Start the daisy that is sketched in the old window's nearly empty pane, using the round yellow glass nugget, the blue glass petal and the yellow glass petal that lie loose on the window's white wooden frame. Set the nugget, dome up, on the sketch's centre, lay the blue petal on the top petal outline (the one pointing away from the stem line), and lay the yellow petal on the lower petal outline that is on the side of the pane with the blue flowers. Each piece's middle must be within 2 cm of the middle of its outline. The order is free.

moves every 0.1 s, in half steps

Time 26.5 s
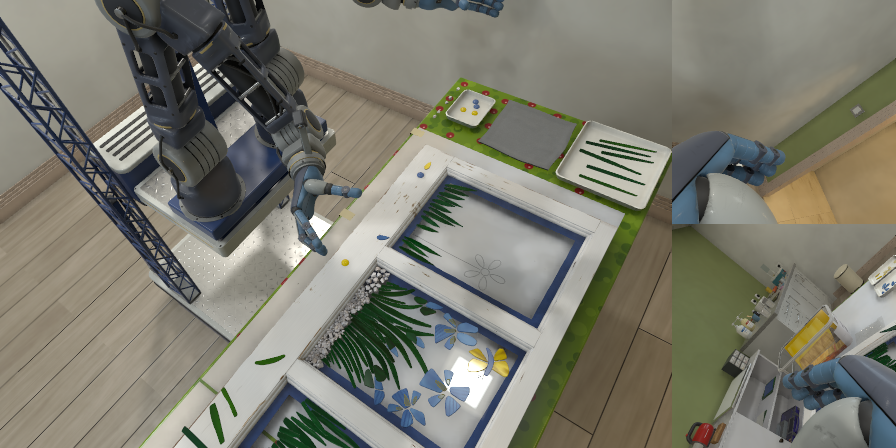C556 R486648351576488436440525424081t513490603i518589604m503590605r489590602e417588415 L552624450562496422425469442080t513510603i518411604m503411605r489410602e430588485

R498498501 L498498501
Lm500501500
Li498500500m500516499r500509501
Li496500500m500537488r500536496
Li496500500m501547468r502554473
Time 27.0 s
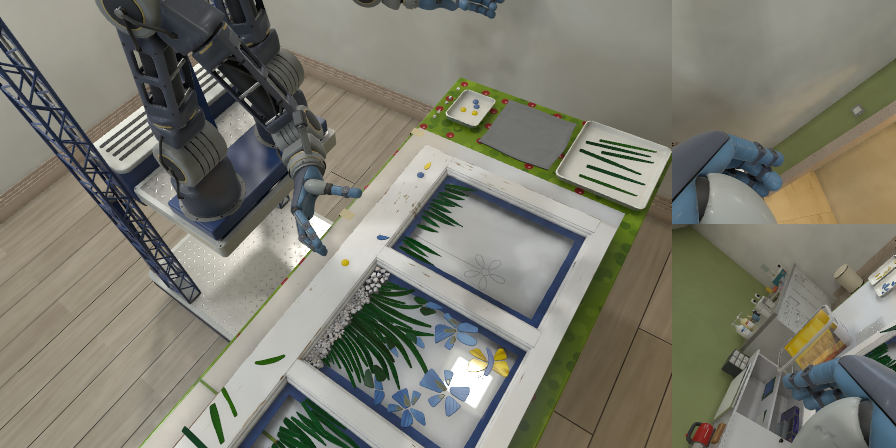C556 R486648351576488436440525424081t513490603i518589604m503590605r489590602e417588415 L552624450562497422425469442073t513510603i515411604m503438599r489434602e430588485

Li497500500m502536463r502544457
Lm501516473r502521462
Lm501504488
Lm500501495
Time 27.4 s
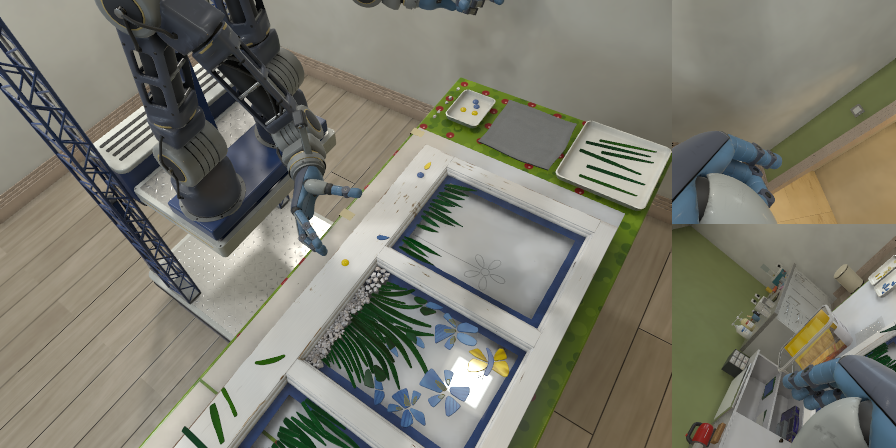C556 R486648351576488436440525424081t513490603i518589604m503590605r489590602e417588415 L552624450562497422425469442060t513511603i513411604m505463566r491467559e430588485

Lt500499500i500501500m500500496r500499495
L499510502506506498500t500492501i499509500m500500497
L499528502516514500500t500488496i500513494
L497544503525518500500t500485490i500515488
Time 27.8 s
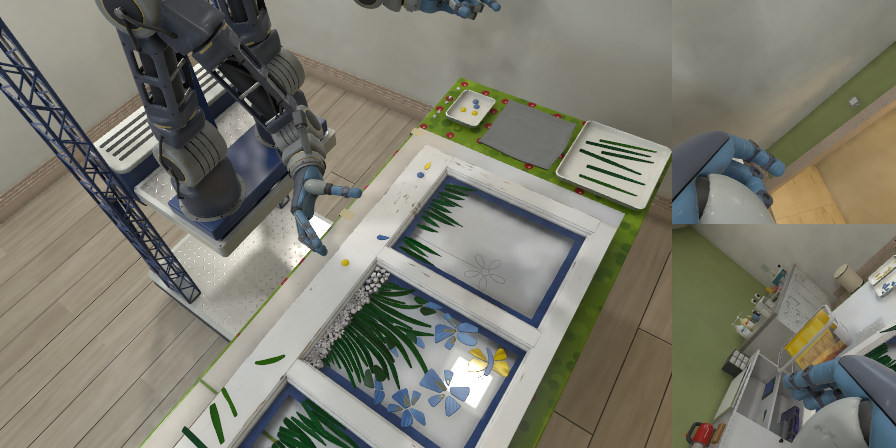C556 R486648351576488436440525424081t513490603i518589604m503590605r489590602e417588415 L552628450557503418421473444044t513500603i513424602m505463563r491466555e431588486

L497548503527522499500t500487487i501511488
L499550502527522499500t500490490i500510493
L499550502527522499500t501489495i501510498
L499548502527524501500t501490498i501507499
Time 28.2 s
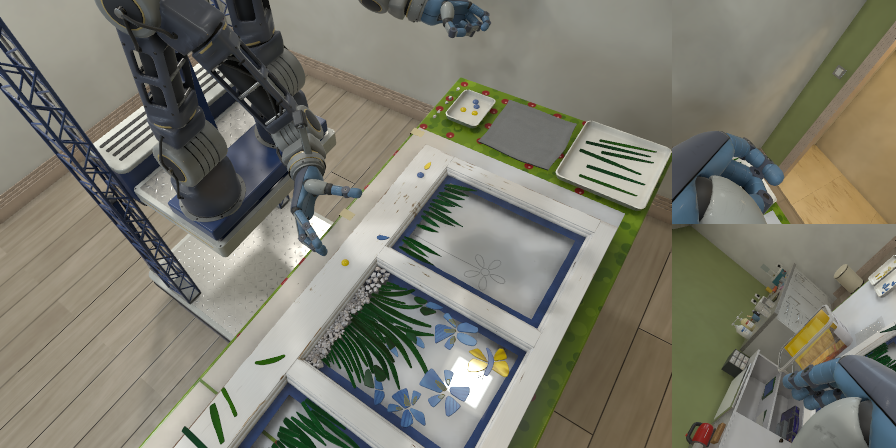C556 R486648351576488436440525424081t513490603i518589604m503590605r489590602e417588415 L552640450543520412413484454023t514486591i514437592m505464563r491466555e438587486

L499548502529524501500t501495499i501505499
L499548502529522499500i500503500
L499550502527522499500i500502500
L496550501527522499500t500499500
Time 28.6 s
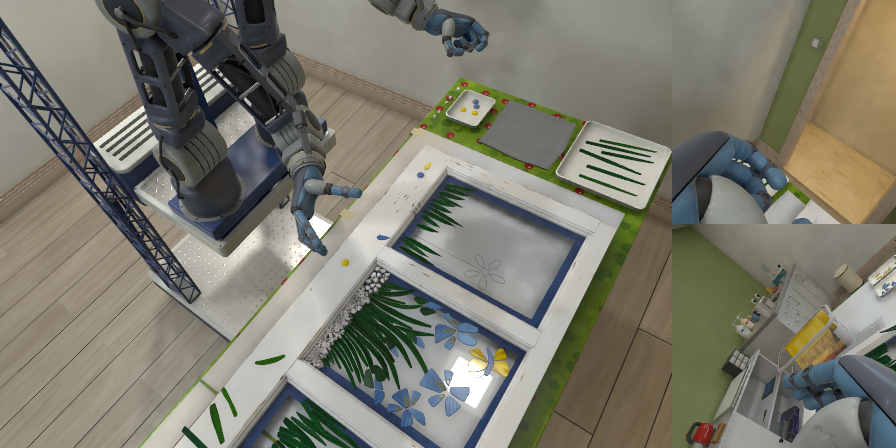C556 R486648351576488436440525424081t513490603i518589604m503590605r489590602e417588415 L551652450528539412406493467017t514482590i514441592m505464563r491466555e447587481

L496548501529522499500t499500500i500501500
L497548503529524501500t500497500i501504499m500500499
L497548503527524501500t500499500i500501500m501500500
L496548501527522499500t500498500i500499500m500500501
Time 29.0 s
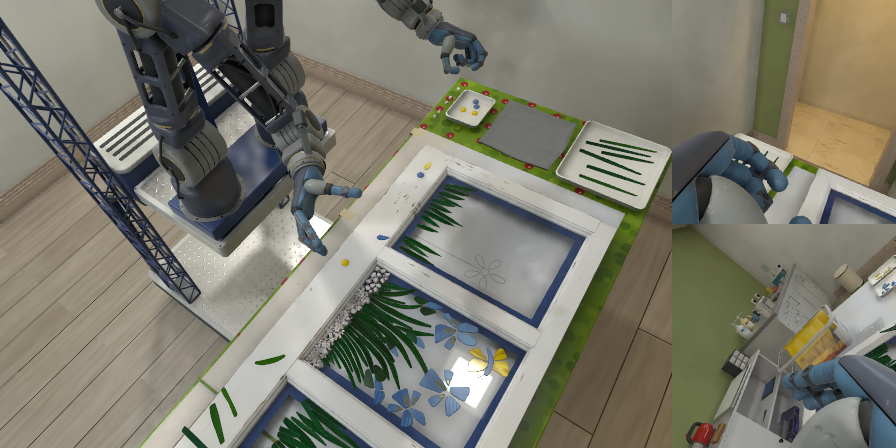C556 R486648351576488436440525424081t513490603i518589604m503590605r489590602e417588415 L550663450513557419401498483014t514480590i514443591m506464562r491466555e455587474

L494550502527522499500m500500501
L492552502525522500500
L493556504522524498500
L491566505517528495500
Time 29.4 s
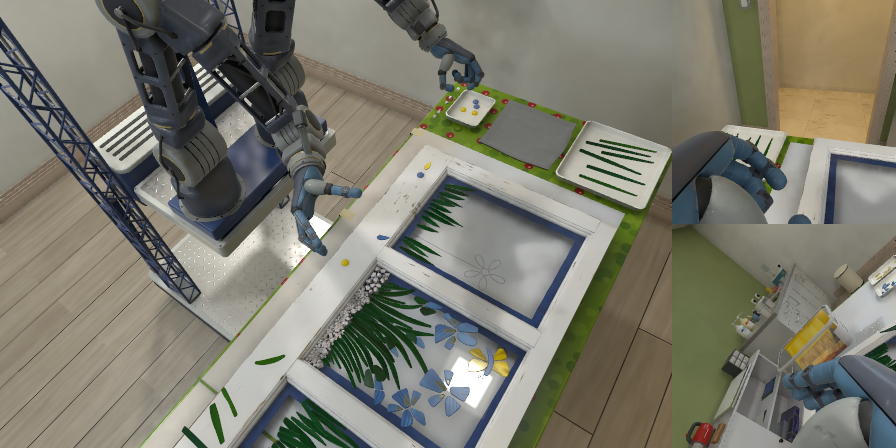C556 R486648351576488436440525424081t513490603i518589604m503590605r489590602e417588415 L549676451500571429400500501014t514480590i514441591m505464563r491466555e465589469

L489578505515530496500
L486586508515530496500
L484588509514532496500
L482586509514532496500
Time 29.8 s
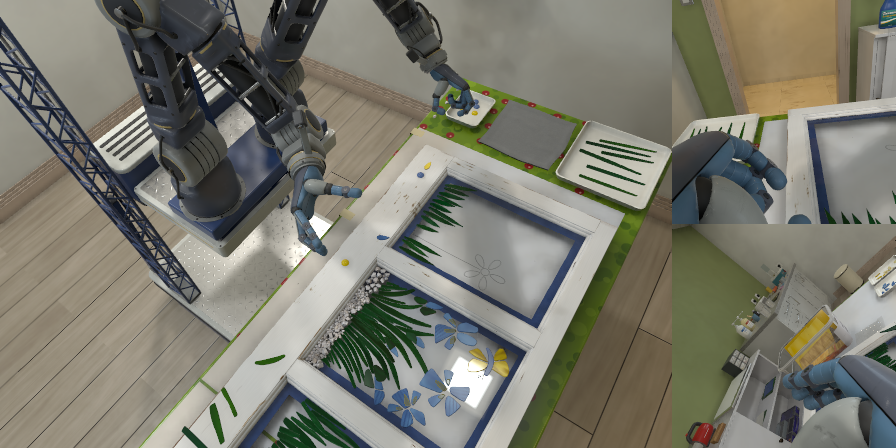C556 R486648351576488436440525424081t513490603i518589604m503590605r489590602e417588415 L545695453486578439403502525014t514480590i514441591m505464563r491466555e483597462

L482586511514532496500
L482586509514534496500e577556479
L482586509515532494500e571560481
L484576509513528494500e558552486
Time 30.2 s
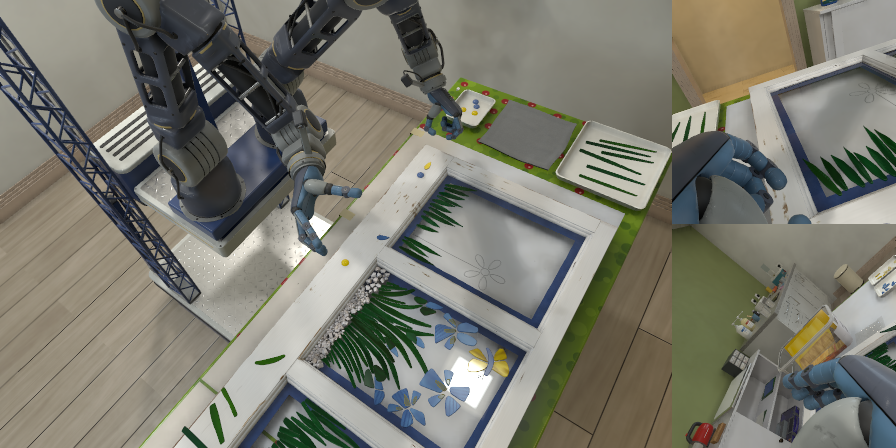C556 R486648351576488436440525424081t513490603i518589604m503590605r489590602e417588415 L541715455476585453412501547014t514480590i514441591m505464563r491466555e500609458

L488560507510522497500e545542490
L491536505506514498500
L494514502
hold
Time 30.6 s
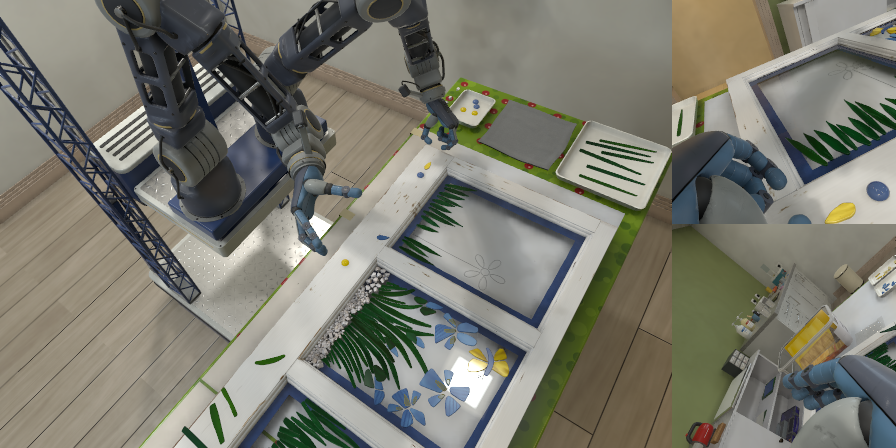C556 R486648351576488436440525424081t513490603i518589604m503590605r489590602e417588415 L540722456473586458416500555014t514480590i514441591m505464563r491466555e507615457

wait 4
L498496501
hold
hold
L498500499
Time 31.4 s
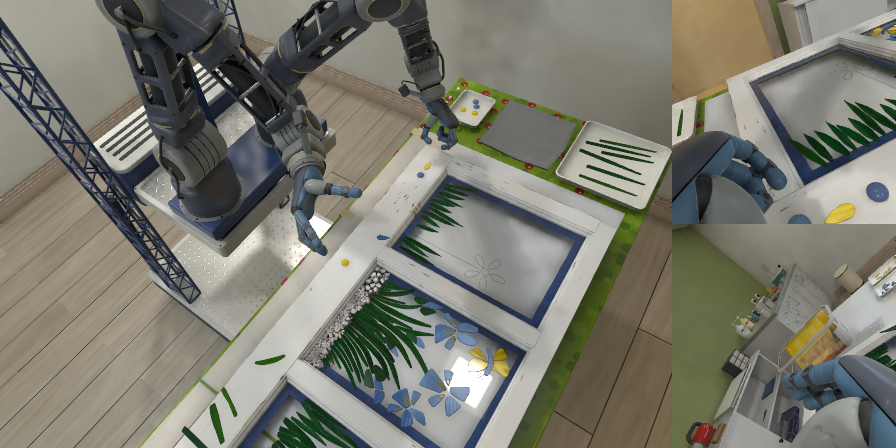C556 R486648351576488436440525424081t513490603i518589604m503590605r489590602e417588415 L540721456473586458416500555014t514480590i514441591m505464563r491466555e506615457

L491510488500502500500
L483522476500504500500
L480530470502504499500
L480532470502504499500
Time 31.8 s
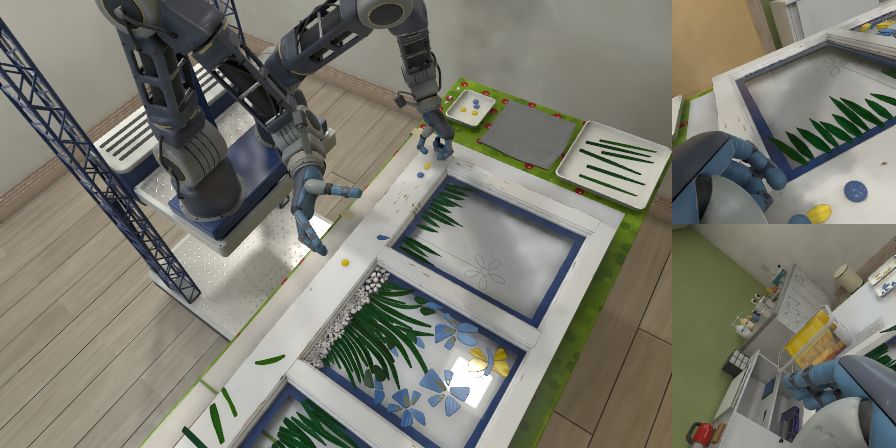C556 R486648351576488436440525424081t513490603i518589604m503590605r489590602e417588415 L537727451472587459418500557014t514480590i514441591m505464563r491466555e507617455

L486528477
L491524488
L495520495
L498518501
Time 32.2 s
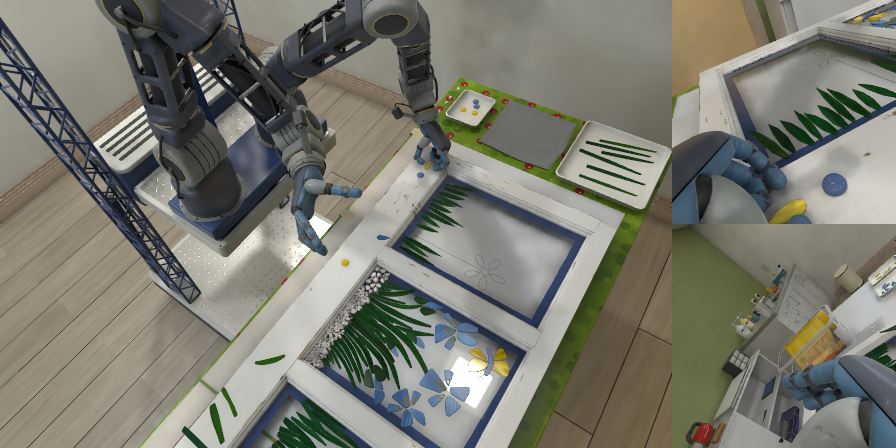C556 R486648351576488436440525424081t513490603i518589604m503590605r489590602e417588415 L535732448471587459418500557014t514480590i514441591m505464563r491466555e510621452

L501510502
L498504501
hold
Li499499501
Lt499495501i500504501
hold
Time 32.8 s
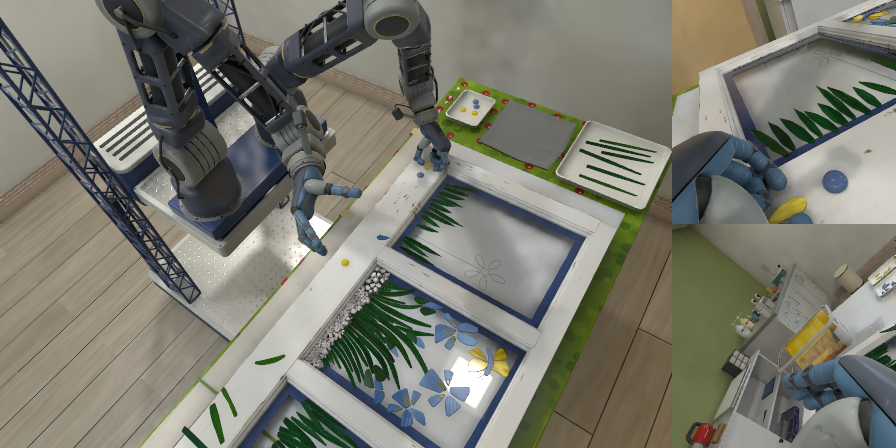C556 R486648351576488436440525424081t513490603i518589604m503590605r489590602e417588415 L535732448471587459418500557012t515478590i514443591m505464563r491466555e511622452

Li500504501
Lt499497500i500504501
Li500504501
Lt499498500i500505500
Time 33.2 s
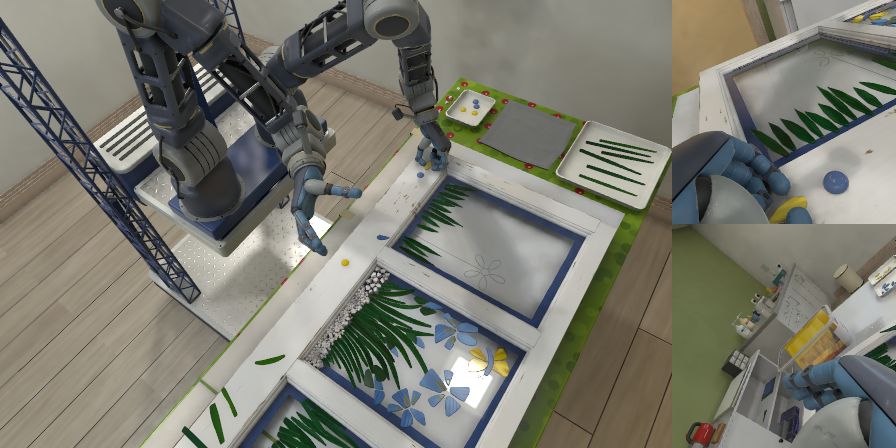C556 R486648351576488436440525424081t513490603i518589604m503590605r489590602e417588415 L535732448472587459418500557007t515475590i515447591m505464563r491466555e511622452

Lt499503500i501505500
Li501505500
hold
Li500504501
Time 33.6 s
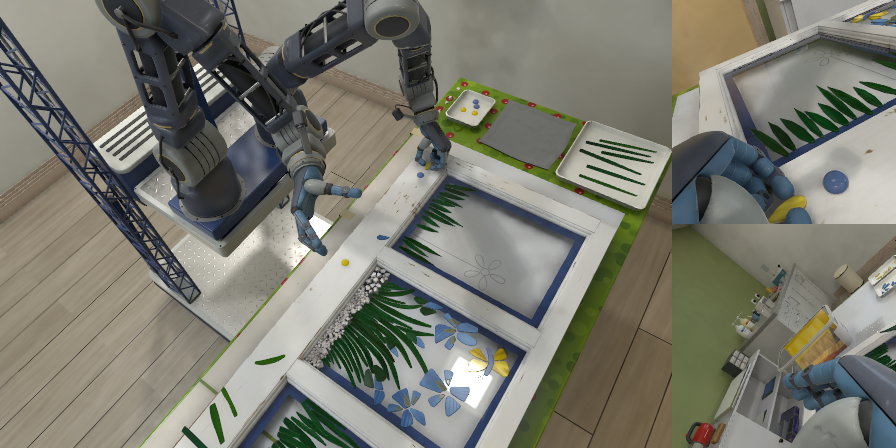C556 R486648351576488436440525424081t513490603i518589604m503590605r489590602e417588415 L535733448472587459418500557005t515476590i516453591m505464563r491466555e511622452

Li500504501
Li500504501
Lt499500501i499500500
Lt499497500i500501499m500500498r500500499
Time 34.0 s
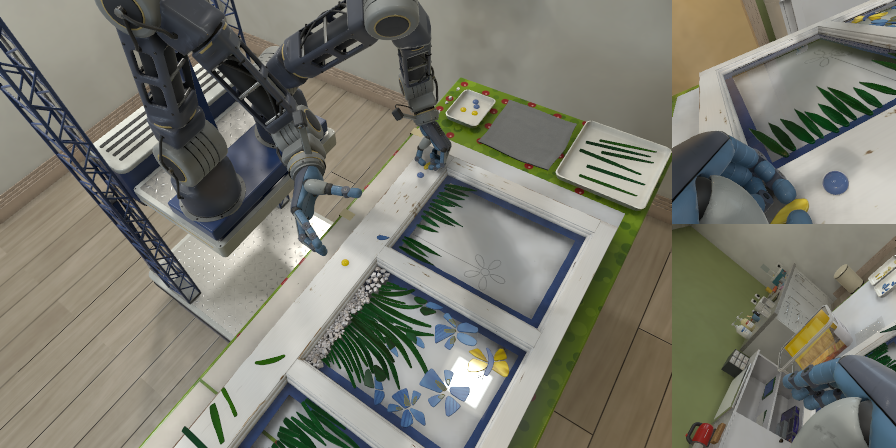C556 R486648351576488436440525424081t513490603i518589604m503590605r489590602e417588415 L535733448471587459418500557005t515477590i516455591m505464563r491466555e511622452

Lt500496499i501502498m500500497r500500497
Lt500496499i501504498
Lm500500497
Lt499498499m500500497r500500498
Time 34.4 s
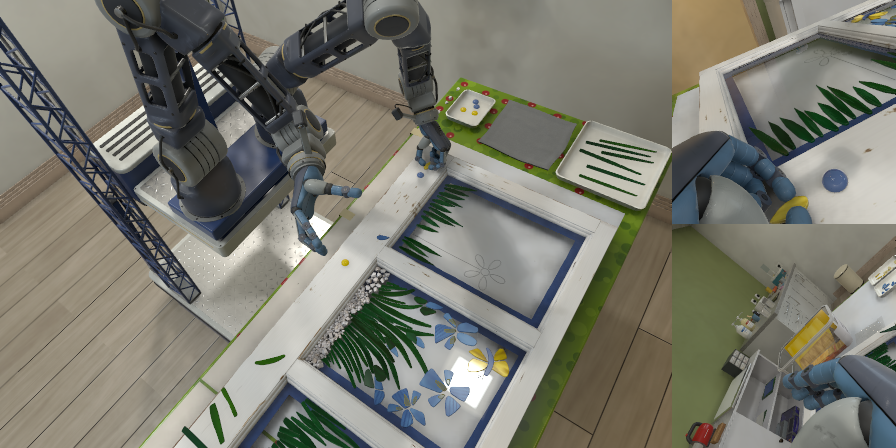C556 R486648351576488436440525424081t513490603i518589604m503590605r489590602e417588415 L535733448471587459418500557004t516475590i516454591m505463559r491466552e511622453

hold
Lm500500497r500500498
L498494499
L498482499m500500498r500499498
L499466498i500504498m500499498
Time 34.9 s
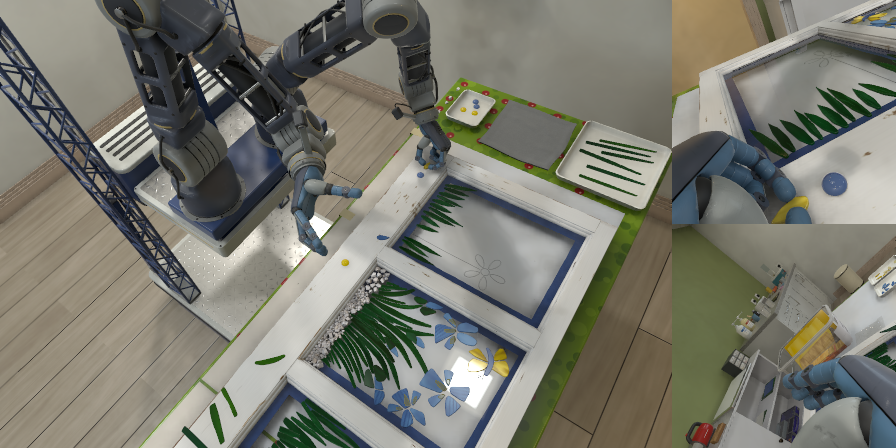C556 R486648351576488436440525424081t513490603i518589604m503590605r489590602e417588415 L535731448471587459418500557004t515475591i516454592m505463556r491466550e510620453

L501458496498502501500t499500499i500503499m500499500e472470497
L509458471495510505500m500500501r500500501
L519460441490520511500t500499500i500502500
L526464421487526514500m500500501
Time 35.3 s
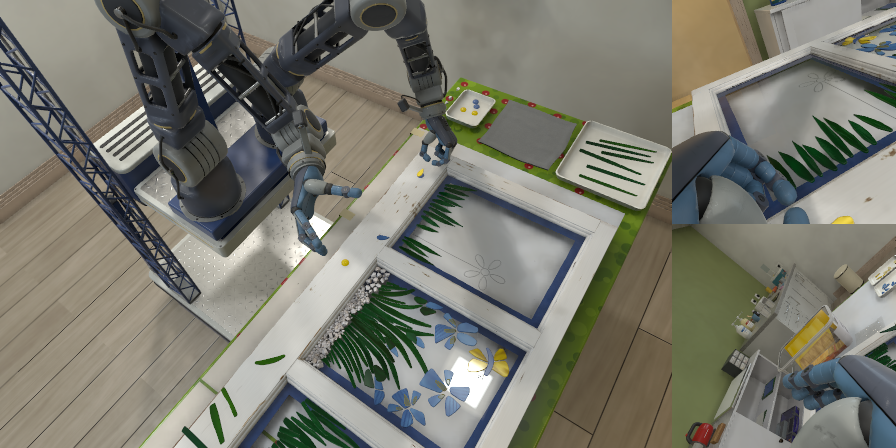C556 R486648351576488436440525424081t513490603i518589604m503590605r489590602e417588415 L537722441465584459423499563002t514475590i516457591m505463556r491465550e505615451

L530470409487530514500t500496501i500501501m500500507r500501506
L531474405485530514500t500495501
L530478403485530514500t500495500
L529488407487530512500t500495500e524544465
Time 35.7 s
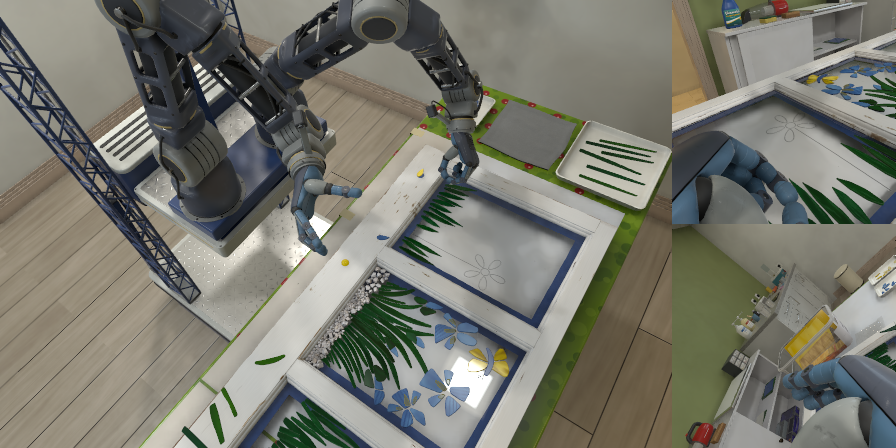C556 R486648351576488436440525424081t513490603i518589604m503590605r489590602e417588415 L544717421447575461439498579000t515470591i516458592m505463562r491466555e507620446

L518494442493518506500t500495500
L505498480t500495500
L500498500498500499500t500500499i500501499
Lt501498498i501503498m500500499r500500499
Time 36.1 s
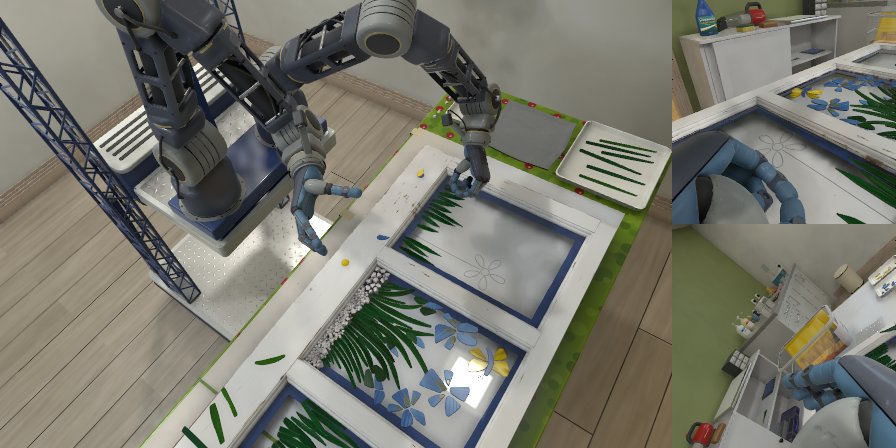C556 R486648351576488436440525424081t513490603i518589604m503590605r489590602e417587415 L546716414441572463446500584000t514466591i516457592m505463563r491466556e509624442

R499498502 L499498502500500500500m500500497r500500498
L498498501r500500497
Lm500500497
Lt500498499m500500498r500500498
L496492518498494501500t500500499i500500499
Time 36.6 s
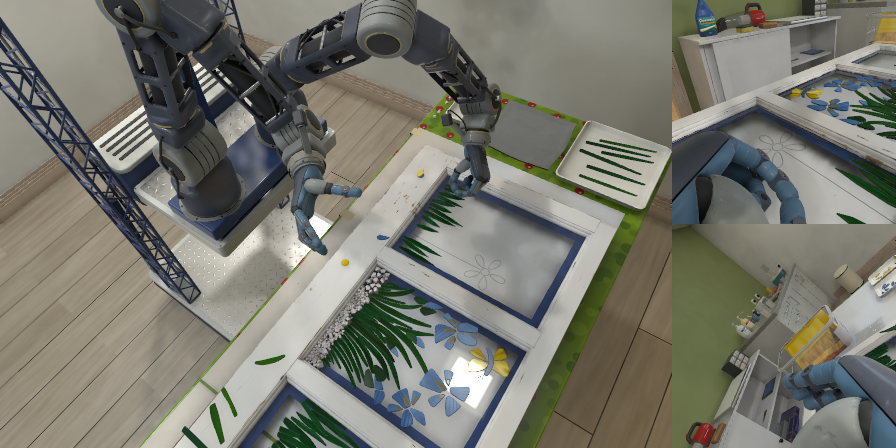C556 R486648352576488436440525424081t513490603i518589604m503590605r489590602e417587415 L546716414441572463446499584000t515467590i517458592m505463559r491466553e509624442

L494484539499486502500t500506500i499492500m500500501r500500501
L492480562499478502500t499512501i498485500m500500504r500500503
L487482582497472503500t499512501i497485501
L480494588503472495500i498491500r500500502
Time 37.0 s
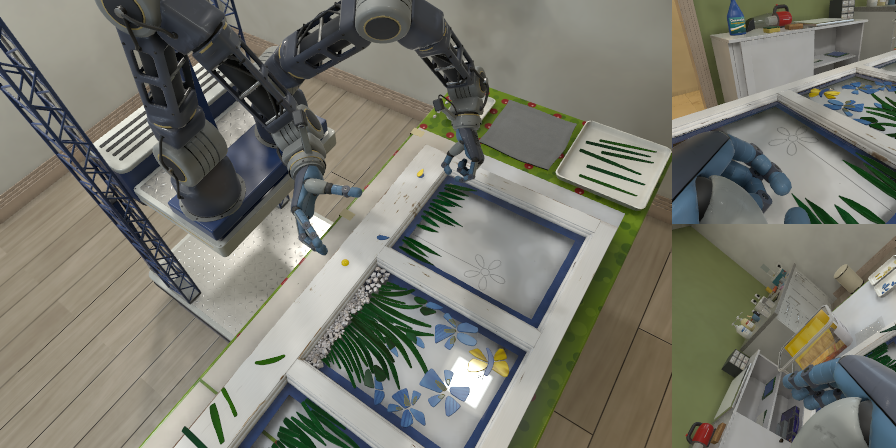C556 R486648352576488436440525424081t513490603i518589604m503590605r489590602e417587415 L545713426447570453434500575010t514476591i515445592m505463562r491466554e507619449

L470512582513476486500
L465526578520478482500
L462534576522480482500
L468532565521484484500e495492503
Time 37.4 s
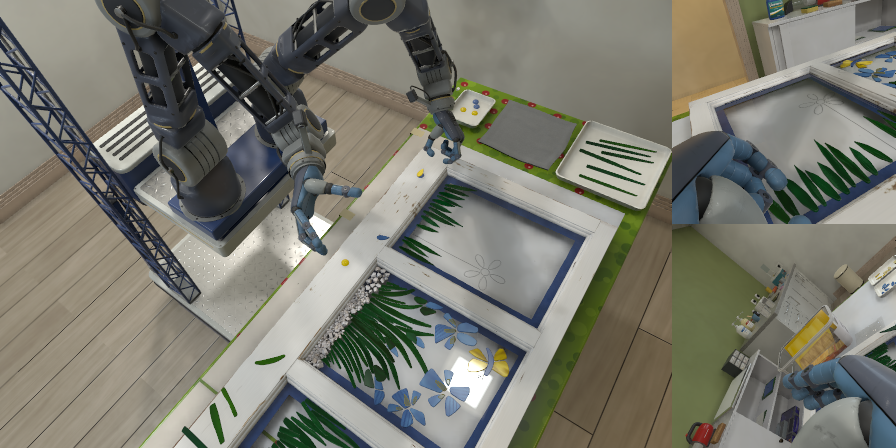C556 R486648352576488436440525424081t513490603i518589604m503590605r489590602e417587415 L538718443464581455422500562015t514480591i514442591m505463562r491466555e504614454

L474524548515488488500
L485514529509494494500
L493504512
L497500503502500499500
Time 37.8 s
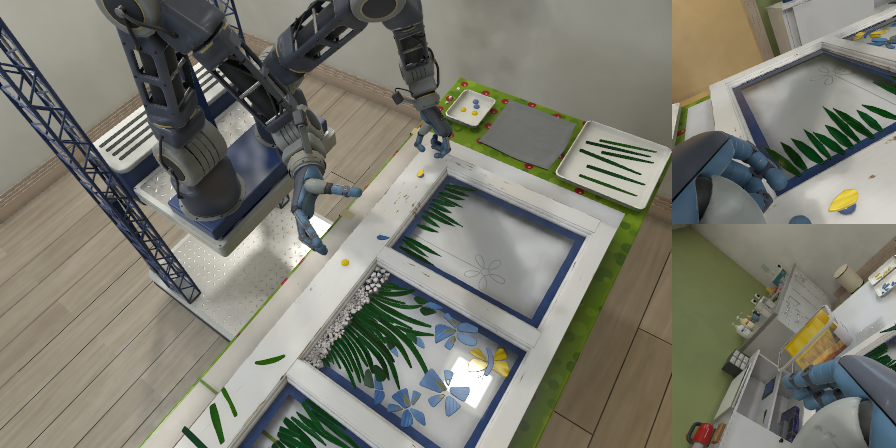C556 R486648352576488436440525424081t513490603i518589604m503590605r489590602e417587415 L535722450471586459418500558015t514480591i514442591m505463562r491466555e504613455

hold
L499498498
L493504489500498500500
L483512476500496500500
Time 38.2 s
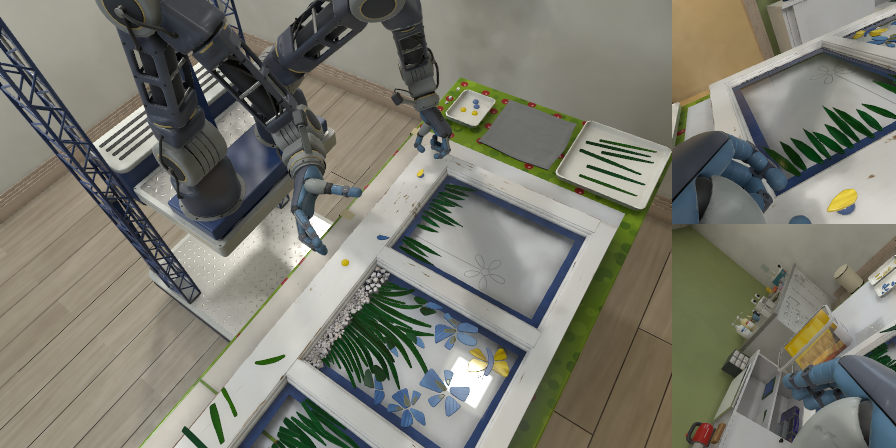C556 R486648352576488436440525424081t513490603i518589604m503590605r489590602e417587415 L535723449472587459418500557015t514480591i514442591m505463562r491466555e504613454

L477516467500494500500
L474520464500494500500
L480520470500494500500
L487520483
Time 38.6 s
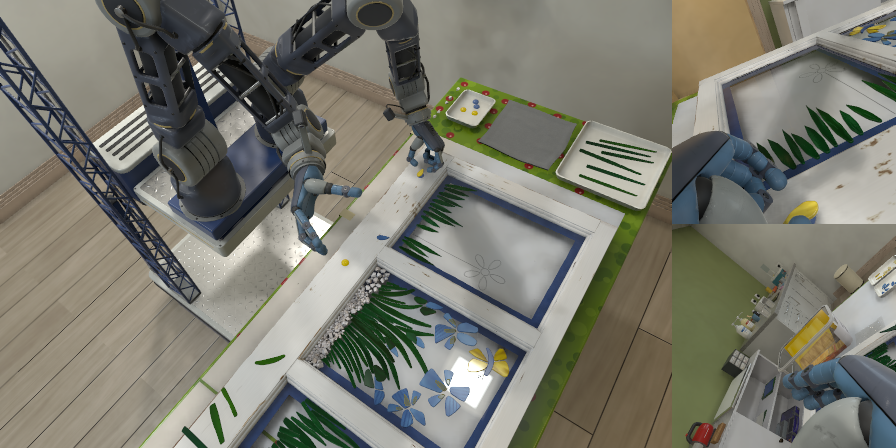C556 R486648352576488436440525424081t513490603i518589604m503590605r489590602e417587415 L530727442473587458416500554015t514480591i514442591m505463562r491466555e504615450

L494518493
L497518497
L498512501
hold
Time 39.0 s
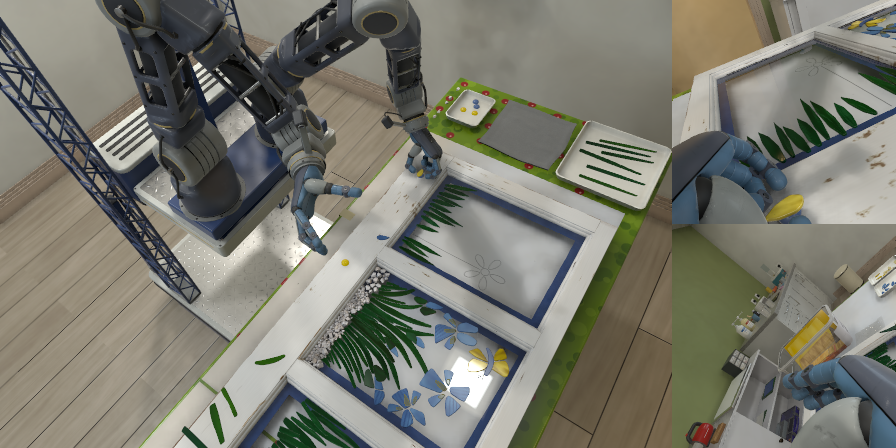C556 R486648352576488436440525424081t513490603i518589604m503590605r489590602e417587415 L529731441473587458415500553015t514480591i514442591m505463562r491466555e506618448

L500500500
hold
Lt500498500i500502500
Lt501495500i501505500
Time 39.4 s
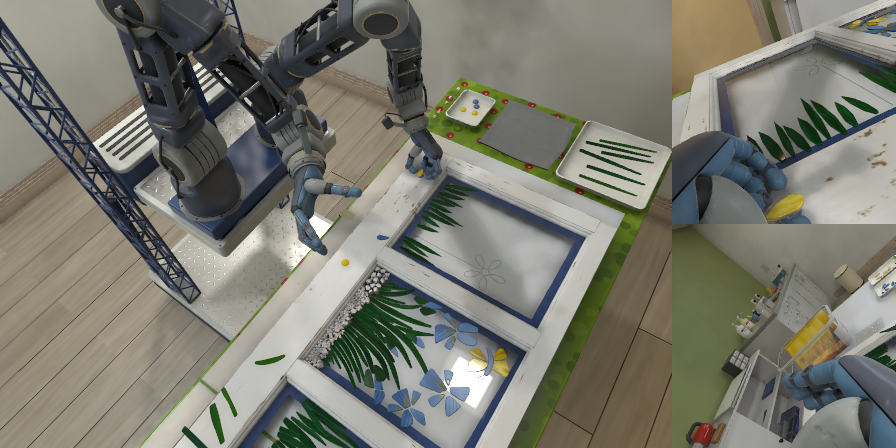C556 R486648352576488436440525424081t513490603i518589604m503590605r489590602e417587415 L530731441473587458415500553014t514480591i514442591m505463562r491466555e506618448

hold
Li501505500
Lt500498500i500505500
Li500505500
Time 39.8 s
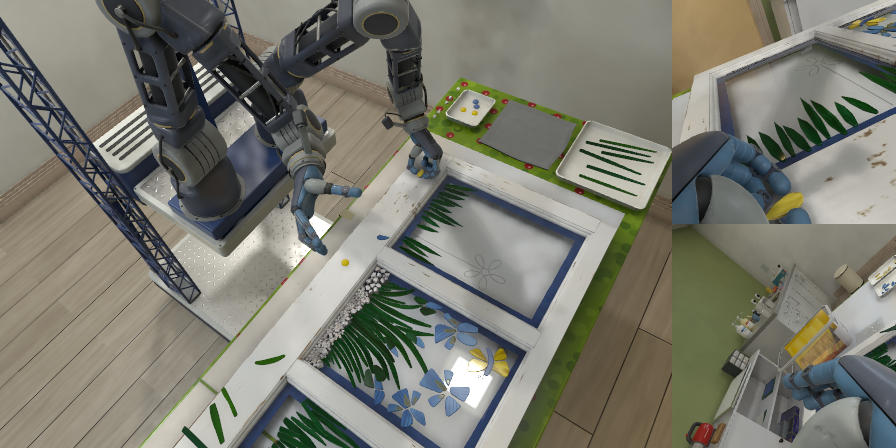C556 R486648352576488436440525424081t513490603i518589604m503590605r489590602e417587415 L530731441473587458415500553007t515475591i515448592m505463562r491466555e506618448

Lt500503500i501505500
Lt500502500i500501500
Lt500498499i500501499m500500499r500500499
Li500502499m500500497r500500498
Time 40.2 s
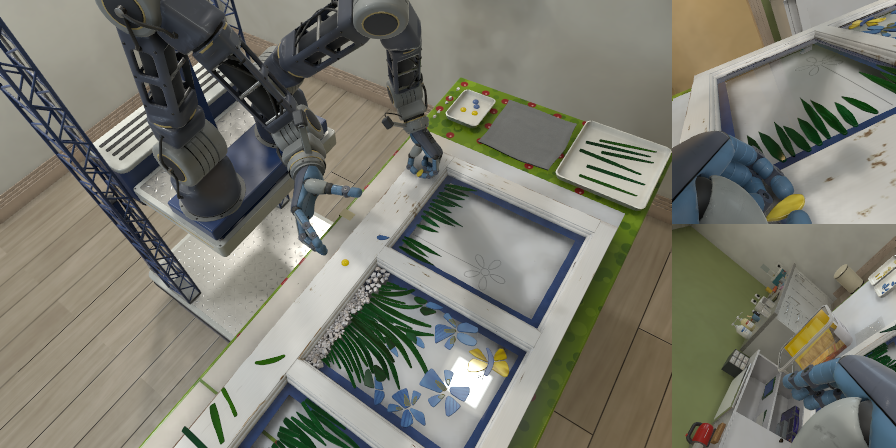C556 R486648352576488436440525424081t513490603i518589604m503590605r489590602e417587415 L530731441473587458415500553006t514476591i515451592m506463562r491466555e506618448

hold
Lt500498499m500500497r500500498
Lt500497499m500500498r500500498
Lm500500498
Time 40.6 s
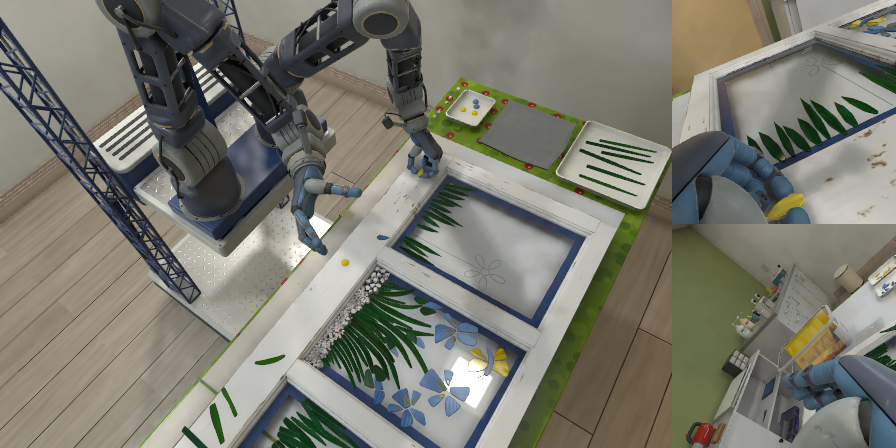C556 R486648352576488436440525424081t513490603i518589604m503590605r489590602e417587415 L530731441473587458415500553005t514475590i515452591m506463559r491466553e506618448

Lr500499498
hold
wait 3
L499490502
L498478501
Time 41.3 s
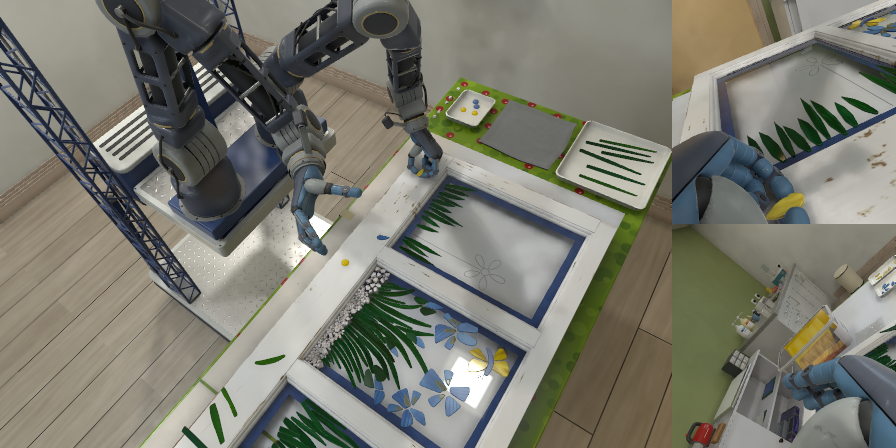C556 R486648352576488436440525424081t513490603i518589604m503590605r489590602e417587415 L530730441473587458415500553004t514474590i515452592m506463557r491465551e506617449

L498464501i500503499e473474501
L501456496498502501500e466468503
L513458470495512505500
L525464446490522509500
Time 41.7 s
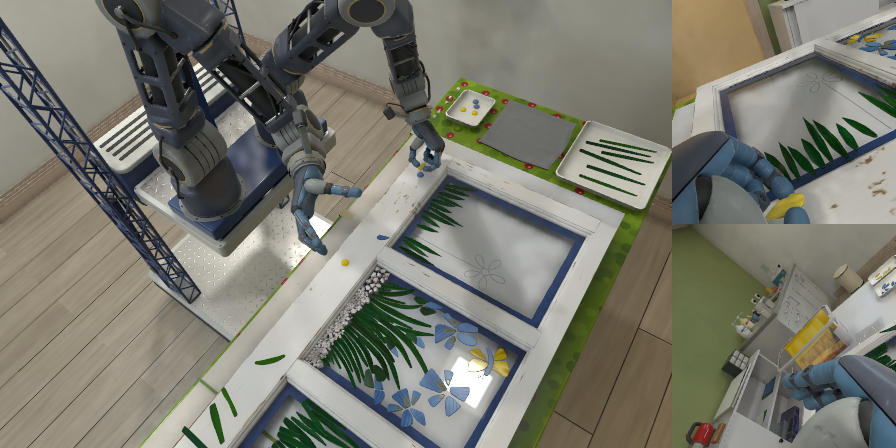C556 R486648352576488436440525424081t513490603i518589604m503590605r489590602e417587415 L531722438470586458417499556004t514474590i515452592m506463557r491465551e500611449

L532472427487528512500
L537476420485530514500
L537480415485530514500
L538484417485530514500
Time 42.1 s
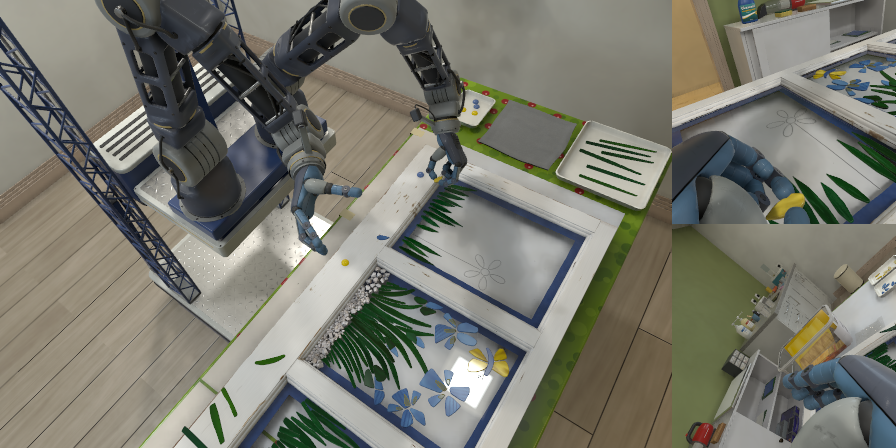C556 R486648352576488436440525424081t513490603i518589604m503590605r489590602e417587415 L538717421453577458432498573004t514474590i515452592m506463557r491465551e502615446

L536492418487532512500e531550467
L536498416489532507500
L535504414497530497500
L535512414503530487500
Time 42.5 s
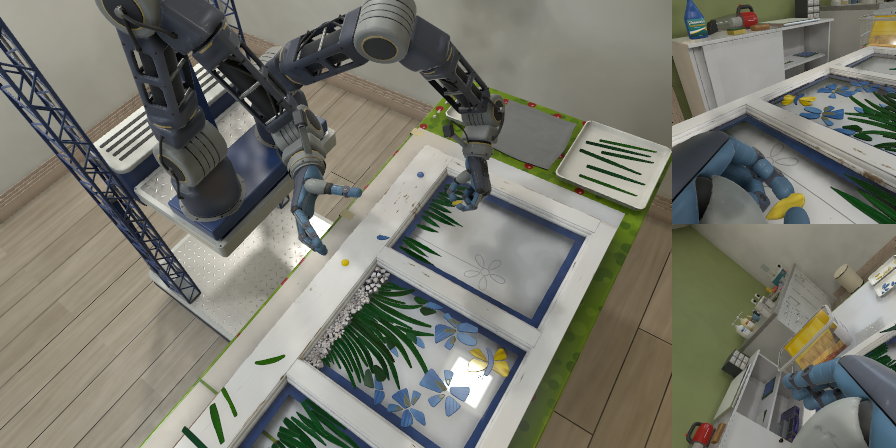C556 R486648352576488436440525424081t513490603i518589604m503590605r489590602e417588415 L546717403440572466451500587004t514474590i515452592m506463557r491465551e508626439

L533520413506530482500
L533526413505530480500t501497499i501503498
L533530415505530480500t501496499i501504498m500500499
L530530418505530480500r500500499
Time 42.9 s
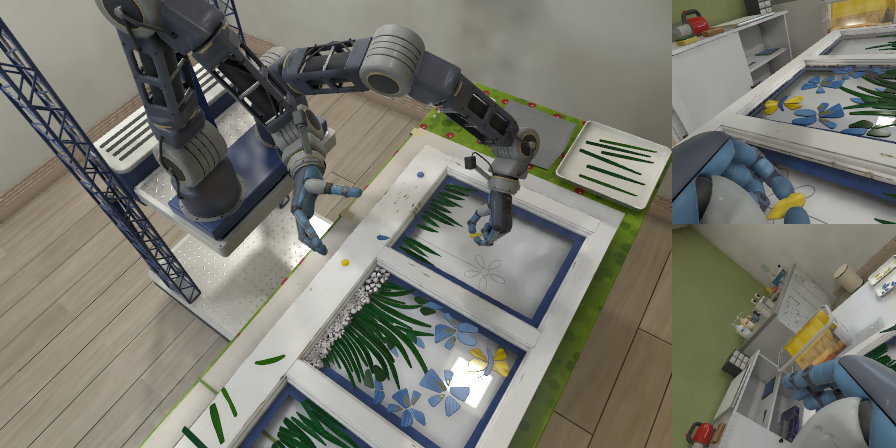C556 R486648352576488436440525424081t513490603i518589604m503590605r489590602e417587415 L554723385444581484473501596004t515474591i516453591m506463557r491465551e511639429

L525526431506524484500t500495498m500500498
L520518449503518489500i500504499r500499498
L510508475500510494500m500500498
L502502493t500496499i500502500m500500499
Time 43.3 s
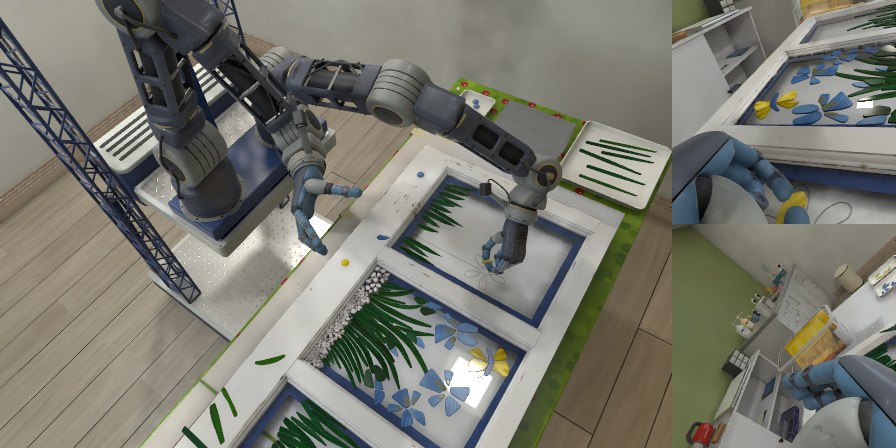C556 R486648352576488436440525424081t513490603i518589604m503590605r489590602e417588415 L559727374450586494488500599002t514474591i516454591m506463555r491464549e513651425

Lm500500501r500500501
L499498502499498498500
Lt501497498r500501502
Lm500500501
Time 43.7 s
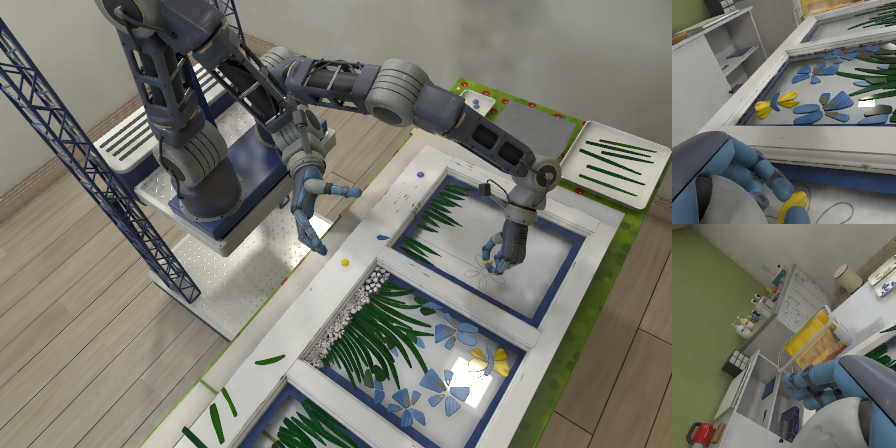C556 R486648352576488436440525424081t513490603i518589604m503590605r489590602e417587415 L559727374451587493487500599002t514473591i516454592m506463556r491465550e513650424

L498500501
L487508497
L474518497
L470522496500502500500
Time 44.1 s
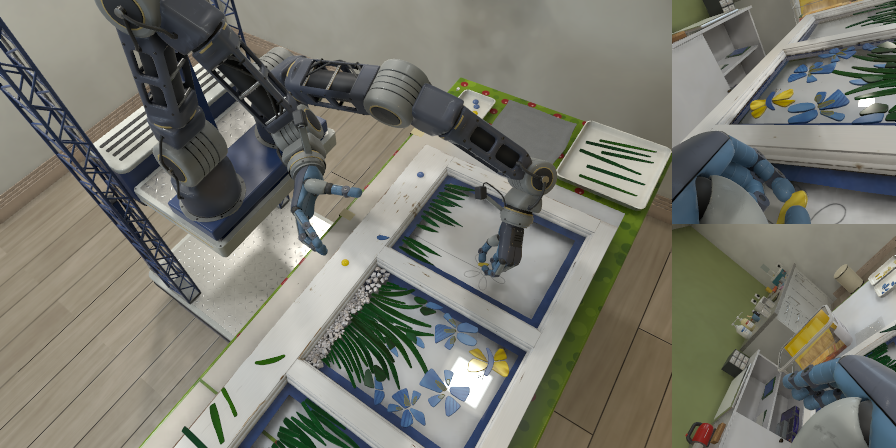C556 R486648352576488436440525424081t513490603i518589604m503590605r489590602e417588415 L556730373451587493487500599003t515474591i516454592m506463556r491465551e512650423

L474524497
L483520498
L489516499
L494516500
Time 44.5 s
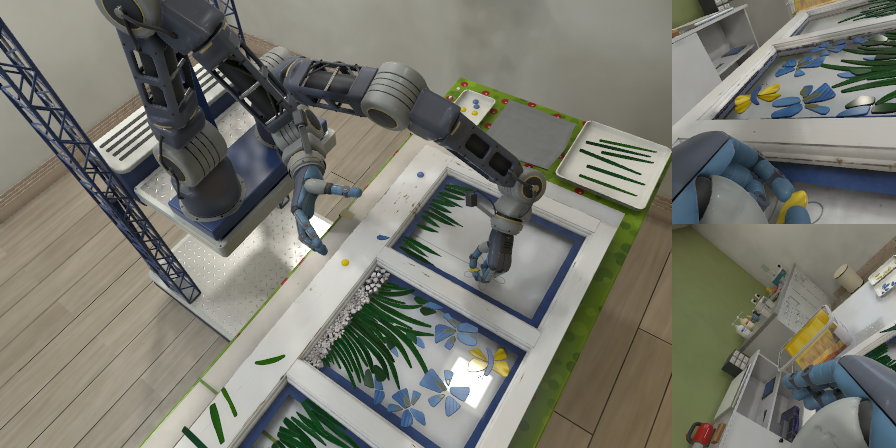C556 R486648352576488436440525424081t513490603i518589604m503590605r489590602e417587415 L552734372451587494488500599003t515474591i516454592m506463556r491465551e511650422

L496516501
hold
L501502502
hold
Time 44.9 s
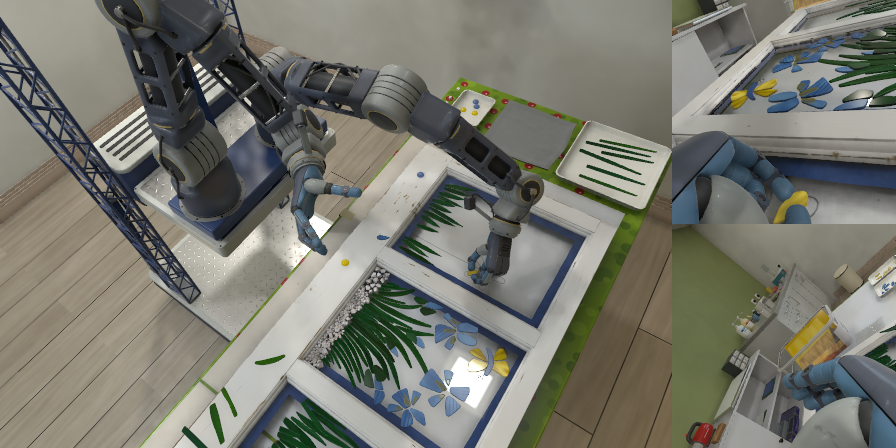C556 R486648352576488436440525424081t513490603i518589604m503590605r489590602e417587415 L552736372451587494488500599003t516474590i515453592m506463556r491465551e511652422

L498502501t499497499i501503498
Li500502499
Lt500499500i500501500
L499500502t500501500i500499500
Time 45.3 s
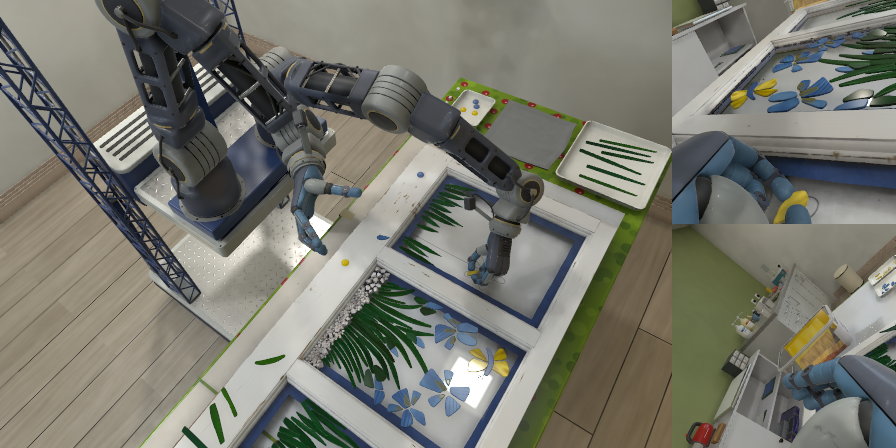C556 R486648352576488436440525424081t513490603i518589604m503590605r489590602e417588415 L552736372451587494488500599003t516474590i516454591m506463556r491465551e511652422

Lt500503500i500496500
Lt499506500i499494500
Lt499507501i499490500m500500503r500501502
Lt498506501i498490501m500500504r500501503
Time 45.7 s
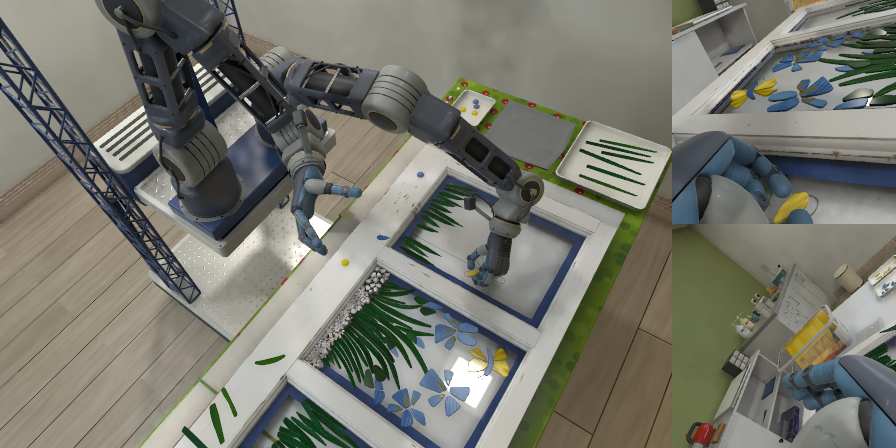C556 R486648352576488436440525424081t513490603i518589604m503590605r489590602e417588415 L552737372451587494488500599010t516478590i515448591m506463557r491466551e511652422

Lt498504501i499492501m500500504r500501504
Lt498499501i499497501m499500503
Lt499498500i500502500
L498500501t499496499i501505499m500500498r500499498
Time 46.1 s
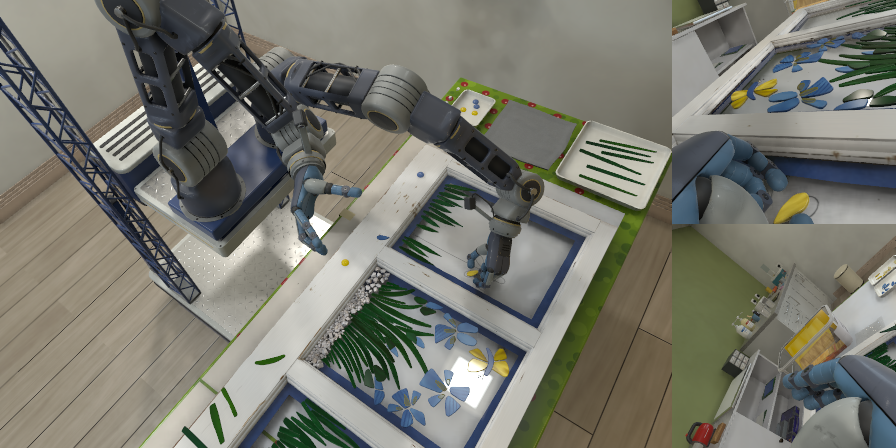C556 R486648352576488436440525424081t513490603i518589604m503590605r489590602e417587415 L552736372451587494488500599013t515479590i514443591m505463562r491467555e511652422

Lr500500497
Lt499496499i500504499
Li500502500m500500497r500500498
Lt499499500i499497501m500500503r500500503
R496498499501500502500 L498496501t499504501i499493501m500501503
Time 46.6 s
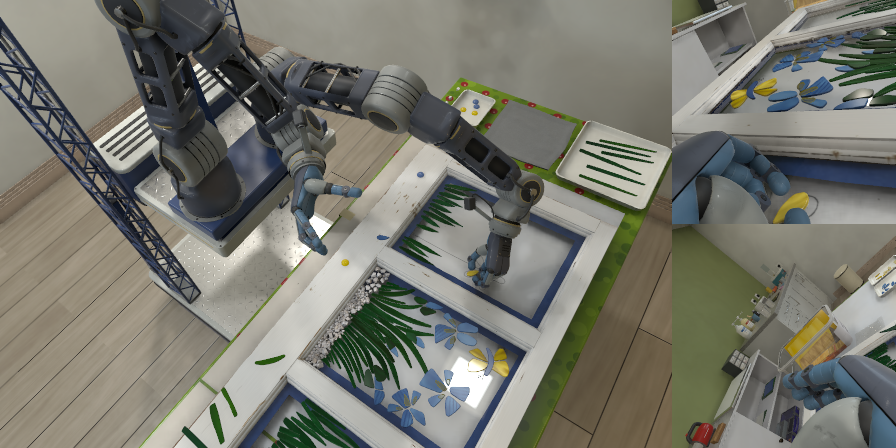C556 R486648352576489436440525424081t513490603i518589604m503590605r489590602e417588415 L552737372451587494488500599008t515476589i515447591m505464560r491466553e511652422

R481496491506498513500 L498480501t499505502m500500504
R466494480511498524500 L495462503501500502500
R456494476514496529500 L482450511500502506500
R454494475515496533500 L470446518499504513500
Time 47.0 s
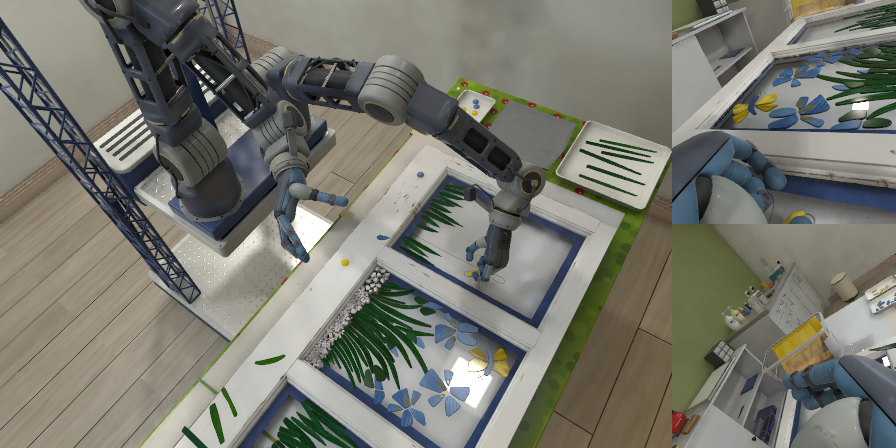C556 R479648347578508438438520424081t513490603i518589604m503590605r489590602e407586420 L550729374448585494489500599016t514480591i514441591m505463562r491466555e510647422

R453494473515496533500 L454442529499506519500t500500499
R453494473515496533500 L441440536498508525500
R454494475515494533500 L432446541498510530500
R456494475516494535500 L427458544498512525500
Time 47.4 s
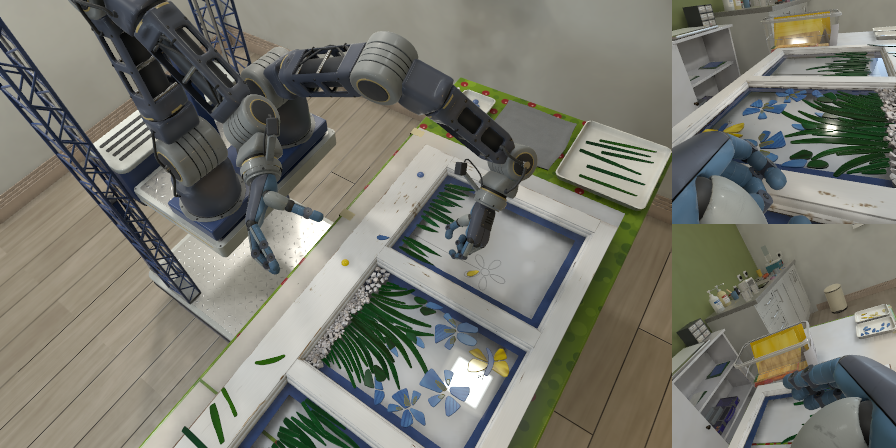C556 R469648341575534443436513424081t513490603i518589604m503590605r489590602e397587428 L536717382432574497495500600015t514480590i514441591m505463562r491466555e507637425

R456494475514496536500 L423478545499512504500
R456494475513496534500 L421498544500512484500
R456492475515496533500 L423516543499512473500
R456494476515494533500 L426528542499510473500
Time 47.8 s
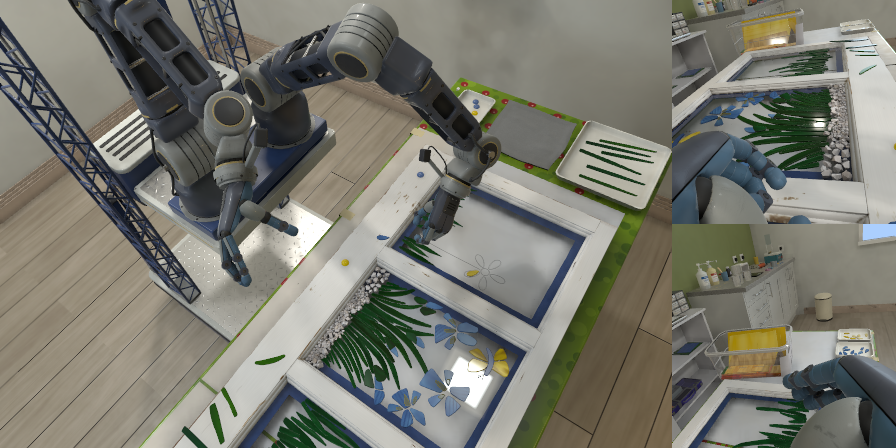C556 R460647336565557450437505423081t513490603i518589604m503590605r489590602e393588432 L520718391441581501503501600015t514480590i514441591m505463562r491466555e498624427

R453496477512494530500 L441528534500508477500
R448496477509496525500 L459520523502506483500
R433496472506498515500 L478510512500504492500
R415498467501500504500 L493502504
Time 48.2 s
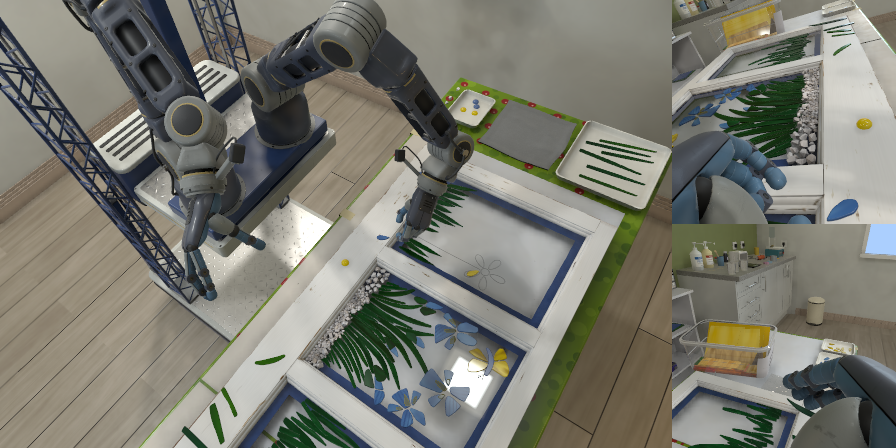C556 R447647330557569456438500421081t513490603i518589604m503590605r489590602e390588433 L513722395450587503507500600015t514480590i514441591m505463562r491466555e493619427

R404500466
R398500467498500499500
R398498467498500499500
R402498468 L499498502
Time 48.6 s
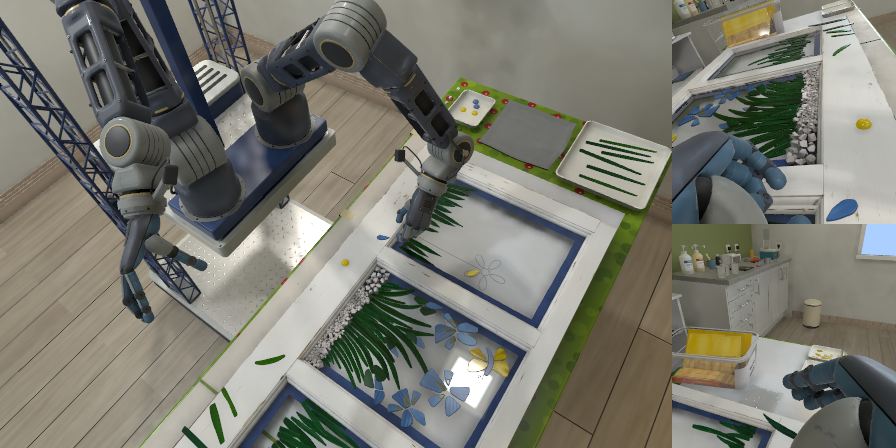C556 R425647322558568455438500421081t513490603i518589604m503590605r489590602e387589436 L513722395450586503507500600015t514480590i514441591m505463562r491466555e493619427

R421498476498500499500
R442498484
R467498492
hold
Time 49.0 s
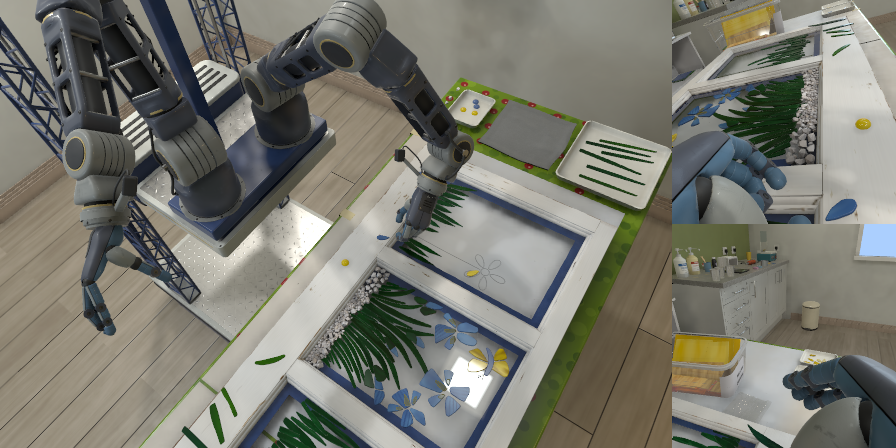C556 R415647318558567454438500421081t513490603i518589604m503590605r489590602e383590435 L513722395450586503507500600015t514480590i514441591m505463562r491466555e493619427

hold
hold
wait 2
R499496502
hold
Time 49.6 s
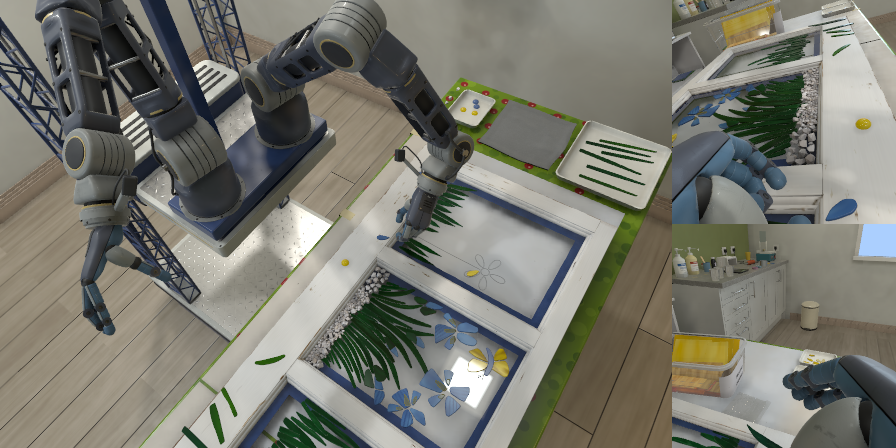C556 R415647318558567454438500421081t513490603i518589604m503590605r489590602e383590435 L513722395450586503507500600015t514480590i514441591m505463562r491466555e493619427

hold
hold
L484510500
L467520501
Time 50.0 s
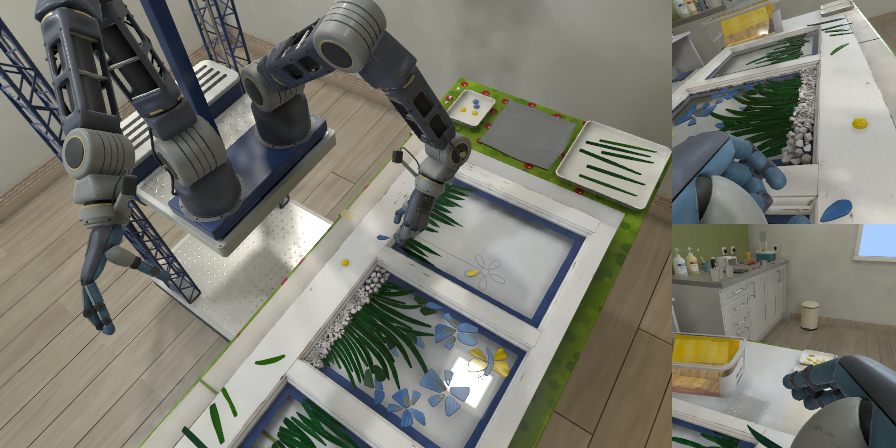C556 R415647318558567454438500421081t513490603i518589604m503590605r489590602e383590435 L510724395450586503507500600015t514480590i514441591m505463562r491466555e493619427

L459526501499502498500
L459528503
L469526502
L484522502
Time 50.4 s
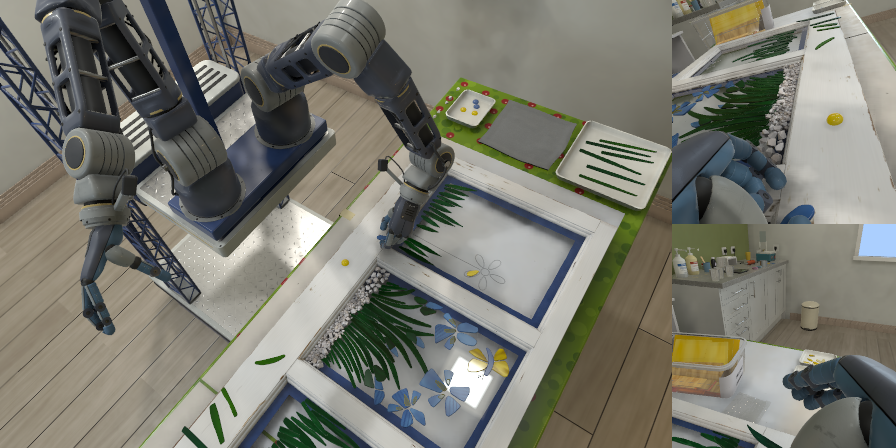C556 R415647318558567454438500421081t513490603i518589604m503590605r489590602e383590435 L503730395450587504508500600015t514480590i514441591m505463562r491466555e492620425

L494520502
L497518503
L498510501
Lt500500501i500500501
Li500500501
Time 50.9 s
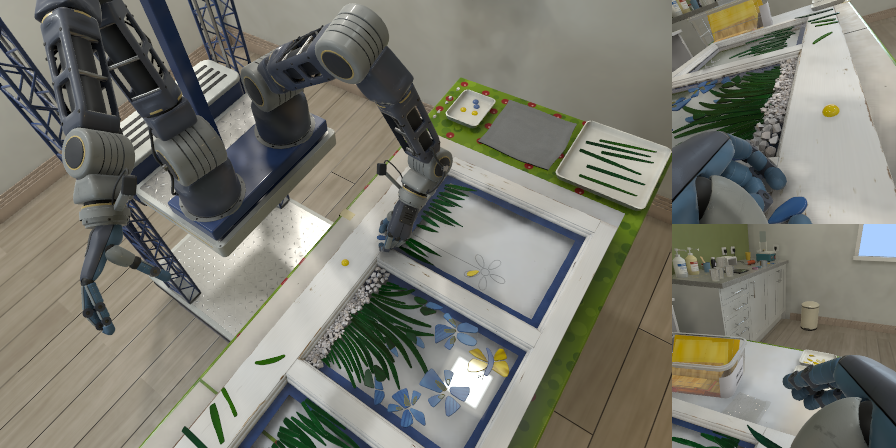C556 R415647318558567454438500421081t513490603i518589604m503590605r489590602e383590435 L503732395450587504508500600015t515480590i514441591m505463562r491466555e493622424

Lt499497500i500502500m500500499r500500499
Lt499496499i500503499m500500497r500500497
hold
Lt499496500i500503500m500500497
Lm500500497r500500498
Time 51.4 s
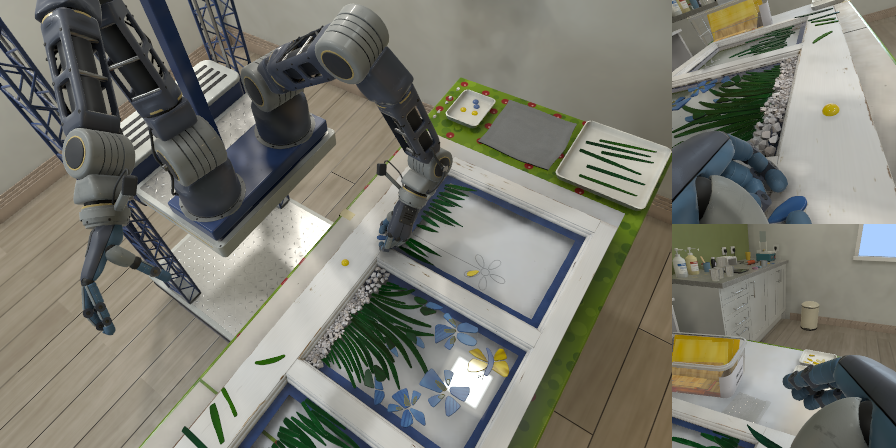C556 R415647318558567454438500421081t513490603i518589604m503590605r489590602e383590435 L503733395451587504508500600011t515477589i515444590m505463559r491466552e493622424

Lr500500498
Lt499497500i500502500m500500497r500500498
Li500502500r500499498
Lt499497500i500502500m500500498
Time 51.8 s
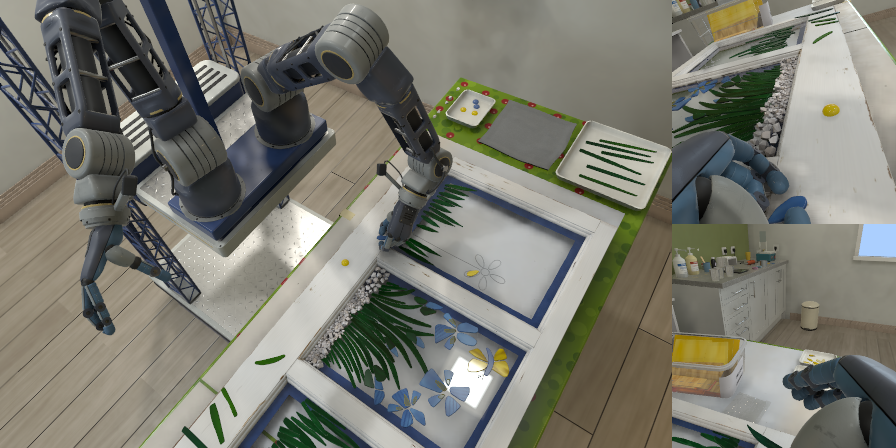C556 R415647318558567454438500421081t513490603i518589604m503590605r489590602e383590435 L503733395451587504508500600008t515475589i515446590m505463556r491466550e493622424

L499500502i500502500m500499498
L499498502i500502500r500499499
Lt500498500i500502500
Lt500498500i500502500r500499499
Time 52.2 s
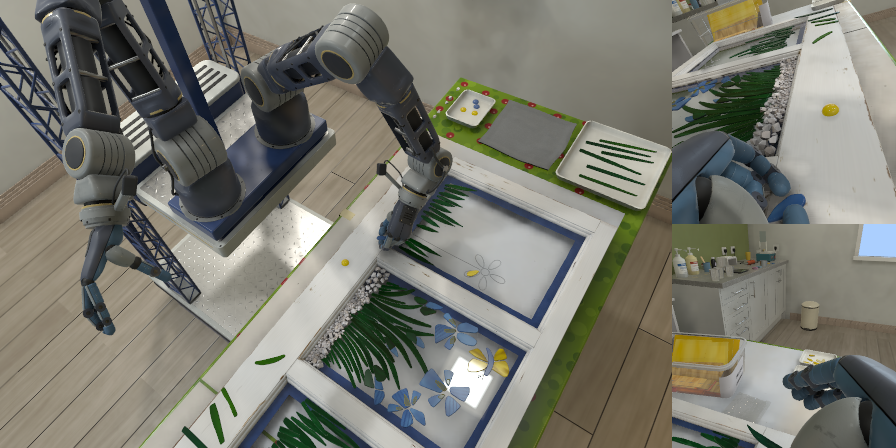C556 R415647318558567454438500421081t513490603i518589604m503590605r489590602e383590435 L503733395451587504508500600005t515473589i515449590m505462554r491465549e493622424

Lt500497500
Li500502500
Lt500498500
Li500501500m500500501
Lt500499500m500501502r500501501
Lr500501502
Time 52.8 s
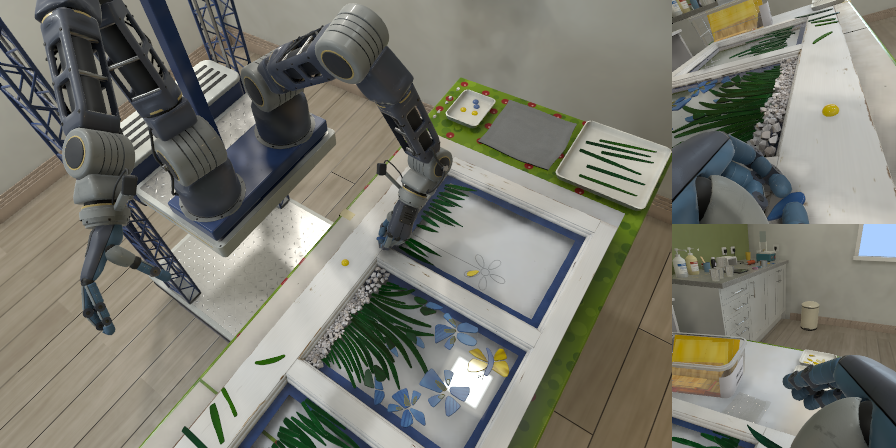C556 R415647318558567454438500421081t513490603i518589604m503590605r489590602e383590435 L503733395450587504508500600002t515471590i515450591m505463556r491465549e493622424

Lm500501502
hold
L498498501
L498492501
L498482501
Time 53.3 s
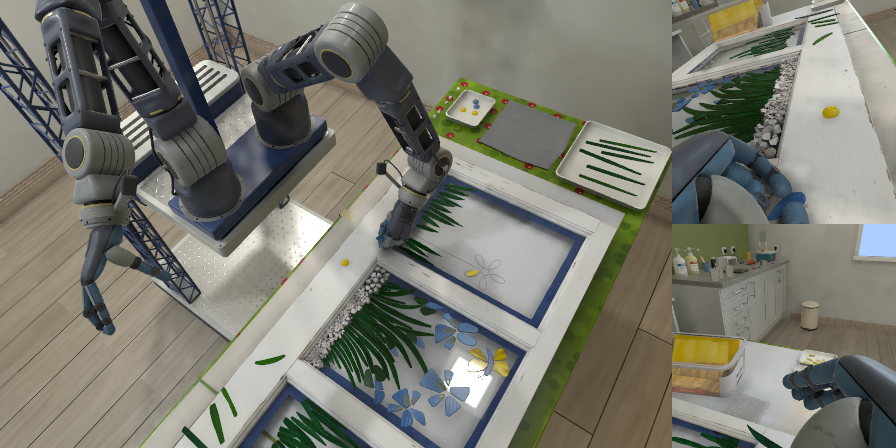C556 R415647318558567454438500421081t513490603i518589604m503590605r489590602e383590435 L503732395450587504508500600002t515471590i515450591m505464557r491465550e493622424

L500468500
L502458501500498500500t500498500
L510462499499488502500r500500501
L517472495497476505500i500502500
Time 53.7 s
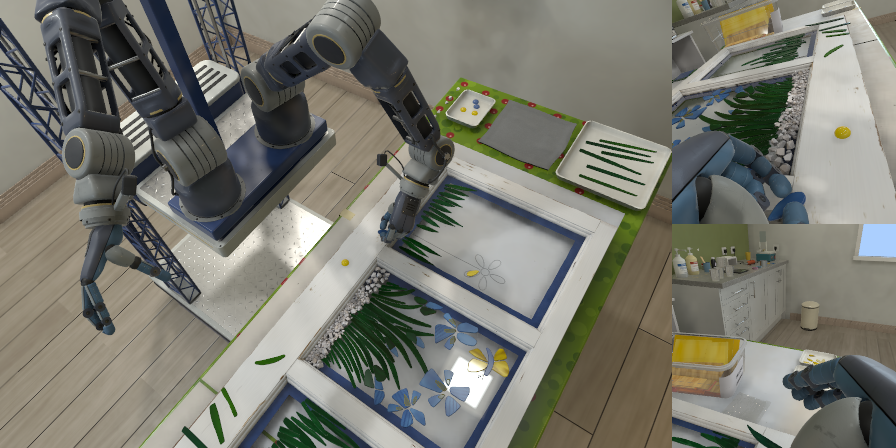C556 R415647318558567454438500421081t513490603i518589604m503590605r489590602e383590435 L504724395449586500501501600002t515471590i515450591m505464557r491465551e490617427

L523480494496468507500
L527486493496464507500
L529488492496462507500t500498499
L528488495496462507500e502496506
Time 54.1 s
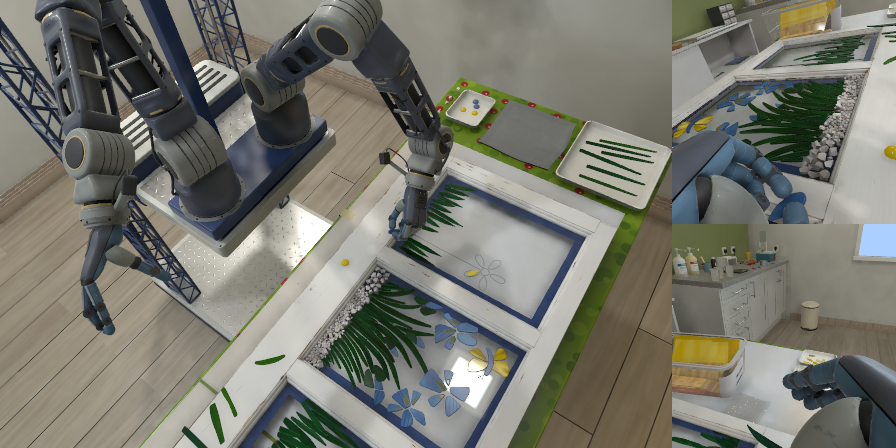C556 R415647318558567454438500421081t513490603i518589604m503590605r489590602e383590435 L510721392447583483474503597002t515471590i515450591m505464557r491465551e491615430

L527488493496464507500
L527488493493464506500
L527488493493464506500
L525490493496464507500
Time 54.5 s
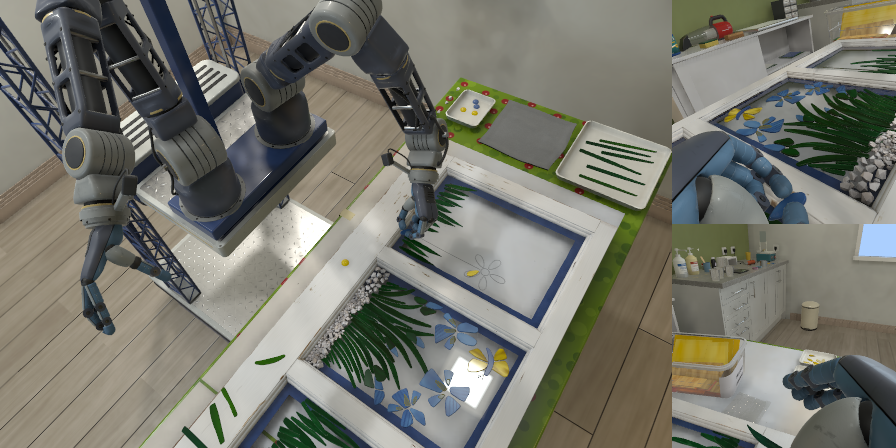C556 R415647318558567454438500421081t513490603i518589604m503590605r489590602e383590435 L517719390449579466449505586001t515471590i515450591m505464557r491465551e491614432

L525490493496464507500
L527488493495462505500
L527490493495462505500
L525492491496464507500
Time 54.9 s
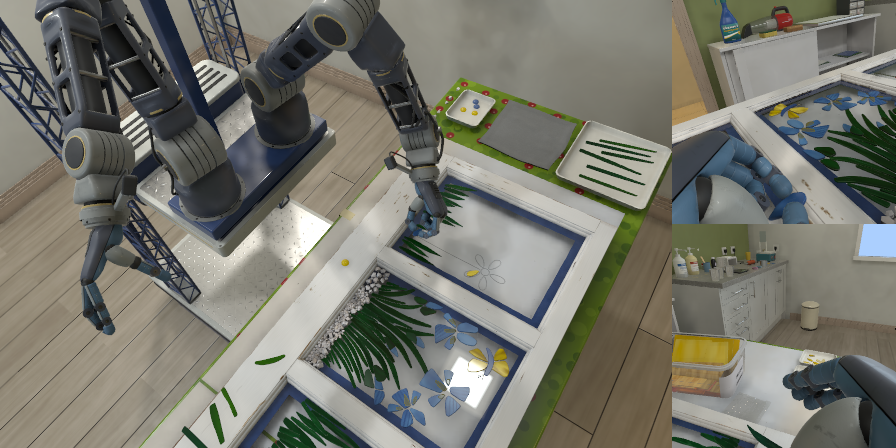C556 R415647318558567454438500421081t513490603i518589604m503590605r489590602e383590435 L523717388457575450427504568001t515471590i515450591m505464557r491465551e490612433

L525494493496464507500
L523496494496464507500
L523496492495464505500e486500487
L525496491495464505500e485500483
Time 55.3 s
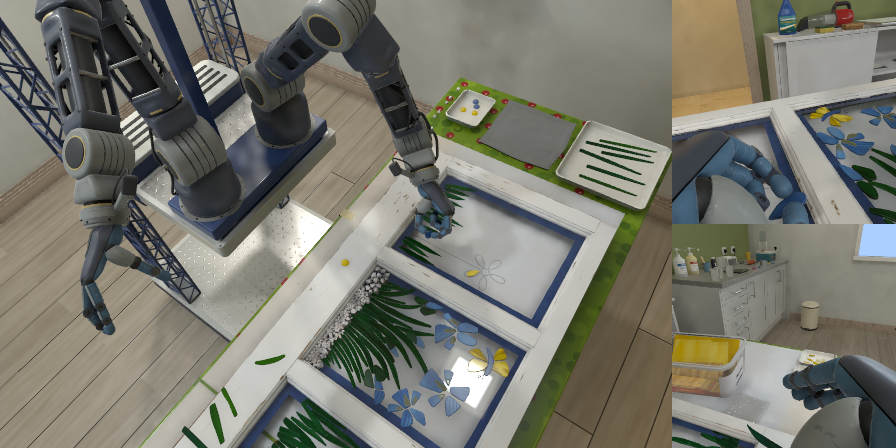C556 R415647318558567454438500421081t513490603i518589604m503590605r489590602e383590435 L529716385469571437411502546001t515471590i515450591m505464557r491465551e488612432

L525498491497462505500
L525500491501462504500
L522500490505464503500
L524500489507464502500
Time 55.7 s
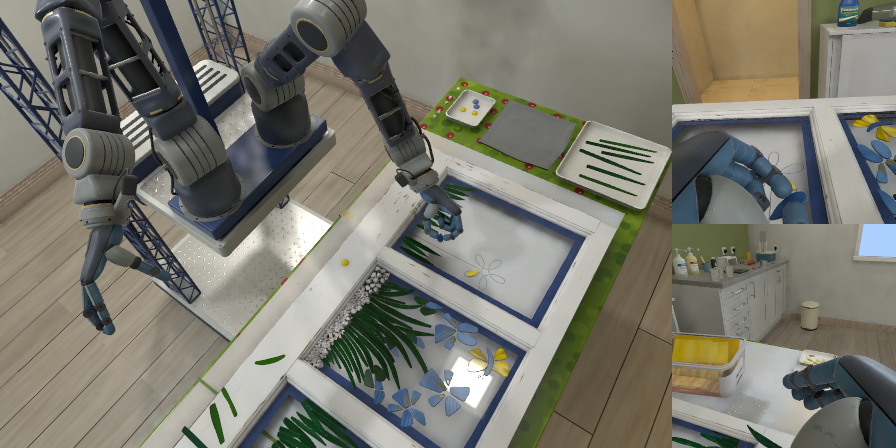C556 R415647318558567454438500421081t513490603i518589604m503590605r489590602e383590435 L535716383485572432402498520001t515471590i515450591m505464557r491465551e484611429

L524502489507464502500
L524504489509464502500
L524506489509462502500
L526508489509462502500e457518454
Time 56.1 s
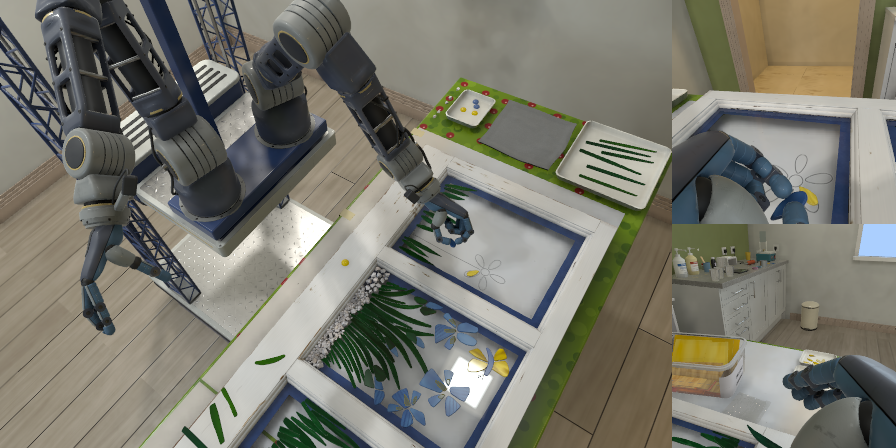C556 R415647318558567454438500421081t513490603i518589604m503590605r489590602e383590435 L541718381502576435400495492001t515471590i515450591m505464557r491465551e478612422

L526510489509464502500e455524448
L524508489509464502500
L524510489509462502500
L524512489509462502500t500498499i501503499
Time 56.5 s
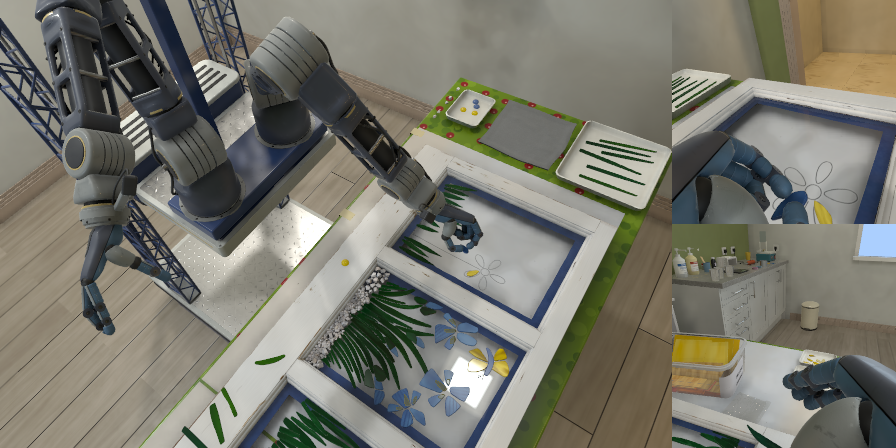C556 R415647318558567454438500421081t513490603i518589604m503590605r489590602e383590435 L548721378517580442407495465001t515471590i515450591m505464557r491465551e468618411

L524512489509462502500t500497499r500500499
L526510487506464500500t500498499
L526510487506464500500i500502499
L526512487509462502500
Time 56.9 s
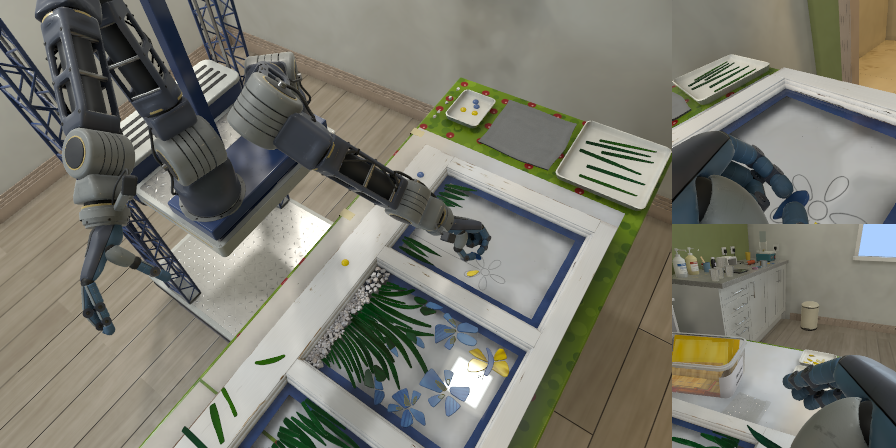C556 R415647318558567454438500421081t513490603i518589604m503590605r489590602e383590435 L554724376530583454420496440001t515471590i515450592m505464557r491465550e456633397

L526512487509462502500
L526512487509464502500
L524510487509466502500
L522510490506470500500
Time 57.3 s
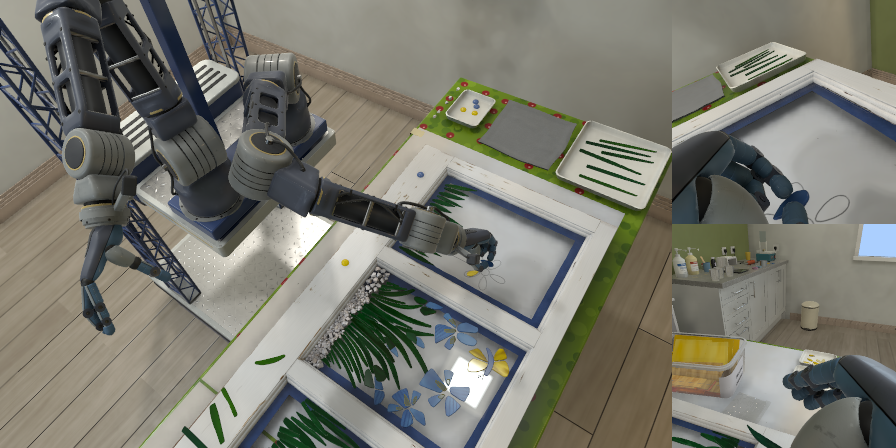C556 R415647318558567454438500421081t513490603i518589604m503590605r489590602e383590435 L560727373539586468438499421001t515471590i515450592m505464557r491465550e450655388

L514506496504482501500
hold
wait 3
Lr500500501
hold
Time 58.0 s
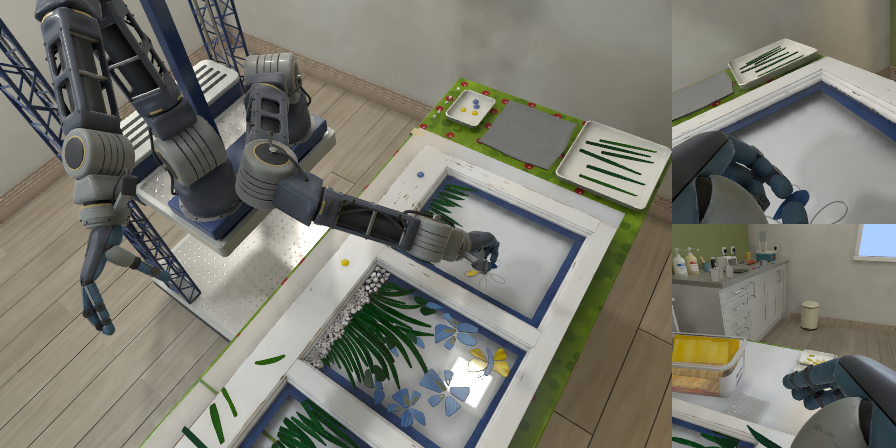C556 R415647318558567454438500421081t513490603i518589604m503590605r489590602e383590435 L561727373541587471442500418001t515471590i515450592m505464557r491465551e452660387

hold
hold
L510508497
L520520490
L521524486
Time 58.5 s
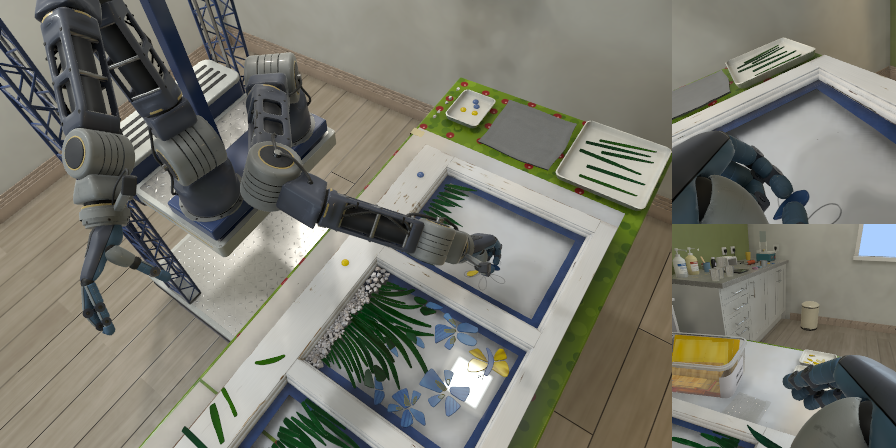C556 R415647318558567454438500421081t513490603i518589604m503590605r489590602e383590435 L563730372541587471442500418001t515471590i515450592m505464557r491465551e454663387

L518524489
L511520493
L504518499
L500516500
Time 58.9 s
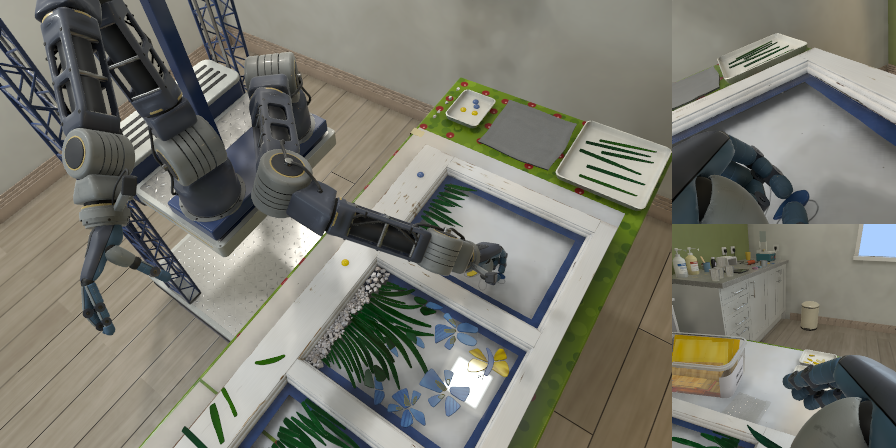C556 R415647318558567454438500421081t513490603i518589604m503590605r489590602e383590435 L566735370541587471442500418001t515471590i515450592m505464557r491465551e458667387

L500514500
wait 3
Lt500499500i500501500
Lt500501500i500499500
Lt500504500i500497500
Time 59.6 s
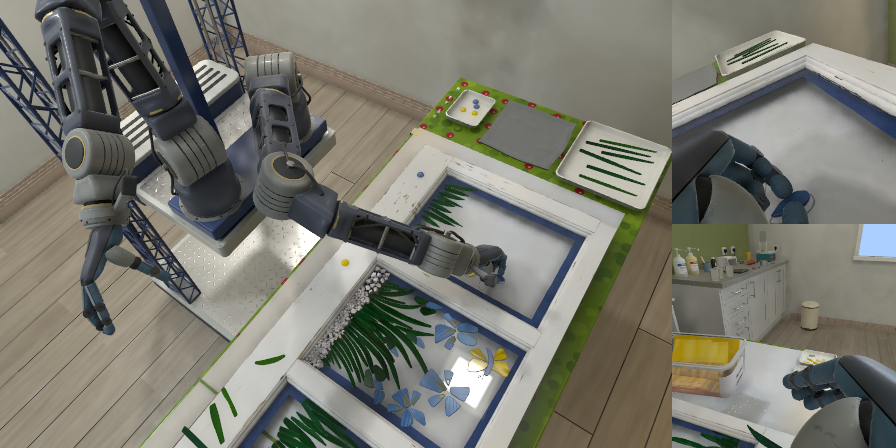C556 R415647318558567454438500421081t513490603i518589604m503590605r489590602e383590435 L566736370541587471442500418001t515471590i515450591m505464557r491465551e458668386

Lt500506501i500495500
Li499495500
Lt499504500
Lt499503500
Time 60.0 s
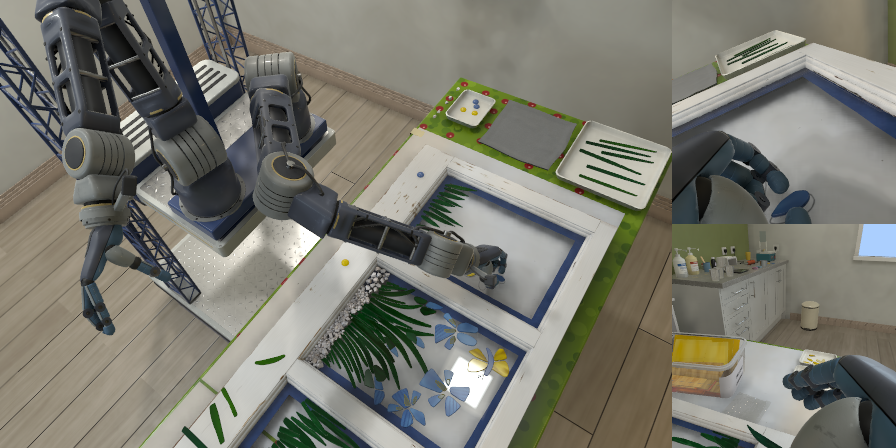C556 R415647318558567454438500421081t513490603i518589604m503590605r489590602e383590435 L566736370541587471442500418009t515476590i515445591m505464557r491465551e458668386

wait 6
Lt499501501
hold
hold
hold
Le498510499
Le495518497
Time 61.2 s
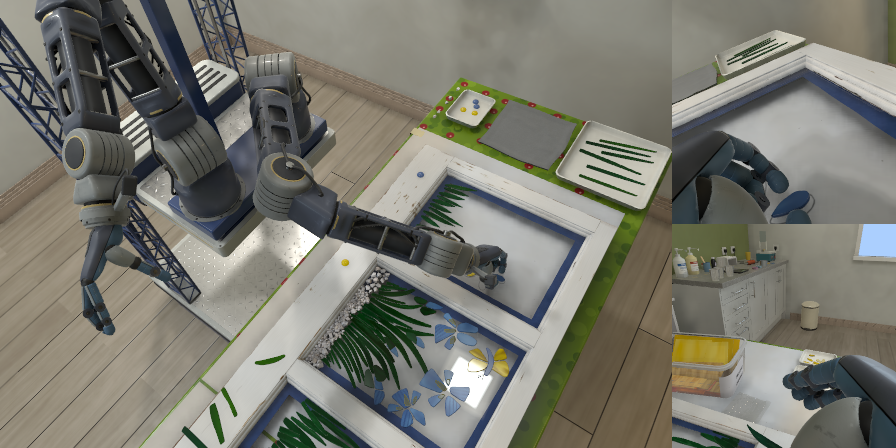C556 R415647318558567454438500421081t513490603i518589604m503590605r489590602e383590435 L566736370540587471442500418010t515477590i515445591m505464557r491465551e458669386

L498492501t499505501i500497500m500500502r500501502e493514498
Re502500499 L498474501m500500504r500501503e491498498
L491458505498502499500m500500504r500501503
L469454508495508495500t500500499m500500503r500500502
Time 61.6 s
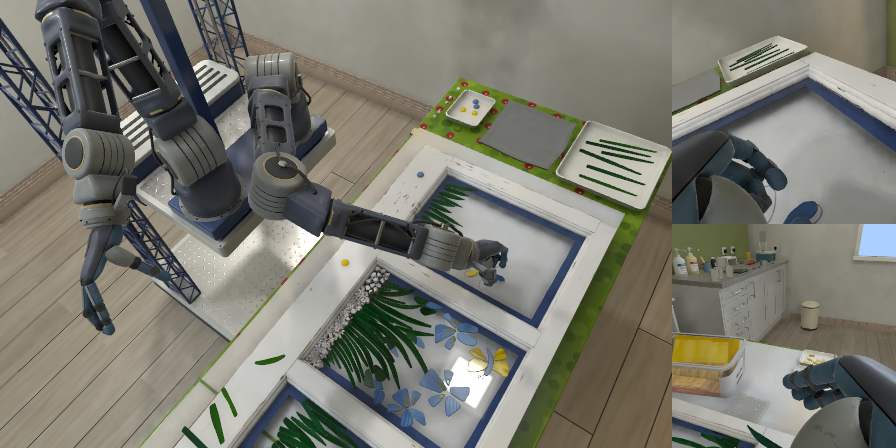C556 R415647318558567454438500421081t513490603i518589604m503590605r489590602e383590435 L565730370541586470441499419016t514481591i514442591m505464561r491466554e455668386

L445456511492514492500m500500502r500500502
L426456516489520489500
L414456519489524489500
L408458520489526489500
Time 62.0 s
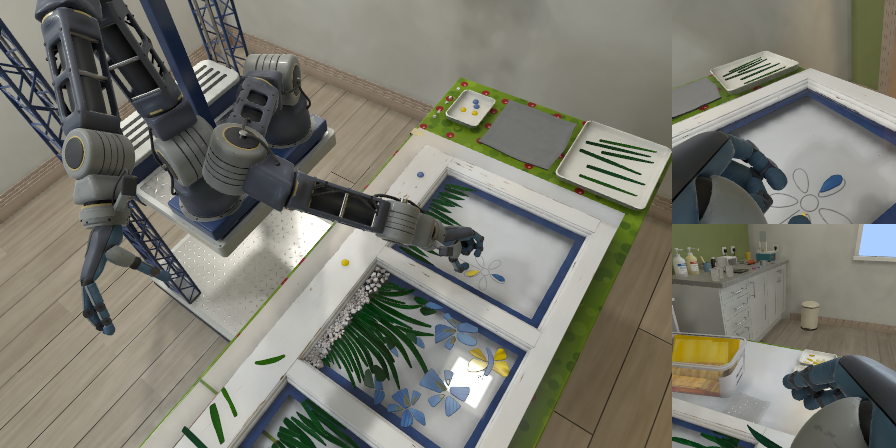C556 R415647318558567454438500421081t513490603i518589604m503590605r489590602e383590435 L548721373541580456429498430015t514480590i514442591m505464562r491466556e439651389

L408462520487526489500
L408468520486526487500
L406474521489526489500
L404482519496528493500
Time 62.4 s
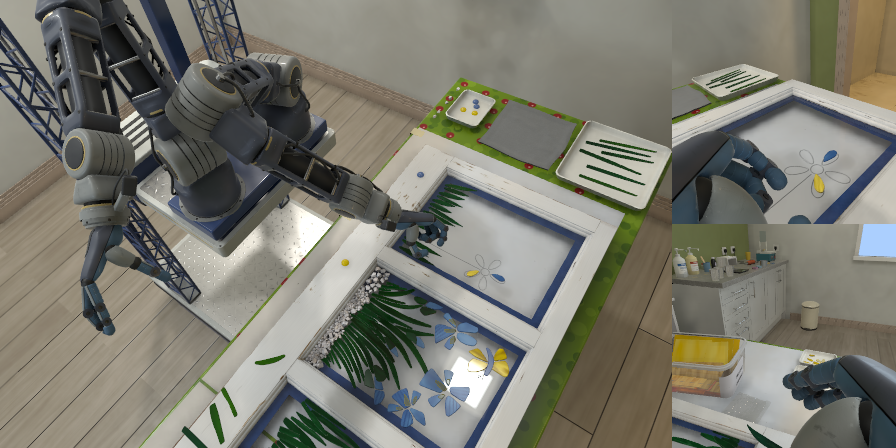C556 R415647318558567454438500421081t513490603i518589604m503590605r489590602e383590435 L528715376537572442416499445015t514480590i514442591m505464562r491466556e431628400

L405490517503528497500
L405500517509528502500
L405508517516528506500
L405516517519528507500
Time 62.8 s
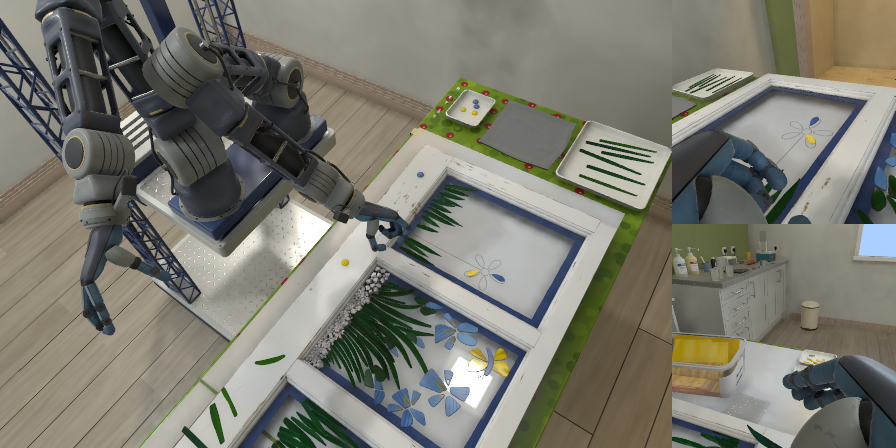C556 R415647318558567454438500421081t513490603i518589604m503590605r489590602e383590435 L506716380523578442406502465015t514480590i514442591m505464562r491466556e424618409

L407520517518526506500
L411522515516526506500
L419522515514524507500
L437516513512518505500
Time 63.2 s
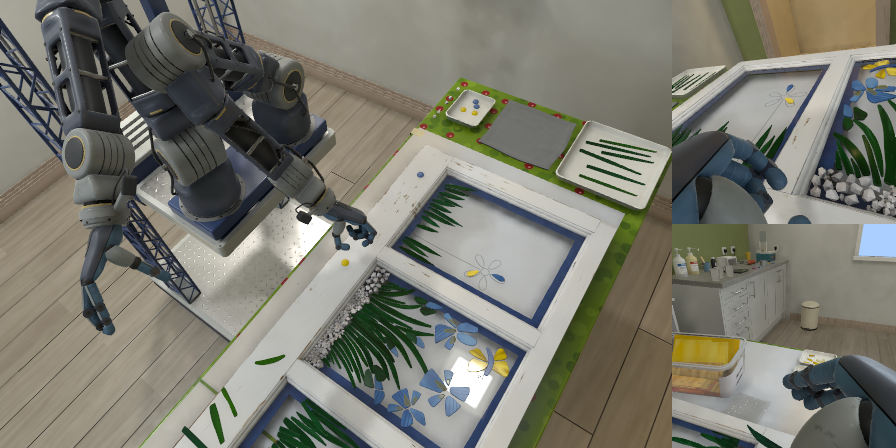C556 R415647318558567454438500421081t513490603i518589604m503590605r489590602e383590435 L488721383510585448402501483015t514480590i514442591m505464562r491466556e417614415

L458510507509512504500
L480504503504506501500
hold
hold
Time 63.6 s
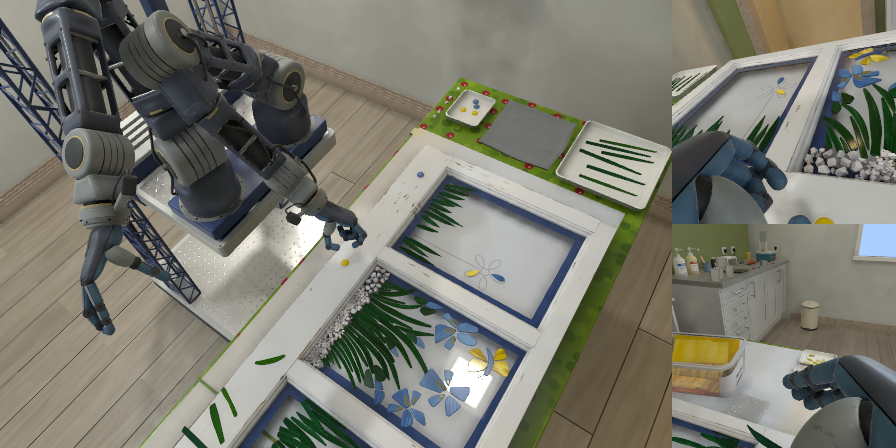C556 R415647318558567454438500421081t513490603i518589604m503590605r489590602e383590435 L484722383507587451401500487015t514480590i514442591m505464562r491466556e414614417

L498516492
L495536483
L496538485
L498530492
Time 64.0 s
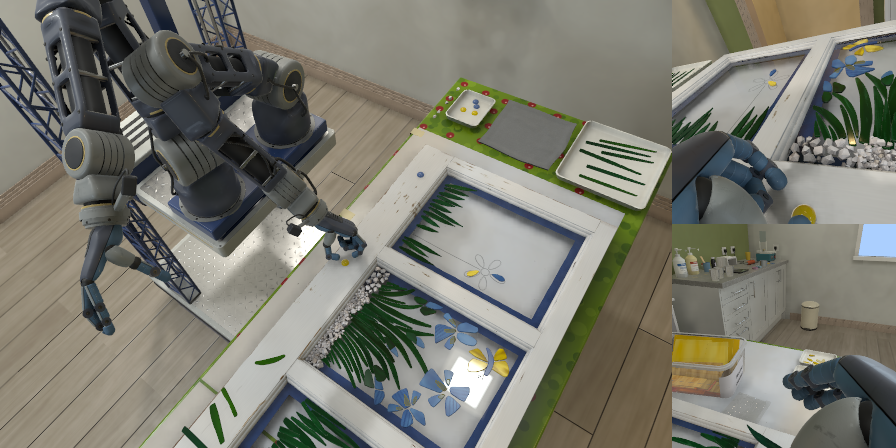C556 R415647318558567454438500421081t513490603i518589604m503590605r489590602e383590435 L483729380507587451401500486015t514480590i514442591m505464562r491466556e414619412

L497526497
L498522501
L498512501501502502500
Lt500500501
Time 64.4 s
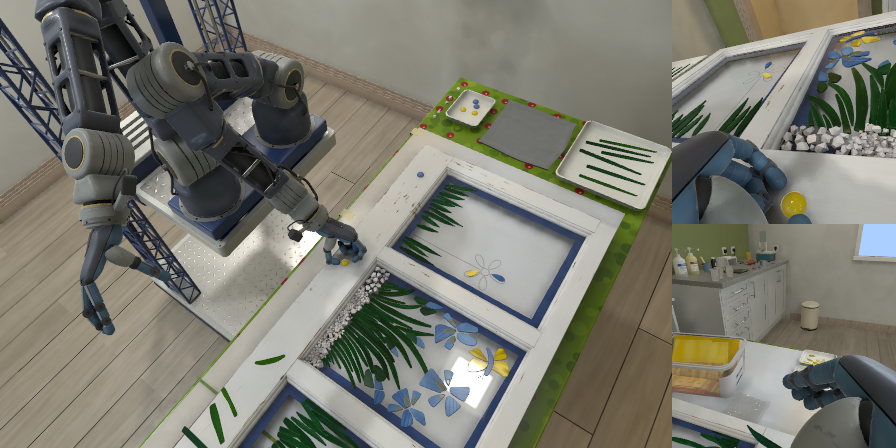C556 R415647318558567454438500421081t513490603i518589604m503590605r489590602e383590435 L483732380506587451401500487014t514480590i515442591m505464562r491466556e415623408

L500502500500500500500i499499501
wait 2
Lt500496501i500504501
L499504502
Li500504501
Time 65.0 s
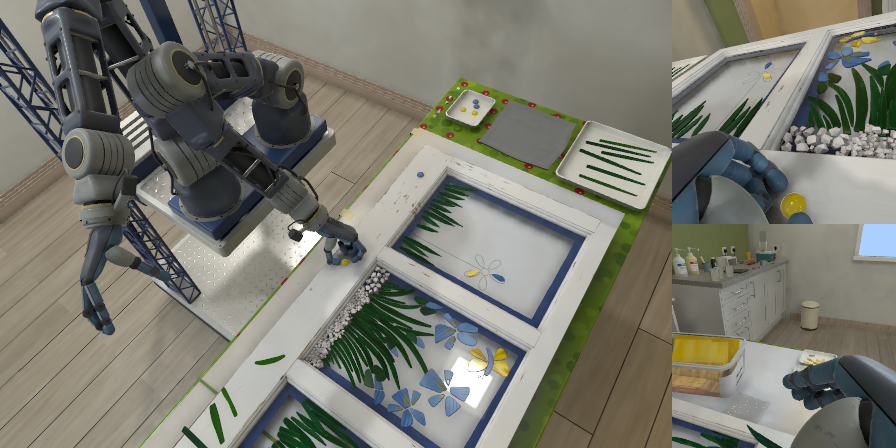C556 R415647318558567454438500421081t513490603i518589604m503590605r489590602e383590435 L483732380506587450401500487011t515478590i514444591m505464562r491466556e416622408

Lt499497500i500504500
Lt499497500i500504500
Lt499497500i500504501
Lt499502500i501504501
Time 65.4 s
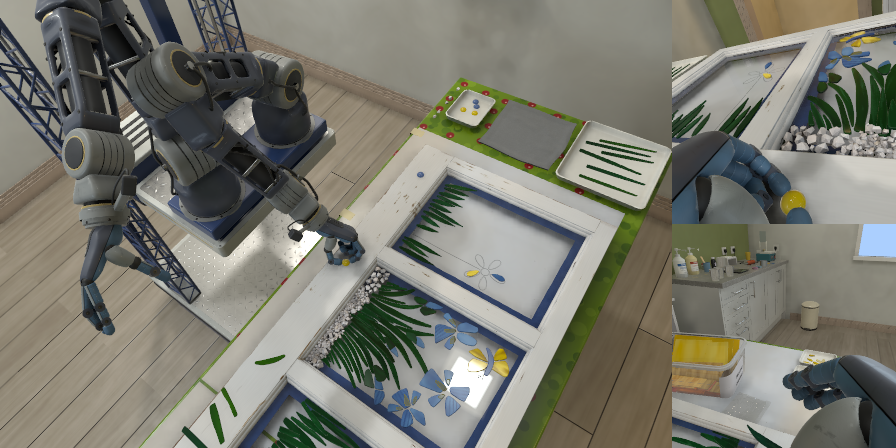C556 R415647318558567454438500421081t513490603i518589604m503590605r489590602e383590435 L483732380506587450401500487007t515476590i515448591m505464562r491466556e415623408

Lt499501500i500500501
L498504501t499498499i500502499m500500499r500500499
Lt499496499m500500497r500500497
Lt499495499i500503499
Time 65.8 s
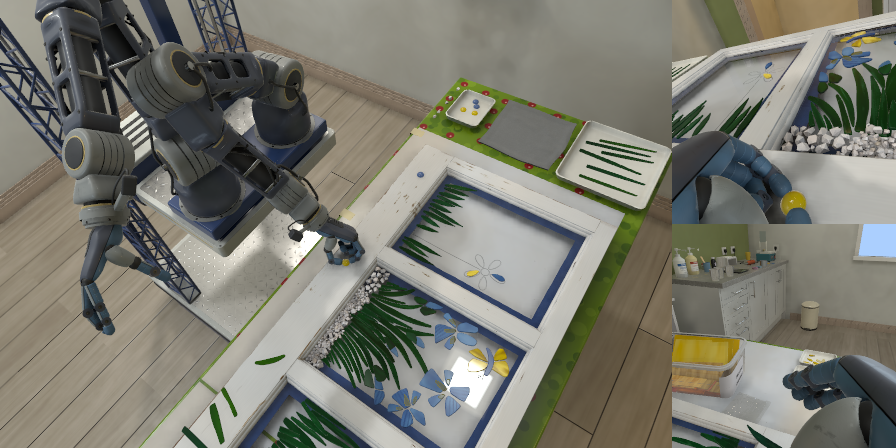C556 R415647318558567454438500421081t513490603i518589604m503590605r489590602e383590435 L483733380507587450401500487006t515475590i515449591m505464561r491466554e415623408

Lt500496499m500500497
Lm500500497r500500498
hold
hold
L498494501m500500498r500500498
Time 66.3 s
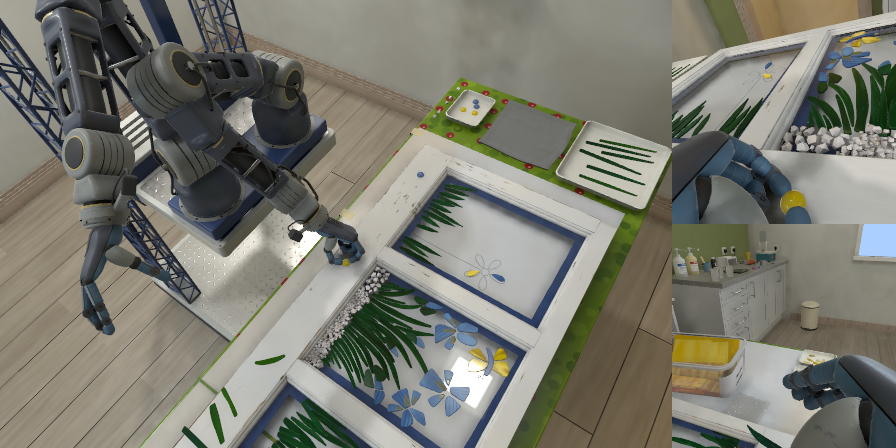C556 R415647318558567454438500421081t513490603i518589604m503590605r489590602e383590435 L483732380507587451401500487006t515475590i515449591m505464557r491466551e415623408

L498482501
L501466502t500497499m500499498r500499498
L507458502498500501500t500498499m500499500
L529456501493494498500r500499500
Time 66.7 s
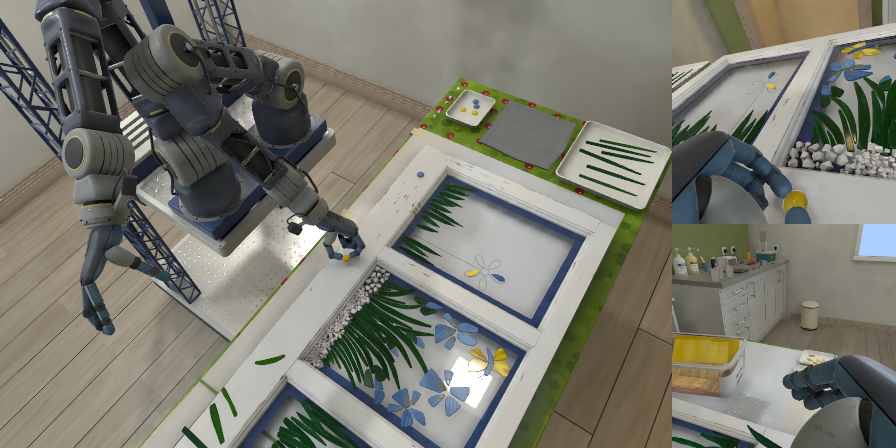C556 R415647318558567454438500421081t513490603i518589604m503590605r489590602e383590435 L484725380506586450401500486006t515475590i515449591m505463555r491465549e415618413

L558460499486488495500m500500502
L582464499480486495500r500500501
L595468499478484495500
L601474500478482495500e571502481
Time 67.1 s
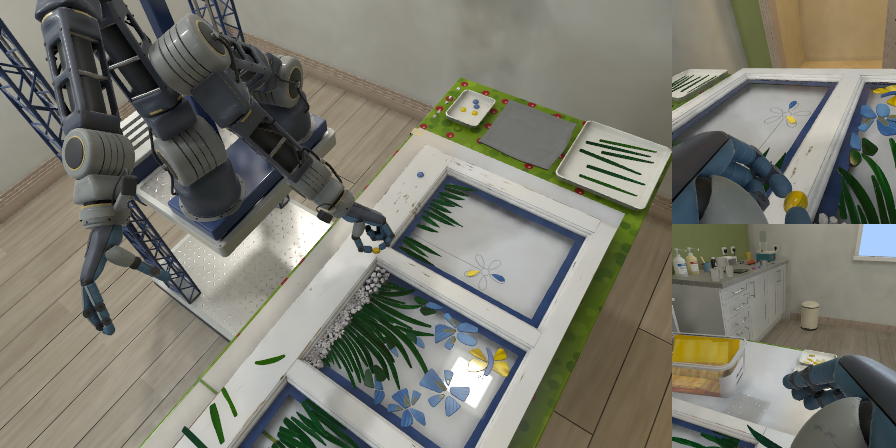C556 R415647318558567454438500421081t513490603i518589604m503590605r489590602e383590435 L503718379516578439403500475006t515475590i515449591m505463557r491465550e428614412

L601480498478480494500e564512477
L589490499484478496500e552518476
L576498498492476500500e533522477
L568502498501472504500
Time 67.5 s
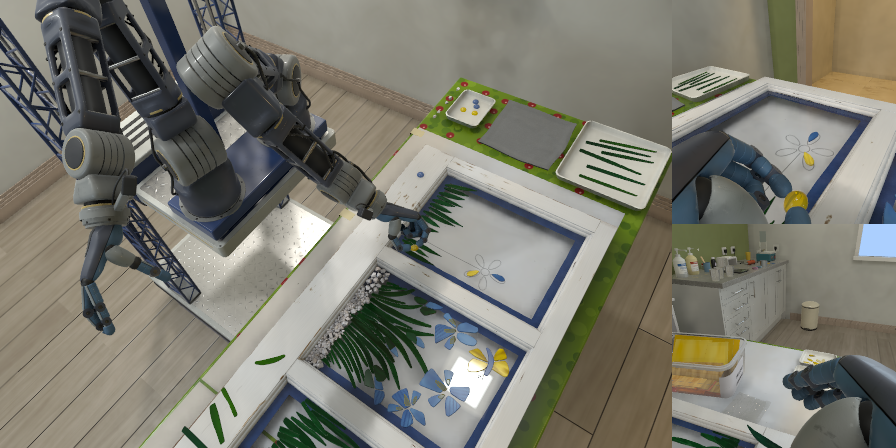C556 R415647318558567454438500421081t513490603i518589604m503590605r489590602e383590435 L523716379528572436409499459006t515475590i515449591m505463557r491465550e439617407

L564508498508468506500
L561512494511466510500
L561516496511466510500
L561518494511466510500
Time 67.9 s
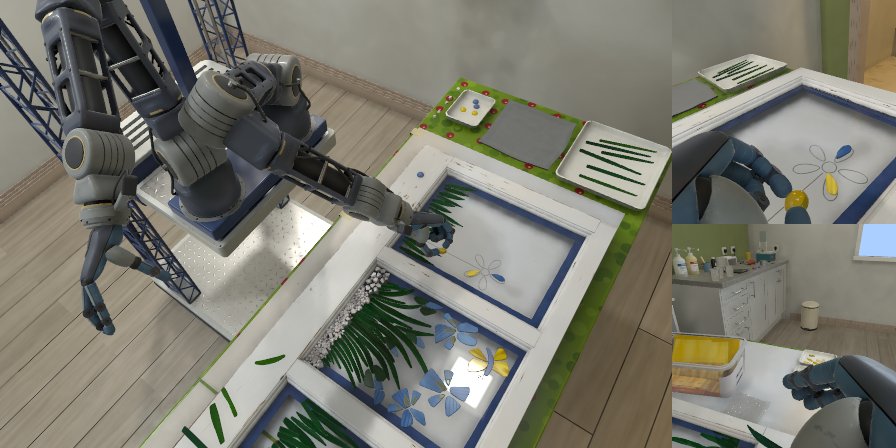C556 R415647318558567454438500421081t513490603i518589604m503590605r489590602e383590435 L537720378537579450422497437006t515475590i515449591m505463557r491465550e436631398

L561520494510466508500
L561522494510466508500
L559522497513466509500
L553520498510468508500
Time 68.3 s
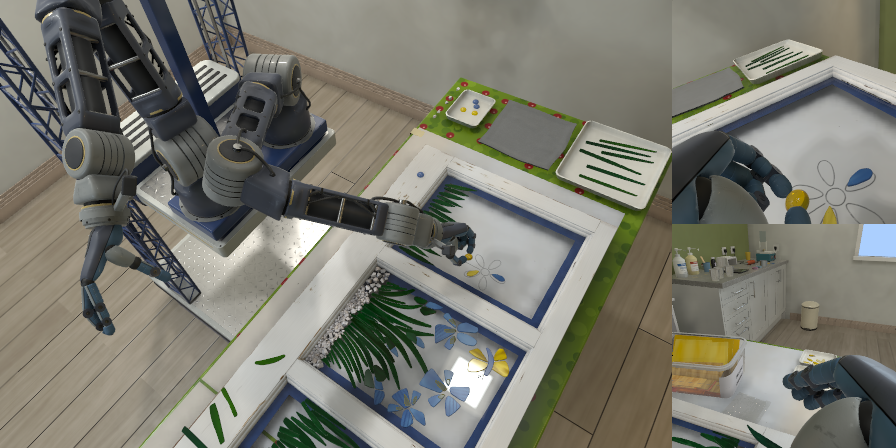C556 R415647318558567454438500421081t513490603i518589604m503590605r489590602e383590435 L550725377542585468441499419006t515475590i515449591m505463557r491465550e437657387

L545518498508474506500t500497500
L525510500505486505500i501504498
Li501503499m500500499
L501498502
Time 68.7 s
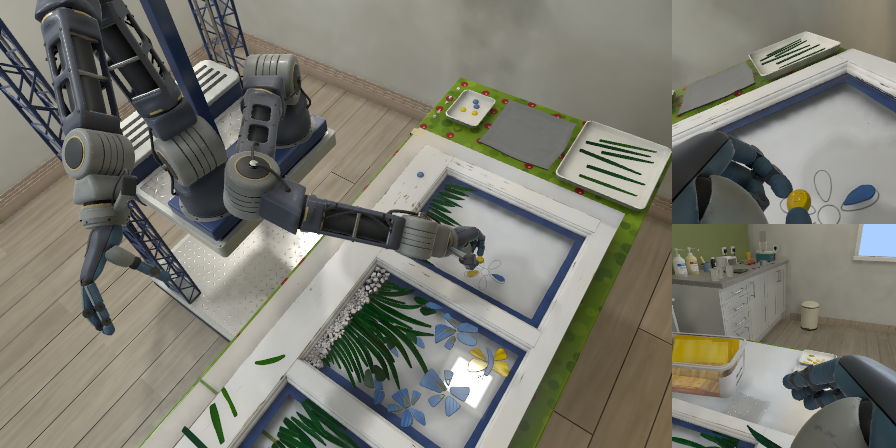C556 R415647318558567454438500421081t513490603i518589604m503590605r489590602e383590435 L555727377543587474448500414006t515475591i516450591m506463556r491465550e443666385

Li500502499
L501500502m500500501
L508510498t501497498
L515520494
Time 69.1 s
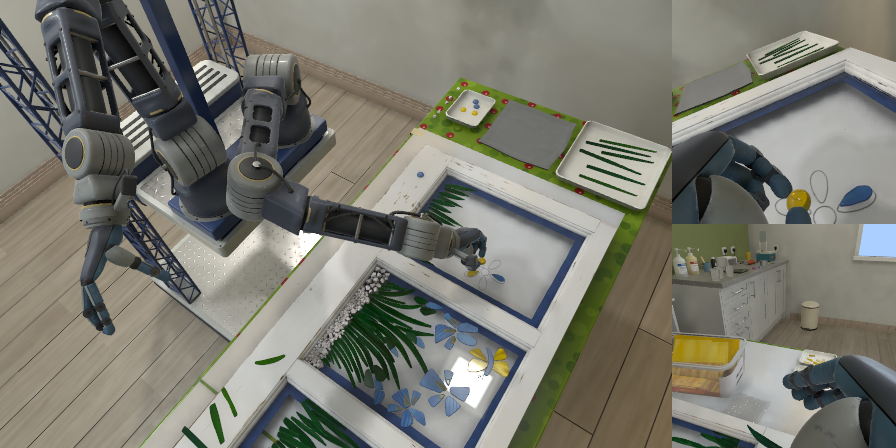C556 R415647318558567454438500421081t513490603i518589604m503590605r489590602e383590435 L557729376543587474448500414005t515474591i515450591m506463557r491465550e445667385

L517524493
L514522496
L508518498
L504516499
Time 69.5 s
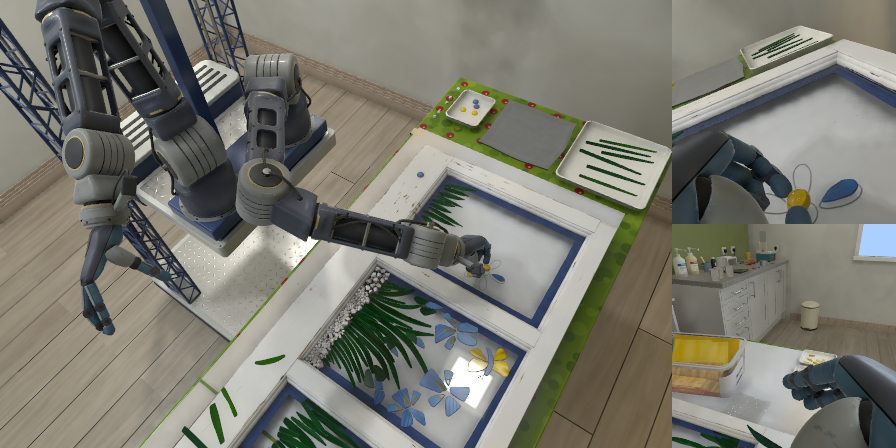C556 R415647318558567454438500421081t513490603i518589604m503590605r489590602e383590435 L559734375543587474448500414006t516474590i515449591m506463557r491465550e448671385

L501516502
L499514502
hold
L501502502
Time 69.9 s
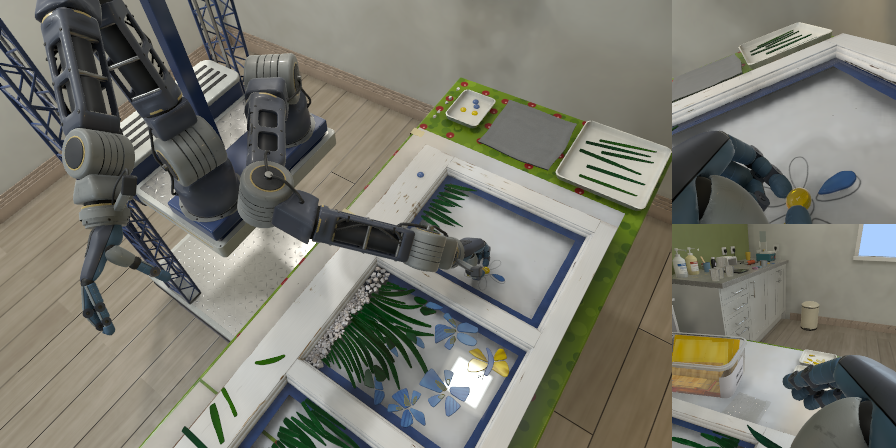C556 R415647318558567454438500421081t513490603i518589604m503590605r489590602e383590435 L559736375543587474448500414005t516474590i515450591m506463557r491465550e449673385

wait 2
Lt500498500
Lt500499500i500501500
Lt500501500i500499500
L498500501t500504501i500496500
Lt499506501i499494500
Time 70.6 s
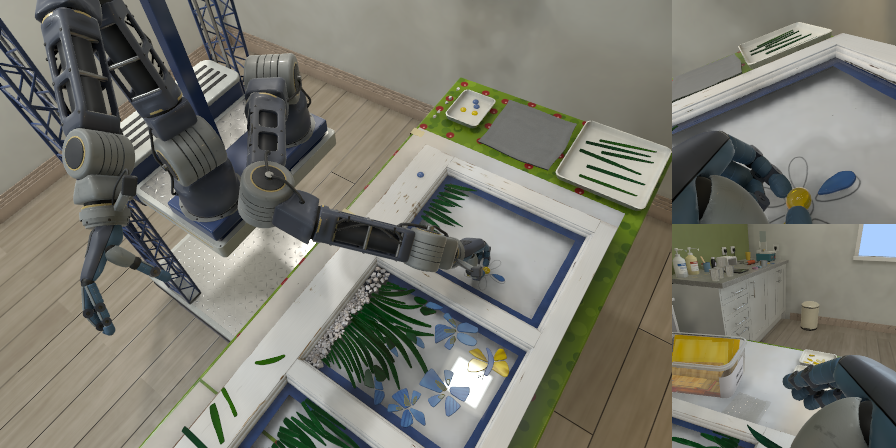C556 R415647318558567454438500421081t513490603i518589604m503590605r489590602e383590435 L559737375543587474448500414007t516475590i515449591m506463557r491465550e449673385

Lt498508501i498490501m500500502r500501502
Lt498508500i499491500m500501504r500501504
Lt497507500i499492500r500501504
L499498502i499494501m500500503r500500503
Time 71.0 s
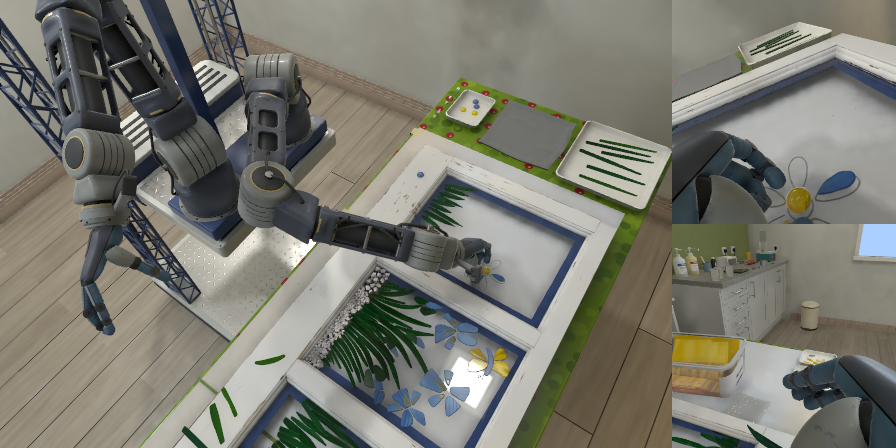C556 R415647318558567454438500421081t513490603i518589604m503590605r489590602e383590435 L559736375543587474448500414019t515483590i514439591m505464560r491466554e449673385

L499482502t498501501m500500502r500500502
L499464504499500498500t499497500i500503500m500500501
L495452514497504497500t501495499i501506499m500500498r500500498
L492448525494508493500
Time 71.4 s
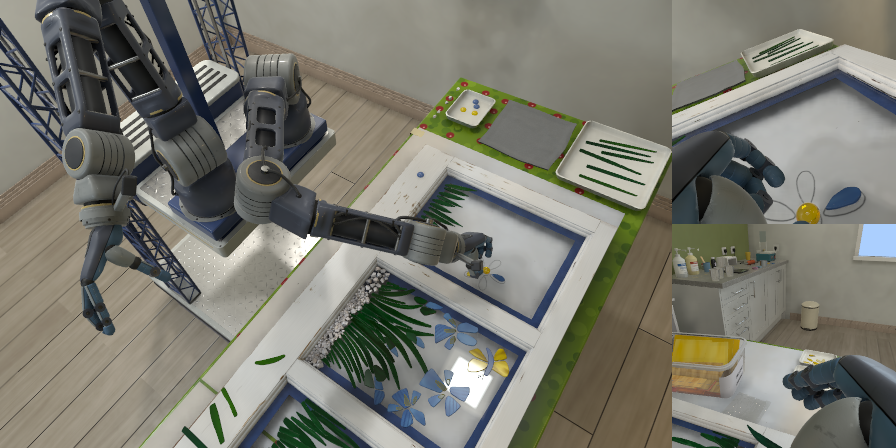C556 R415647318558567454438500421081t513490603i518589604m503590605r489590602e383590435 L559730377543586473447500415018t513482590i514440591m505464561r491466555e447668385

L487444543489514490500t501500500i500501500m500500501r500500501
L483442560486520487500t500498500i500501500m500500501r500500501
L481442569487522483500t500502501i500500501m500500502r500500502
L480442572487522483500t500500501i500499501
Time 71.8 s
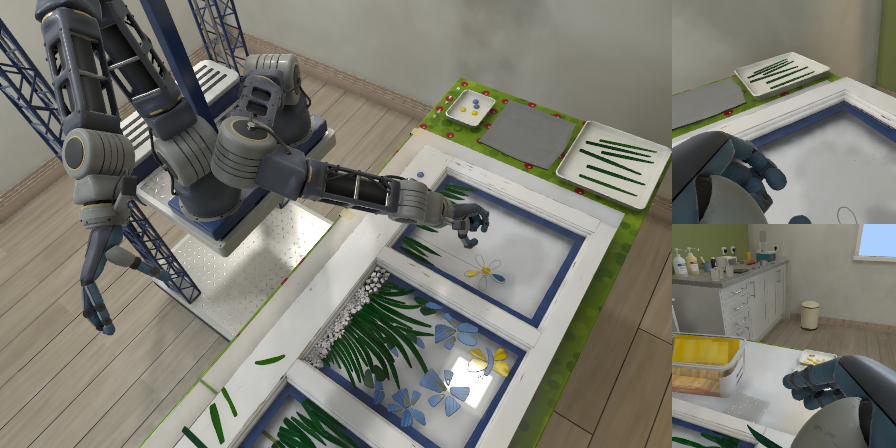C556 R415647318558567454438500421081t513490603i518589604m503590605r489590602e383590435 L556718387547579460436498423015t514480590i514442591m505464561r491466555e444644391

L481444569488522485500t500501500
L482444565488522485500e572356607
L485450552488520487500e553402589
L489462536491516490500e534440565
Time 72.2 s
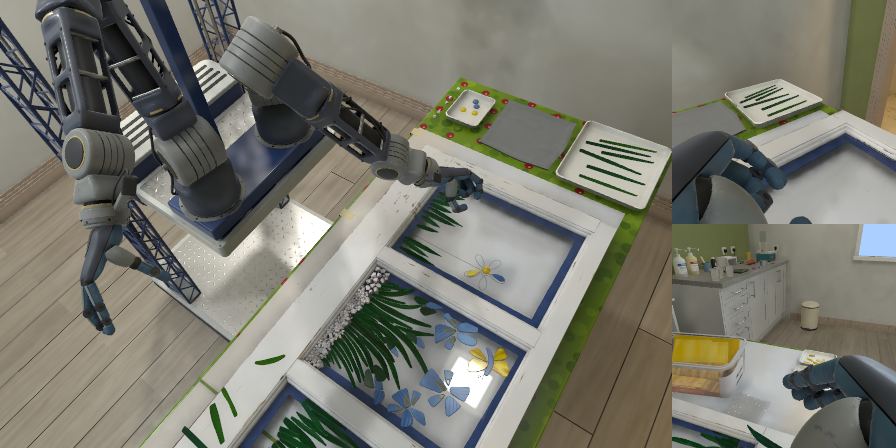C556 R415647318558567454438500421081t513490603i518589604m503590605r489590602e383590435 L552707400547569445425499434016t514481590i514441592m505464562r491466556e457614412

L493480520495508495500
hold
hold
hold
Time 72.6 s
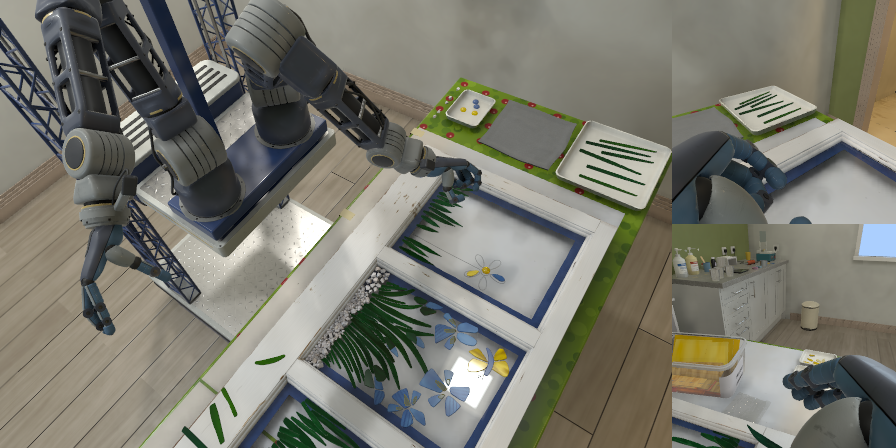C556 R415647318558567454438500421081t513490603i518589604m503590605r489590602e383590435 L551704403546567442422500437016t514481590i514441592m505464562r491466556e459610416

hold
hold
hold
hold
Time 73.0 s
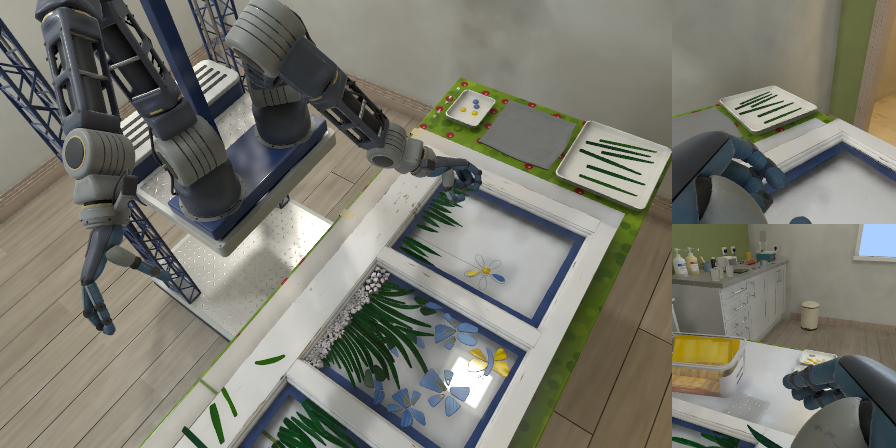C556 R415647318558567454438500421081t513490603i518589604m503590605r489590602e383590435 L551704403546567442422499437016t514481590i514441592m505464562r491466556e459610416

hold
hold
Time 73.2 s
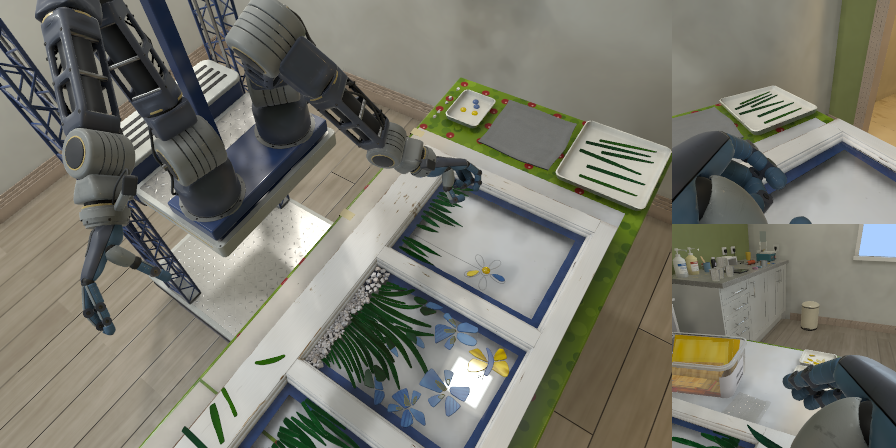C556 R415647318558567454438500421081t513490603i518589604m503590605r489590602e383590435 L551704403546567442422499437016t514481590i514441592m505464562r491466556e459610416

hold
hold
hold
hold
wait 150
done
